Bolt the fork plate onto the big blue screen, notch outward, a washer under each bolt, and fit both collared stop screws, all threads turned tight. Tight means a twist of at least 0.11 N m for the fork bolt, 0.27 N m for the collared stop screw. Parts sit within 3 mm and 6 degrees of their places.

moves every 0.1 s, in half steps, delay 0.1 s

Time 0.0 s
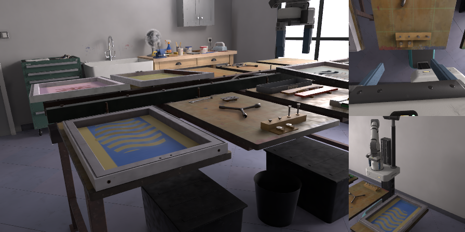C518 R587524465499600500584501553110e668433434

hold
B499500504
B497500513
B494500529
B491500546
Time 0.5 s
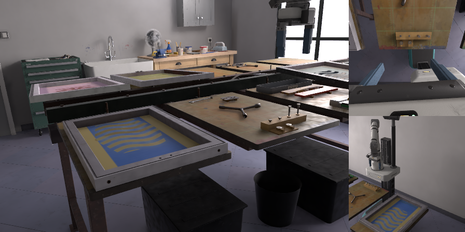C518 R587524462499600500583501555110e669433432

R499500497 B488500563
R499500497 B487500578
R499500497 B485500590
B484499599
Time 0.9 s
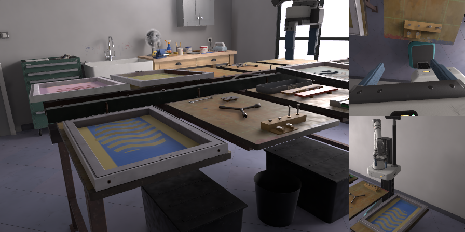C518 R585524443499600500575501566110e671433426

B485500606
R498500499 B485500611
B484498609
B485499602
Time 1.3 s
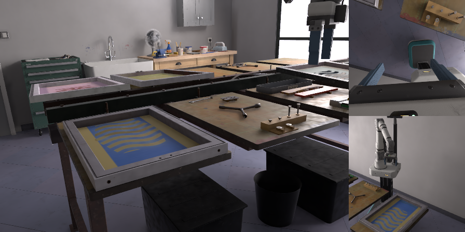C518 R587524415500600500558500581110e674433417

B488501592
B489499581
R499502502 B490497565
B493499550
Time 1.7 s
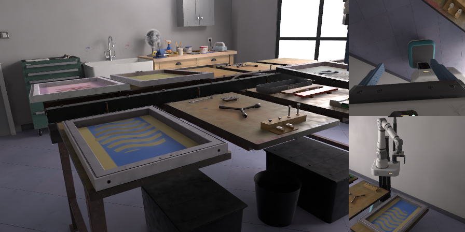C518 R592524393499600500544501590110e677433410

R497502501 B497499533
R493504501 B501498524
B510498530
B520499545
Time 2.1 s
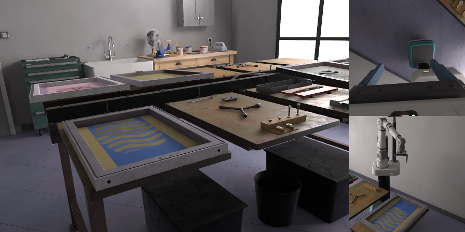C518 R591523387499600500538501593110e675433409

B527499562
B533499579
R504498500 B538501594
B541503603
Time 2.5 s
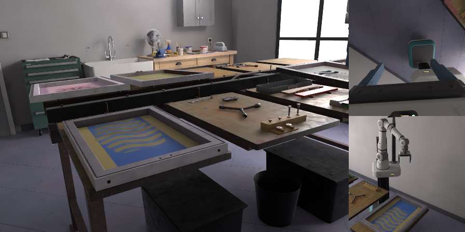C518 R581524378499600499526501597110e662433410

B540502606
R504498502 B537503604
B534507593
B526506575
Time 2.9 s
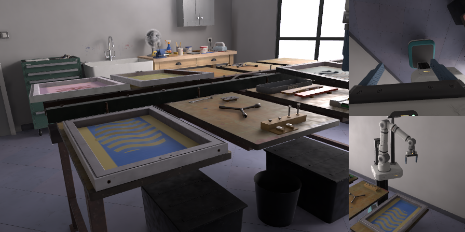C518 R574524360499600499505501600110e646433409

B514505554
R509494509
hold
R496502498
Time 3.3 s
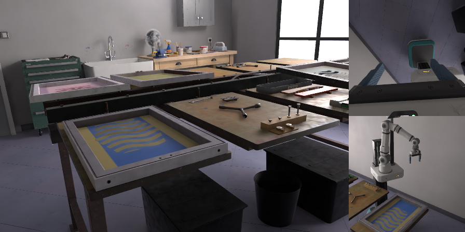C518 R575524353500600499496501600110e643433409

hold
hold
hold
R500500500
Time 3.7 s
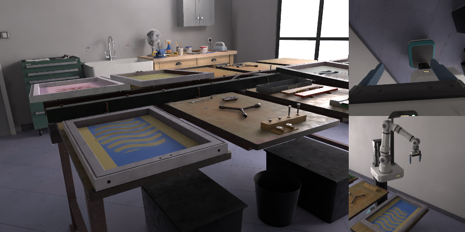C518 R575524354500600499496501600110e642433409

hold
hold
R498500504500500500497 B500500500
R492504525500504500500
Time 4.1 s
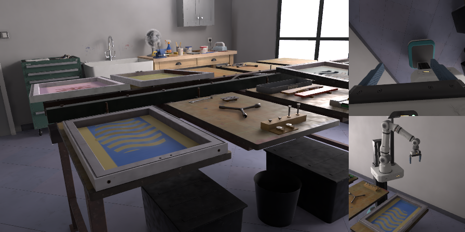C518 R574524354500600499496501600110e642433409

R481510551500510500487
R477512576500522500500
R473512592500534500489
R468516598500538500500
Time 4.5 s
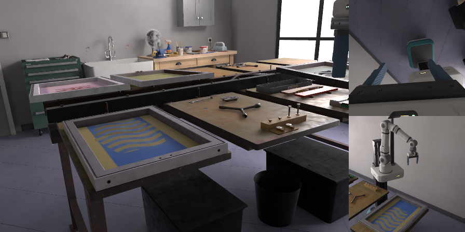C518 R570526369500600499512501599088e644433411

R467518600502538501490
R472516600502538501500
R473516601502538501492
R475516602502538501500
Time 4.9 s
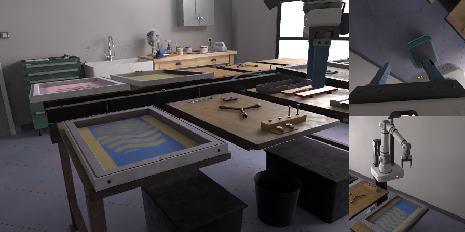C518 R564530391499600499539501592070e645432413

R479518604500538500500
R481518603500538500500
R483518604503538499500
R486516603503538499500
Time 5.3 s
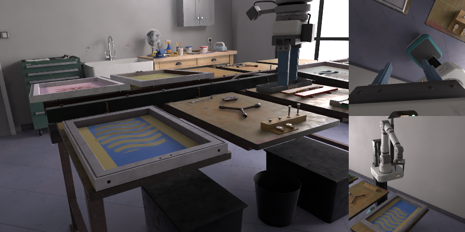C518 R560534413500600499563501577070e642433414

R486516603502538501500
R489518605502538501500
R492518604503538499500
R494518605503540499500
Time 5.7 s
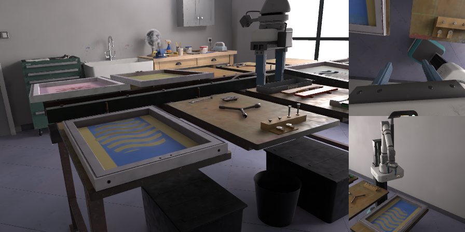C518 R558538435500600499583501556070e636433417

R496516606502540501500
R498516605502538501500
R501518604503538499500
R498518605503538499500
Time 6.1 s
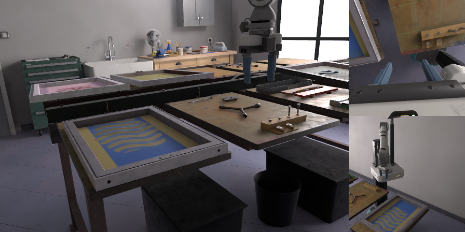C518 R558541457500600499595501530070e629435423

R498518605502538501500
R498518605502538501500
R498518605500538500500
R498518605501538498500
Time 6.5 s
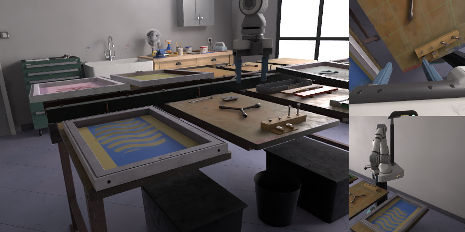C518 R558545480499600499600501502070e622438433

R498518605503538499500
R498516605503538499500
R498516605502538501500
R498518605500538500500
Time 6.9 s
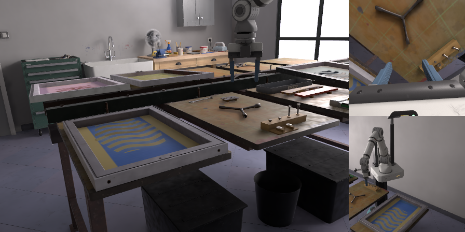C518 R558549502500600500597500474070e615444446

R501518604500538500500
R501518604503538499500
R499518603503538499500
R499518603502538501500
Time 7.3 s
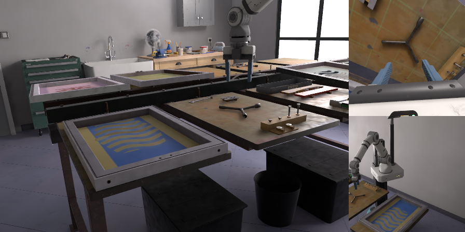C518 R558553525500600500585500448070e610453461

R499518603502538501500
R500518601500536500500
R499518603500536500500
R499518603503538499500
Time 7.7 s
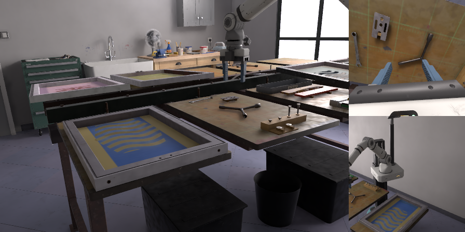C518 R558557547500600499567499426070e607466476

R499518603503538499500
R500516597502536501500
R499516587502532501500
R499512564502524501500
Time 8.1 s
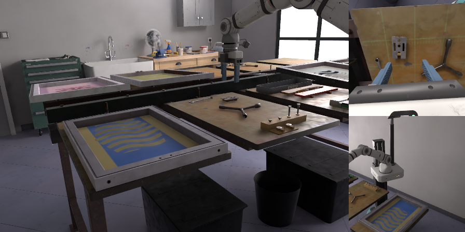C518 R559560568500600499545500411070e604484489

R499506542500516500500
R501502521
R501500507
hold
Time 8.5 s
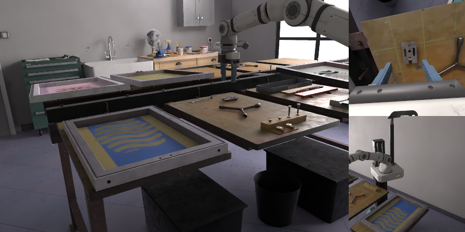C518 R559561574500600499539499408070e604492494

hold
R502520496502500501496
R504542493
R504560488
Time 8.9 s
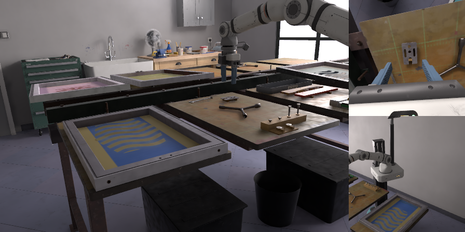C518 R559565573500600500539500408066e604491493

R504566488
R505562491501498498500
R505550496
R501534498500500500500
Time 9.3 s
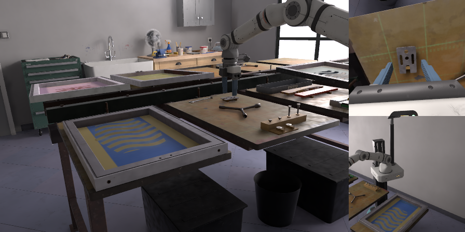C518 R560578571500600500539500408066e603493494

R500520500
hold
hold
R500500500500500500470
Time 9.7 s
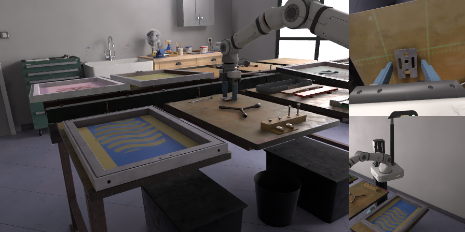C518 R560581571500600500539500408066e603494494

hold
hold
hold
hold
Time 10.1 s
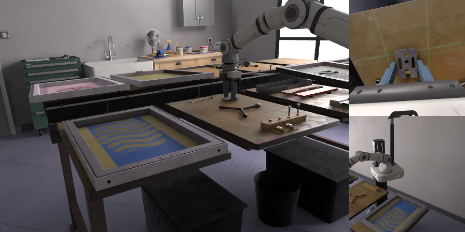C518 R560581571500600500539500408047e603494494

hold
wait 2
R500470500500496500500
R500442500500492500500
R497426492500486500500
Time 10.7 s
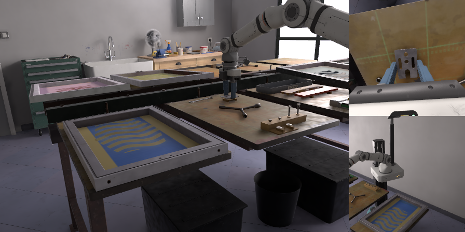C518 R560575571500600500542500409047e603491493

R491428482500482500500
R481442463500480500500
R471462443500478500500
R462484425500476500500
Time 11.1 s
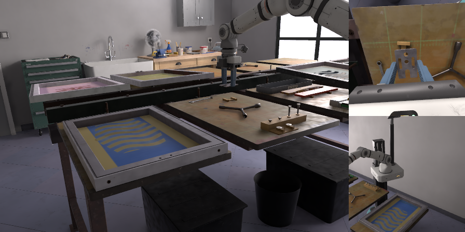C518 R557564565500600501553500415047e603484489

R458498416500474500500
R453502407498472499500
R451502403498470499500
R450504400500470500500
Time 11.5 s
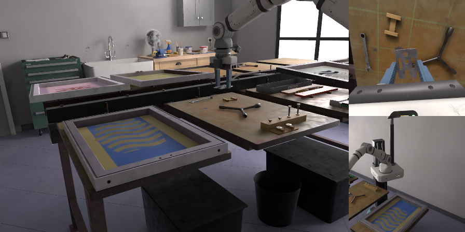C518 R546563544500600501571500430047e599472476

R450504400499472502500
R451502401499472502500
R451502401500470500500
R450504400498470499500
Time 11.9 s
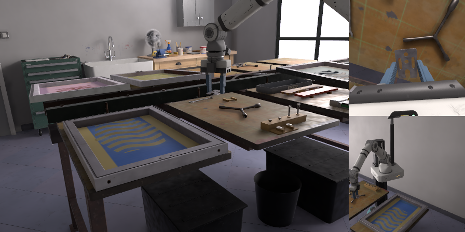C518 R535564523500600501585501447047e595465465

R450504400498470499500
R451504403500470500500
R451502403499470502500
R450504400497470501500
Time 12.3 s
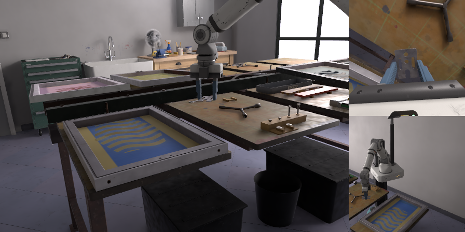C518 R523565501500600501594501467047e590462454

R450504400498472499500
R449504402500472500500
R451504401500470500500
R451504401499470502500
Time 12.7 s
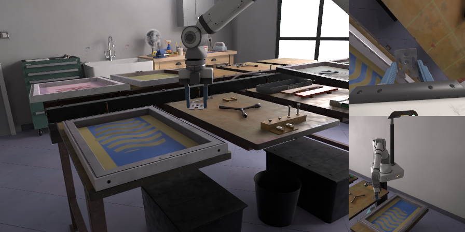C518 R513566483500600501599500486047e586462447

R451504403499470502500
R451502403500470500500
R450504400498472499500
R450504400498472499500
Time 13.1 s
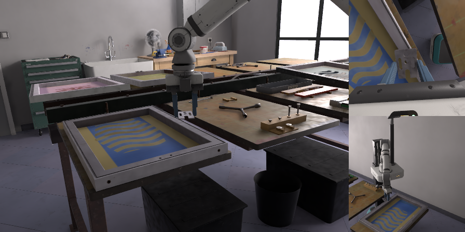C518 R501567458500600500599500511047e579464435

R451504403500470500500
R451504401499470502500
R451504403499470502500
R452504408500472500500
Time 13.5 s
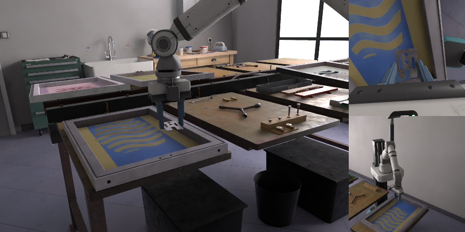C518 R490568437500600500594500533047e572468425

R458504416500476500500
R467502436499482502500
R481500459499488502500
R491500482
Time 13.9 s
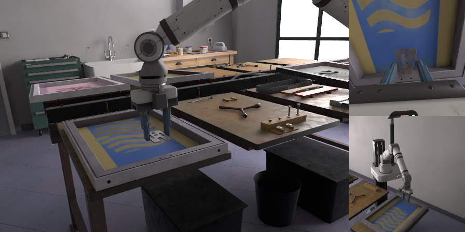C518 R483569423499600500589500546047e568473418

R496500494498498499500
R500498500
R502498501500500500500
R504498497
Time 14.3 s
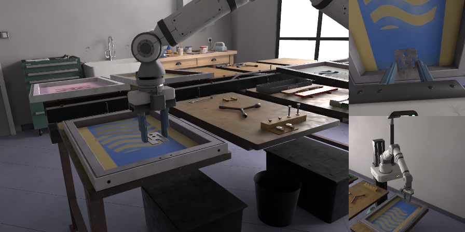C518 R482569422500600500588500547047e567474418

R512502481
R521506463
R528508449
R530510446
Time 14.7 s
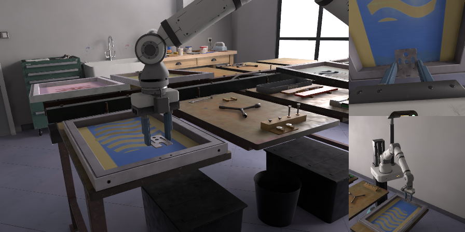C518 R486571415500600500588500547047e569471414

R524512458
R516514472
R507516486
R503518495
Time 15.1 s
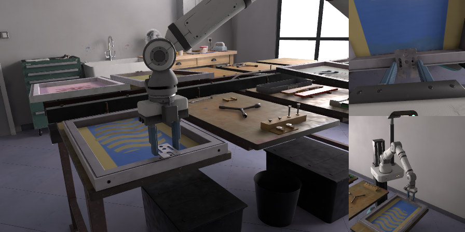C518 R490574409500600500588500547047e570470411

R501514498
R500508500
hold
R500500500500500500511
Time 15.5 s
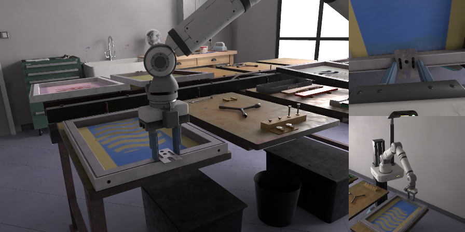C518 R490576408500600500588500547047e570471411

hold
hold
hold
hold
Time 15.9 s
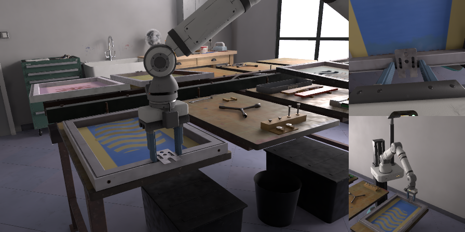C518 R490576408500600500588500547058e570471411

hold
R502474501
R505450503500500500495
R519440512
R532446521500500500490
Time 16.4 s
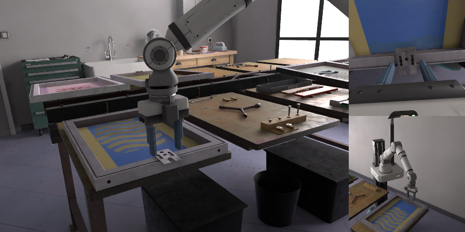C518 R490569409500600500588500547057e574466411

R547462531
R560480537500500500495
R574492544
R582498551501500498494
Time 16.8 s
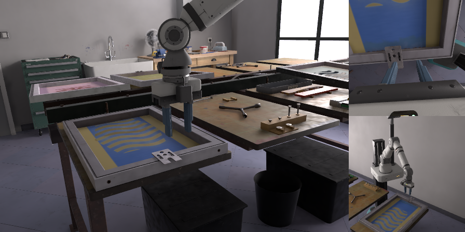C518 R501562416499600500588501547043e584456415

R587500553
R589500554500498500497
R589500554
R589500554
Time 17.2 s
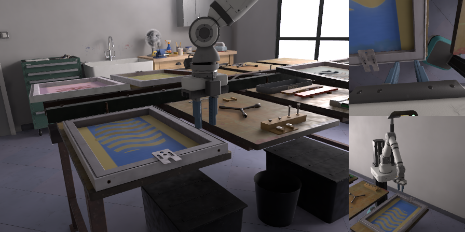C518 R520563427499600500588501548034e596447420

R587502553
R586502555
R588500556
R589500554
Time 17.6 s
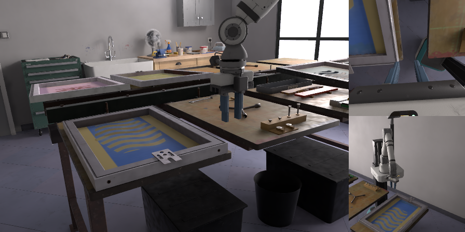C518 R540563439499600500588501548034e608441424

R587500553
R587500553
R587500553
R587502553
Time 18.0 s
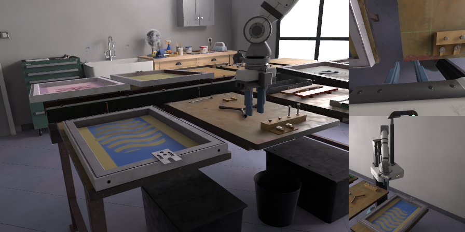C518 R559563450499600500588501548034e620437426

R582502551
R571500545
R553500533
R534500522
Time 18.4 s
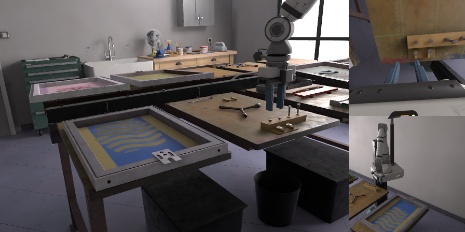C518 R576564460499600500588501547034e628435427

R517500511
R504500505
hold
hold
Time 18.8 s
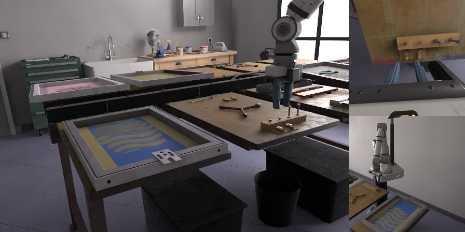C518 R579564463499600500588500548034e629435427

R498526499
R497554501498502499500
R496570503
R499568502
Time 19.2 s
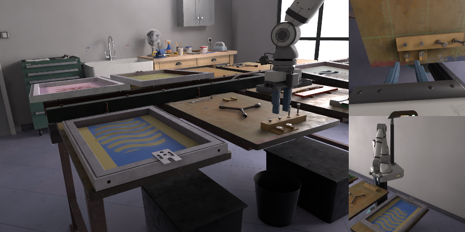C518 R578571463500600500588500547034e621438433

R502548501
R500528500
R500512500
hold
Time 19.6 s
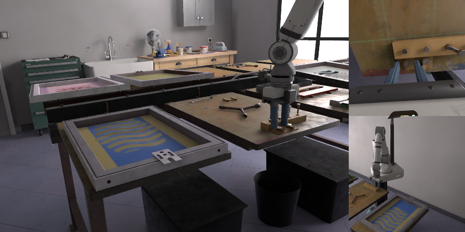C518 R578580463500600500588500547034e615441437

hold
R500500500500500500480
R500500500
hold
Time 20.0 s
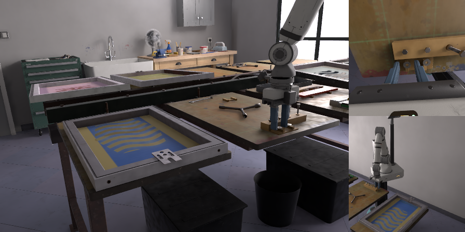C518 R578581463500600500588500547031e615441437

hold
hold
hold
hold
R500500500500500500496
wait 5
R500474500
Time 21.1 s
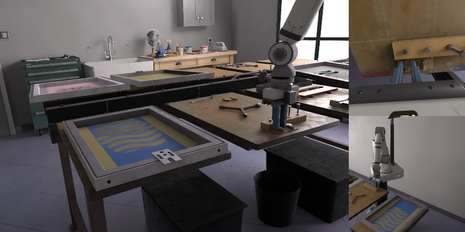C518 R578581463500600500588500547017e615441437

R498448499
R494432495
R485432490
R467446481
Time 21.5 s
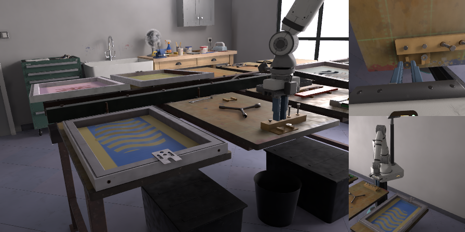C518 R577570462500600500588500547017e624437430

R450466470
R434486462
R424500455500500500500
R418506449
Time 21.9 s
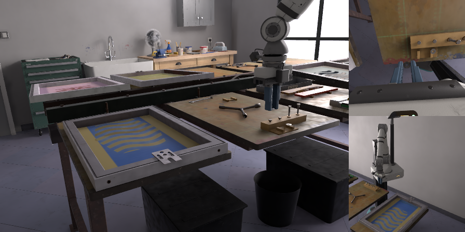C518 R566563455500600500588500547017e620437427

R413508447
R411508446
R411508446
R411508446
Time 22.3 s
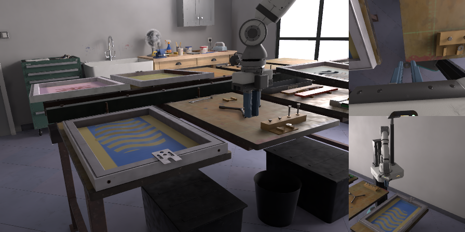C518 R547565444501600500588499547017e608442425

R411508446
R411508446
R409508445
R411508446
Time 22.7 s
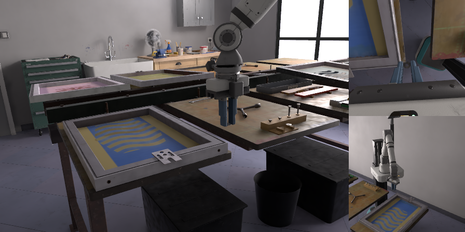C518 R527567432501600500588500547017e594448421

R411508446
R411508446
R411508446
R418506449
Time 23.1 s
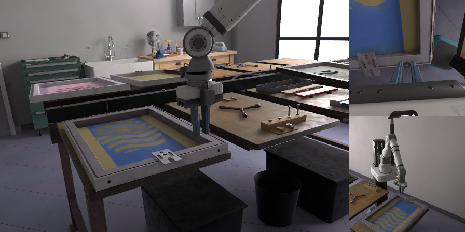C518 R508568421501600500588500547017e582458416

R427506454
R446504466
R463502479
R482500491
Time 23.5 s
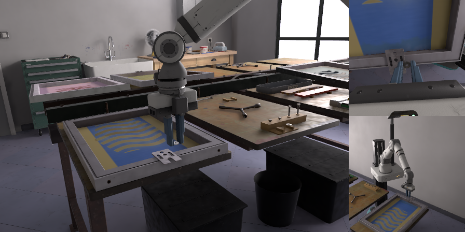C518 R493570412500600500588500547017e574466413

hold
hold
hold
hold
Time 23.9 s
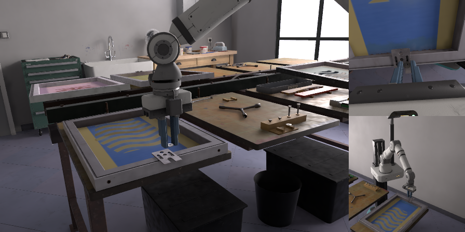C518 R492570411500600499588500547017e573466412

R503514499
R503526499502500501500
R500524500
R500516500
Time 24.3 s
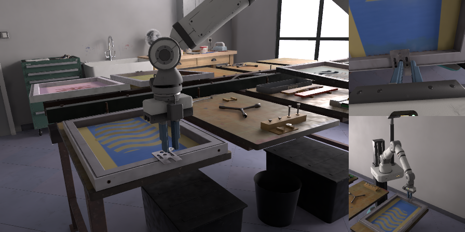C518 R492574411500600500588500547017e572468412

R502510501
R502506501
hold
R500500500500500500510
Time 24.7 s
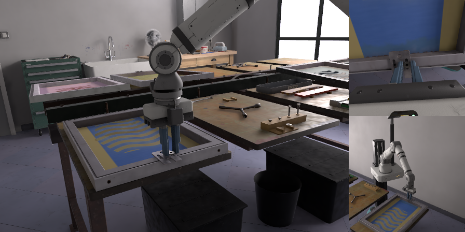C518 R492575411500600500588500547017e572468412

R500500500500500500504
hold
hold
hold
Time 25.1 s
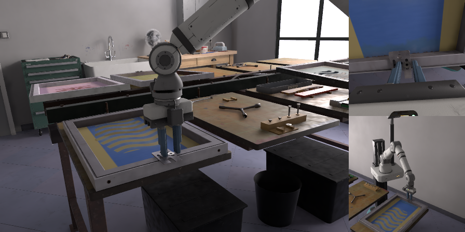C518 R492575411500600500588500547021e572468412

hold
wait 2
R502478501500496500500
R504458502500490500500
R509454505500482500500
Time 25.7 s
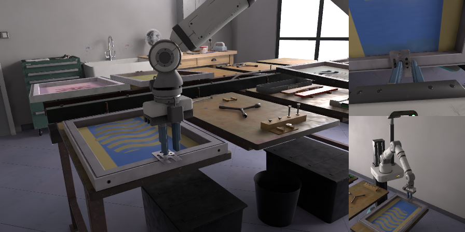C518 R493571411500600500587500550021e573466412

R513464509500476500500
R518472514500474500500
R522476518501474498500
R526482520501472498500
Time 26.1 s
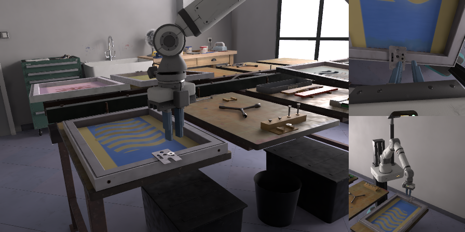C518 R496564414500600501576500565021e578461414

R529488522498472499500
R533494523498472499500
R534498526500470500500
R537500528500466500500
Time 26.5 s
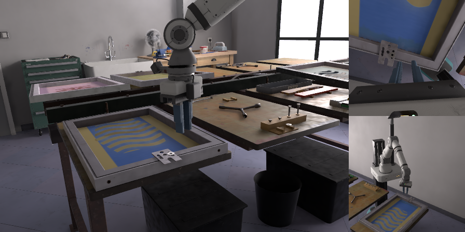C518 R502563418500600500562500578021e582458415

R541500530500464500503
R542500532500464500500
R543500531500462500500
R543500531500462500500
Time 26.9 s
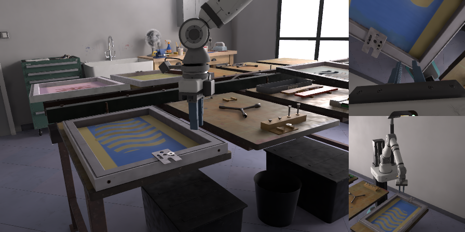C518 R512563426499600500535500594024e589452419

R543500531501462498500
R542500532501464498500
R542500532500464500500
R542500532500462500500
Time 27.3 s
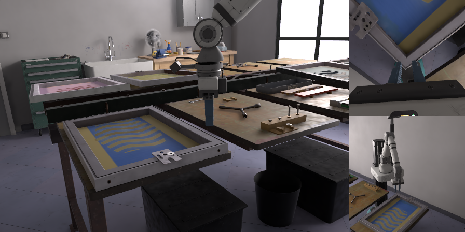C518 R521563432500600500508500600024e594449421

R543500531500462500500
R543500531500462500500
R542500532500462500500
R542500532501464498500
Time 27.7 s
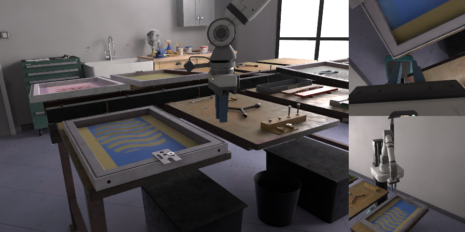C518 R530563439499600500479500598024e600445424

R543500531501464498500
R543500531500462500500
R543500531500462500500
R542500532500462500500
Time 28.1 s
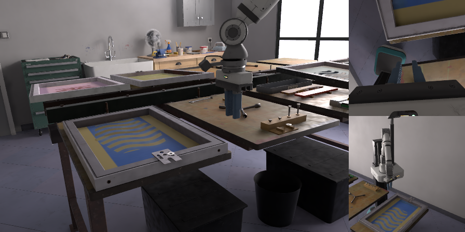C518 R540564446499600500453500588024e606443426

R542500532500462500500
R542500532498464499500
R543500531501464498500
R543502531501462498500
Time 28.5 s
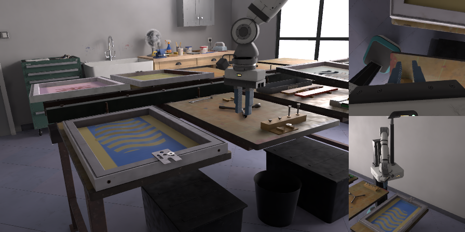C518 R549564453500600500431500572024e611441428

R541500530500462500500
R542500532500462500500
R542500532500462500500
R543500531500462500500
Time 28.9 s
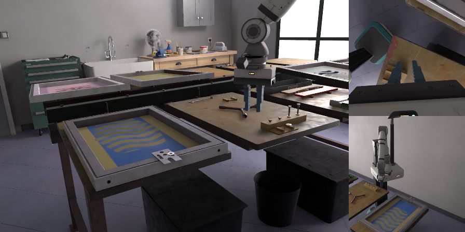C518 R558564460500600500413500549024e616439430

R543500531500462500500
R543502531500464500500
R540500532500464500500
R538500531501464498500
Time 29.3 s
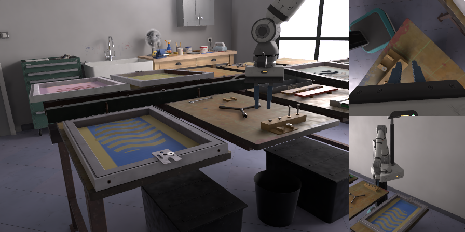C518 R566564465499600499404499527024e620438431

R536500527501468498500
R526500520500476500500
R519500512500484500500
hold
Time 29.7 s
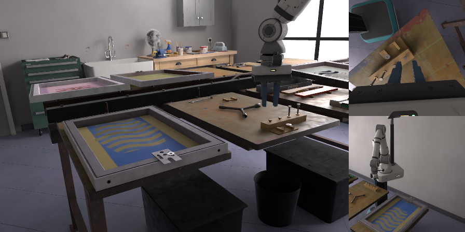C518 R573564471500600500400500505024e623438433

R502500501
R499500502
hold
R500504500
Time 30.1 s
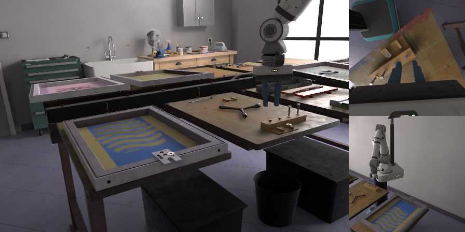C518 R574564471500600500400500504024e623438433

R500520500
R500540500
R500550500
R500550500
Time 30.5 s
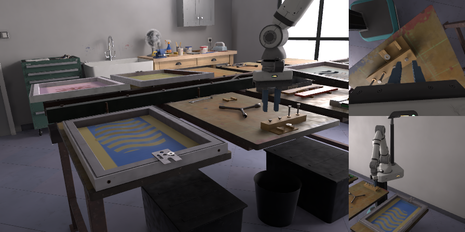C518 R574572471500600500400500504024e619440437

R502536501
R502522501
hold
R500502500500498500500
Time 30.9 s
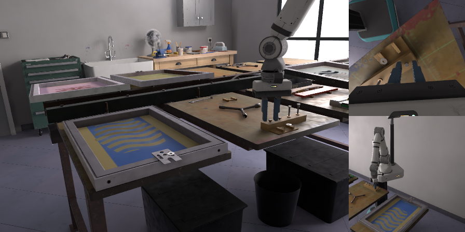C518 R574577471500600500400500504024e615442440

hold
R500500500500500500476
hold
hold
hold
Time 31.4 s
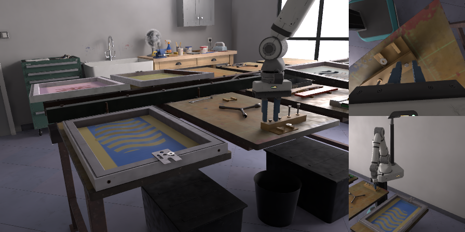C518 R574577471500600500400500504019e615442440

R500498500
hold
hold
hold
R498474499500498500500
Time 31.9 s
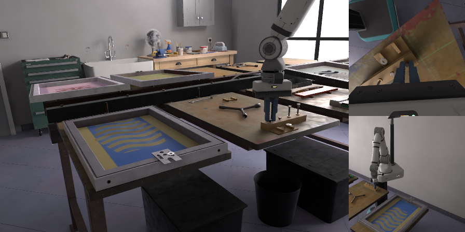C518 R574577471500600500400500504008e615442439

R496448495500496500500
R484436487500492500500
R470444476500490500500
R451464464500488500500
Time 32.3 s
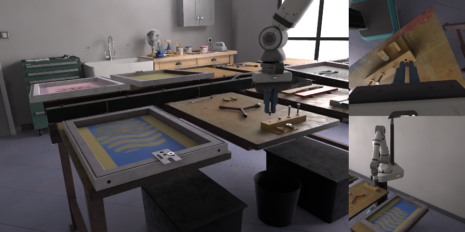C518 R571567469500600500400500499008e621438433

R439486453500486500500
R425500444500486500500
R415506439500484500500
R410508434497484501500
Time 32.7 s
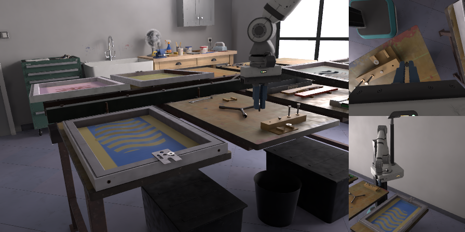C518 R557564459500600501401500489008e614440429

R411508432497484501500
R411508432499482502500
R411508432499482502500
R410508434499484502500
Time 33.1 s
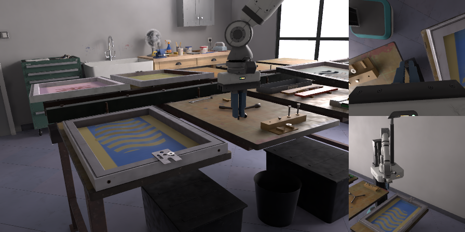C518 R537565444500600500403500476008e601445425

R412506435500484500500
R413506433500482500500
R411508432499482502500
R410508434499484502500
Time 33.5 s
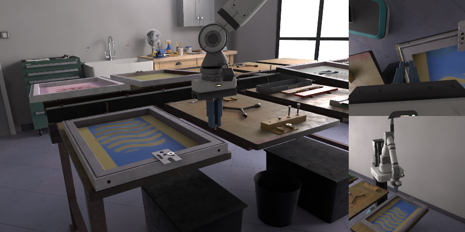C518 R518567430501600500407501464008e589452420

R412506435499484502500
R417506438499484502500
R426506442500484500500
R443506458500488500500
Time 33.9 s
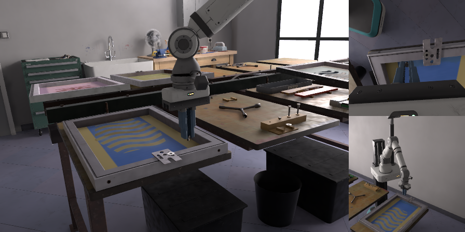C518 R499568416500600500412500453008e577462414

R463504472499494502500
R484500487
hold
hold
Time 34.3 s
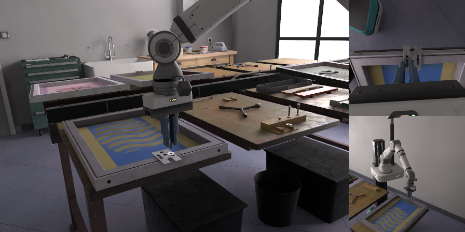C518 R492569411500600500414500449008e574466412

hold
R499500502500490500500
R500502500500478500500
R500506500500470500500
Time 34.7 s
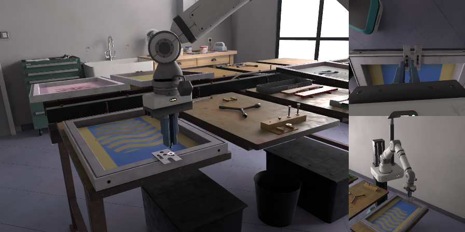C518 R492569411500600500417500445008e574466412

R500506500500466500500
R499506502500464500500
R499506502500462500500
R500506500500462500500
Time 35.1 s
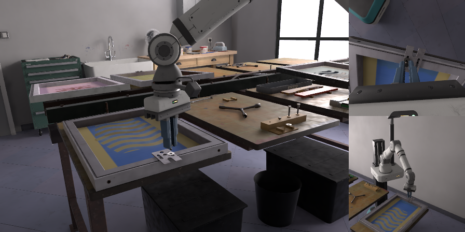C518 R492571411500600500436500423008e573467412

R500504500500466500500
R500504500500472500500
R500504500500478500500
R500508500
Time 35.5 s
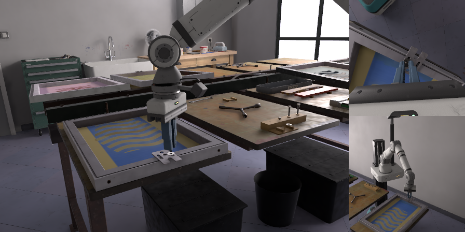C518 R492572411500600500455500411008e573467412

R500510500500496500500
R502510501
R502510501
hold
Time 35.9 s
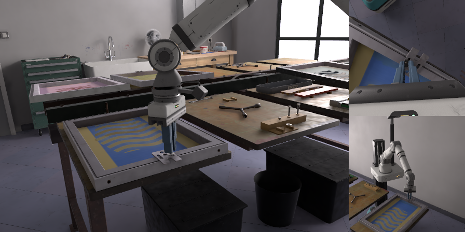C518 R492574411500600500456500410009e572468412

hold
hold
R500500500500546500500
R500500500500590500500
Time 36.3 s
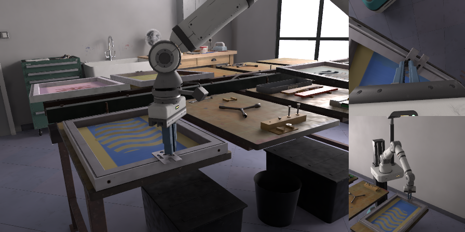C518 R492574411500600500445500416008e572468412

R500500500500606500500
R500500500500606500500
R502500501500606500500
R502500501500608500500
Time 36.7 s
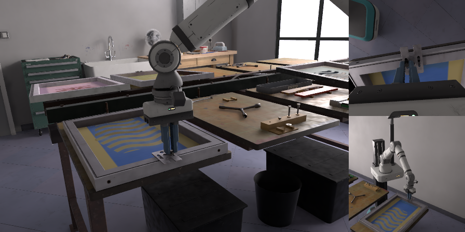C518 R492574411500600500402500480008e572468413

R502500501502608501500
R500500500503606499500
R500500500500606500500
R500500500500608500500
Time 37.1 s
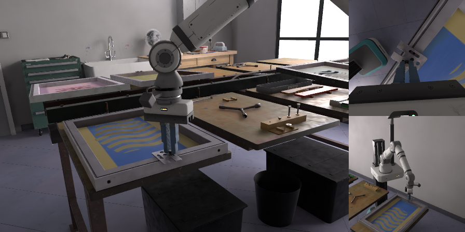C518 R492574411500600500417500556008e572468412

R500500500500608500500
R500500500502606501500
R500500500502606501500
R500500500500608500500
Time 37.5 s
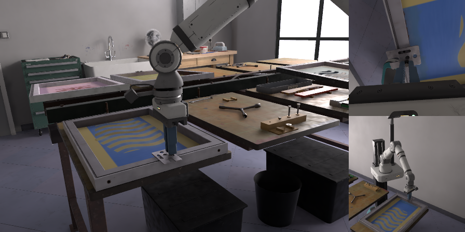C518 R493574411500600500483500599008e572468412

R500500500500608500500
R500500500502608501500
R500500500502608501500
R500500500502608501500
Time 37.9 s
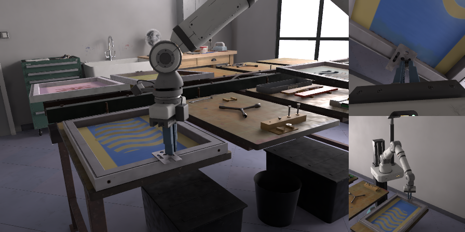C518 R493574411500600500559500580008e572468412

R500500500500606500500
R500500500500606500500
R500500500502608501500
R500500500502608501500
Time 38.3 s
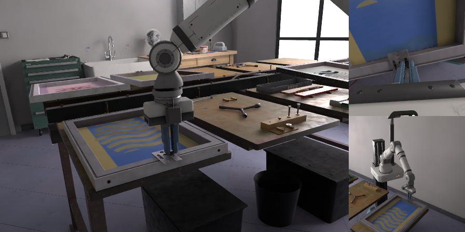C518 R492574411500600500599500514008e572468412

R500500500502606501500
R500500500500606500500
R500500500500608500500
R500500500502608501500
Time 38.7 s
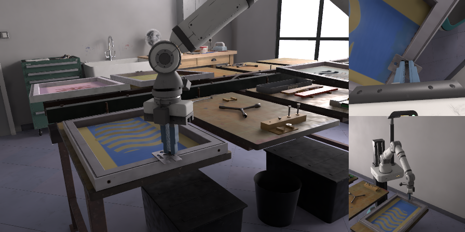C518 R492574411500600500579500439008e572468412

R500500500502608501500
R500500500502600501500
R500500500500562500500
R500500500500522500500
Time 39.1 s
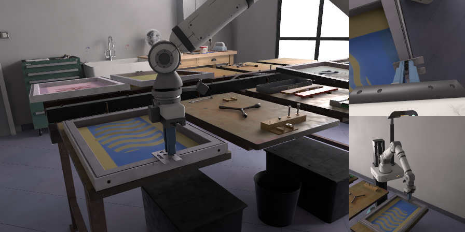C518 R492574411500600500524500403008e572468412

hold
hold
R500500500500500500510
R500500500500500500507
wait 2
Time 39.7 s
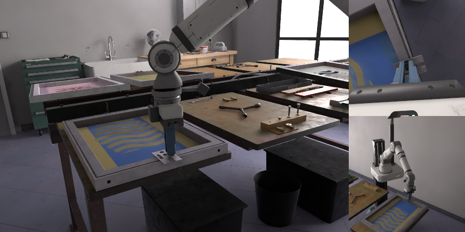C518 R492574411500600500523500403015e572468412

R500500500500494500500
R500498500500456500500
R500498500500414500500
R500498500498396499500
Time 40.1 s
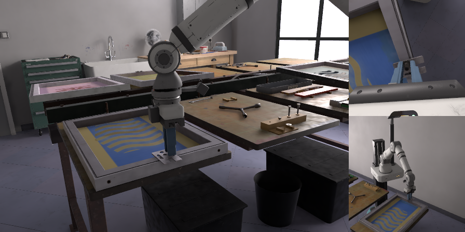C518 R492574411500600500544500410015e572468412

R502500501498394499500
R502500501500392500500
R500500500500392500500
R500498500498392499500
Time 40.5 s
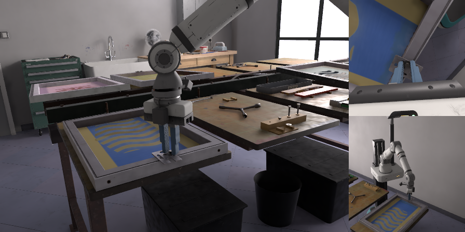C518 R492574411500600501595500469015e572468412

R500500500498392499500
R500500500498392499500
R500500500500392500500
R500498500500392500500
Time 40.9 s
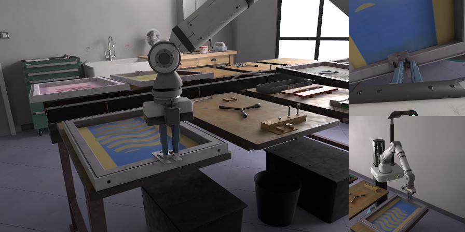C518 R492574411500600500588500547015e572468412

R502498501498392499500
R502498501498392499500
R500500500500392500500
R501500498500392500500
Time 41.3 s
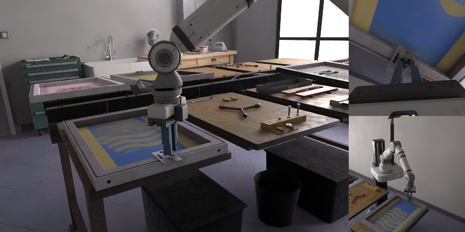C518 R492574411500600500528500596015e572468412

R501500498498392499500
R500500500498392499500
R501500503500392500500
R502498501500392500500
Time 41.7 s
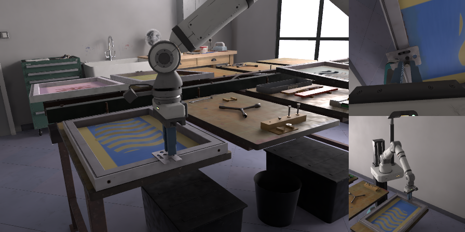C518 R492574411500600500450500586015e572468412

R500498500500392500500
R500500500498392499500
R500500500498392499500
R500498500500392500500
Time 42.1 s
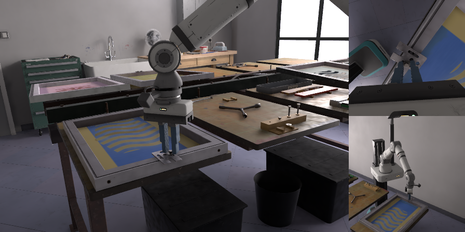C518 R492574411501600500403501523015e572468412

R500498500500392500500
R503500499500392500500
R502500501498400499500
R500498500498438499500
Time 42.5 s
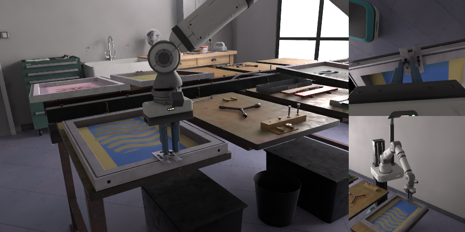C518 R492574411500600500415500447015e572468412

R500500500500478500500
R500500500
hold
hold
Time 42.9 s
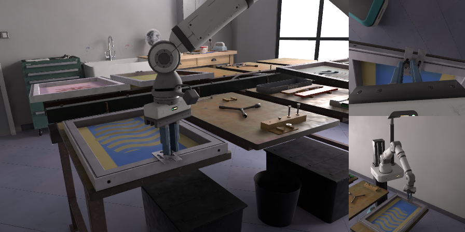C518 R492574411501600500427501432015e572468412

hold
R500500500500500500493
hold
R503498499
R503498499500500500497
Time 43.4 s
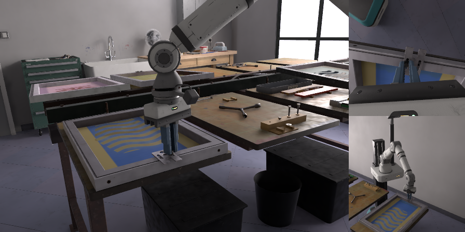C518 R492574411501600500427501432009e572468412

hold
hold
R501498498500524500500
R501498498500566500500
R501498498500596500500
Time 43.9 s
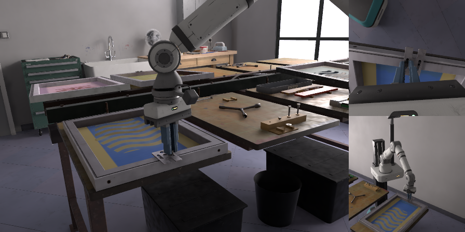C518 R492574411500600500418501442009e572468412

R501498498500608500500
R501498498502610501500
R501498498502610501500
R501498498500608500500
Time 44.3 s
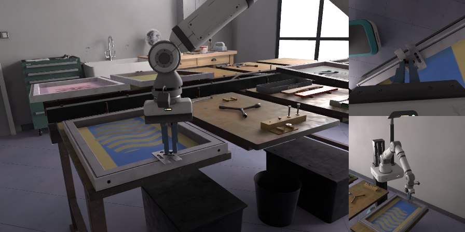C518 R492574411500600500402500518009e572468412

R500498500500608500500
R500498500502608501500
R500498500502608501500
R500498500500608500500
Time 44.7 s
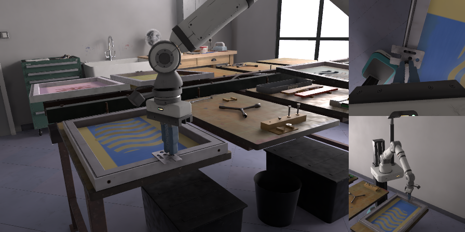C518 R492574411500600500445500583009e572468412

R500498500499608502500
R500498500502608501500
R500498500502608501500
R500498500500608500500
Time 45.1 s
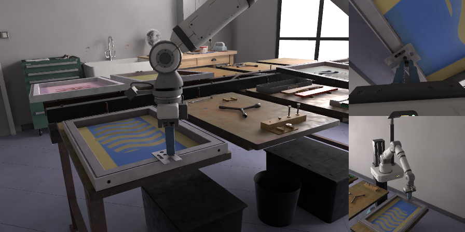C518 R492574411500600500522500598009e572468412

R500498500500608500500
R500498500502608501500
R500498500502608501500
R500498500502608501500
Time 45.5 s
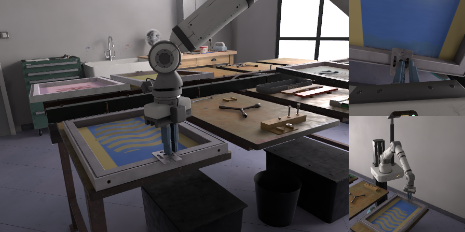C518 R492574411500600500585500552009e572468412

R500498500502608501500
R500498500501608503500
R500498500499608502500
R502498501500608500500
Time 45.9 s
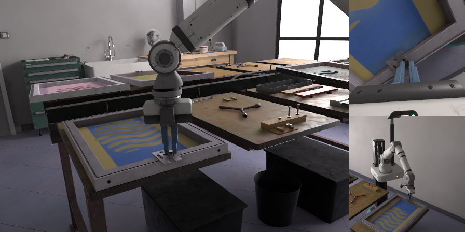C518 R492574411500600500597500474009e572468412

R502498501502608501500
R502500501502608501500
R502500501500608500500
R502500501500584500500
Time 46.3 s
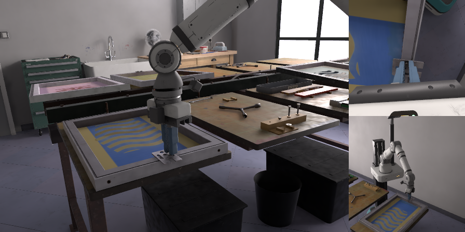C518 R492574411500600500548500412009e572468412

R502500501500540500500
hold
hold
R502498501500500500507
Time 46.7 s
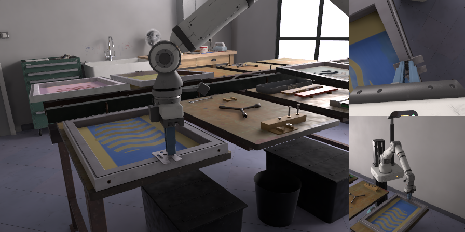C518 R492574411500600500522500403009e572468412

hold
hold
R500500500
R500500500500492500500
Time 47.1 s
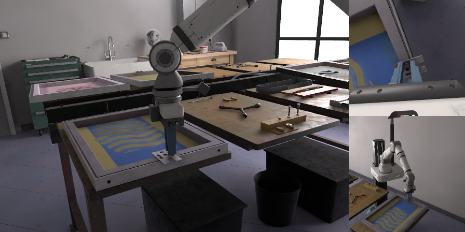C518 R493574411500600500522500402016e572468412

R500500500500454500500
R500500500500416500500
R501500498500396500500
R501500498500392500500
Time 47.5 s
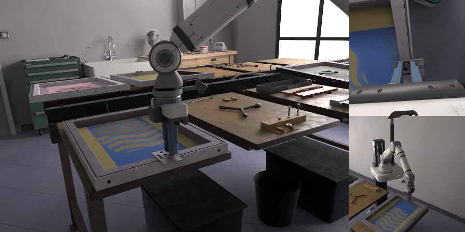C518 R492574411500600500560500420016e572468412

R500498500500392500500
R500498500498392499500
R500500500498392499500
R500500500500392500500
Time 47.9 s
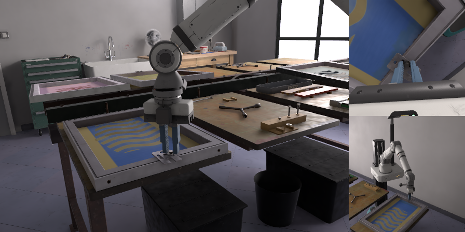C518 R492574411500600500599500488016e572468412

R500500500500392500500
R500498500500392500500
R502500501498392499500
R502500501498392499500
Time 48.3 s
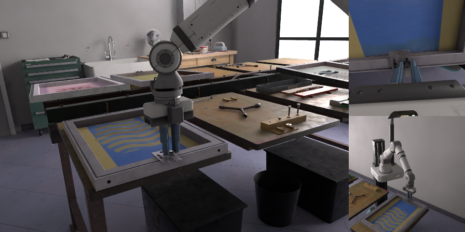C518 R492574411500600500583500555016e572468412

R500500500500392500500
R500500500500392500500
R500498500500392500500
R500498500500392500500
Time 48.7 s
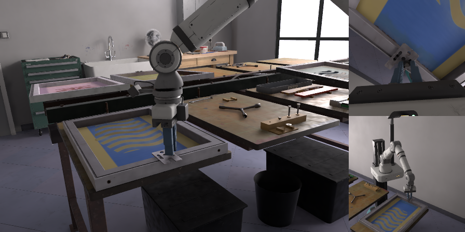C518 R492574411500600500508500600016e572468412

R500500500500392500500
R500500500498392499500
R500500500498392499500
R500500500500392500500
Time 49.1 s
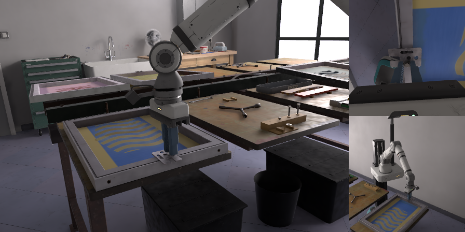C518 R492574411500600499433500574016e572468412

R502500501500392500500
R502498501500392500500
R500498500500394500500
R501498498500392500500
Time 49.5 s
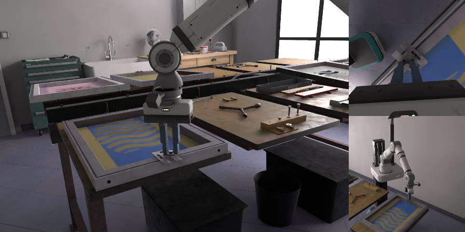C518 R492574411500600500400500504016e572468412

R500500500500392500500
R500500500498400499500
R500500500498438499500
R500500500500476500500
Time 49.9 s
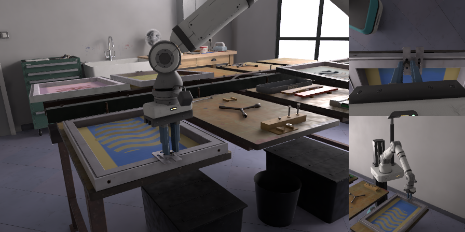C518 R492574411501600500424500435016e572468412

hold
hold
R502498501500502500492
hold
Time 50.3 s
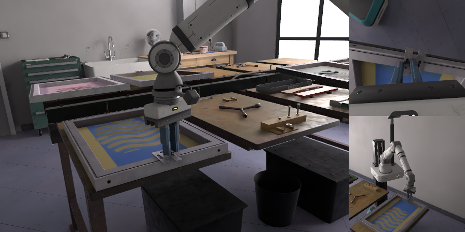C518 R492574411500600500427500432016e572468412

hold
R500500500
R500500500500508500500
R500500500500544500500
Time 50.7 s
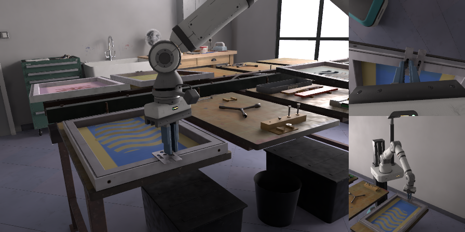C518 R492574411500600500426500433009e572468412

R500500500500584500500
R500500500502604501500
R500500500502608501500
R500500500500608500500
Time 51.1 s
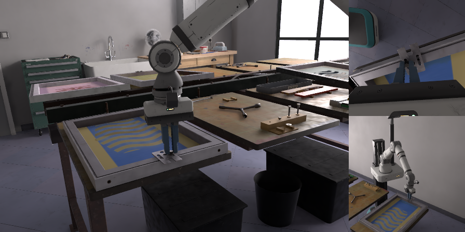C518 R492574411500600500400500498009e572468412

R500500500500608500500
R500500500502608501500
R500500500502608501500
R500500500500608500500
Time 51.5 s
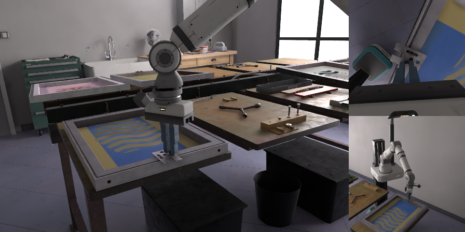C518 R492574411500600500429500570009e572468412

R500500500500608500500
R500500500500608500500
R500500500500608500500
R500500500500608500500
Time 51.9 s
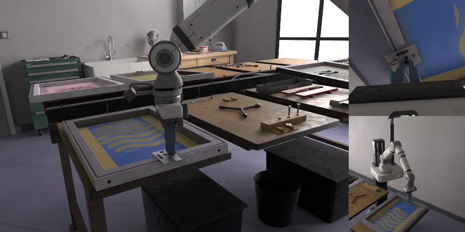C518 R492574411500600500502500600009e572468412

R501500498502608501500
R501500498502608501500
R501500498500608500500
R501500498500608500500
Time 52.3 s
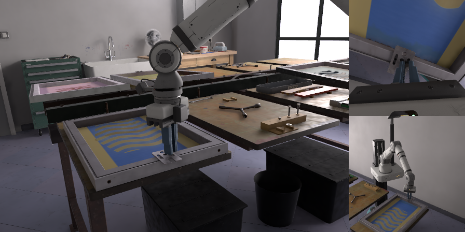C518 R492574411500600500573500568009e572468412

R501500498500608500500
R501500498500608500500
R501500498500608500500
R501500498502608501500
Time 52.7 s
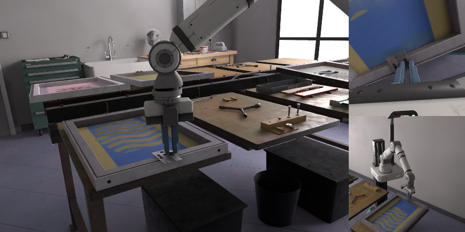C518 R492574411500600500600500494009e572468412

R501500498502608501500
R501500498500608500500
R501500498499608502500
R500500500502608501500
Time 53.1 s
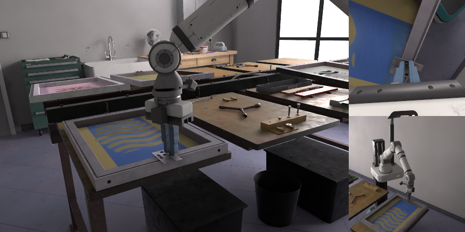C518 R493574411500600500565500424009e572468412

R500500500500600500500
R500500500500562500500
R500500500500524500500
hold
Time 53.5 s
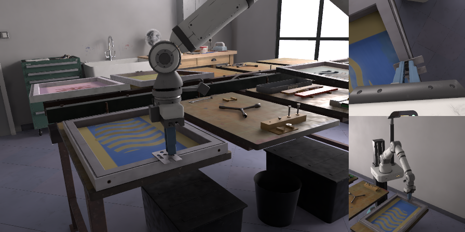C518 R493574411500600500522500402009e572468412

hold
R500500500500498500507
hold
hold
hold
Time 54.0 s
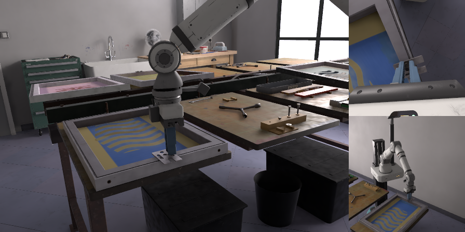C518 R492574411501600500522500403016e572468412

R500500500500492500500
R500500500500456500500
R500500500500416500500
R500498500500396500500
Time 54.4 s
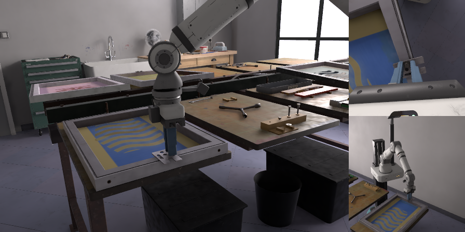C518 R492575411500600500543500410016e572468412

R500498500498392499500
R500500500498392499500
R502500501498392499500
R502500501500392500500
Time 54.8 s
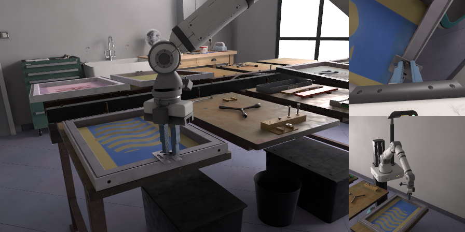C518 R492575411500600500595500469016e572468412

R500498500499392502500
R500500500498392499500
R500500500498392499500
R500500500498392499500
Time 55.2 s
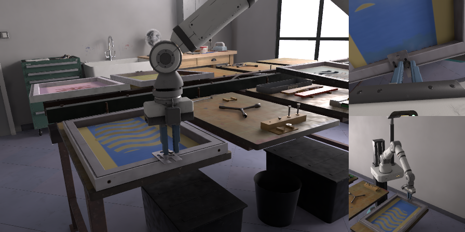C518 R492575411500600500588500547016e572468412

R501498498500392500500
R500500500500392500500
R500500500500392500500
R502500501498392499500
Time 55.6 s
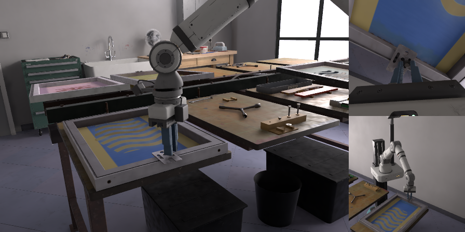C518 R492575411500600500527500596016e572468412

R502498501498392499500
R500500500500392500500
R500500500500392500500
R501500498500392500500
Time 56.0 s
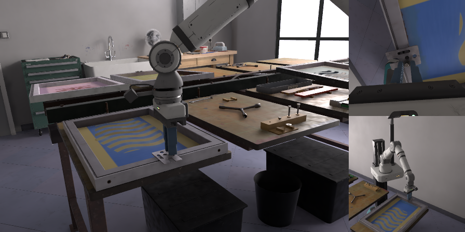C518 R492575411500600500449500586016e572468412

R500498500500394500500
R500500500500392500500
R500500500498392499500
R502500501498392499500
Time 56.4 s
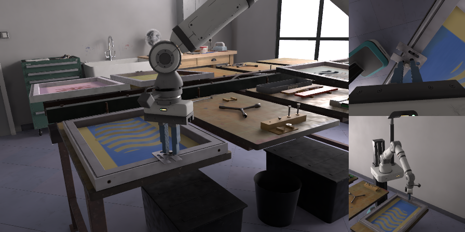C518 R492575411500600500403500523016e572468412

R502498501500392500500
R500498500500392500500
R500500500500400500500
R500500500500438500500
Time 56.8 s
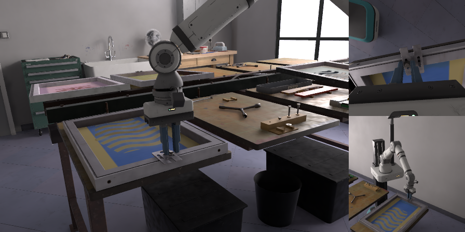C518 R492574411500600500415500447016e572468412

R500498500500476500500
hold
hold
R500500500500502500492
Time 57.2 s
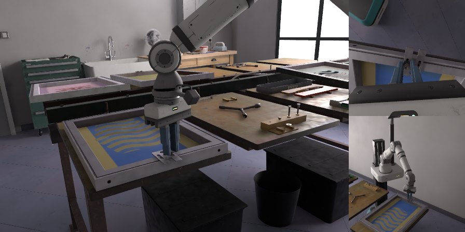C518 R492574411500600500427500431016e572468412

R502502501
hold
hold
R500502500500508500500
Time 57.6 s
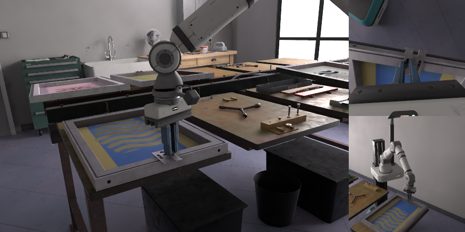C518 R492574411500600500427500432009e572468412

R500502500500544500497
R500502500500584500500
R500502500500604500500
R500502500500610500500
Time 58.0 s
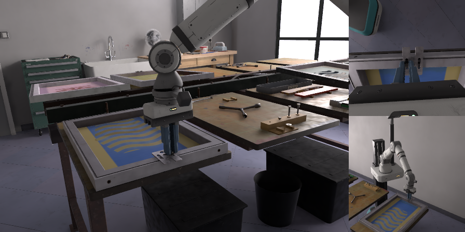C518 R492574411500600500406500467009e572468412

R500502500500610500500
R500502500502610501500
R500502500502610501500
R500502500500608500500
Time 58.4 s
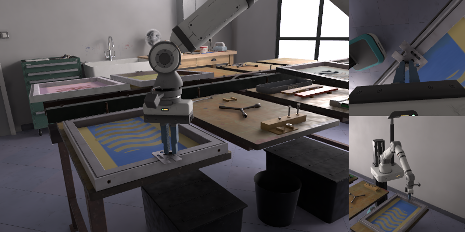C518 R492574411500600500411500546009e572468412

R500502500500608500500
R500502500500610500500
R500502500502610501500
R500502500502608501500
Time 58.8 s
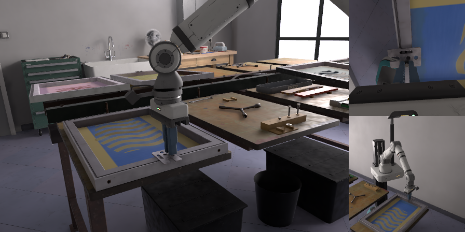C518 R492575411500600500472500596009e572468412

R500502500500608500500
R500502500500610500500
R500502500500610500500
R500502500500608500500
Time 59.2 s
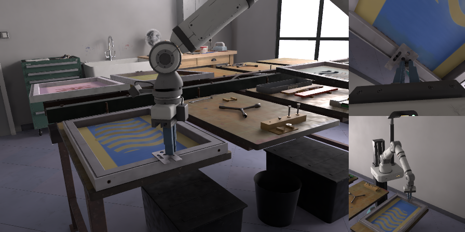C518 R492575411500600500549500587009e572468412

R500502500502608501500
R500502500502610501500
R500502500500610500500
R500502500500608500500
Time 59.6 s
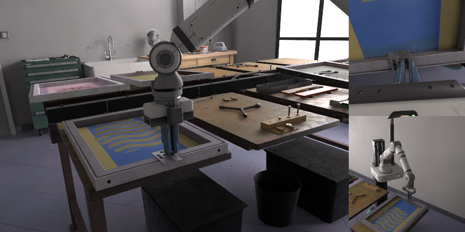C518 R492575411500600500597500524009e572468412

R500502500502608501500
R500502500502608501500
R500502500500608500500
R500502500500610500500
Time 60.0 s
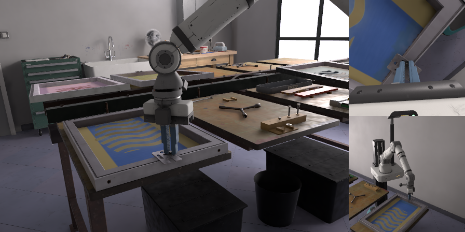C518 R492575411500600500585500447009e572468412

R500502500502610501500
R500502500502602501500
R500502500500564500500
hold
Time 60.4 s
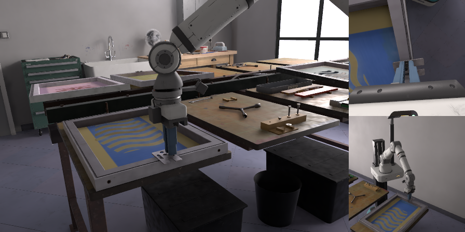C518 R492575411500600500526500404009e572468412

R500502500500504500500
hold
hold
R500502500500500500507
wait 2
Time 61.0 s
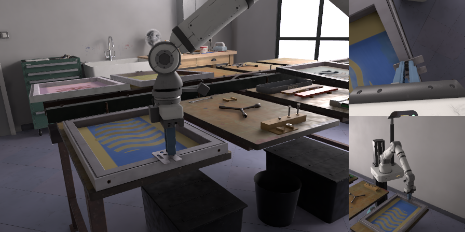C518 R492575411500600500522500402009e572468412

hold
hold
hold
R500500500500492500500
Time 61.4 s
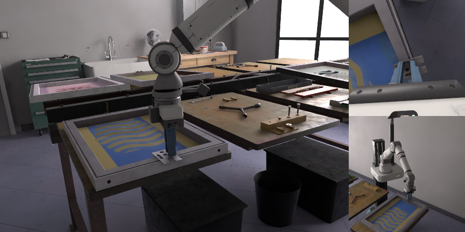C518 R492575411500600500522500402016e571468412

R500500500500452500500
R500500500500410500500
R501500498500392500500
R501500498498388499500
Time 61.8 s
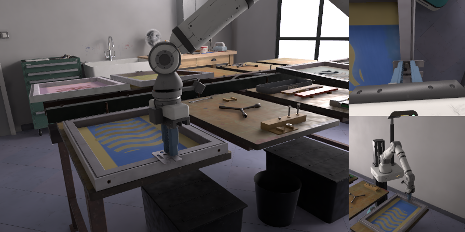C518 R492575411500600501569500428016e572468412

R500500500498388499500
R499500502498388499500
R500500500500388500500
R500500500500388500500
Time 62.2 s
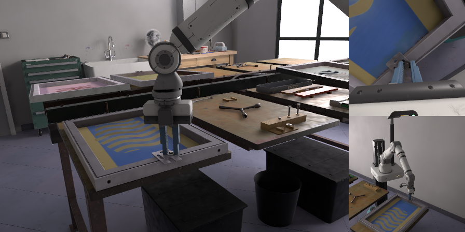C518 R492575411500600500600500503016e572468412

R500500500498388499500
R502500501498388499500
R502500501498388499500
R501500498500388500500
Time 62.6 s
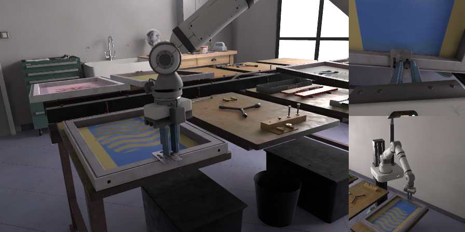C518 R493575411500600500565500576016e572468412

R500500500500388500500
R500500500498388499500
R500500500498388499500
R500500500500388500500
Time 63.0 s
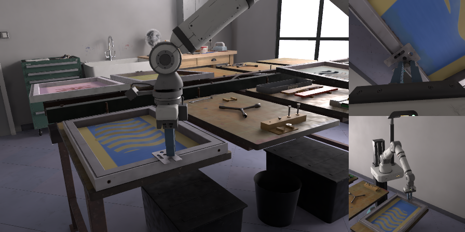C518 R492575411500600500487500599016e572468412

R500500500500388500500
R500500500498388499500
R500500500498388499500
R500500500500396500500
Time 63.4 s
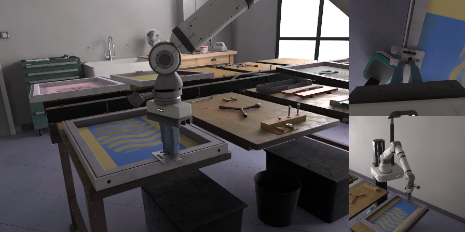C518 R492575411500600499418501557016e571468412

R501500498500434500500
R500500500500476500500
R502500501
hold
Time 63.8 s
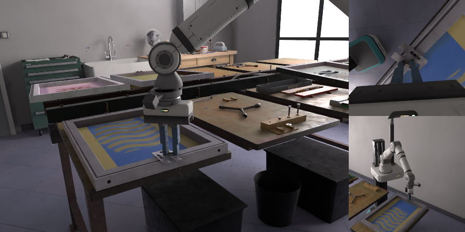C518 R492575411500600500405500530016e572468412

R500500500500500500484
hold
R500498500
hold
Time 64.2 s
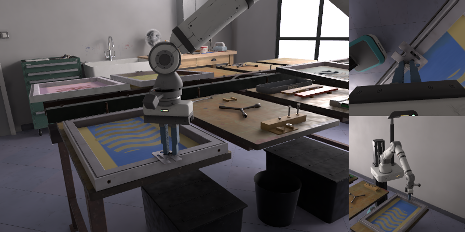C518 R492575411500600500405500530009e572468412

hold
hold
R502498501500508500500
R502498501500544500500
R502498501500584500500
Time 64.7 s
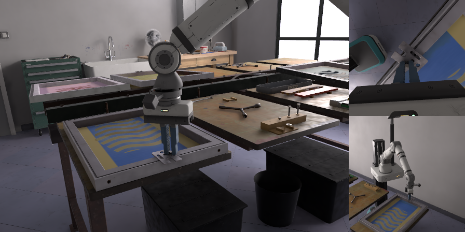C518 R492575411500600500407500536008e572468412

R502498501502604501500
R502498501502608501500
R501498498500608500500
R501500498500608500500
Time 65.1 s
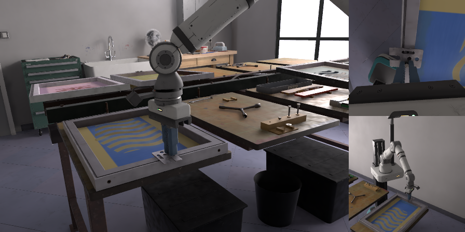C518 R492575411499600500457500590008e572468412

R501500498500608500500
R501500498501608498500
R501500498501610498500
R501500498500610500500
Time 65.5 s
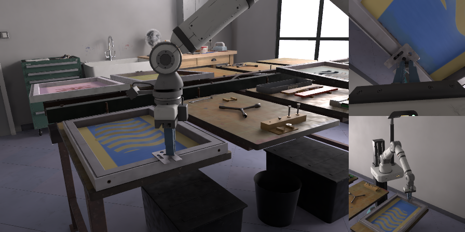C518 R492575411500600500535500594008e572468412

R501500498502608501500
R501500498500608500500
R501500498500608500500
R501500498500608500500
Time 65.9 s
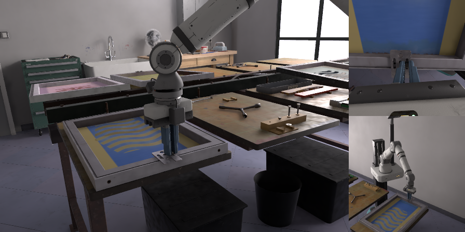C518 R492575411500600500592500539008e572468412

R501500498500608500500
R501500498501608498500
R501500498501608498500
R501500498502610501500
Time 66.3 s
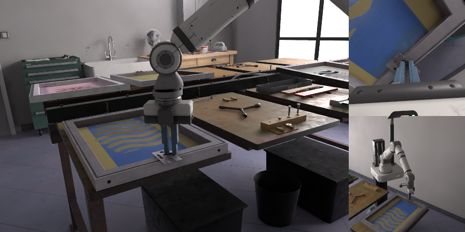C518 R492575411500600500592500461008e572468412

R501500498502610501500
R501500498500602500500
R501500498500564500500
R501500498500524500500
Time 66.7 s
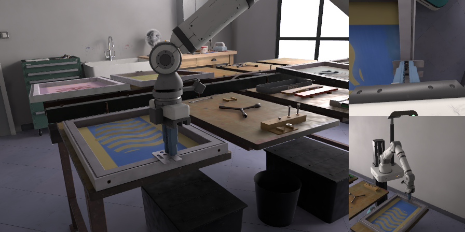C518 R492575411500600500541500409008e572468412

hold
hold
R501500498500500500510
R501500498500500500508
hold
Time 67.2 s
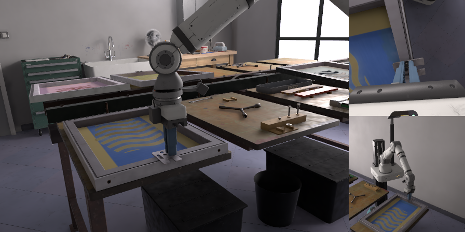C518 R492575411500600500536500407008e572468412

hold
R501496503
R503476504500496500500
R506454505500490500504
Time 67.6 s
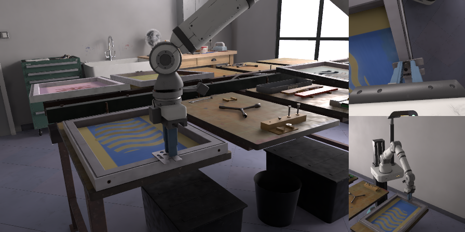C518 R493574411500600500537500407016e573467412

R519446512500482500500
R531452518500476500506
R543468526498474499500
R553484532498472499504
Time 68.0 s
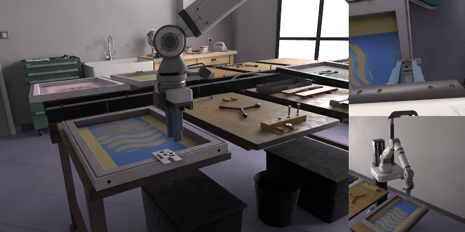C518 R497564414500600500550500413022e580460414

R563494539500468500500
R572498543501466498503
R577500543501464498500
R577502546500462500504
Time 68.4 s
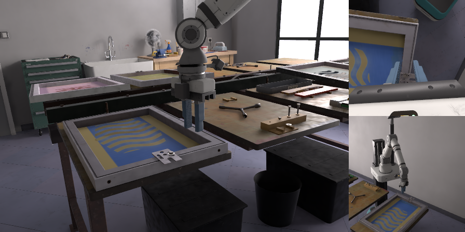C518 R510563421500600500567500425029e587453417

R577500546500462500500
R577500546500462500500
R577500546501462498500
R577500546499462497500
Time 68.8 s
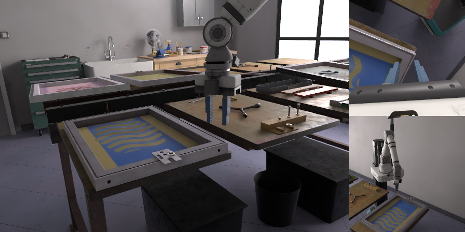C518 R529563432499600500587501450033e601445422

R577500546498464499500
R577500548500464500500
R576500545501462498500
R576502545501462498500
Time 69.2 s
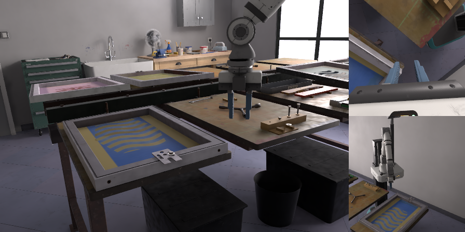C518 R545563442499600500597501476033e611440425

R576502545500462500500
R577500546500462500500
R577500546500462500500
R577500546501462498500
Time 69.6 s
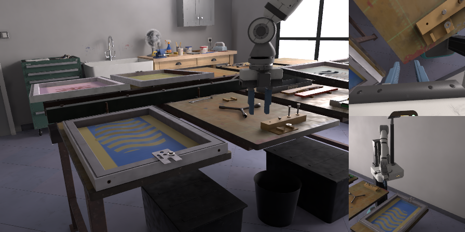C518 R560564451499600500600501501033e619438426

R575500547501462498500
R575502547501462498500
R572502543500464500500
R566500538500468500500
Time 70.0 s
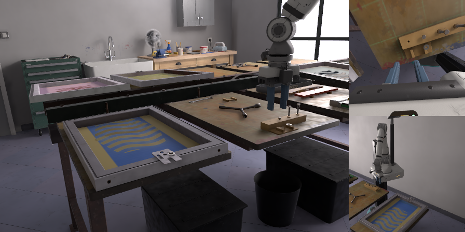C518 R577564461500600500596500529033e628436427

R548500529501476498500
R530500520501484498500
R513500509
hold
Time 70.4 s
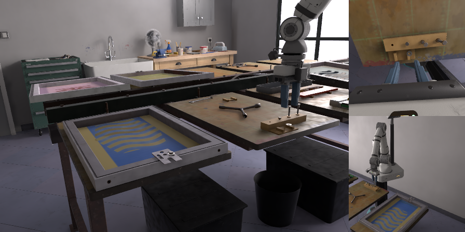C518 R588564468500600500588500547033e633435428

R500500500
hold
R499504502
R501526503
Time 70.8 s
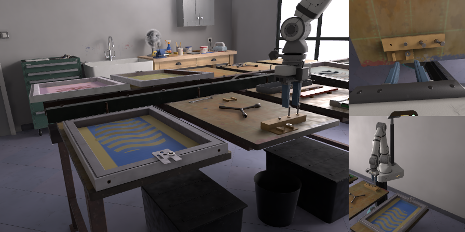C518 R588564468500600500588500547033e632435428

R502550505
R501566507
R499566506
R501548503
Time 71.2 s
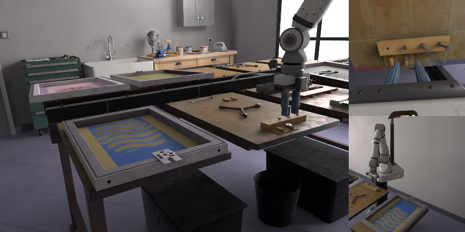C518 R588576469500600500588500547033e623439437

R502528501
R501512498
hold
hold
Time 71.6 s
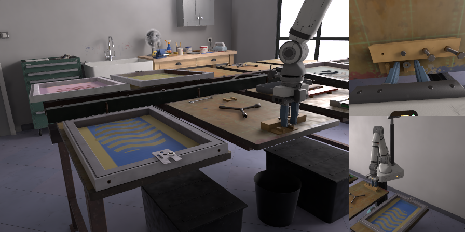C518 R588581469500600500588500547033e620440440

R500498500500500500480
hold
hold
hold
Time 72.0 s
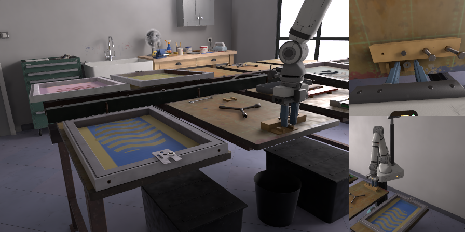C518 R588581469500600500588500547026e620440440

hold
hold
hold
R500500500500500500497
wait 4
R500472500
R500444500
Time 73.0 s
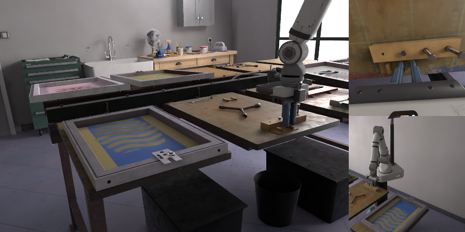C518 R588581469500600500588500547016e622439438

R494430495
R481432488
R462448478
R445468467
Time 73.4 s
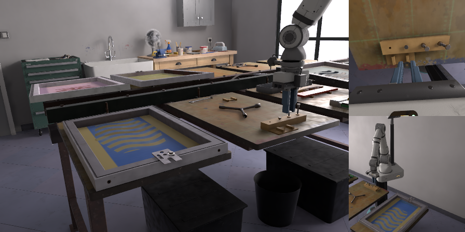C518 R585566467500600500588500547016e630435429

R428488457
R417502451
R411506446
R407506444
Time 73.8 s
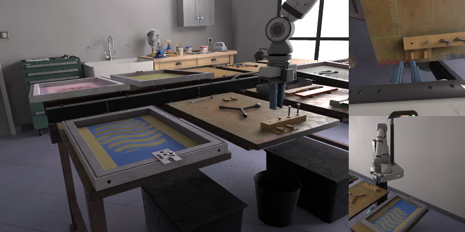C518 R569564458500600500588500547016e622437427

R406508443
R404508442
R404508442
R404508442
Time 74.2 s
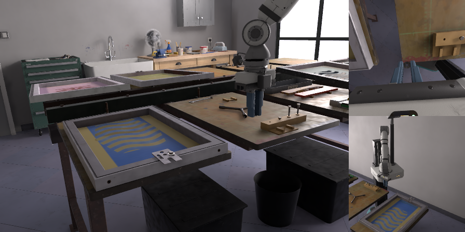C518 R549565445500600500588500547016e609441425

R406508443
R406508443
R406508443
R406506443
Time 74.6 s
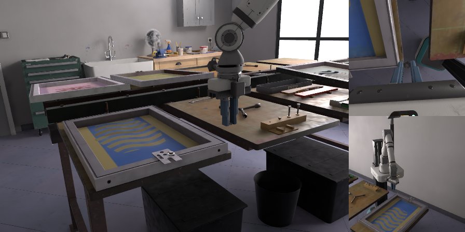C518 R528567433500600500588500547016e595448421

R406506443
R406508443
R406508443
R407506444502500501500
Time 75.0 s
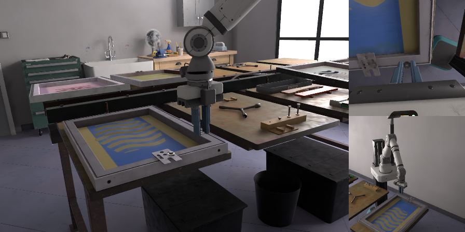C518 R508568421500600500588500547016e581458416

R413506447
R420506450
R440504463
R463502476
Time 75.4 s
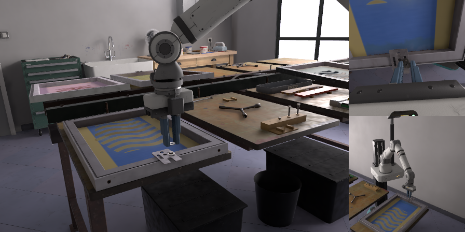C518 R489570410501600501588499547016e571469411

R483500489
R495500497
hold
hold
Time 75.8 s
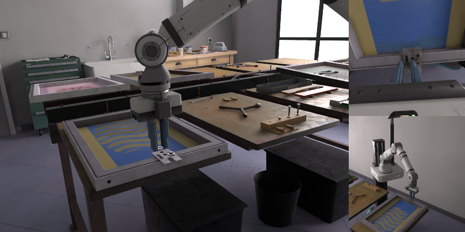C518 R486570408500600500588500547016e569471410

hold
hold
R500514500
R500526500
R500524500
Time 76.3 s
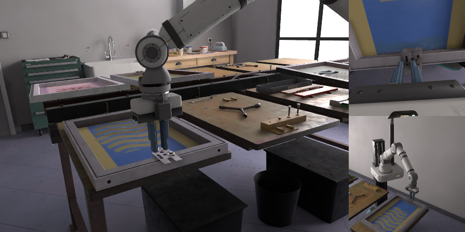C518 R486573408500600500588500547016e568472410

R500516500
R503508499
R503506499
R500502500
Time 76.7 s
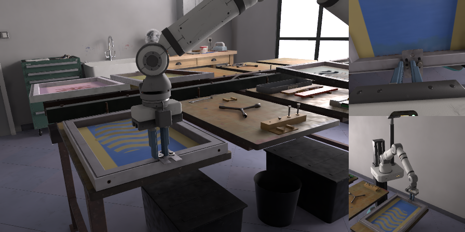C518 R486575408500600500588500547016e568473410

R500500500498500499505
hold
hold
hold
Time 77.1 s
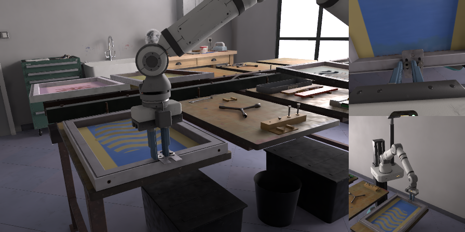C518 R486575408500600500588500547021e568473411

hold
hold
R502478501499496502500
R504458505499490502500
R512452508500482500500
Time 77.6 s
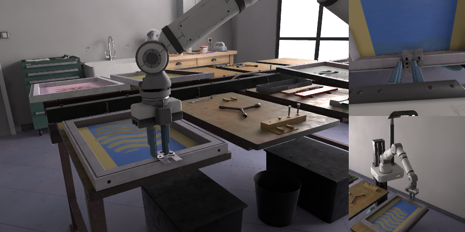C518 R486571408500600499587501550021e569471411

R517460511501476498500
R521470515500474500500
R528476521500474500500
R535484524500474500500
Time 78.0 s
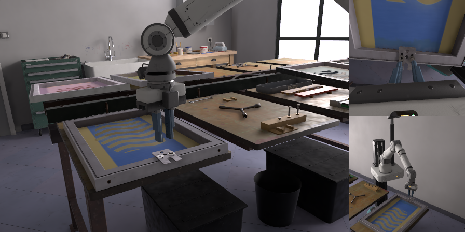C518 R491564411500600500576500565021e574465412

R536492527500472500500
R541498530500468500500
R546500533500466500500
R550500534500464500500
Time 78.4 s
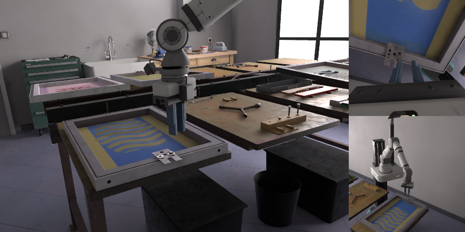C518 R500563417499600500559501581021e581459415

R552498535501462498503
R551500537501462498500
R549500536500464500500
R549500536500464500500
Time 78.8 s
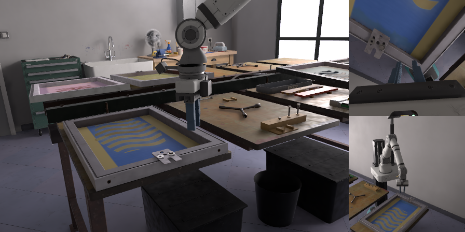C518 R510563425500600500534500594024e588453419

R552500535500464500500
R552500535501462498500
R551500537501462498500
R549500536498462499500
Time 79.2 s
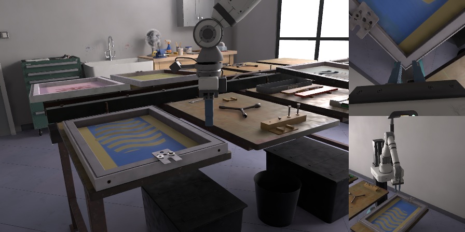C518 R522563433500600500506500600024e594449422

R549500536498464499500
R549500536500464500500
R550500534500462500500
R552500535501462498500
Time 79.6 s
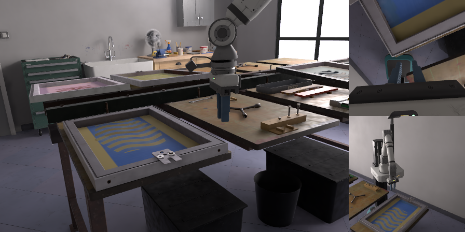C518 R532564440500600499479501598024e601445425

R551500537501464498500
R549500536500464500500
R550500534500462500500
R552500535500462500500
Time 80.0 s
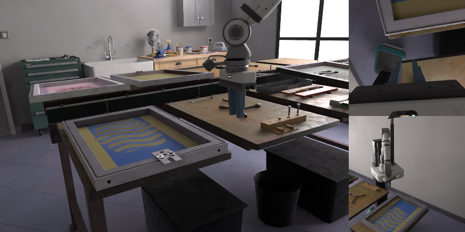C518 R543564448500600500452500588024e608442427

R550500534500462500500
R549500536500462500500
R549500536500464500500
R551500537501464498500
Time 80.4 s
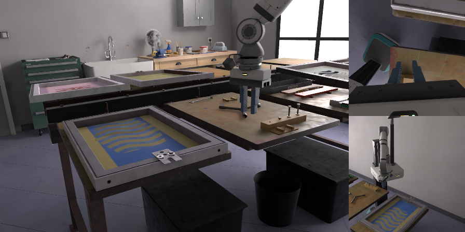C518 R553564455500600499432500574024e612440429

R552500535501462498500
R550500534500462500500
R549502536500462500500
R549500536500462500500
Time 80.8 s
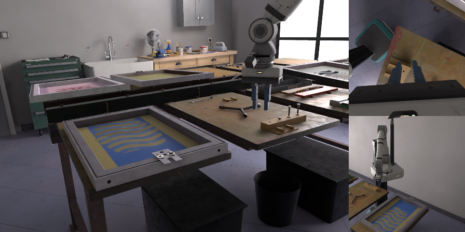C518 R565564464500600500413500549024e620438431

R550500534500464500500
R550500534500464500500
R549502536500462500500
R545500534500464500500
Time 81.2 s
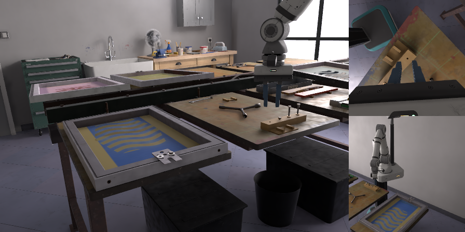C518 R575564470500600499404500526024e624437432

R543500531501468498500
R531500523501476498500
R520500514500486500500
R510500507502494501500
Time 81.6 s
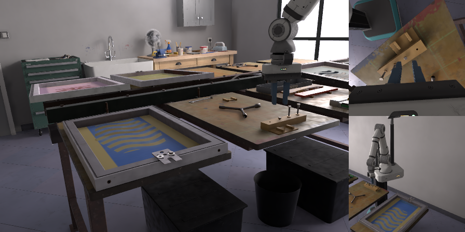C518 R583564476500600500400500505024e628437434

hold
hold
hold
R500520500498500499500
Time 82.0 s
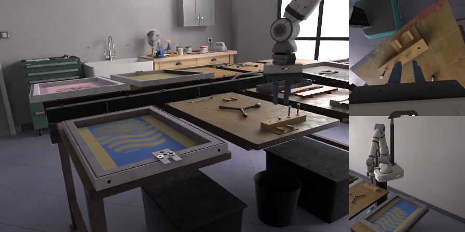C518 R583564476500600500400500504024e628437433

R500542500
R500552500
R501550498
R501536498
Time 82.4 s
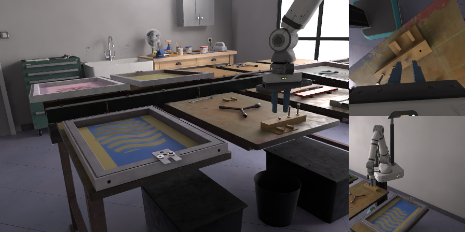C518 R584574476500600500400500504024e621440440

R500520500
R500508500
hold
hold
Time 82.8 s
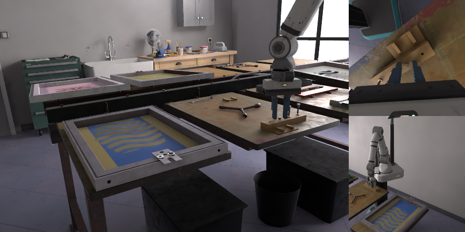C518 R584577476500600500400500504024e620441441

R500500500500500500476
hold
hold
hold
hold
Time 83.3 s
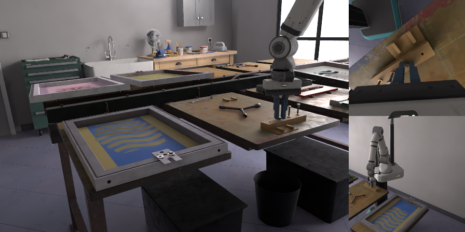C518 R584577476500600500400500504009e620441441

hold
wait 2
R498474499500498500500
R496448498500496500500
R486438488500494500500
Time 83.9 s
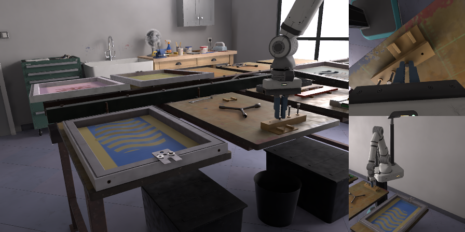C518 R583574476500600500400500503008e623439438

R471444478500490500500
R453462469500490500500
R440482458500490500500
R427498449500488500500
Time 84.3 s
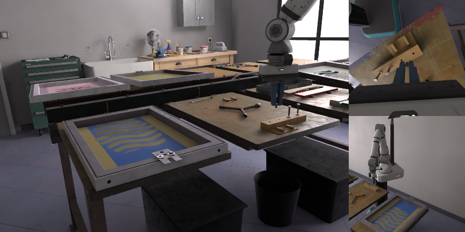C518 R576563471500600500400500497008e624437432

R419504443500486500500
R415506439499484502500
R413506438499484502500
R413506438497486501500
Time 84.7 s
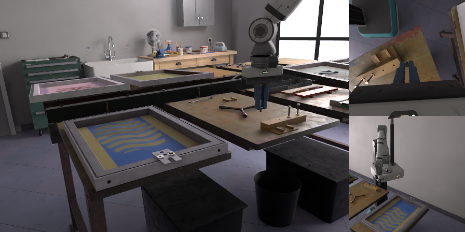C518 R558564459500600501401500486008e614440429

R413506438497486501500
R413508438499486502500
R413508438500486500500
R413506438500486500500
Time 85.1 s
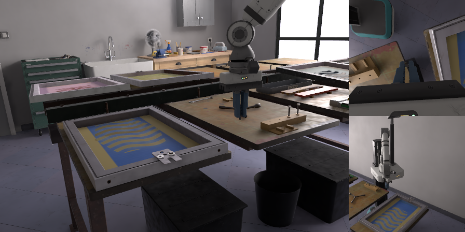C518 R541565447500600500403500477008e605443427

R413506438499486502500
R415506439499486502500
R415506439499484502500
R413506438500484500500
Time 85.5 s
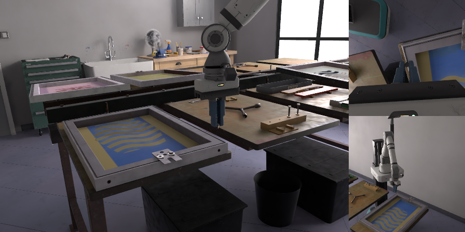C518 R520567432501600500406501465008e590451421

R413506438500486500500
R413506438499486502500
R414506440499486502500
R419506443499486502500
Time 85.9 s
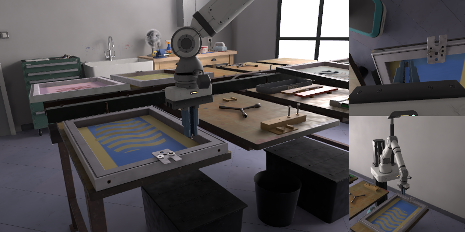C518 R501568418501600500411501455008e578462415

R428506448499488502500
R446504461500492500500
R465502476500494500500
R483500489
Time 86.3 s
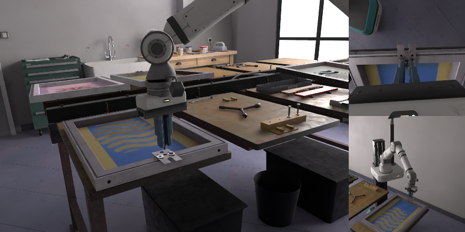C518 R487569409501600500415501448008e570471411

hold
hold
hold
hold
R500500500500490500500
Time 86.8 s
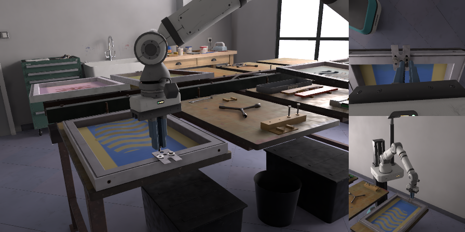C518 R486569408501600500415501447008e569471411

R501502498500480500500
R501504498500472500500
R502506501500466500500
R502506501499462502500
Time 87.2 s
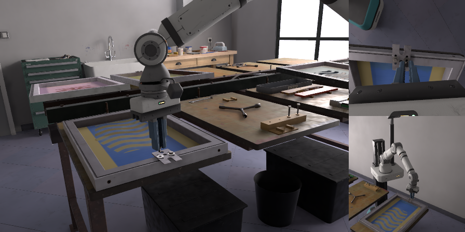C518 R486570408501600500425501434008e569471410

R502506501499462502500
R500504500500464500500
R500506500500466500500
R501506498500470500500
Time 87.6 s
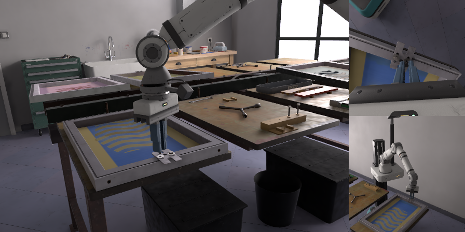C518 R486571408500600500446500416008e569472410

R503504499498478499500
R502506501500488500500
R499510502
R500512500500500500500
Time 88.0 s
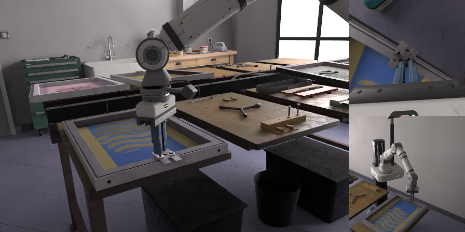C518 R486573408500600500458500409008e569472410

R500510500
hold
hold
R500502500500544500500
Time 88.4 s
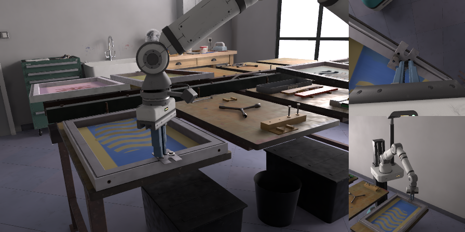C518 R486574408500600500458500409008e568473410

R500502500500590500500
R500502500500606500500
R500502500500608500500
R500502500502608501500
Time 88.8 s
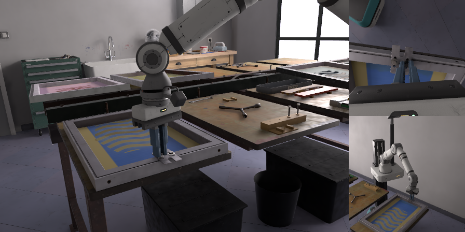C518 R486574408500600500414500450008e568473411

R498502499502608501500
R498502499500608500500
R498502499500610500500
R498502499500610500500
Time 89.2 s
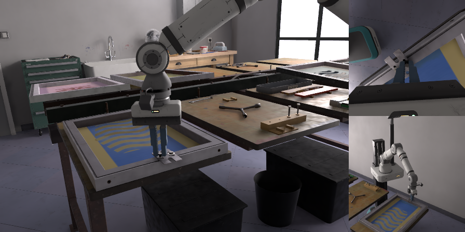C518 R486574408500600500404500527008e568473411

R498502499502608501500
R498500499502608501500
R498500499500608500500
R498500499500608500500
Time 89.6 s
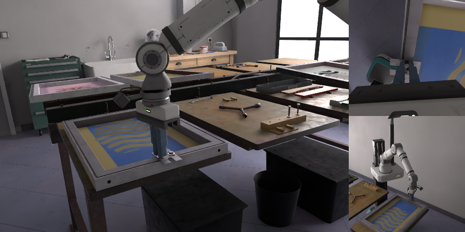C518 R486574408500600500453500588008e568473411

R498500499502608501500
R497500501502608501500
R499500502502608501500
R499500502501608503500
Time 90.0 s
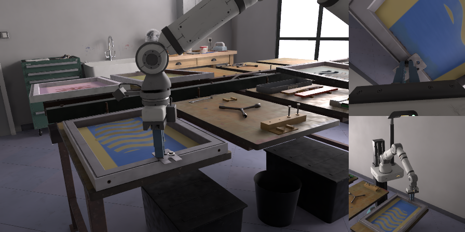C518 R486574408500600500530500595008e568473411

R499500502501608503500
R499500502502608501500
R499500502500608500500
R499500502502608501500
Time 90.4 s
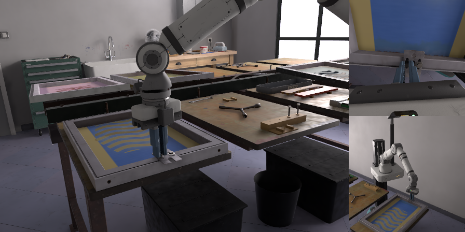C518 R486574408500600500590500544008e568473411

R499500502502608501500
R500500500502606501500
R500500500502606501500
R500500500502608501500
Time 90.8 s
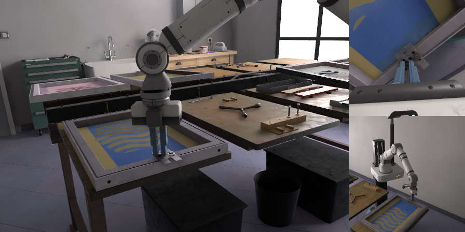C518 R486574408500600500594500467008e568473411

R500500500502608501500
R500500500502606501500
R500500500502600501500
R500500500502562501500
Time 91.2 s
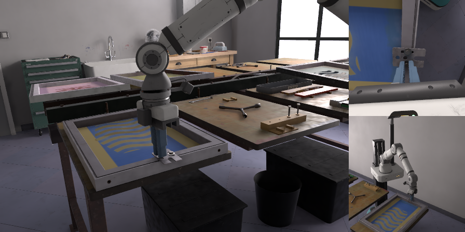C518 R486574408500600500542500409008e568473410

R500500500502522501500
hold
R500500500500500500500
hold
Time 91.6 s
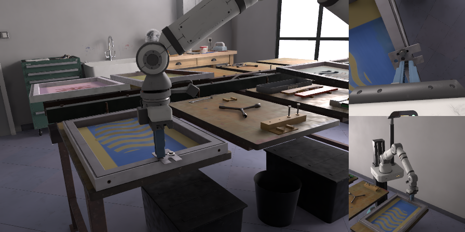C518 R486574408500600500525500403008e568473410

R500500500500500500510
R500500500500500500507
hold
hold
R502498501500492500500
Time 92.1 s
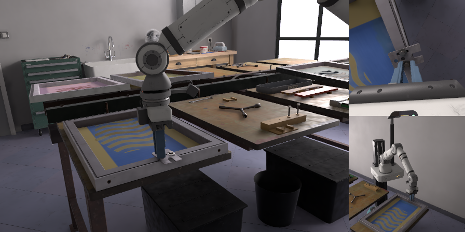C518 R486574408500600500525500403015e568473410

R502498501500456500500
R500498500498416499500
R500500500498396499500
R500500500498392499500
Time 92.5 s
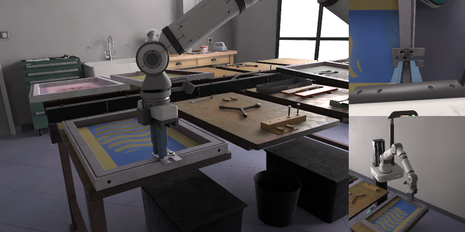C518 R486574408500600500570500428015e568473411

R500500500500392500500
R500500500500392500500
R500498500498392499500
R500498500498392499500
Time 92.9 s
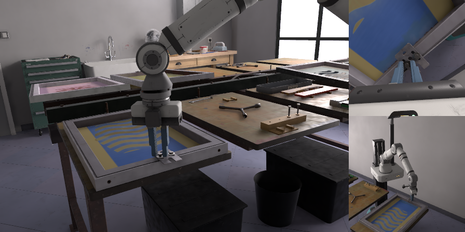C518 R486574408500600500600500501015e568473410

R502500501500392500500
R501500498500392500500
R500498500498392499500
R500500500498392499500
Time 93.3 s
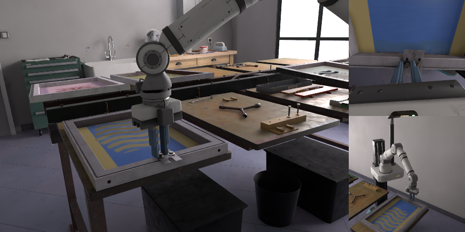C518 R486574408500600500569500573015e568473411

R500500500500392500500
R501500498500392500500
R500498500498392499500
R501498503498392499500
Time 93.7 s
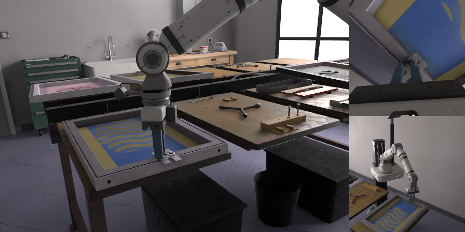C518 R486574408500600500495500600015e568473411

R502500501500392500500
R501500498500392500500
R500498500500392500500
R500498500500394500500
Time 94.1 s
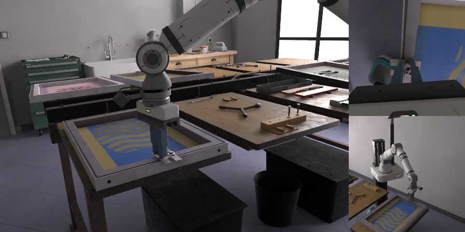C518 R486574408500600500425500566015e568473411

R500498500500394500500
R500500500498392499500
R500500500498392499500
R500500500500392500500
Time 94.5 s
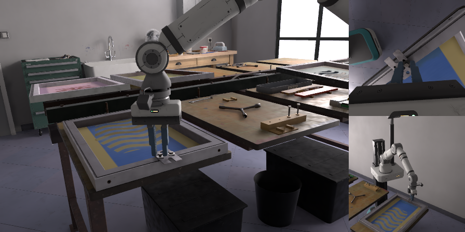C518 R486574408500600500400500492015e568473411

R500498500500392500500
R500498500500398500500
R502500501500436500500
hold
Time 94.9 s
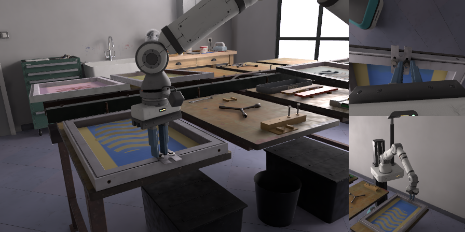C518 R486574408500600500427500431015e568473410

hold
R500500500500500500500
hold
R500500500500500500493
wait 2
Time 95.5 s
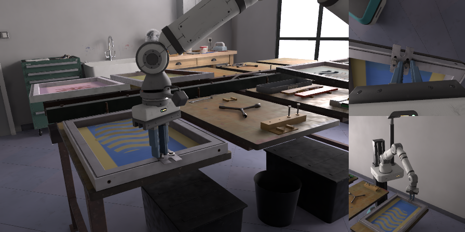C518 R486574408500600500428500430013e568473410

hold
R500500500500508500497
R500500500500544500500
R500500500500584500500
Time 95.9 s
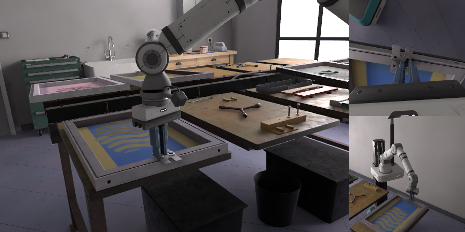C518 R486574408500600500420500441009e568473410

R500500500500604500500
R500500500500608500500
R500500500502608501500
R500500500502608501500
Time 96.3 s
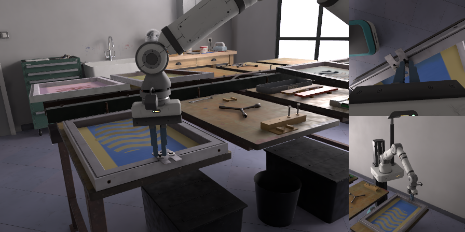C518 R486574408500600500401500515009e568473411

R500500500502608501500
R500500500500608500500
R500500500500608500500
R500500500502608501500
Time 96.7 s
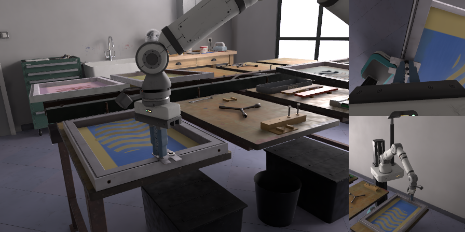C518 R486574408500600500442500582009e568473411

R500500500502608501500
R500500500500608500500
R500500500500608500500
R500500500502608501500
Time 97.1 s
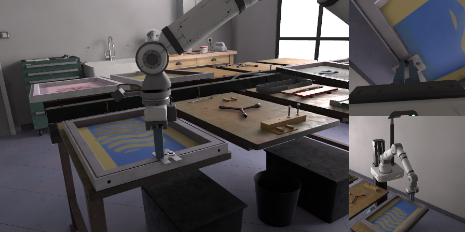C518 R486574408500600500519500598009e568473411

R500500500502608501500
R500500500502608501500
R500500500500608500500
R500500500500608500500
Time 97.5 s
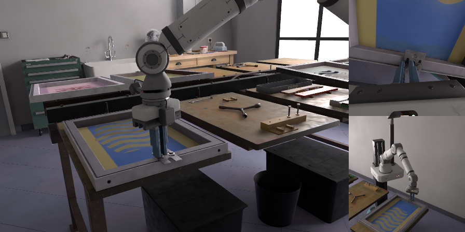C518 R486574408500600500584500554009e568473410

R499500502502608501500
R499500502502608501500
R499500502502608501500
R500500500502608501500
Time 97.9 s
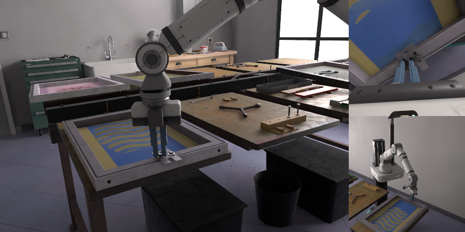C518 R486574408500600500597500477009e568473410

R500500500502608501500
R500500500501608503500
R500500500501608503500
R500500500500600500500
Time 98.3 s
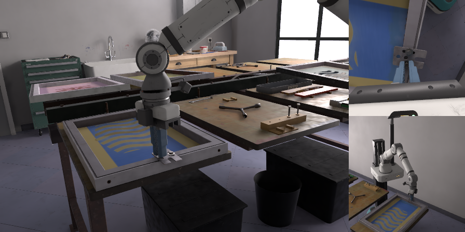C518 R486574408500600500551500414009e568473410

R500500500500564500500
hold
hold
hold
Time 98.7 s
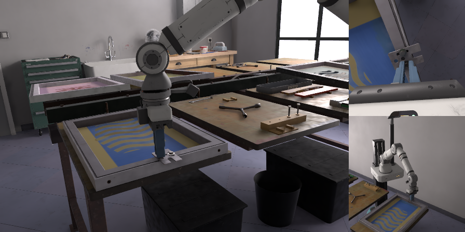C518 R486574408500600500525500403009e568473411

R500500500500500500507
hold
hold
hold
R500498500500476500500
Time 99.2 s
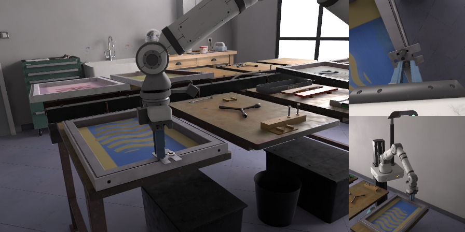C518 R486574408500600500524500403016e568473411

R500498500500432500500
R500500500500402500500
R502500501500394500500
R502500501498392499500
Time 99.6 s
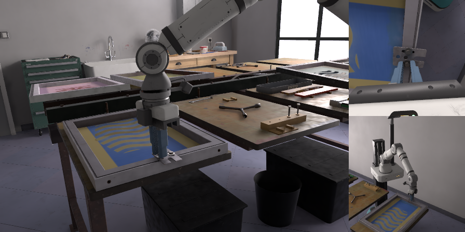C518 R486574408500600500577500436016e568473410

R500498500498392499500
R500500500500392500500
R500500500500392500500
R500498500500392500500
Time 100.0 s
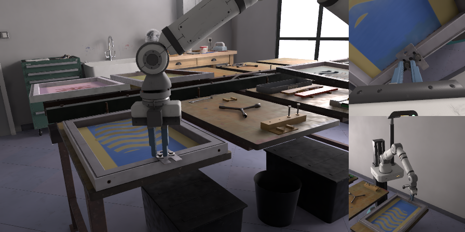C518 R486574408500600500600500501016e568473410

R500500500498392499500
R500500500498392499500
R500500500500392500500
R502498501500392500500
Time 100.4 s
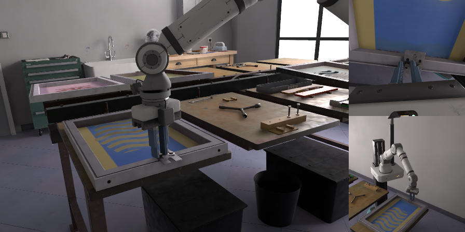C518 R486574408500600500561500579016e568473411

R502498501500392500500
R500500500500392500500
R500500500498392499500
R500500500498392499500
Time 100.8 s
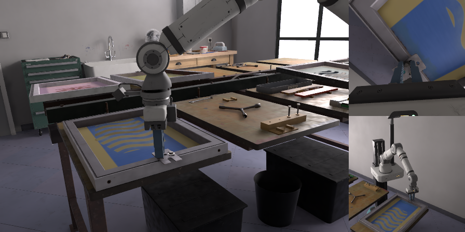C518 R486574408500600500485500599016e568473411

R500500500500394500500
R500500500500392500500
R501500498500392500500
R502498501500392500500
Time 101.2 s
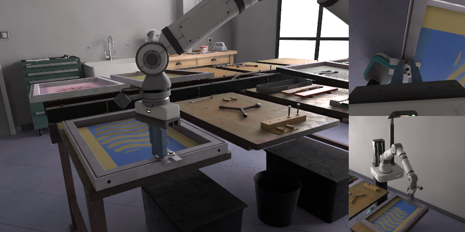C518 R486574408500600500419500558016e568473411

R502498501500392500500
R500500500500392500500
R500500500500392500500
R500500500498392499500
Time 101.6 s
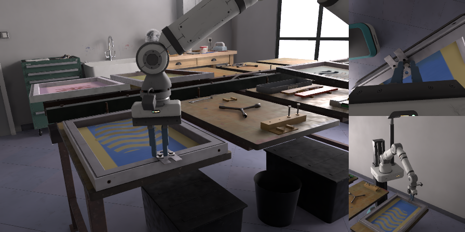C518 R486574408500600500402500481016e568473411

R500498500498392499500
R500500500500416500500
R500500500500460500500
R502498501500490500500
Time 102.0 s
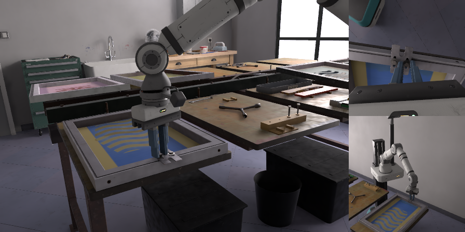C518 R486574408500600500428500430016e568473411

R502498501
hold
hold
R500500500500500500492
R500500500
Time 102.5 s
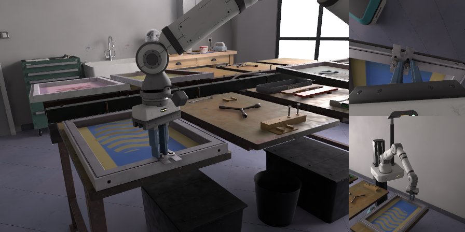C518 R486574408500600500428500430016e568473411

hold
hold
R500500500500508500500
R500500500500546500500
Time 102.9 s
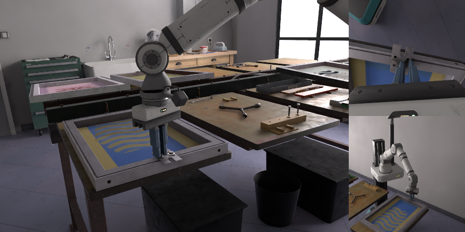C518 R486574408500600500428500431009e568473411

R500500500500584500500
R500500500502604501500
R500500500502608501500
R500500500500608500500
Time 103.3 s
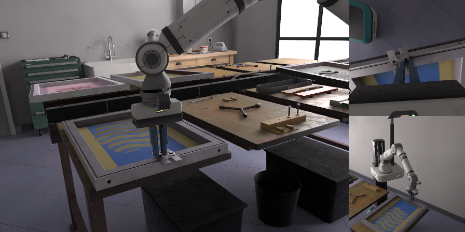C518 R486574408500600500401500485009e568473411

R498500499500608500500
R498500499502608501500
R498500499502608501500
R498500499500608500500
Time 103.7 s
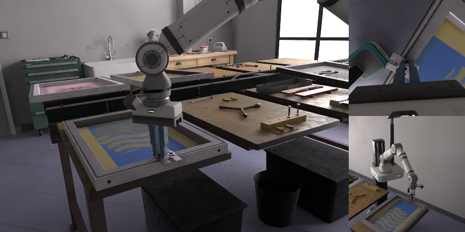C518 R486574408500600500421500561009e568473410

R498500499499608502500
R498500499502608501500
R498500499502608501500
R498500499502608501500
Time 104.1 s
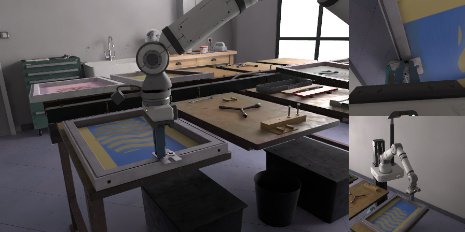C518 R486574408501600500489500599009e568473410

R498500499499608502500
R498500499499608502500
R500500500502608501500
R499500502502608501500
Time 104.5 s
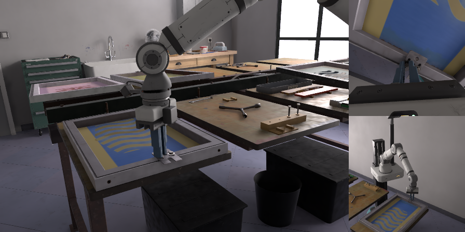C518 R486574408500600500564500576009e568473410

R499500502500608500500
R499500502500608500500
R499500502502608501500
R499500502502608501500
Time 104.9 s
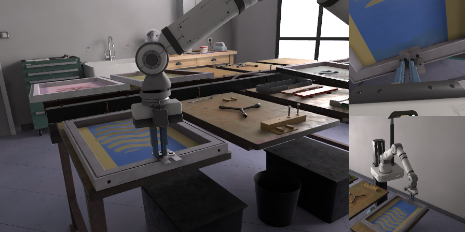C518 R486574408501600500600499506009e568473411

R499500502502608501500
R500500500502608501500
R500500500502608501500
R500500500502608501500
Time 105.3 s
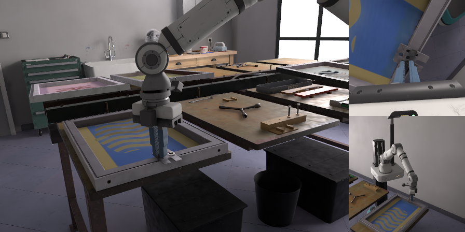C518 R486574408500600500580500440009e568473410

R500500500502600501500
R500500500500562500500
R500500500500522500500
hold
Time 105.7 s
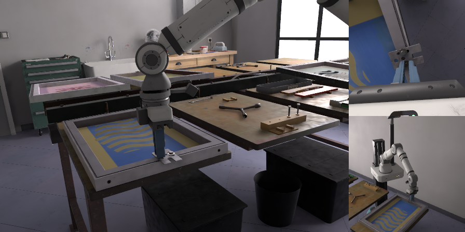C518 R486574408501600500525500403009e568473411

hold
R500500500500500500507
hold
hold
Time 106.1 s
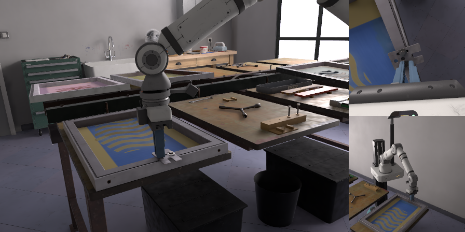C518 R486574408501600500524500403015e568473410

hold
R500500500499492502500
R500500500499456502500
R502498501500416500500
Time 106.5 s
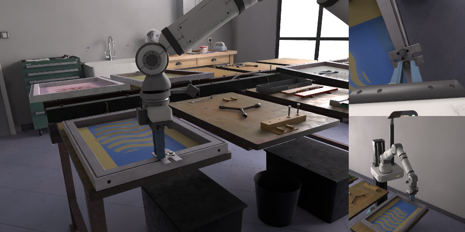C518 R486574408500600500537500407016e568473411

R502498501500396500500
R500500500500392500500
R500500500500392500500
R500500500498392499500
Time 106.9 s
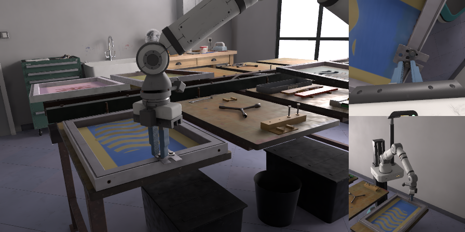C518 R486574408500600500592501461016e568473410

R500500500498392499500
R500500500500392500500
R500500500500392500500
R501498498500392500500
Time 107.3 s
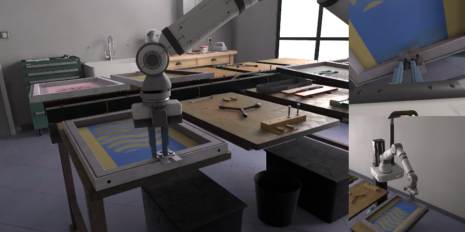C518 R486574408500600500592500540016e568473410

R502500501500392500500
R502500501498392499500
R500500500499392497500
R500498500500392500500
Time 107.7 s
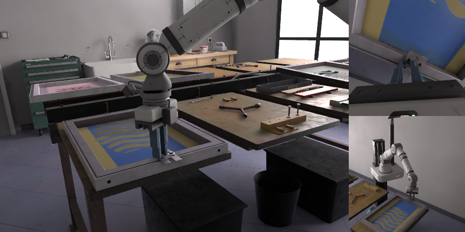C518 R486574408500600500535500594016e568473411

R500498500500392500500
R500498500500392500500
R500500500500392500500
R500500500498392499500
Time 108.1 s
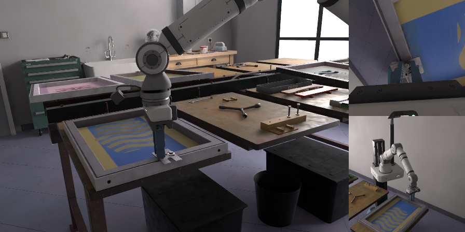C518 R486574408500600500457500590016e568473410

R502500501498392499500
R502500501500392500500
R500500500500392500500
R501498498500392500500
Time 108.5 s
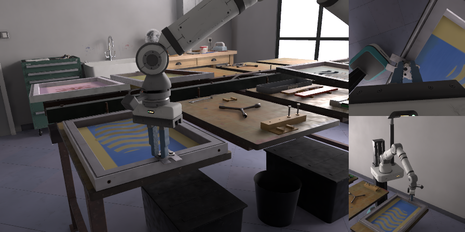C518 R486574408500600500405500531016e568473411

R500500500500392500500
R500500500500392500500
R500500500498392499500
R500498500498400499500
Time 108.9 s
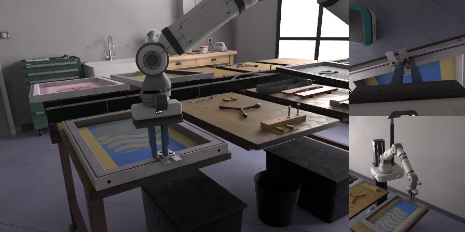C518 R486574408500600500412500453016e568473410

R500498500500438500500
R500498500500478500500
R502500501500496500500
hold
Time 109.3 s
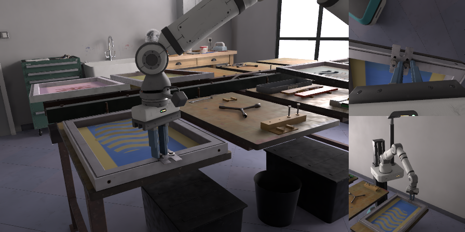C518 R486574408500600500428500430016e568473410

R500500500500500500492
hold
hold
hold
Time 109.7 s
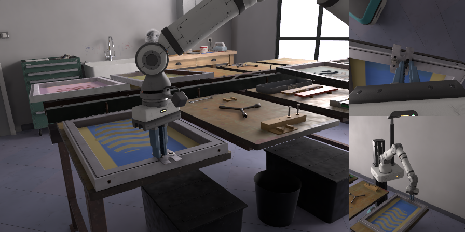C518 R486574408500600500429500430009e568473410

R502500501500508500500
R502500501500546500497
R502500501500586500500
R502500501502604501500
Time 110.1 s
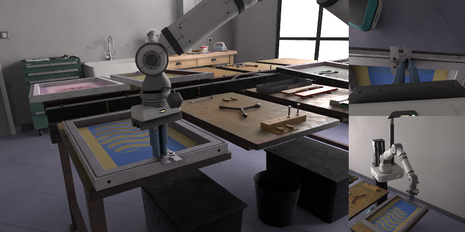C518 R486574408500600500410500457009e568473411

R500500500502606501500
R500500500502608501500
R500500500500608500500
R500500500500608500500
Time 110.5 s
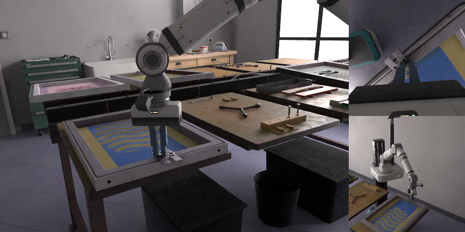C518 R486575408500600500406500535009e568473411

R500500500502608501500
R500500500502608501500
R500500500500608500500
R500500500500608500500
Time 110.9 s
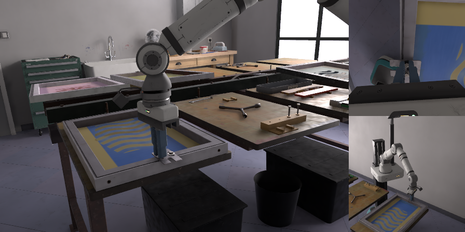C518 R486575408500600500460500592009e568473411

R500500500502608501500
R500500500502608501500
R500500500502608501500
R499500502500608500500
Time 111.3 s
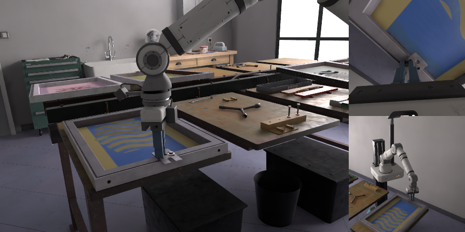C518 R486575408500600500539500592009e568473410

R499500502500608500500
R499500502502608501500
R499500502502608501500
R499500502502608501500
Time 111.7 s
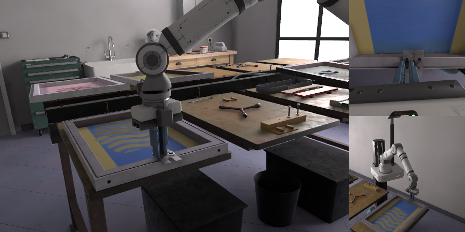C518 R486575408500600500589500545009e568473411

R499500502502608501500
R501500503502608501500
R501500503502608501500
R501500503502608501500
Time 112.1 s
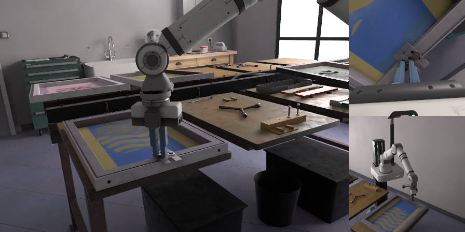C518 R486575408500600500591500458009e568473410

R501500503502608501500
R502500501502608501500
R502500501502600501500
R502500501500564500500
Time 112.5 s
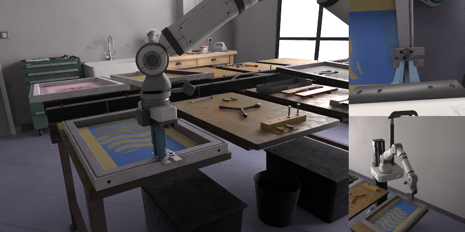C518 R486575408500600500534500406009e568473410

hold
hold
hold
R502500501500500500507
hold
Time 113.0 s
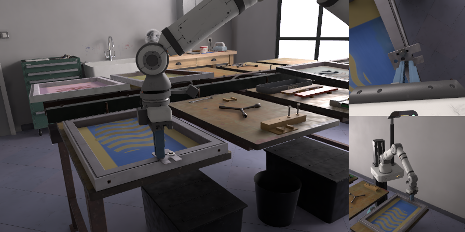C518 R486575408500600500524500403009e568473411

hold
hold
R500498500500474500500
R500498500500430500500
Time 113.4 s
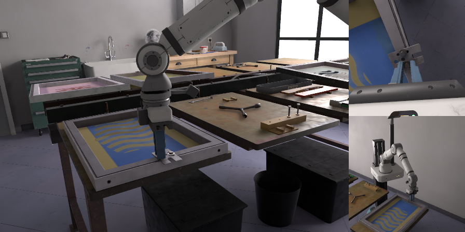C518 R486575408500600500526500403016e568473411

R500498500500398500500
R500500500500388500500
R500500500500388500500
R500500500500388500500
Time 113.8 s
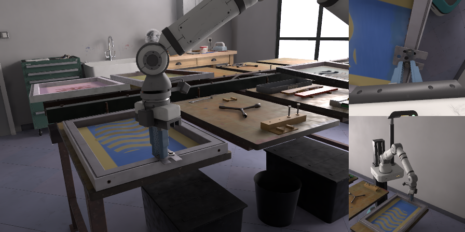C518 R486575408500600500584500446016e568473411

R500500500498388499500
R500500500498388499500
R500500500500388500500
R503498499500388500500
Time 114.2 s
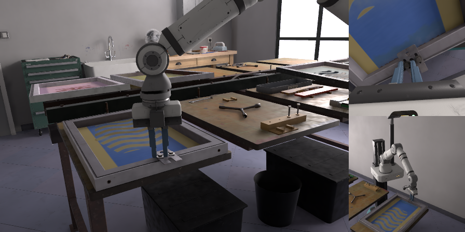C518 R486575408500600500596500526016e568473411

R503498499498388499500
R500500500498388499500
R499500502500388500500
R500500500500388500500
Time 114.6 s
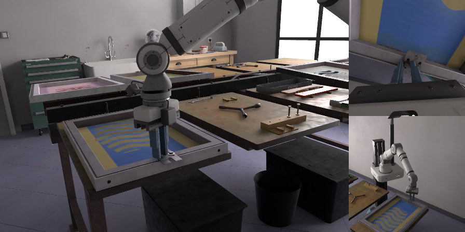C518 R486575408500600500545500589016e568473411

R501498498500388500500
R500500500500388500500
R500500500500388500500
R502500501498388499500
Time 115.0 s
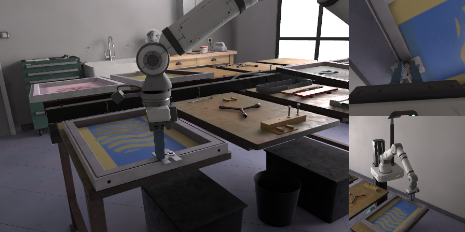C518 R486575408500600500464500593016e568473411

R502500501498388499500
R500500500500388500500
R500498500500412500500
R500498500500458500500
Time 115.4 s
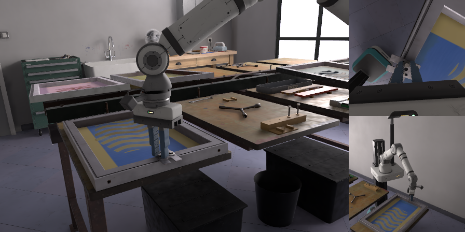C518 R486575408500600500407500538016e568473411

R500500500500490500500
R500500500
hold
R500498500500500500484
hold
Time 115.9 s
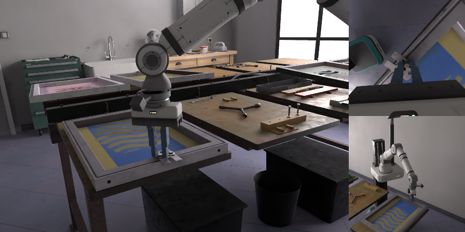C518 R486575408500600500404500528016e568473411

hold
hold
hold
hold
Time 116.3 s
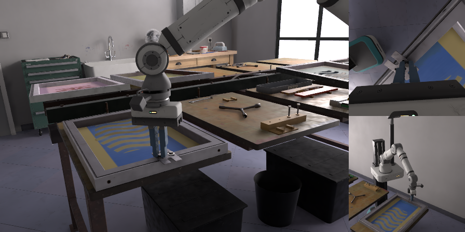C518 R486575408500600500404500528008e568473411

R500500500500524500500
R500500500502568501500
R500500500502598501500
R500500500502606501500
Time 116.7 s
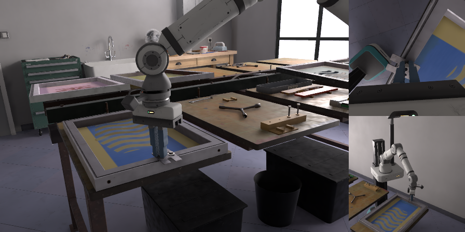C518 R486575408500600500424500565008e568473410

R500500500500608500500
R500500500500608500500
R500500500502608501500
R500500500502608501500
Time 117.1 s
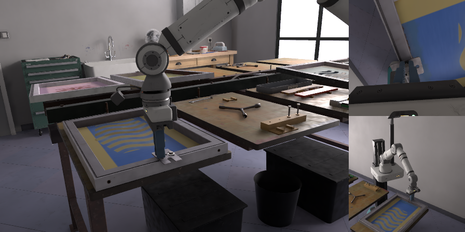C518 R486575408500600500494500600008e568473411

R500500500502608501500
R500500500500608500500
R500500500500608500500
R500500500502608501500
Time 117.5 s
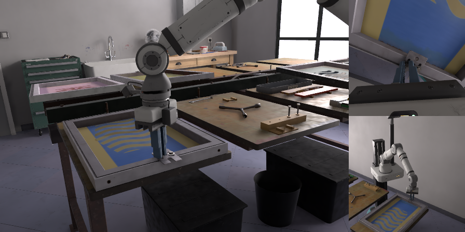C518 R486575408500600500568500573008e568473411

R500500500502608501500
R500500500502608501500
R500500500502608501500
R500500500502608501500
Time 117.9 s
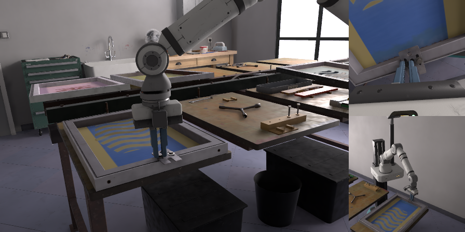C518 R486575408500600500600500502008e568473410

R500500500500608500500
R500500500500608500500
R500500500502608501500
R500500500502608501500
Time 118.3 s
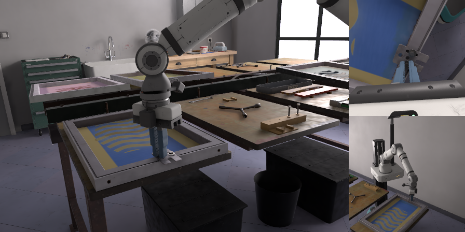C518 R486575408500600500571500429008e568473410

R500500500502584501500
R502500501500542500500
R502500501500514500500
hold
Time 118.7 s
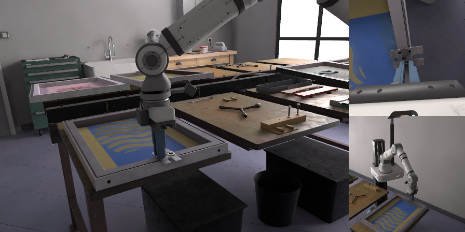C518 R486575408500600500539500408008e568473410

hold
R502500501500502500510
R502500501500500500508
hold
hold
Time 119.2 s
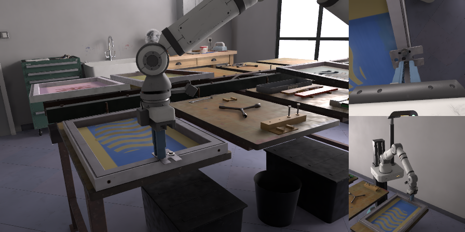C518 R486575408500600500539500408016e568473411

hold
hold
R500486500500498500500
R504462502500494500500
R513448509500488500503
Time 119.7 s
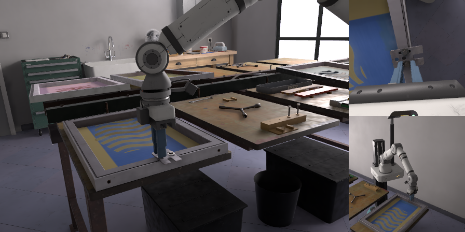C518 R486571408500600500541500409016e569471411

R527448518500480500500
R538460526500474500500
R546476533500472500500
R556490540500468500500
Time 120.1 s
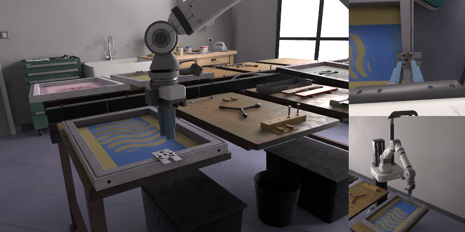C518 R494563413500600500556500417019e577463413

R567496545500464500500
R574498549500462500503
R575498552499462497500
R573500551499462497504
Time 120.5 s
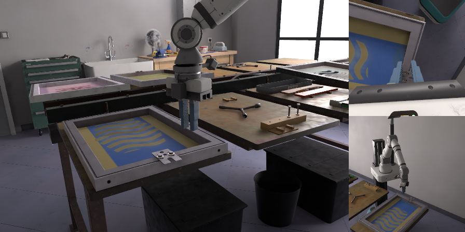C518 R509562423500600500577500436022e587454418

R573500551500462500500
R576498550500462500500
R575498552500462500500
R573500551501460498500
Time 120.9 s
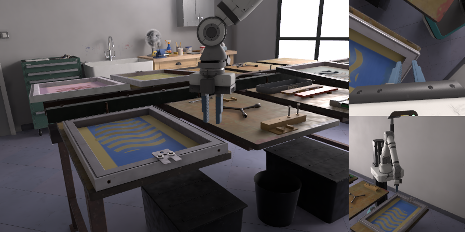C518 R525563434499600500592501461023e597447422

R573500551501460498500
R575500552500462500500
R575498552500462500500
R576498550501462498500
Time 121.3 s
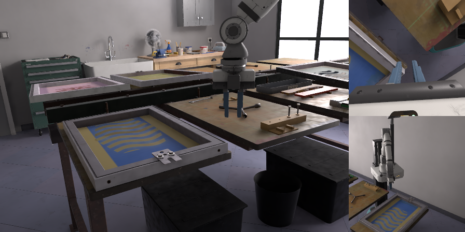C518 R541563445499600500599501489023e608442426

R574500549501460498500
R573500551499460497500
R573500551500462500500
R573500551500462500500
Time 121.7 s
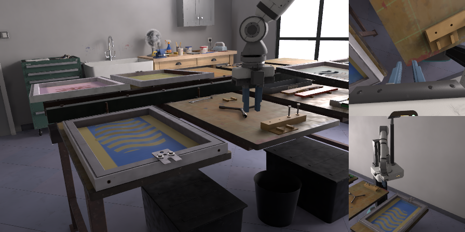C518 R557563456499600500598501518023e617439428

R575498552501460498500
R573498551501460498500
R573500551500462500500
R575500552500462500500
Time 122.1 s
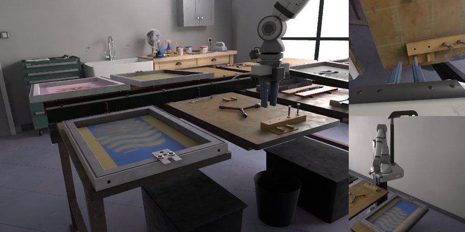C518 R573563467499600500589501546023e625436430

R575500552501460498500
R573500551501460498500
R573500551500462500500
R571498550500462500500
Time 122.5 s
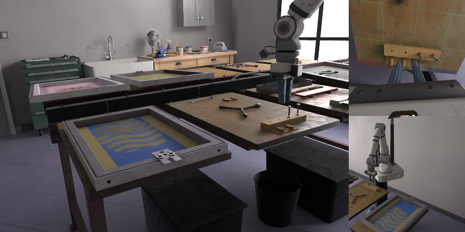C518 R588563476500600500575501567023e630436431

R568500548501464498500
R556500540501470498500
R539500529501478498500
R521500515501488498500
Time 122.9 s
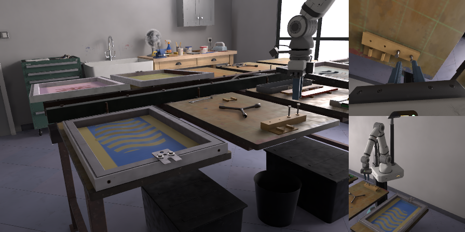C518 R602563486500600500555501584023e636435434

R508500506
hold
R500500500500500500500
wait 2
R500520500
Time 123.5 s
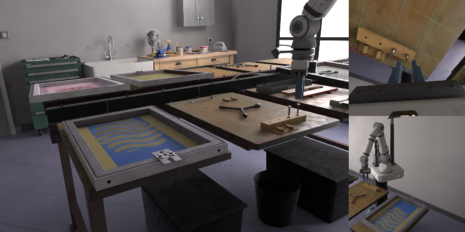C518 R603563487500600500553500585023e636435434

R502538501
R501538503
R499524502
R501510498
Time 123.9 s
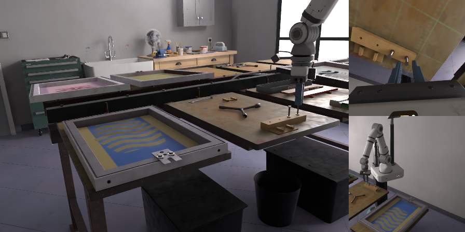C518 R603569487500600500553500585023e632437440

hold
R500500500
R500500500502498501476
hold
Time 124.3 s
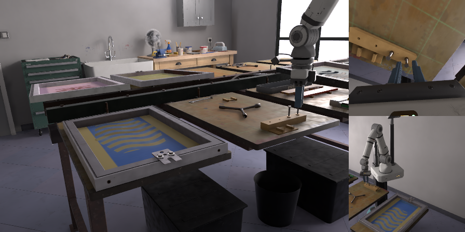C518 R603570487500600500553500585023e632437440

R500500500500500500500
hold
hold
hold
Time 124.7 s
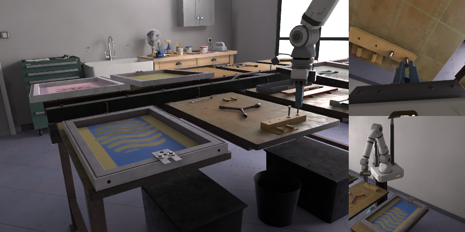C518 R603570487500600500553500585008e632437440

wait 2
R500474500
R497448501502498501500
R489438495511496501500
R476442490520492501500
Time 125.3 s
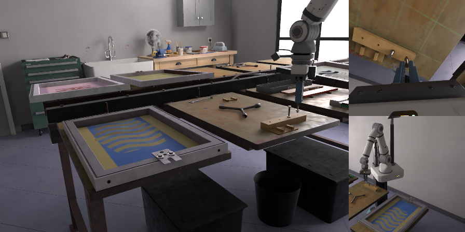C518 R603563487500600502552499585008e637435432

R460458482524490501500
R448478474524490501500
R437494466528488503500
R427502458530486502500
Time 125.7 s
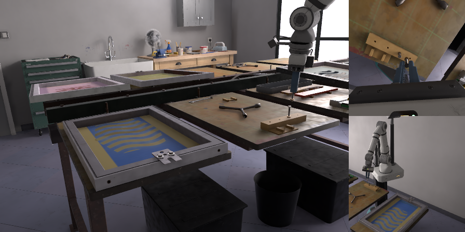C518 R594556482499598520546483587008e640433422

R425506448532486503500
R425506444534484504500
R430506440534484504500
R432504434534486504500
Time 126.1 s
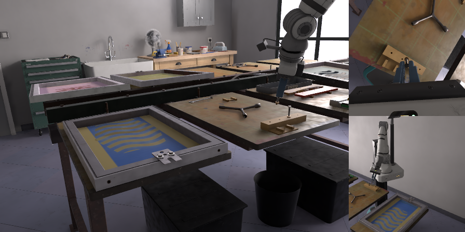C518 R577557471494590543536462585008e634434419

R437504430534486504500
R441504425534484504500
R445504423534484504500
R447504424534486504500
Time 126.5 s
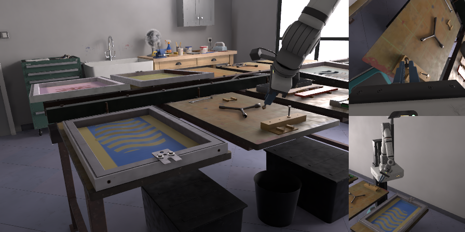C518 R564558455486576564528441576008e621436414

R448502422534486504500
R448502422535484502500
R447502419535484502500
R447502419534486504500
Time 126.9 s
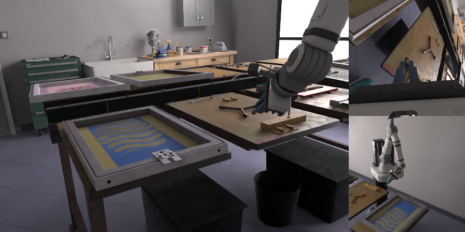C518 R553558438477557579522424561008e605443400

R447502419534486504500
R448504422533484501500
R450514425533484501500
R455528430532486503500
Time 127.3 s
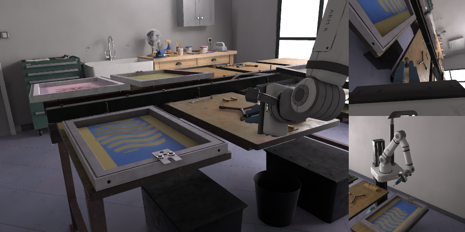C518 R541559421468535588517411542008e592456384

R461544440532486503500
R469558455532486503500
R482568473530486502500
R491568487527488500500
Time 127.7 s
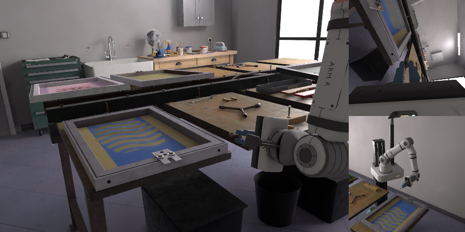C518 R533569409458512590516403521008e579476369

R496552495520490501500
R498534499513494502500
R500518500506496501500
R500506500
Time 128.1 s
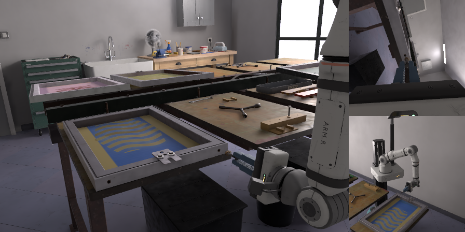C518 R532580408453500588516402508008e573489364

hold
hold
hold
R500500500523502460500
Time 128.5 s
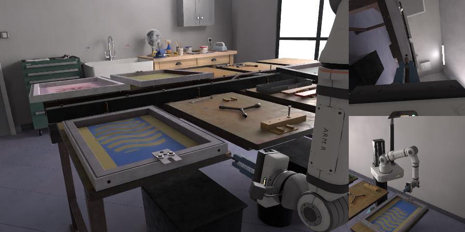C518 R532580408452500588516402508008e573489364

R500500500545502420500
R500498500553500404500
R500498500553500404500
R500500500553500404500
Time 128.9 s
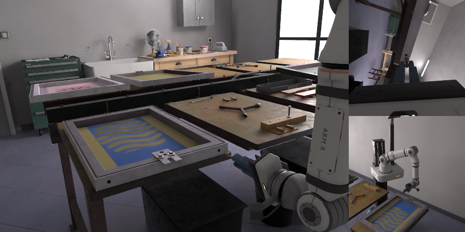C518 R532580408453500588453416474008e573489364

R500500500553500404500
R502500501553500404500
R502500501553500404500
R500500500553500404500
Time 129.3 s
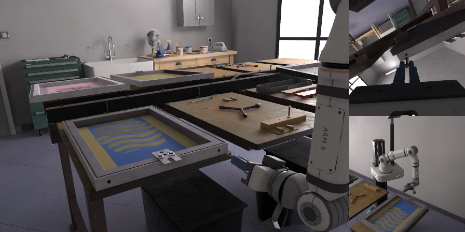C518 R532580408453500588413482453008e573489364

R500498500555500405500
R500498500555500405500
R500500500553500404500
R500500500553500404500
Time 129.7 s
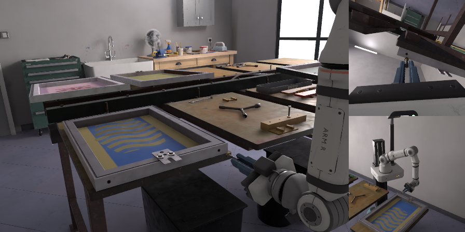C518 R532580408452500588430560462008e573489364

R500500500553500404500
R500500500553500404500
R500500500553500404500
R500498500553500404500
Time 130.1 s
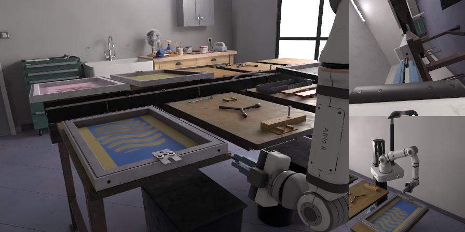C518 R532580408452500588491599495008e573489364

R500498500556500403500
R502500501556500403500
R500500500553502404500
R500500500553502404500
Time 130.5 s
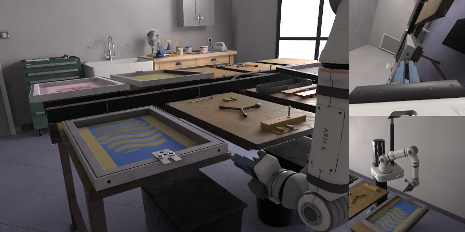C518 R532580408452500588558575532008e573489364

R500500500550500411500
R500500500531500444500
R500500500511500479500
hold
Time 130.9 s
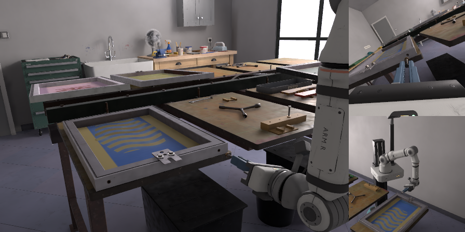C518 R532580408452500588583535545008e573489365

hold
R495500515
R487502529
R485502533500502500500
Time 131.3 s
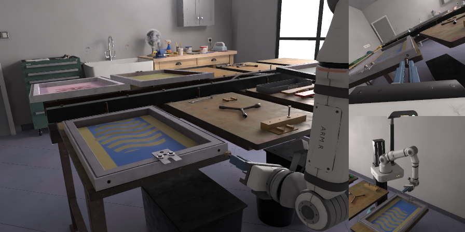C518 R531580411452500588583535545008e571489367

R489500526
R495500515
R495500509
R497500505
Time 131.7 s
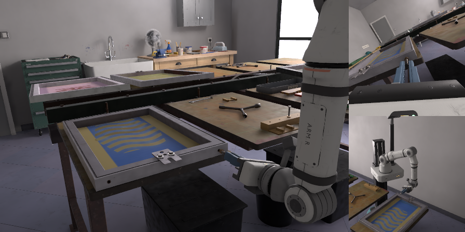C518 R529580415453500588583534544009e569489370

R497500505
hold
R498500504497500505500
R498500504480500539500
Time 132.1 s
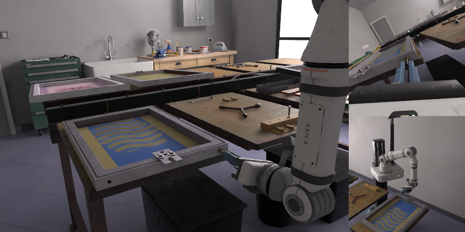C518 R529580416453500588582536544008e569489370

R499500502460500574500
R499500502449498591500
R499500502447498594500
R499500502447500594500
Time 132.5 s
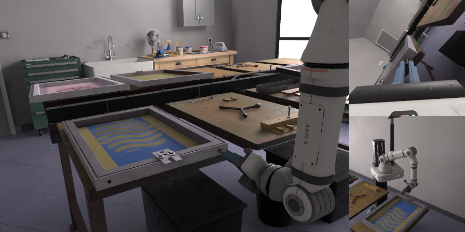C518 R529580416453500588542588523008e569489370

R499500502448500593500
R501500503448500593500
R501500503448500593500
R501500503448500593500
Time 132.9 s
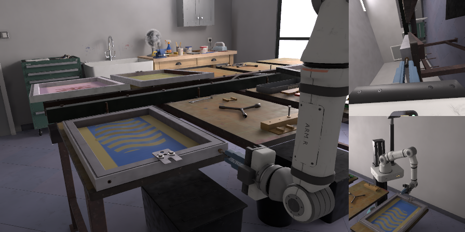C518 R529580416453500588474596487008e569489371

R501500503447500594500
R499502502447500594500
R499502502448500593500
R499502502447498592500
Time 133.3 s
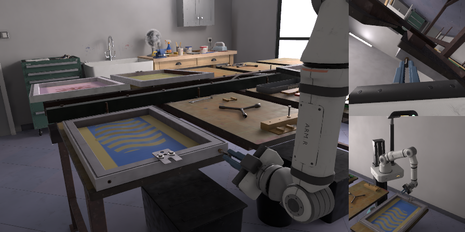C518 R529580416453499588422546459008e569489371

R499502502449498586500
R499502502468500553500
R499502502488500519500
hold
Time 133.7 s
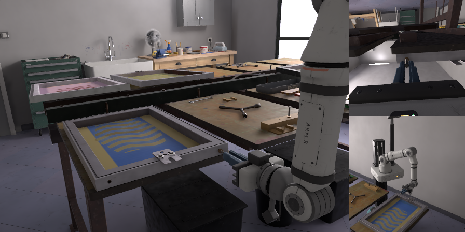C518 R529580416453500588412500453008e569489371

hold
R500502500
R502502496
hold
hold
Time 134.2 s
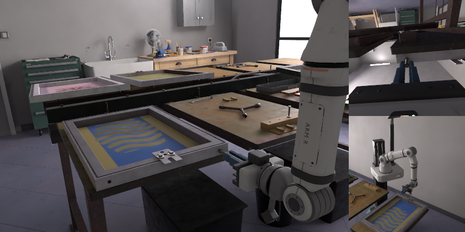C518 R529580416453500588412500453008e569489370

R502502496480500535500
R501502498459500571500
R501502498452500586500
R501502498452500586500
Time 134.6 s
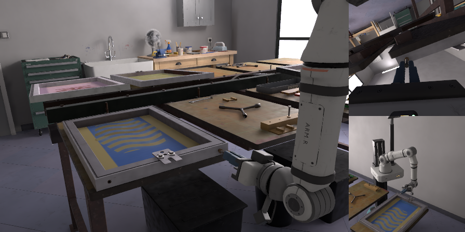C518 R529580416453500588422453458008e569489371

R501502498451500587500
R501502498451498587500
R499502497451498587500
R499500497449500586500
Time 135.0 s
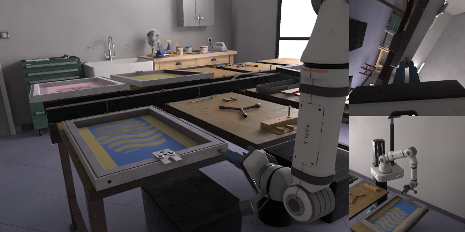C518 R529580416453499588463409479008e569489370

R499500497449500586500
R499500497451498587500
R498500499453498588500
R498500499451498587500
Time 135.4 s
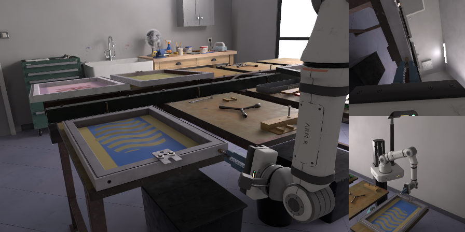C518 R529580416453500588535408518008e569489371

R500500500451500587500
R500500500451500587500
R500498500451500587500
R500498500455500580510
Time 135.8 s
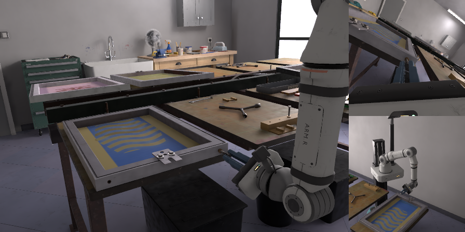C518 R529580416453500588581459543008e569489371

R500498500472500551507
hold
hold
R499500502504500493500
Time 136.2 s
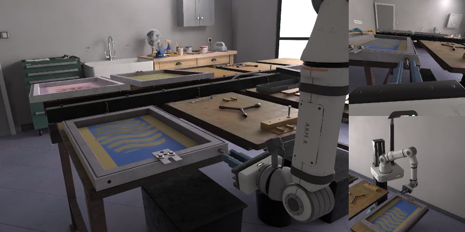C518 R529580416453500588587484546015e569489371

R500500500522500462500
R500500500542500427500
R500500500551500409500
R500500500551500405500
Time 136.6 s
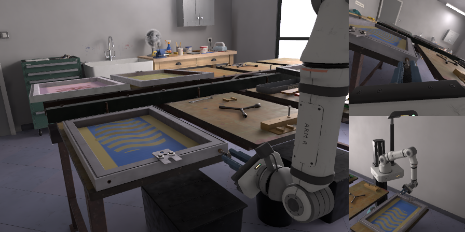C518 R529580416453500588569437536015e569489371

R500500500551500405500
R500500500553500406500
R500500500553500406500
R502500501553500406500
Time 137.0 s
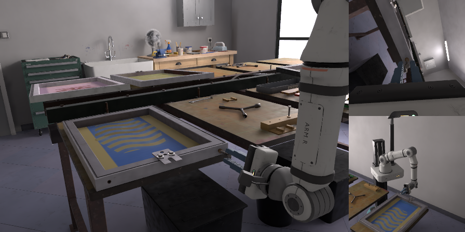C518 R528580416453500588507400504015e569489371

R502500501553500406500
R500500500553500406500
R500498500553500406500
R500498500553500406500
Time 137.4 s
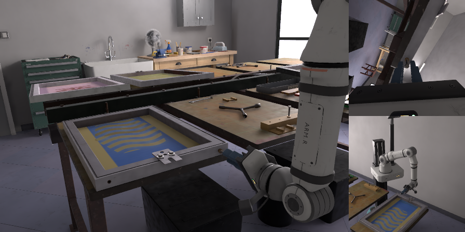C518 R529580416453500588441425469015e569489371

R500500500553500406500
R500500500553500406500
R500500500553500406500
R500500500553500406500
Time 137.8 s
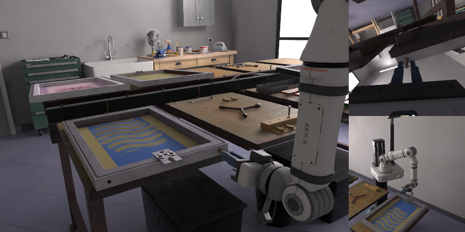C518 R529580416453500588412496453015e569489371

R500500500553500406500
R500500500553500406500
R502498501552500407500
R502498501552500407500
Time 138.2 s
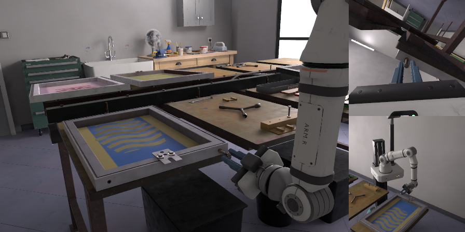C518 R529580416453500588436569466015e569489371

R500500500551500405500
R500500500551500405500
R500500500553500406500
R500500500553500406500
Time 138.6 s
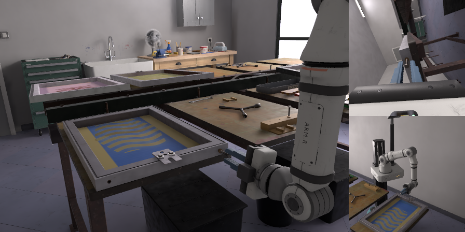C518 R529580416453500588500600500015e569489371

R500500500553500406500
R500498500549500413500
R500498500531500444500
R500500500
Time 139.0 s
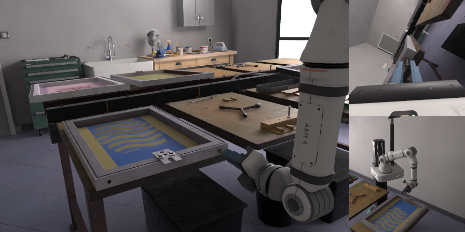C518 R529580416453500588555578529015e569489371

hold
R502500501500500500500
R500500500500500500493
hold
hold
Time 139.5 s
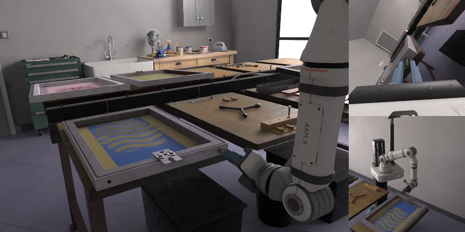C518 R529580416453500588556577530013e569489371

hold
R502500501500500500497
hold
R502500501496500507500
R502500501478500538500
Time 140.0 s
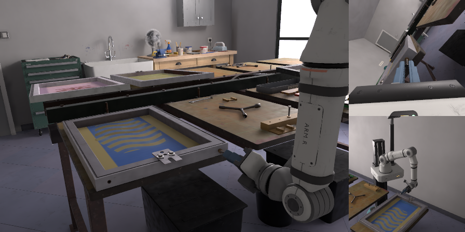C518 R529580416453500588555578530009e569489371

R502500501458500573500
R502500501449500591500
R502500501447500594500
R502500501447500594500
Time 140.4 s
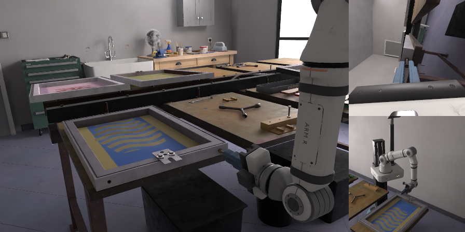C518 R529580416453500588506600503009e569489371

R502500501447500594500
R502500501447500594500
R502500501447500594500
R502500501447500594500
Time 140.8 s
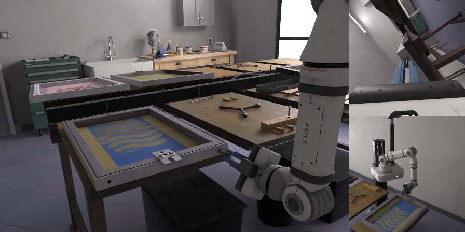C518 R529580416453500588440574468009e569489371

R500500500447500594500
R500500500447500594500
R500500500447500594500
R500500500447500594500
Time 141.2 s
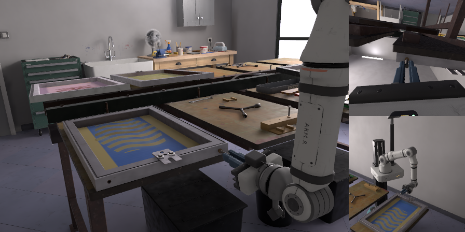C518 R529580416453500588412502453009e569489371

R500500500447500594500
R500500500447498594500
R500500500447498594500
R500500500446500594500
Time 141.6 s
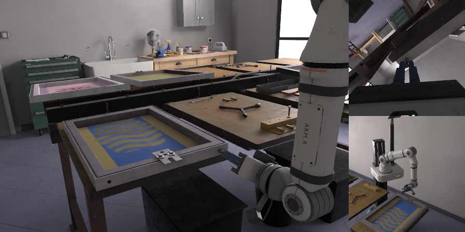C518 R529580416453499588438430466009e569489371

R500500500446500594500
R500500500447500594500
R500500500447500594500
R500500500447500594500
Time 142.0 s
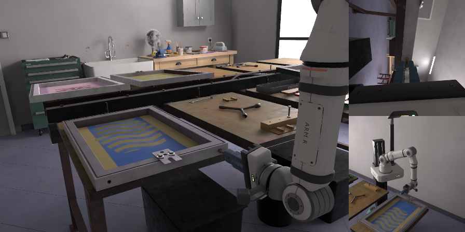C518 R529580416453500588502400501009e569489371

R500500500447500594500
R500500500447500594500
R500500500447500594500
R500500500447500594500
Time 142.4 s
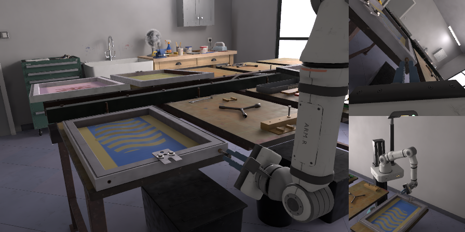C518 R529580416453500588565432534009e569489371

R500500500451500587500
R500500500469498556500
hold
hold
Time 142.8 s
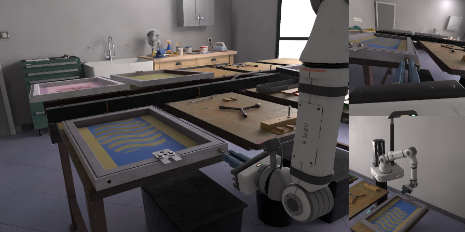C518 R529580416453499588587484547009e569489371

hold
R500500500500500500507
hold
hold
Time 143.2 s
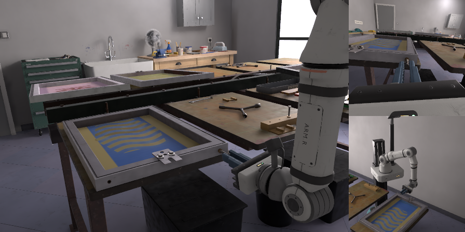C518 R528580416453499588587484547016e569489371

hold
R500498500511500479500
R500498500532500442500
R502500501547500416500
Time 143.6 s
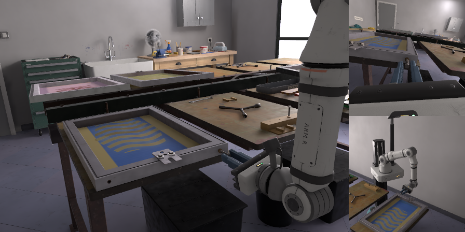C518 R528580416453500588582462544016e569489371

R502500501553500406500
R500500500553500406500
R500500500553500406500
R500500500553502406500
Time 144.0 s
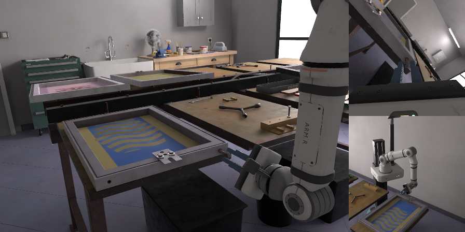C518 R529580416452500588533407518016e569489371

R500500500553502406500
R500500500553500406500
R500498500553500406500
R500498500553500406500
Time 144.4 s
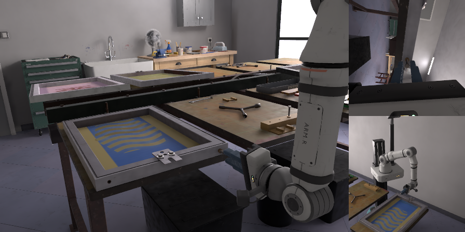C518 R528580416453500588464409481016e569489371

R500500500553500406500
R500500500553500406500
R500500500553500406500
R500500500553500406500
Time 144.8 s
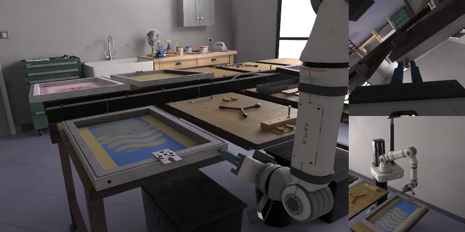C518 R528580416453500588417467456016e569489371

R502500501553500406500
R502498501552500407500
R500498500552500407500
R501500498553500406500
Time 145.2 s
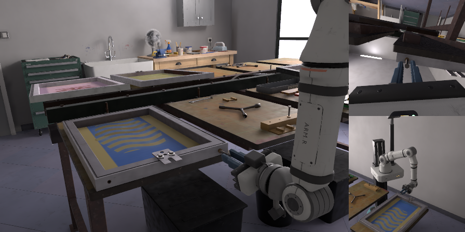C518 R529580416453500588417535456016e569489371

R500500500553500406500
R500500500553500406500
R500500500553500406500
R500500500553500406500
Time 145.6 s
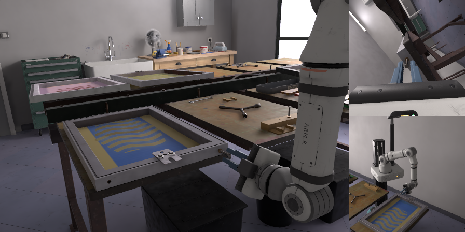C518 R529580416453500588473595486016e569489371

R500500500553500406500
R500500500551500405500
R500498500551500405500
R502498501542500427500
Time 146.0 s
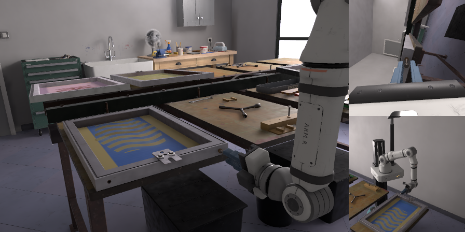C518 R528580416453500588543588523016e569489371

R502500501521500463500
hold
hold
hold
R500500500499500502492
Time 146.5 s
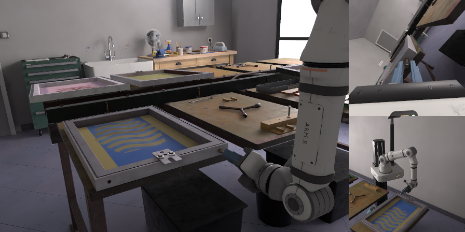C518 R529580416453500588556577530016e569489371

hold
hold
R500500500
R500500500489500521500
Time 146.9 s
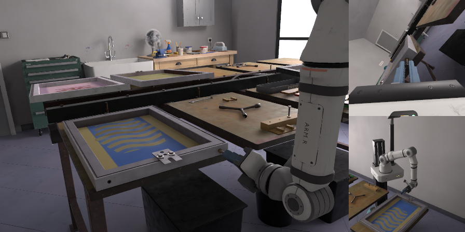C518 R529580416453500588556578530009e569489371

R500500500468500558500
R500500500453500584500
R500500500448500593500
R500500500447500594500
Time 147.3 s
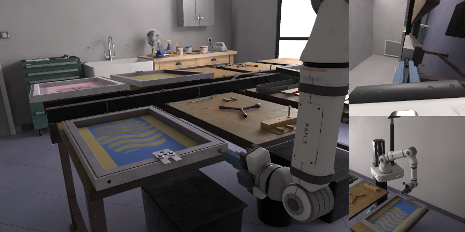C518 R528580416453500588506600503009e569489371

R500500500447500594500
R500500500447500594500
R500500500447500594500
R500500500447500594500
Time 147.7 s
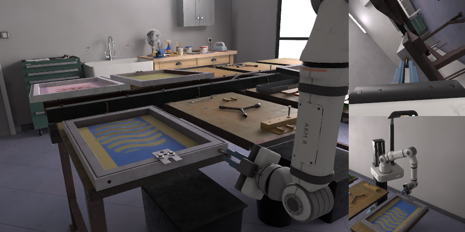C518 R528580416453500588440574468009e569489371

R500500500447500594500
R500500500447500594500
R500500500447500594500
R500500500447500594500
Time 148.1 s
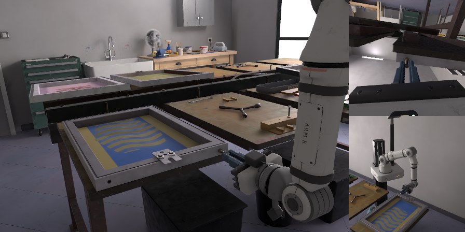C518 R528580416453500588412502453009e569489371

R500500500447500594500
R500500500447500594500
R500500500447500594500
R500500500447500594500
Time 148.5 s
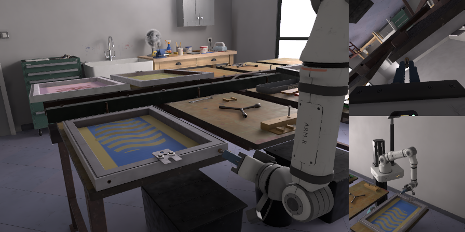C518 R528580416453500588432437464009e569489371

R500500500447500594500
R500500500447500594500
R500500500447500594500
R500500500447500594500
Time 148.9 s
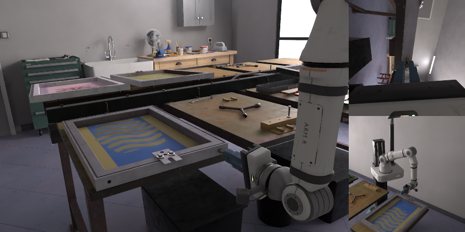C518 R528580416453500588502400501009e569489371

R500500500447498594500
R500500500447498594500
R500500500447500594500
R500500500447500594500
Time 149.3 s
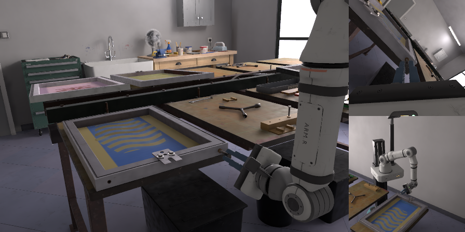C518 R528580416453500588565432535009e569489371

R500500500447500594500
R500500500458500573500
R500500500480500535500
hold
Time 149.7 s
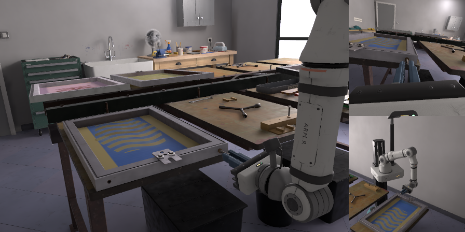C518 R528580416453500588587484546009e569489371

hold
R500500500500500500507
hold
hold
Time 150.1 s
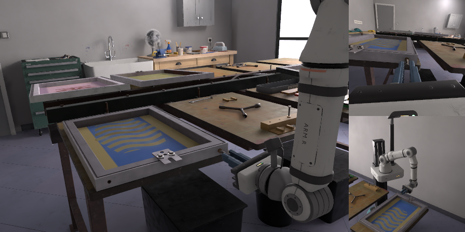C518 R528580416453500588587484546016e569489371

hold
R500500500504500493500
R500500500520500461500
R500500500540500426500
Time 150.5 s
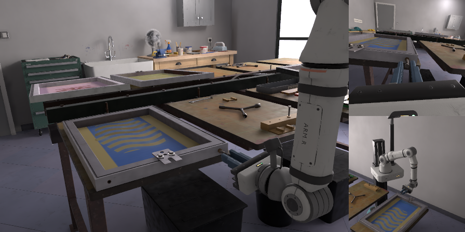C518 R528580416453500588584471545016e569489371

R500498500551500409500
R500498500553500406500
R500500500553500406500
R502500501553500406500
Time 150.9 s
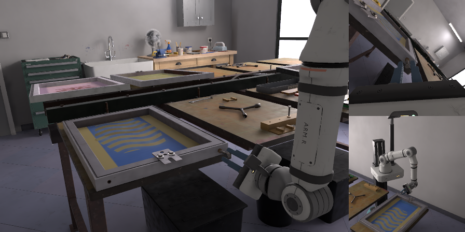C518 R528580416453500588541411522016e569489371

R502500501553500406500
R500500500553500406500
R500500500553500406500
R500500500553500406500
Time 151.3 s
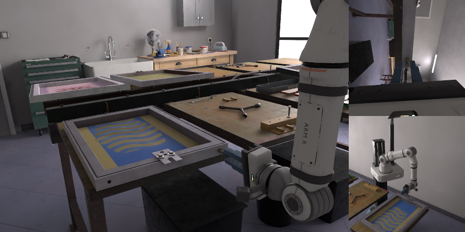C518 R528580416453500588472405485016e569489371

R500498500553500406500
R500498500553500406500
R500500500553500406500
R500500500553500406500
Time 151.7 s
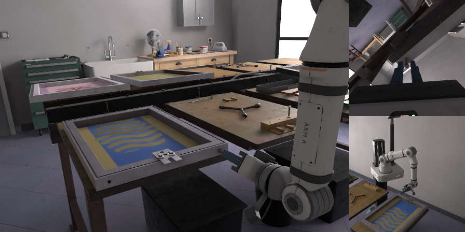C518 R528580416453500588420457457016e569489371

R500500500552500407500
R502500501552500407500
R502500501553500406500
R500500500553500406500
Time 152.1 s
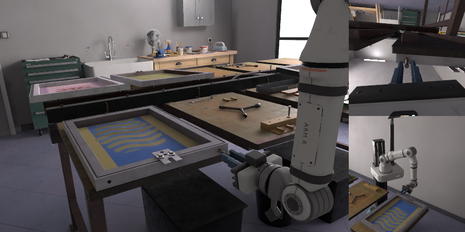C518 R528580416453500588418535456016e569489371

R500498500553500406500
R500498500553500406500
R500500500553500406500
R500500500553500406500
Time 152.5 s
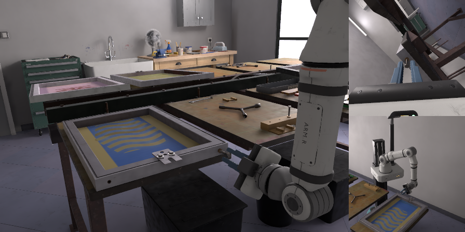C518 R528580416453500588465592482016e569489371

R500500500553500406500
R500500500553500406500
R500500500553500406500
R500500500547500412500
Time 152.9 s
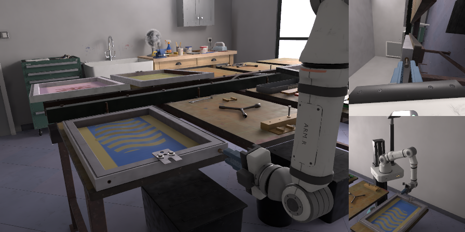C518 R528580416453500588534592519016e569489371

R500498500530500446500
R502498501511500479500
R500500500502500496500
R500500500
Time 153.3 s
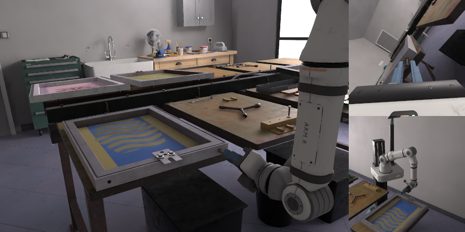C518 R528580416453500588556577530016e569489371

R500500500500500500492
R500500500500500500500
hold
hold
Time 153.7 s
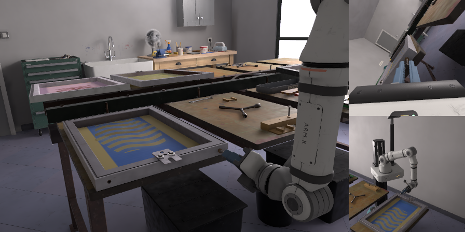C518 R528580416453500588556577530009e569489371

R500500500496500507500
R500500500477500540497
R502500501458500573500
R502500501449500591500
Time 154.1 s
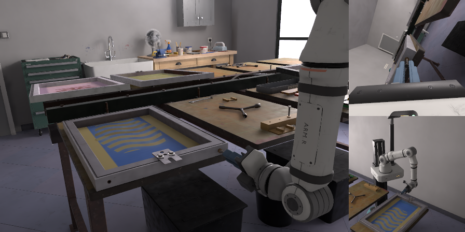C518 R528580416453500588531594517009e569489371

R500500500447500594500
R502500501447500594500
R502500501447500594500
R500500500447500594500
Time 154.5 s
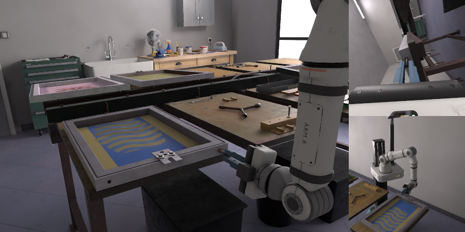C518 R528580416453500588462590480009e569489371

R500502500447500594500
R500502500447500594500
R500502500446500594500
R500502500446500594500
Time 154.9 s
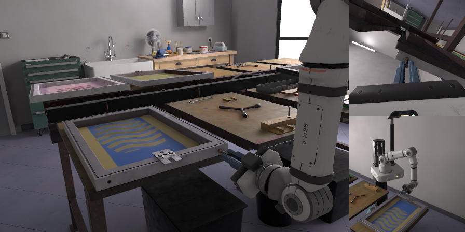C518 R528580416453500588416532455009e569489371

R500502500447500594500
R500502500447500594500
R500502500447500594500
R500502500446500594500
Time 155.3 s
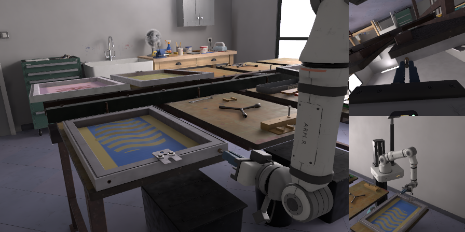C518 R528580416453499588422453458009e569489371

R500502500447498592500
R500502500448498593500
R498502499447500594500
R498500499446500594500
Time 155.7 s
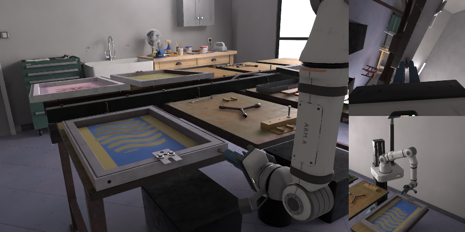C518 R528580416453499588475404486009e569489371

R498500499446500594500
R498500499447500594500
R498500499447500594500
R500500500447500594500
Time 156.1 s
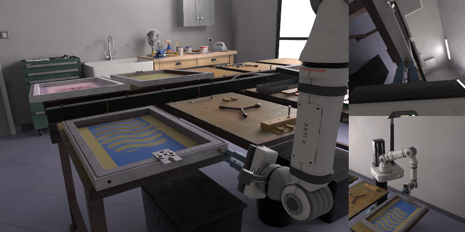C518 R528580416453500588544413523009e569489371

R500500500447500594500
R500500500447500594500
R500500500450500589500
R500500500469500556500
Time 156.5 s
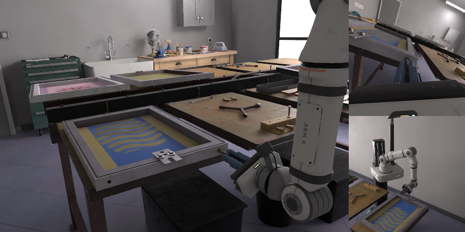C518 R528580416453500588585474545009e569489371

hold
hold
hold
R500500500500500500507
hold
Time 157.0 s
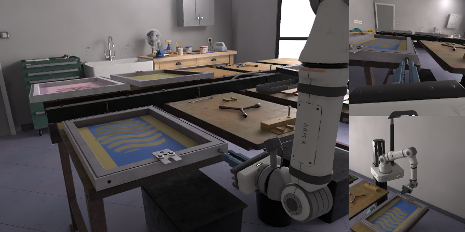C518 R528580416453500588587484546009e569489371

hold
hold
R500500500511500479500
R500500500533500440500
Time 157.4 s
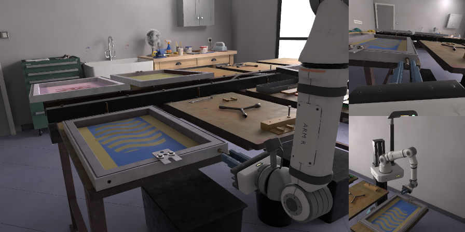C518 R528580416453500588586477546016e569489371

R500498500549500413500
R500498500554500402500
R500500500554500402500
R500500500554500402500
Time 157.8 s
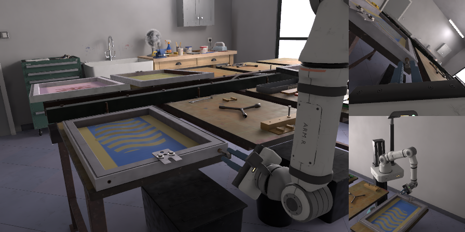C518 R528580416453500588547415525016e569489371

R500500500554500402500
R500500500554500402500
R502500501554500402500
R502500501554500402500
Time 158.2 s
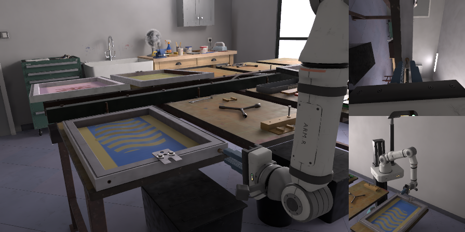C518 R528580416453500588475404487016e569489371

R500498500554500402500
R501498498554500402500
R501500498554500402500
R500500500554500402500
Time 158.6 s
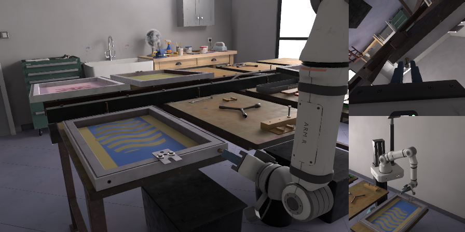C518 R528580416453500588421456457016e569489371

R499500502554500402500
R500500500554500402500
R500500500554500402500
R500500500554500402500
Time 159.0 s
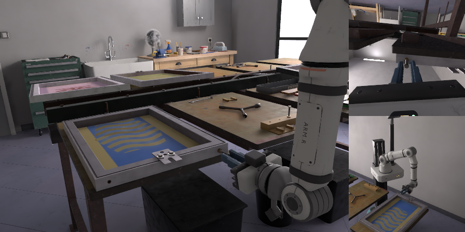C518 R528580416453500588418538456016e569489371

R502500501554500402500
R502498501554500402500
R500498500543500423500
R500500500521500463500
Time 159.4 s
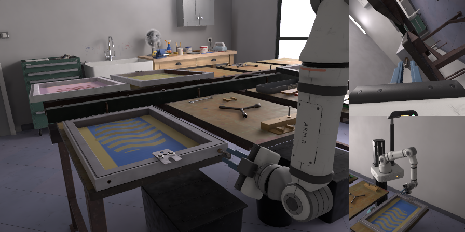C518 R528580416453500588464591481016e569489371

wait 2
R500498500500500500500
hold
R500500500
R500500500500500500484
hold
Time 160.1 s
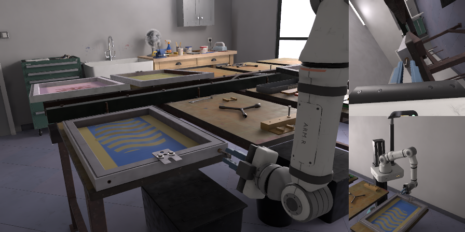C518 R528580416453500588468593483016e569489371

hold
hold
hold
hold
R500500500487500520500
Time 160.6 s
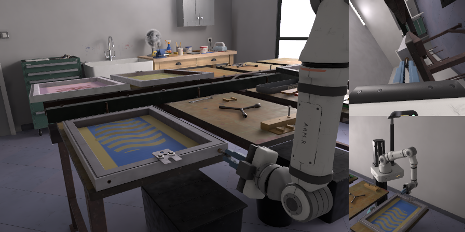C518 R528580416453500588468593483008e569489371

R500500500469500556500
R500500500455498580500
R500500500451498587500
R500500500450500589500
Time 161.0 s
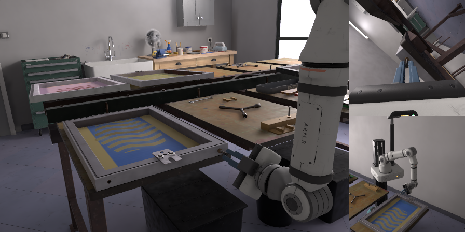C518 R528580416453500588433565464008e569489371

R500500500450500589500
R500500500450500589500
R500500500450500589500
R500500500450500589500
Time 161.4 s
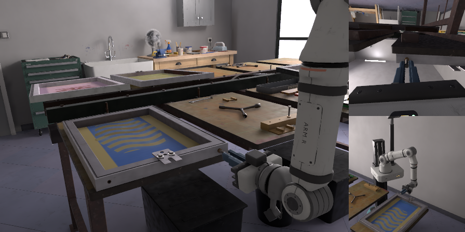C518 R528580416453500588412494453008e569489371

R500500500449500591500
R500500500449500591500
R500500500450500589500
R500500500450498589500
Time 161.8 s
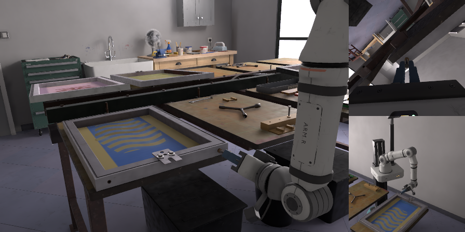C518 R528580416453500588440426468008e569489371

R500500500450498589500
R500500500450500589500
R500500500450500589500
R500500500450500589500
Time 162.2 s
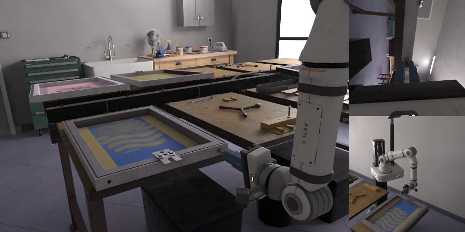C518 R528580416453500588502400501008e569489371

R500500500450500589500
R500500500449498591500
R500500500449498591500
R500500500459500571500
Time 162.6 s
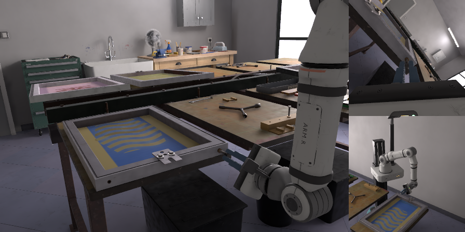C518 R528580416453500588562429533009e569489371

R500500500479500537500
hold
hold
R500500500500500500510
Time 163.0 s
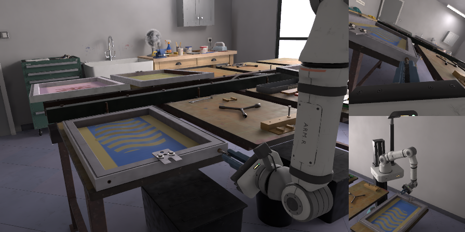C518 R528580416453500588577450541009e569489371

R500500500500500500507
hold
hold
R502498496
R512498481496500498500
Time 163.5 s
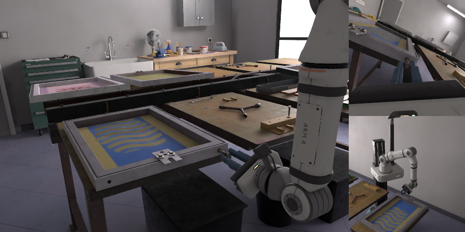C518 R528580416453500588577450541016e569489371

R520498465495500497500
R524486458489500495500
R520472465484500492503
R513454480480500490500
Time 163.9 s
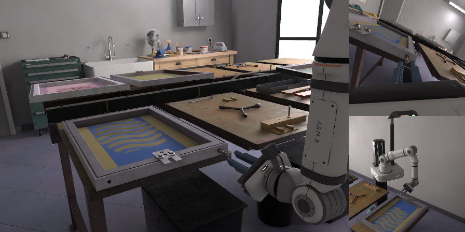C518 R532578409453507588575451544016e576482367

R507442490478500486500
R508434502476502486500
R514432516473502486500
R523442534473500486500
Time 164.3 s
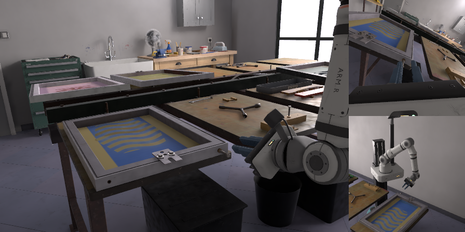C518 R534566408454526585571452552019e589461376

R532458552474500485504
R540480567472500484500
R545496575471500483500
R549504581469500482500
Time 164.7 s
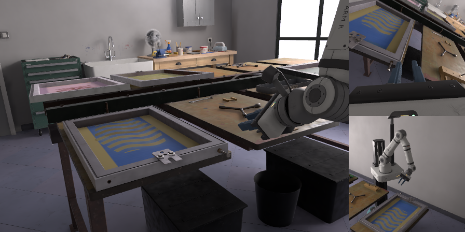C518 R540559418458545578566456561023e600448389

R550506584469502482500
R551508584468502484500
R554508584467502481500
R555506582467500481500
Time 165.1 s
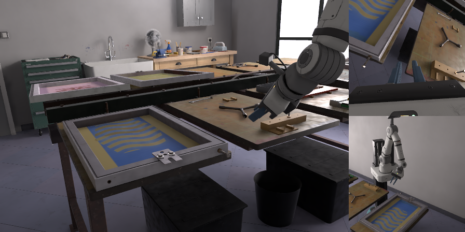C518 R553560438466570563560465572023e618437410

R553506581467500481500
R551506575469502482500
R551504568472502484500
R550502561474500485500
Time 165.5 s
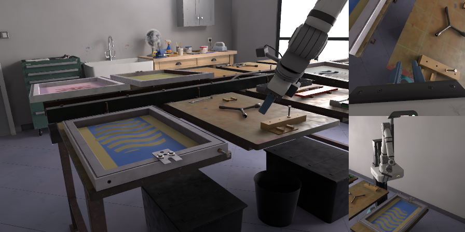C518 R564562455477587544557476579023e630434418

R548502556476498486500
R547502553478498486500
R552502553476500486500
R558502554474500485500
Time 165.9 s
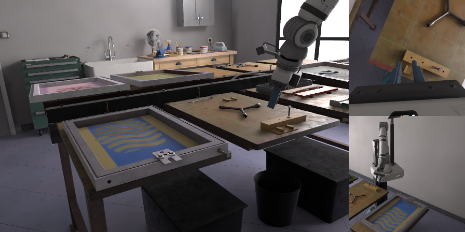C518 R574562465484594529554484582023e634434421

R562502554472500484500
R564502551472498484500
R559500543476498486500
R545500530483500489500
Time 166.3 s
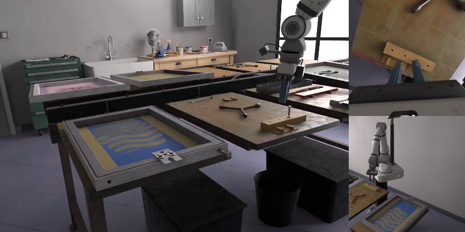C518 R588562478496600507553496585023e633435430

R528500516490500493500
hold
R502500501498500499500
hold
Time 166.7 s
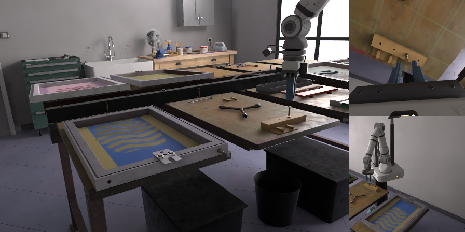C518 R593562481500600500553500585023e633435433

hold
R500522500
R498542499501500498500
R497542501
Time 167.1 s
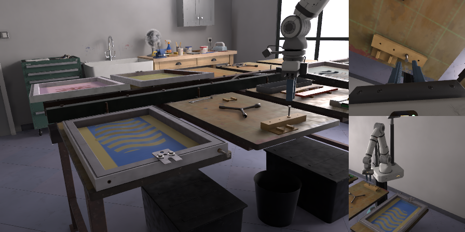C518 R594565481500600500553500585023e630437436

R498526499
R501512498
hold
hold
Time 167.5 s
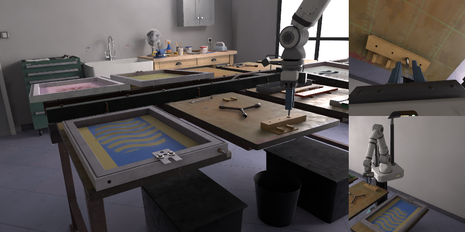C518 R593571481500600500553500585023e628438438

R500500500500500500476
hold
hold
hold
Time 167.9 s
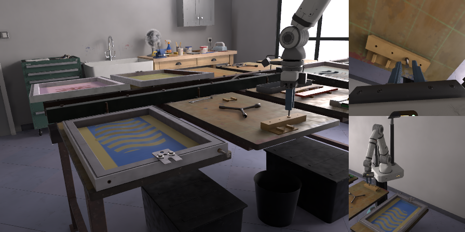C518 R593571481500600500553500585015e628438438

hold
hold
hold
hold
R500474500
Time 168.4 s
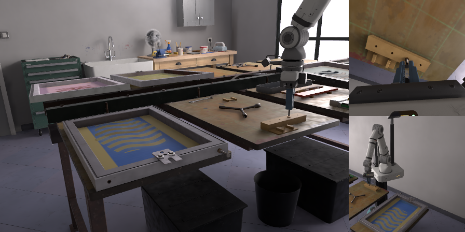C518 R593571481500600500553500585008e628438438

R498448499503498499500
R489436490508492497500
R478440482514486494500
R464458470518484491500
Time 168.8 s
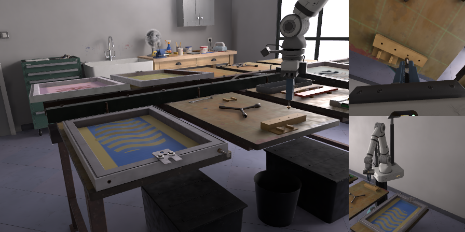C518 R591559480502600506548493587008e634435428

R452478458519484489500
R440494447522480489500
R430502440523478489500
R425506435524476488500
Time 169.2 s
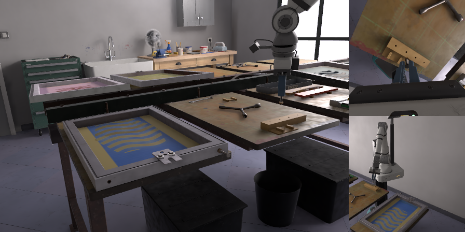C518 R578556469509597523534475591008e631434423

R425506435524476488500
R424504434524476488500
R424504434524476488500
R424504434526476489500
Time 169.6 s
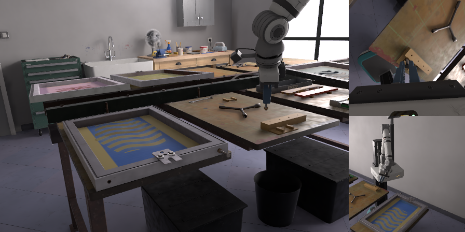C518 R562557454513589543514456588008e617438419

R424504434526476489500
R424502434524476488500
R422502433524476488500
R422502433524476488500
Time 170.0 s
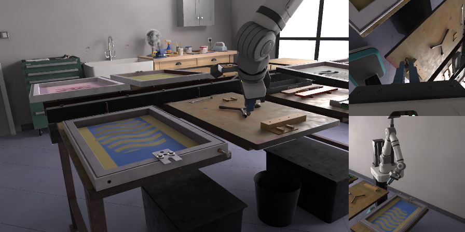C518 R545557440511578561494439579008e601444409

R422502433526476489500
R422502433526476489500
R422502433526476489500
R422502433524476488500
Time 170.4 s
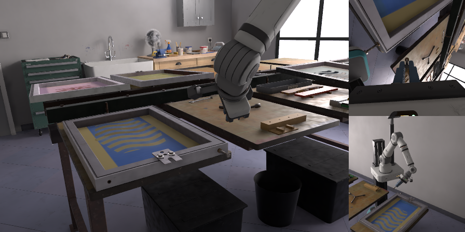C518 R527558426506564577475427563008e587455397

R421500431525476486500
R421500431527476487500
R419502430526476489500
R418502431526476489500
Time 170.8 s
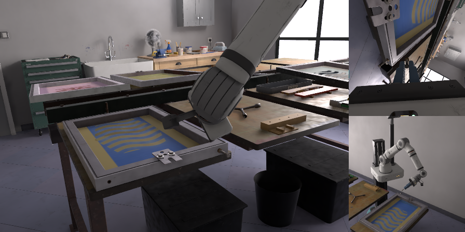C518 R510558410497548588458420542008e576469385

R418500431526474489500
R419500430526474489500
R419500430526476489500
R419500430527476487500
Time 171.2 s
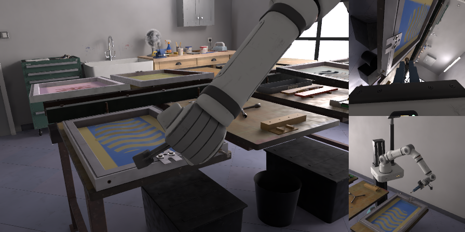C518 R492558395485531594445419518008e569486374

R419502430527474487500
R421510431526474489500
R424520434524476488500
R432540443524476488500
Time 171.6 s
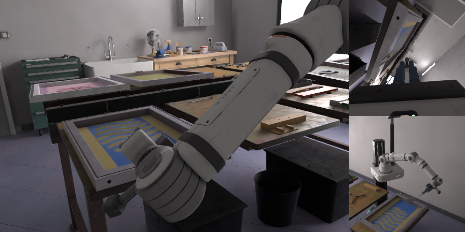C518 R475560380471516594436424493008e564508365

R447558455523476489500
R464572473523478489500
R478574486521480490500
R489560495515484492500
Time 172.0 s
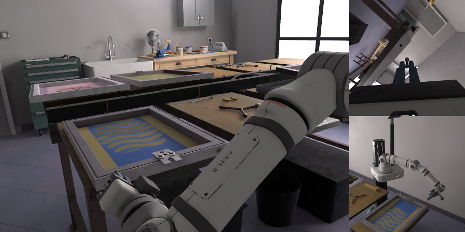C518 R467574373457503590433432470008e562529362

R496540498510488494500
R500520500
hold
R499500502500500500500
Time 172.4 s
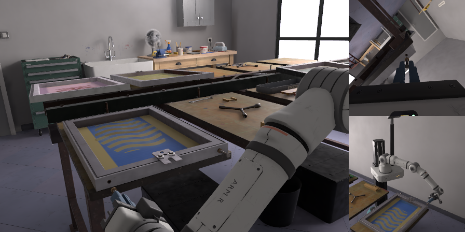C518 R466580373453500588432436464008e562532362

hold
R500500500503500495500
R500500500521500463500
R500498500540500431500
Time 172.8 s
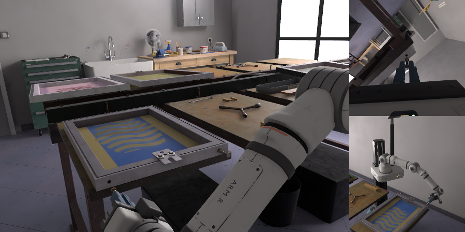C518 R466580373452500588426446460008e562532362

R500498500547500416500
R500498500548500414500
R502500501549500413500
R502500501549500413500
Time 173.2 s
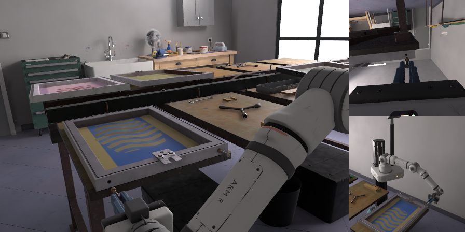C518 R466580373452500588413516453008e562532362

R500500500549500413500
R500498500549500413500
R500500500549502413500
R500500500549502413500
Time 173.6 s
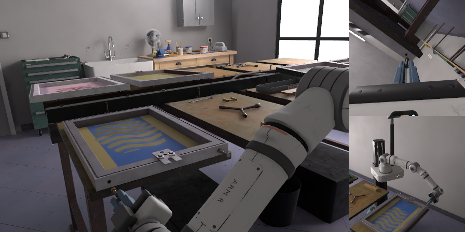C518 R466580373452500588440573467008e562532362

R500500500549500413500
R500498500547500412500
R500498500547500412500
R500500500546500418500
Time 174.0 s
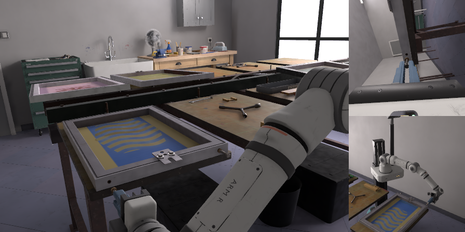C518 R466580373452500588508600504008e562532362

R502500501528500449500
R502500501510500480500
R501498498502500496500
hold
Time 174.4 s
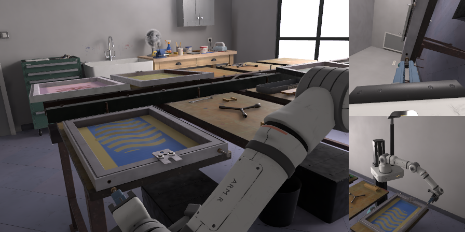C518 R466580373452501588531594516008e562532362

hold
R494498517
R486498531
R484498532
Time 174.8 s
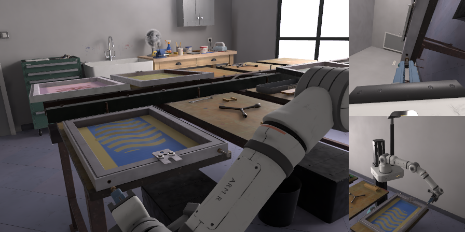C518 R465580376452500588531594516008e561531364

R487500525
R492500516
R495500509
R496498507
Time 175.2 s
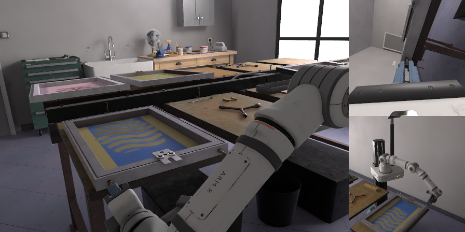C518 R463580380452500588531594516008e560531366

R497498505
hold
R501500503496502507500
R501500503480500539500
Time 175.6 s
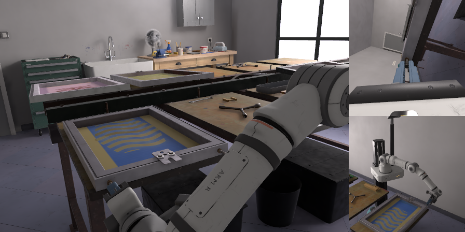C518 R462580381453500588529595515008e560531366

R501500503460500574500
R499500502450500589500
R499500502448500593500
R499500502447500594500
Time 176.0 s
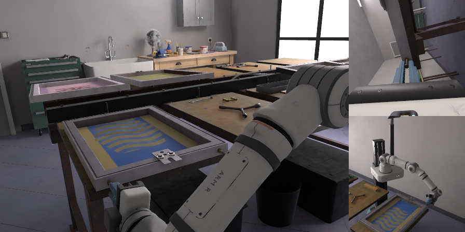C518 R462580381453500588477597488008e560532366

R499500502447500594500
R499500502448500593500
R499500502448500593500
R499500502447498594500
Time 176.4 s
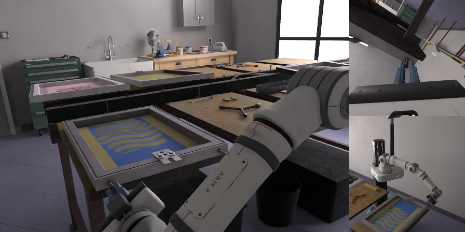C518 R462580381453500588419540457008e560532366

R499500502451498587500
R499500502468500553500
R499500502487500520500
hold
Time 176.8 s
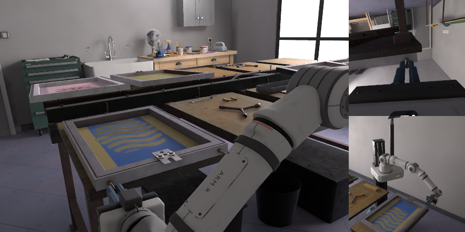C518 R462580381453500588412492453008e560532366

hold
R500500500
R501500498
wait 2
R501500498480500535500
R501500498461500572500
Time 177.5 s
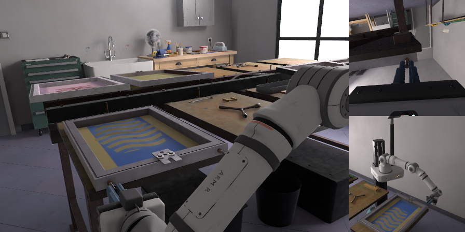C518 R462580381453500588413481454008e560532366

R501500498451500587500
R501500498450500589500
R501500498451500587500
R501500498451498587500
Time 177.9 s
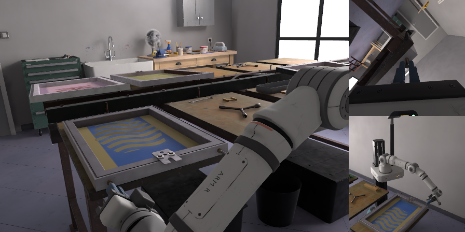C518 R462580381453500588448419472008e560532366

R501500498450498589500
R501500498450500589500
R500500500451500587500
R500500500451500587500
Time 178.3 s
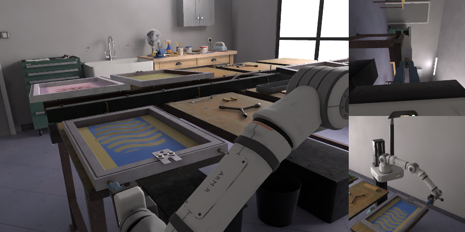C518 R462580381453500588511401506008e560532366

R500500500451500587500
R500500500450498589500
R500500500450498589500
R500500500451500587500
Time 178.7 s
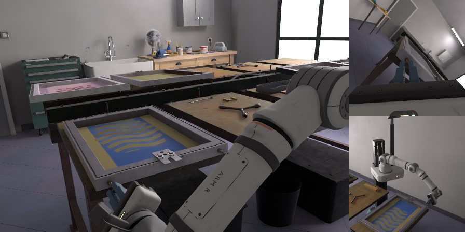C518 R462580381453500588568436536008e560532366

R500500500451500587500
R502500501451498587500
R500500500450498589500
R500500500450500589500
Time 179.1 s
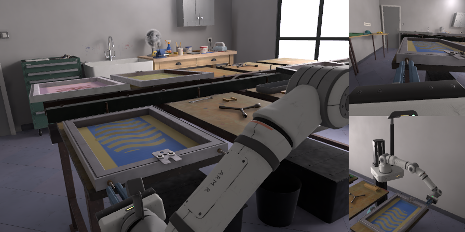C518 R462580381453500588588506547008e560532366

R499500502451500587500
R501500503454500582510
R501500503471500553507
hold
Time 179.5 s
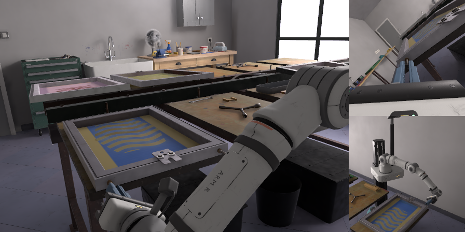C518 R462580381453500588568564536017e560532366

hold
R501498498504500493500
R501500498522500462500
R500500500540500426500
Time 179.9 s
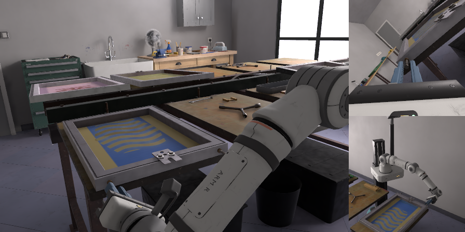C518 R462580381453500588574554540015e560532366

R500500500549500408500
R500498500553500406500
R500500500553500406500
R500500500553500406500
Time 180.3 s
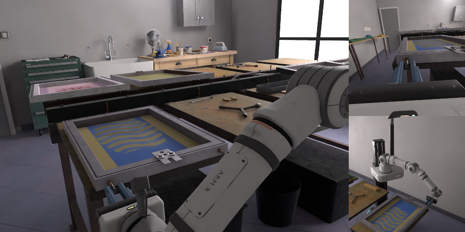C518 R462580381453500588586478546015e560532366

R500498500553500406500
R500498500553500406500
R500500500553502406500
R502500501553502406500
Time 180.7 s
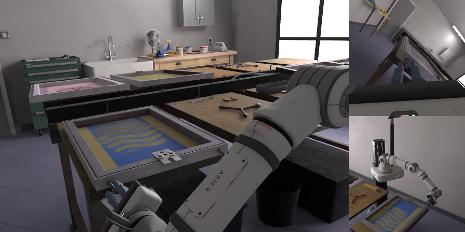C518 R462580381453500588545414524015e560532366

R502500501553500406500
R500498500553500406500
R500498500553500406500
R500500500552500407500
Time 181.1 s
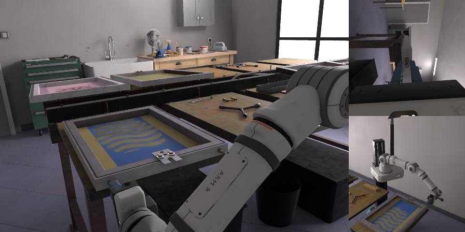C518 R462580381453500588477404487015e560532366

R500500500552500407500
R500500500553502406500
R500500500553502406500
R502500501553500406500
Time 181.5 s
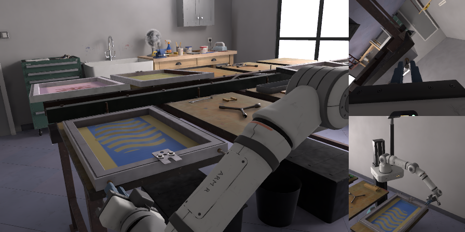C518 R462580381453500588423452459015e560532366

R502498501553500406500
R500498500553500406500
R500500500553500406500
R500500500553500406500
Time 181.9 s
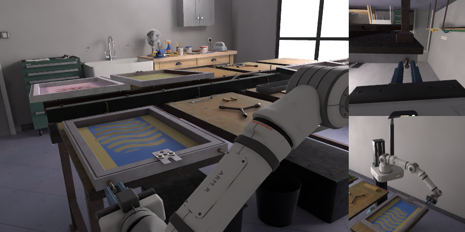C518 R462580381453500588414520454015e560532366

R500498500553500406500
R500500500553502406500
R500500500553502406500
R500500500547500412500
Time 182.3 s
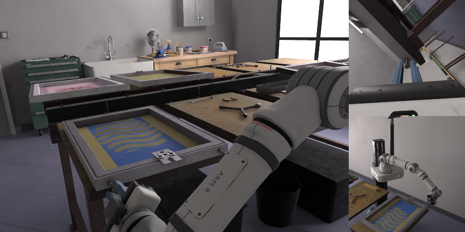C518 R462580381453500588461590480015e560533366

R500498500528500445500
R502498501510500480500
hold
hold
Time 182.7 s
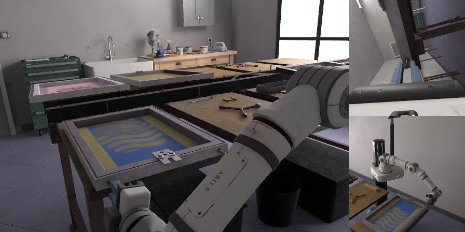C518 R462580381453500588484598491015e560531366

R500500500500500500493
hold
hold
hold
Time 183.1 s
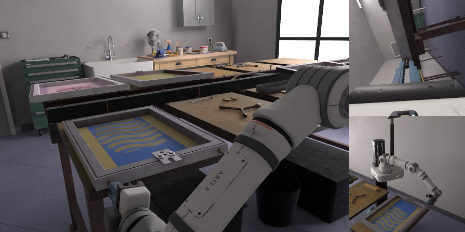C518 R462580381453500588484598491009e560532366

R500500500500500500497
hold
R500500500496500507500
R500500500478500538500
R500500500460500574500
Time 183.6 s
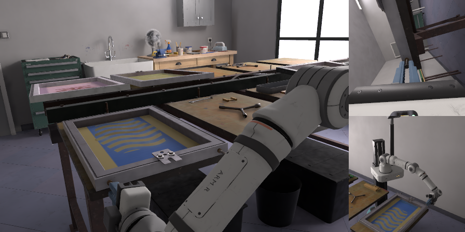C518 R462580381453500588473595485009e560532366

R500500500451500592500
R500500500447500594500
R500500500447498594500
R500500500447498594500
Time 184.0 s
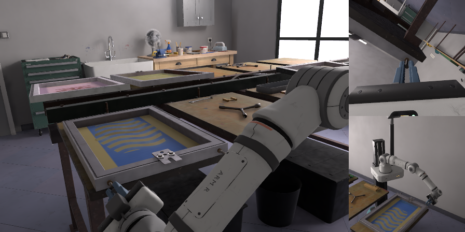C518 R462580381453500588421545458009e560532366

R500500500447500594500
R500500500447500594500
R500500500447500594500
R500500500447500594500
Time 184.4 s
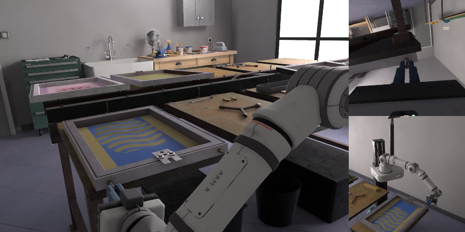C518 R462580381453500588417467455009e560532366

R500500500447500594500
R500500500447500594500
R500500500447500594500
R500500500447500594500
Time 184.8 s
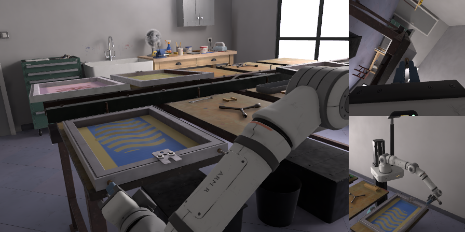C518 R462580381453500588464409480009e560532366

R500500500447498594500
R500500500447498594500
R502500501447500594500
R502500501447500594500
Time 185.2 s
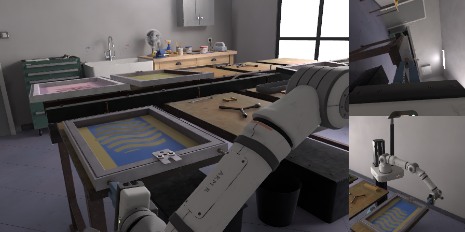C518 R462580381453500588533407517009e560532366

R502500501447500594500
R500500500447500594500
R500500500447500594500
R500500500447498594500
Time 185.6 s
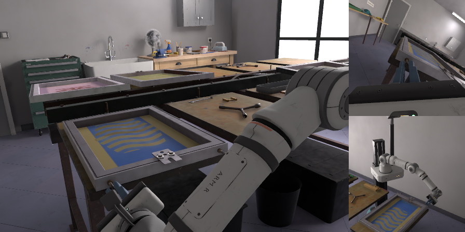C518 R462580381453500588582463543009e560533366

R500500500447498594500
R500500500447500594500
R500500500447500594500
R500500500451498587500
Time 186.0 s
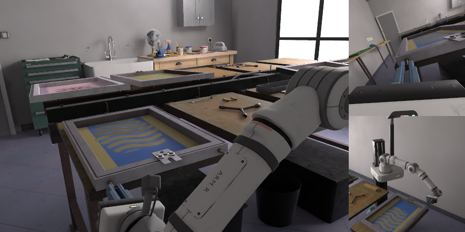C518 R462580381453500588581541543009e560532366

R500500500470498554500
R500500500490500520500
R500500500498500504500
hold
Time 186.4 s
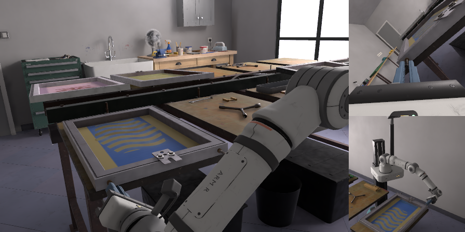C518 R462580381453500588567565536009e560532366

hold
R500500500500500500507
hold
hold
hold
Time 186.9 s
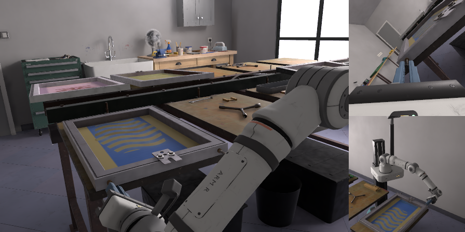C518 R462580381453500588567565536016e560532366

R503500499504500493500
R503498499523500460500
R500498500540500426500
R499500502549500408500
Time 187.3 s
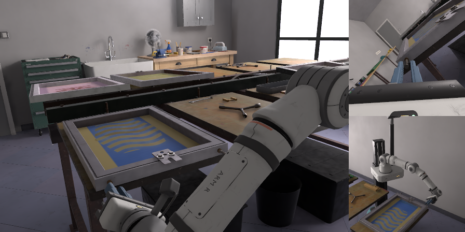C518 R462580381453500588578546542016e560532366

R500500500553500406500
R500500500553500406500
R500500500553500406500
R502498501553502406500
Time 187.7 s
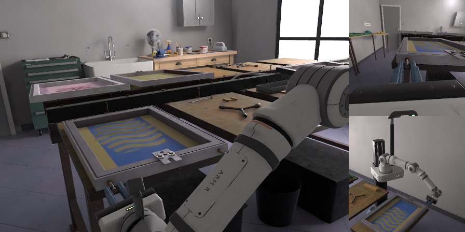C518 R462580381453500588583468545016e560531366

R502498501553502406500
R500500500553500406500
R500500500553500406500
R500500500552500407500
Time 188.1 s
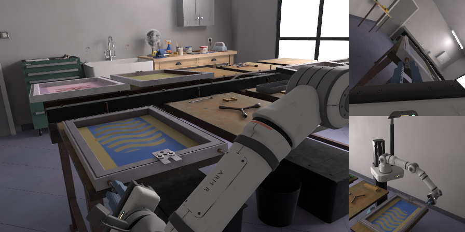C518 R462580381453500588537409520016e560532366

R500500500552500407500
R500498500553500406500
R500498500553500406500
R500500500553500406500
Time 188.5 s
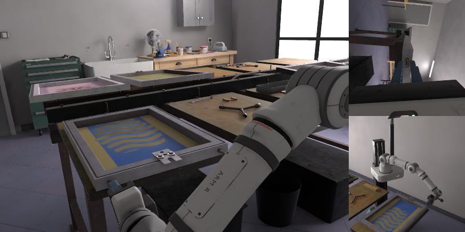C518 R462580381453500588469407483016e560532366

R502500501553500406500
R502500501553502406500
R500498500553502406500
R500500500553500406500
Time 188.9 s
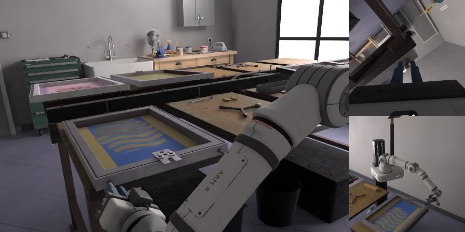C518 R462580381453500588419461457016e560532366

R500498500553500406500
R500498500553500406500
R500500500553500406500
R500500500553500406500
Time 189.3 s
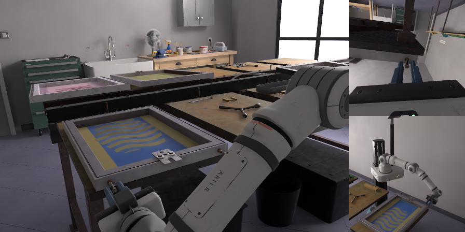C518 R462580381453500588419540457016e560532366

R502500501553500406500
R500500500551500405500
R500498500547500412500
R500498500530500446500
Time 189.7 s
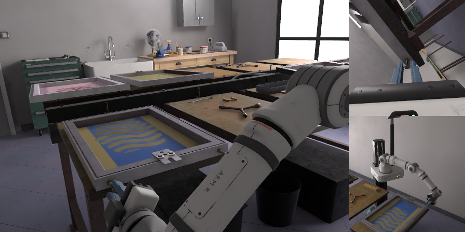C518 R462580381453500588469593483016e560531366

R500500500512500481500
hold
R502500501500500500500
hold
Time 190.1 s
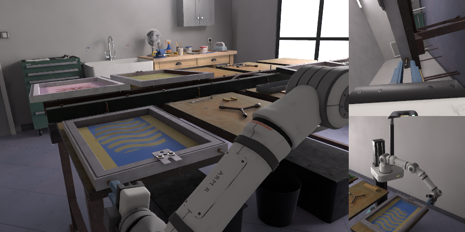C518 R462580381453500588484598492016e560532366

hold
R500500500500500500492
hold
R501498498
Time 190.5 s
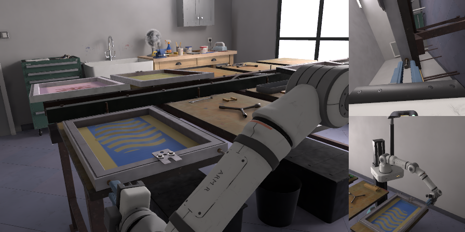C518 R462580381453500588485598492010e560531366

hold
R501500498496500507500
R501500498477500540500
R501500498458500573500
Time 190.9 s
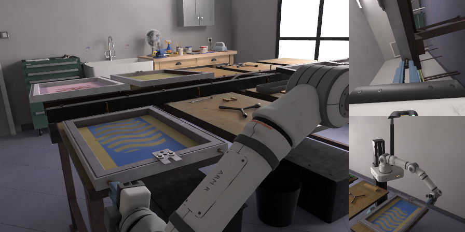C518 R462580381453500588479597489009e560532366

R501500498449500591500
R501500498447500594500
R501500498447500594500
R501498498447500594500
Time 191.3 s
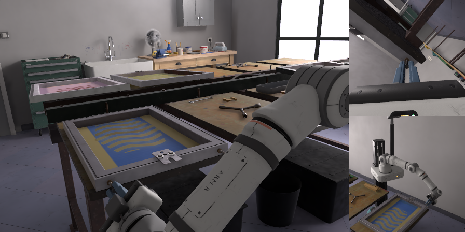C518 R462580381453500588426554460009e560532366

R501498498449500595500
R501498498449500595500
R501498498447500594500
R501498498447500594500
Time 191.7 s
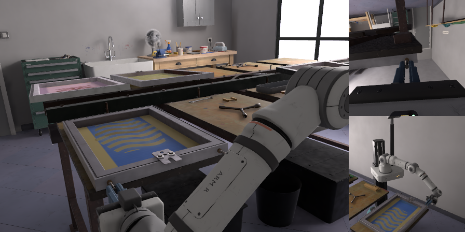C518 R462580381453500588414476454009e560532366

R501498498447500594500
R503500499447500594500
R503500499447500594500
R503500499449500595500
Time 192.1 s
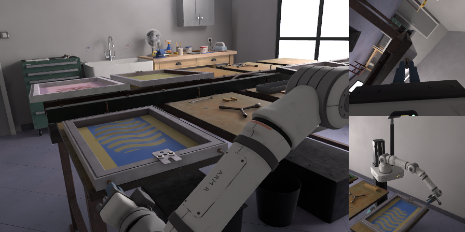C518 R462580381453500588456414477009e560532366

R502500501449500595500
R502500501447500594500
R502500501447500594500
R502500501447500594500
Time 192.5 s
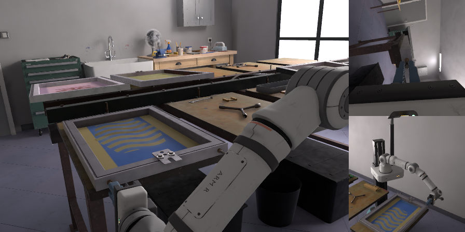C518 R462580381453500588525404513009e560532366

R502500501447500594500
R502500501447500594500
R500500500448500593500
R500500500448498593500
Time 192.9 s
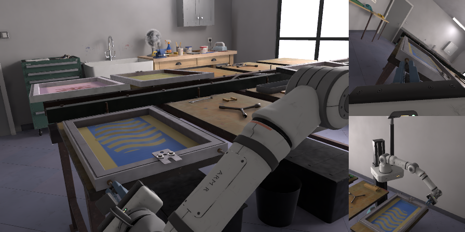C518 R462580381453500588578453541009e560532366

R500500500447498594500
R500502500447500594500
R500502500447500594500
R500500500450500589500
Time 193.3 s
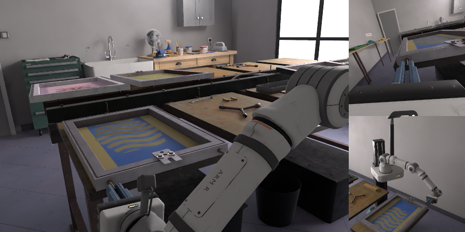C518 R462580381453500588584531545009e560532366

R500500500469500556500
hold
hold
R501500498500498500500
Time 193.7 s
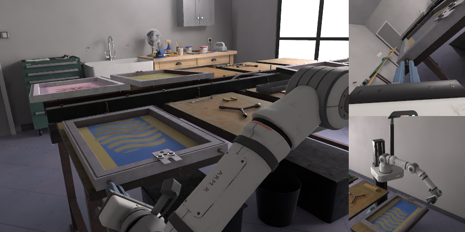C518 R462580381453500588567565536009e560532366

hold
hold
R501500498500500500507
hold
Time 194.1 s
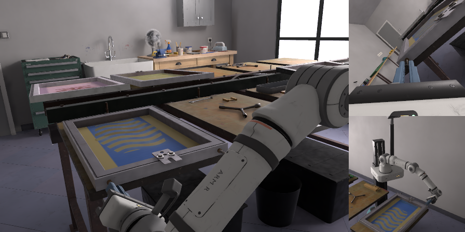C518 R462580381453500588567565536009e560532366

hold
R500500500
R499500502504500493500
R499500502520500461500
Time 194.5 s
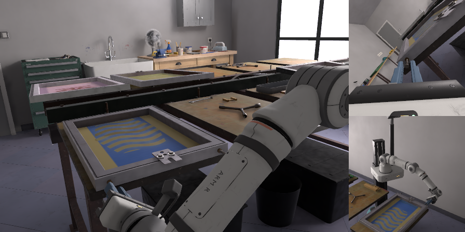C518 R462580381453500588567564537016e560532366

R500498500540500426500
R502498501551500409500
R500500500553502406500
R500500500553502406500
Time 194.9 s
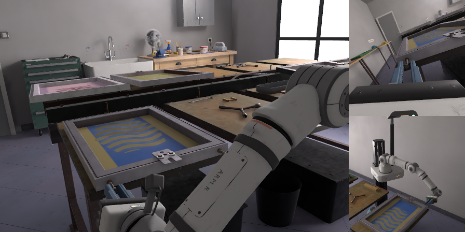C518 R462580381453500588588508547016e560532366

R500500500553500406500
R500498500553500406500
R502498501553500406500
R502500501553500406500
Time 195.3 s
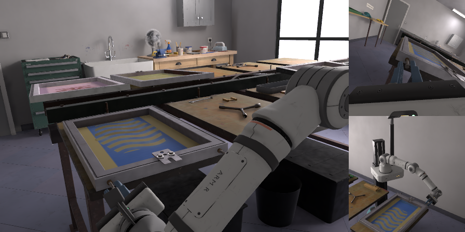C518 R462580381453500588566433535016e560532366

R500498500553500406500
R500500500553500406500
R500500500553502406500
R500500500553502406500
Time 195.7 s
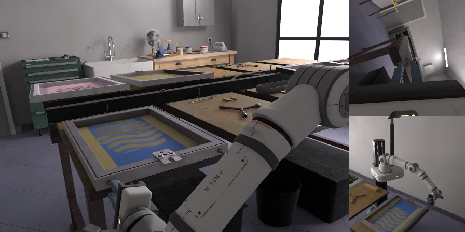C518 R462580381452500588503400502016e560532366

R500500500553500406500
R500498500552500407500
R502498501552500407500
R502500501553500406500
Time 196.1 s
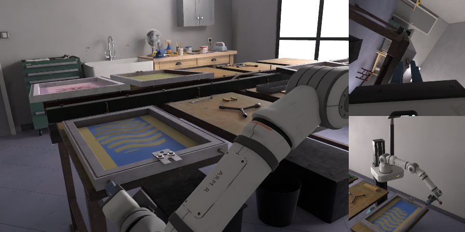C518 R462580381453500588439428467016e560532366

R500498500553500406500
R500500500553500406500
R500500500553500406500
R500500500553502406500
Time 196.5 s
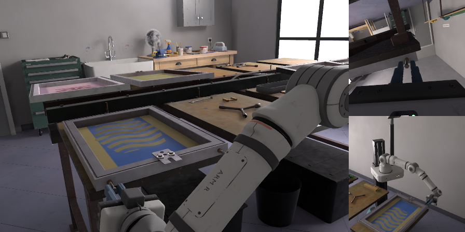C518 R462580381452500588412500452016e560532366

R500498500553502406500
R500500500553500406500
R500498500553500406500
R502500501553500406500
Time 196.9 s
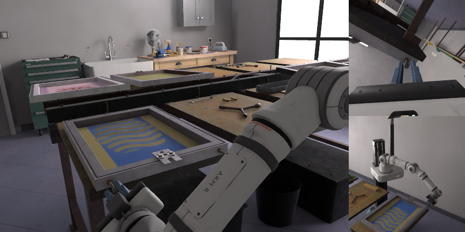C518 R462580381453500588439572468016e560532366

R500500500547500412500
R500498500530500446500
R500498500511500479500
R502500501502500496500
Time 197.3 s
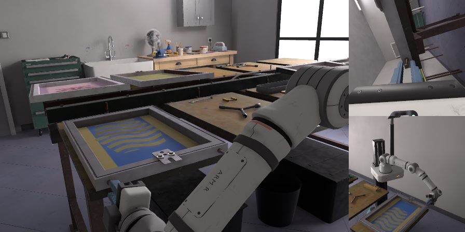C518 R462580381453500588483598491016e560532366

hold
hold
R500500500500500500492
hold
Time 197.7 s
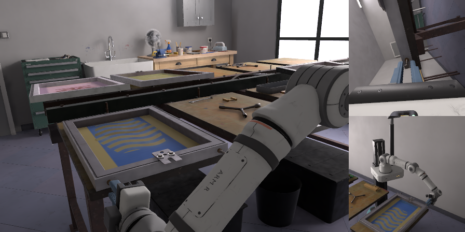C518 R462580381453500588484598492016e560532366

hold
hold
R500500500496500507500
R500500500477500540497
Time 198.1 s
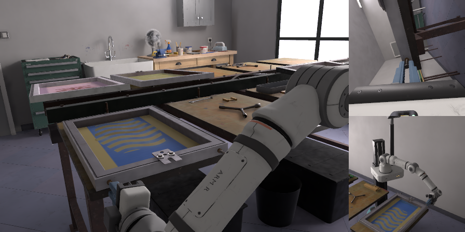C518 R462580381453500588484598492009e560532366

R500500500458500573500
R500500500449500591500
R500500500447500594500
R500500500447500594500
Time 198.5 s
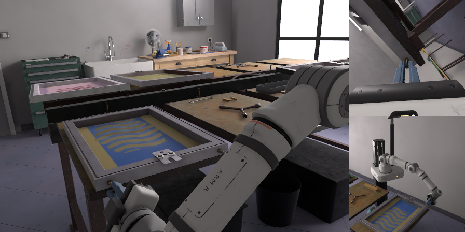C518 R462580381453500588436569466009e560532366

R500500500447500594500
R500500500447500594500
R500500500447500594500
R500500500447500594500
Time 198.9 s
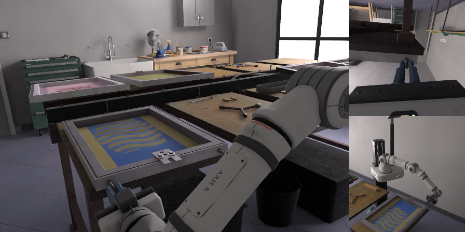C518 R462580381453500588412496453009e560532366

R500500500447500594500
R500500500447498594500
R500500500447498594500
R500500500447500594500
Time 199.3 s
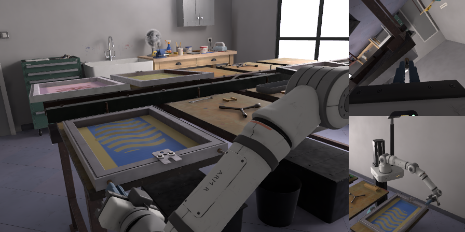C518 R462580381452500588442425468009e560531366

R500500500447500594500
R500500500447500594500
R500500500447500594500
R500500500447500594500
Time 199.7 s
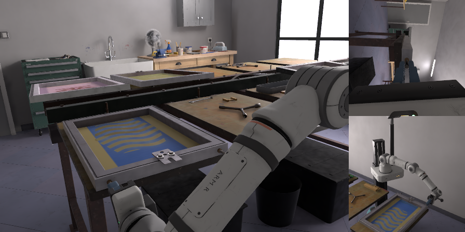C518 R462580381453500588507400504009e560532366

R500500500448500593500
R500500500447498594500
R500500500447498594500
R500500500447500594500
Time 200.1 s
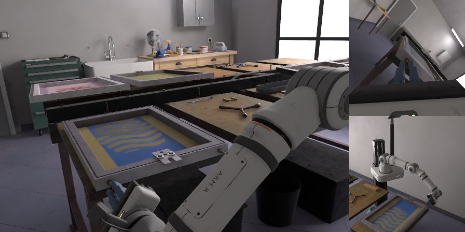C518 R462580381453499588568437536009e560532366

R500500500447500594500
R500500500447498594500
R500500500447498594500
R500500500447498594500
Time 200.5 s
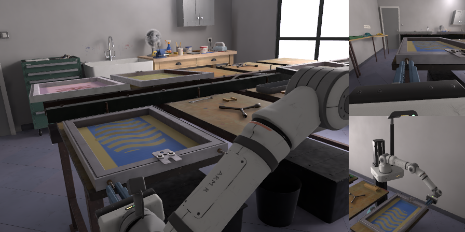C518 R462580381453500588588512547009e560532366

R500500500451500587500
R500500500468500553500
R500500500487500520500
R500500500498498504500
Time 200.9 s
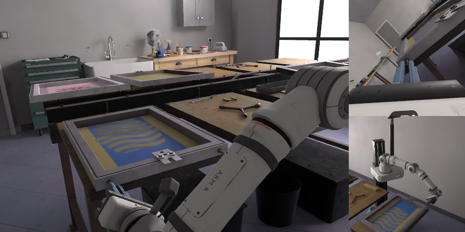C518 R462580381453500588568564536009e560532366

hold
hold
R500500500500500500507
hold
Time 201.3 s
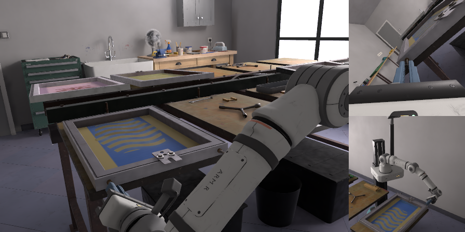C518 R462580381453500588567565536009e560531366

hold
hold
R500500500504500493500
R500500500523500460500
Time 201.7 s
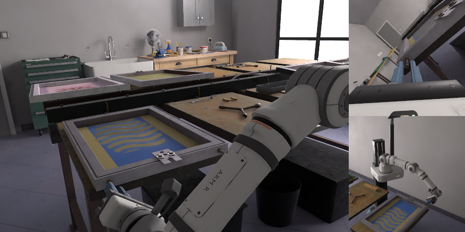C518 R462580381453500588567564536016e560532366

R500500500543500423500
R501498498553502406500
R501498498554502402500
R500500500554500402500
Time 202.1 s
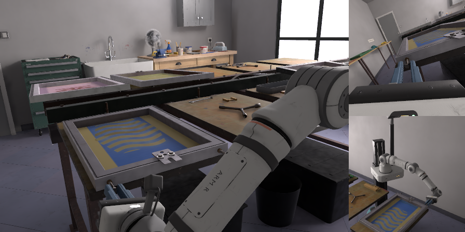C518 R462580381453500588588506547016e560532366

R501500503554500402500
R502498501554500402500
R500498500554502402500
R500500500554502402500
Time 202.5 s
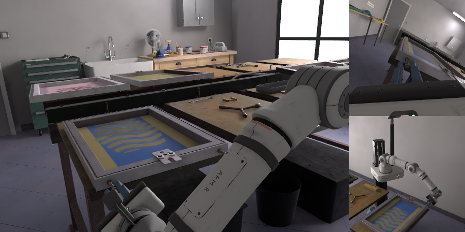C518 R462580381452500588563430534016e560532366

R500502500554500402500
R500498500554500402500
R502498501554500402500
R502500501554502402500
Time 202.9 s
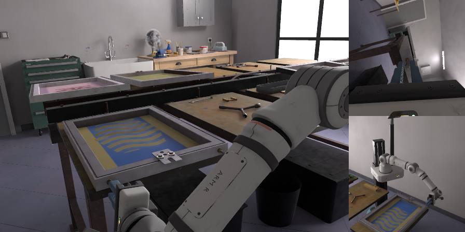C518 R462580381453500588496400498016e560532366

R500500500554502402500
R500500500554500402500
R500498500554500402500
R500498500554500402500
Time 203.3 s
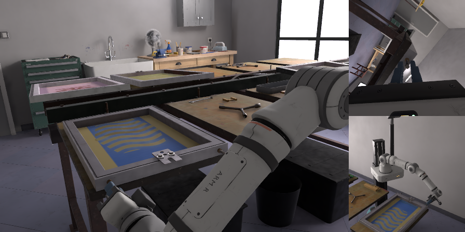C518 R462580381453500588432437463016e560532366

R500500500554500402500
R500500500554500402500
R502500501551500409500
R500500500532500442500
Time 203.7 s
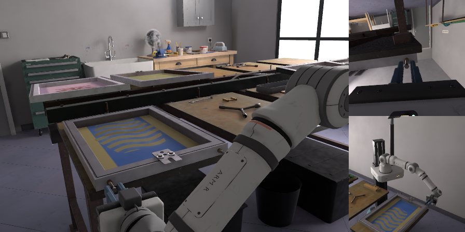C518 R462580381453500588413514453016e560532366

R500498500
hold
R500500500500500500500
R500500500
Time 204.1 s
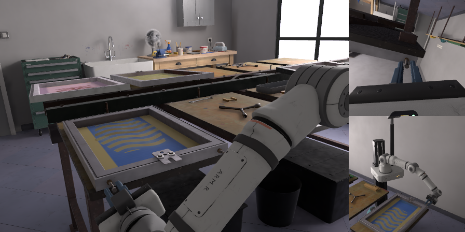C518 R462580381452500588417533455016e560532366

hold
R502498501500500500484
hold
hold
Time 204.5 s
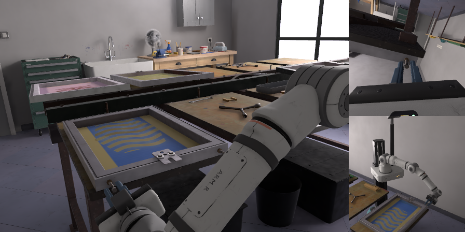C518 R462580381452500588417533455016e560531366

hold
hold
hold
R500500500496500507500
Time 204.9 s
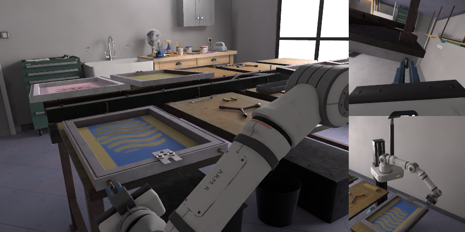C518 R462580381452500588417533455008e560531366

R500500500478500538500
R500500500462500570500
R500500500452500586500
R500500500450500589500
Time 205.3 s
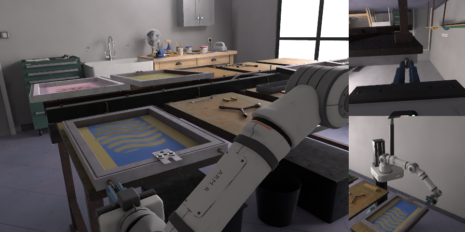C518 R462580381453500588413484453008e560532366

R500500500450500589500
R500500500450500589500
R500500500450500589500
R500500500450500589500
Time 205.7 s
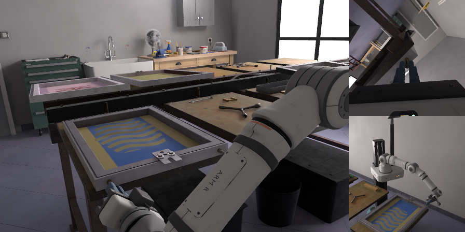C518 R462580381453500588447420471008e560532367

R502500501449498591500
R502500501449498591500
R500500500450500589500
R500500500450500589500
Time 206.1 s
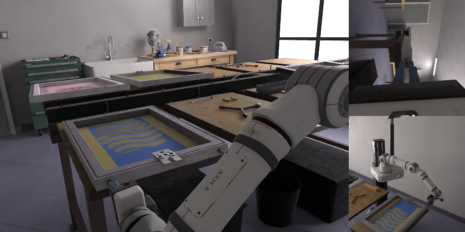C518 R462580381453500588502400501008e560531367

R502500501450500589500
R500500500450500589500
R500500500450500589500
R500500500450498589500
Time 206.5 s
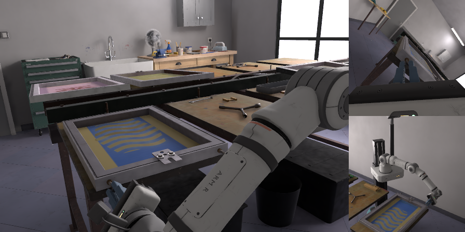C518 R462580381453500588568437536008e560532367

R500500500449498591500
R500500500449498591500
R500500500450500589500
R500500500453500584500
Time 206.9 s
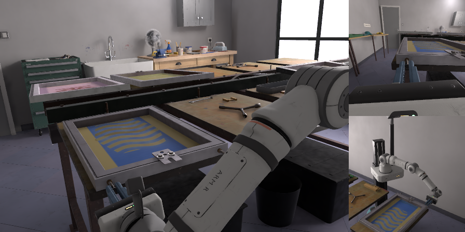C518 R462580382453500588588507547009e560532367

R500500500470500554500
R500498500489500521500
hold
hold
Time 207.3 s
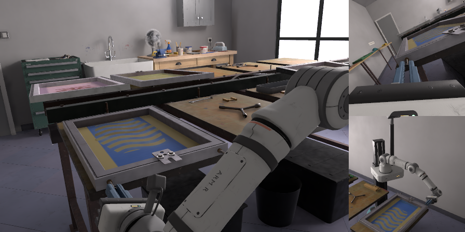C518 R462580381453500588583533544009e560532367

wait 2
R502496501
hold
R502496501499500502500
hold
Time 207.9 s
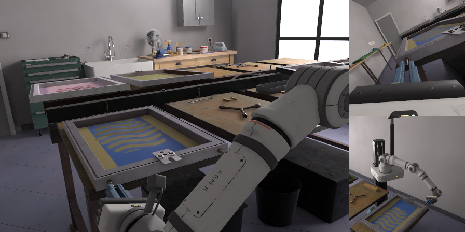C518 R462580381453500588583534544009e560532367

hold
R500496500499500502530
hold
hold
hold
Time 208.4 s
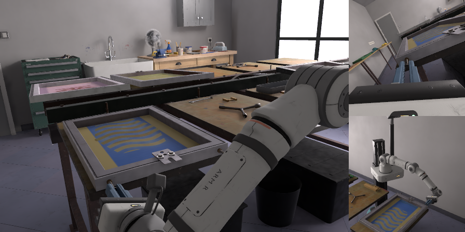C518 R462579381453500588583534544016e560531367

R502502501
hold
hold
hold
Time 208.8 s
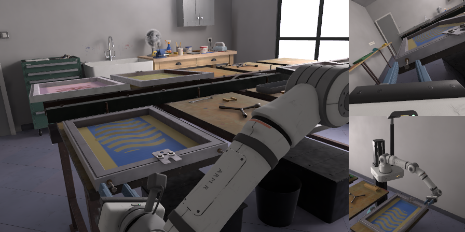C518 R462580382453500588583534544039e560531367

R506500488
R518500469
R525494455
R527486451
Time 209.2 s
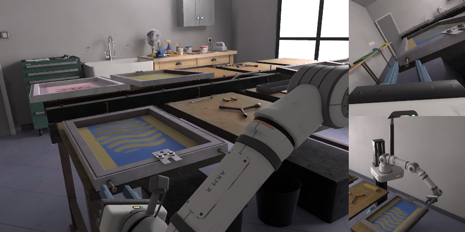C518 R464580377453500588583534544039e562531363

R524470458
R517454471
R509448482
R505456491
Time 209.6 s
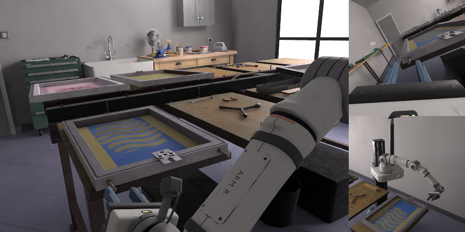C518 R469572369453500588583534544039e564524360

R503470495
hold
hold
hold
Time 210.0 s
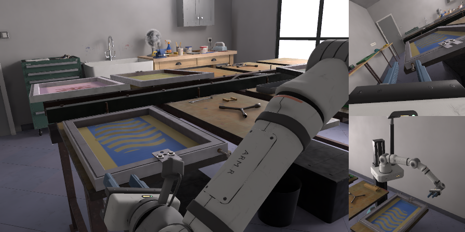C518 R469567368453501588583534544039e565521360

hold
hold
hold
hold
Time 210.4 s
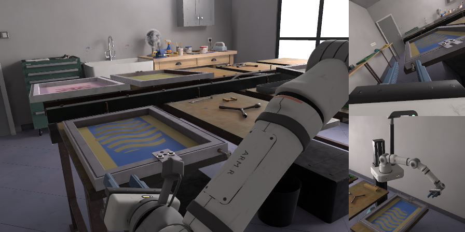C518 R469567368453500588583534544039e565521360

hold
hold
hold
hold
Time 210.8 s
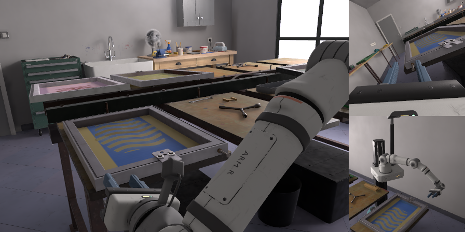C518 R469567368453500588583534544039e565521360

done
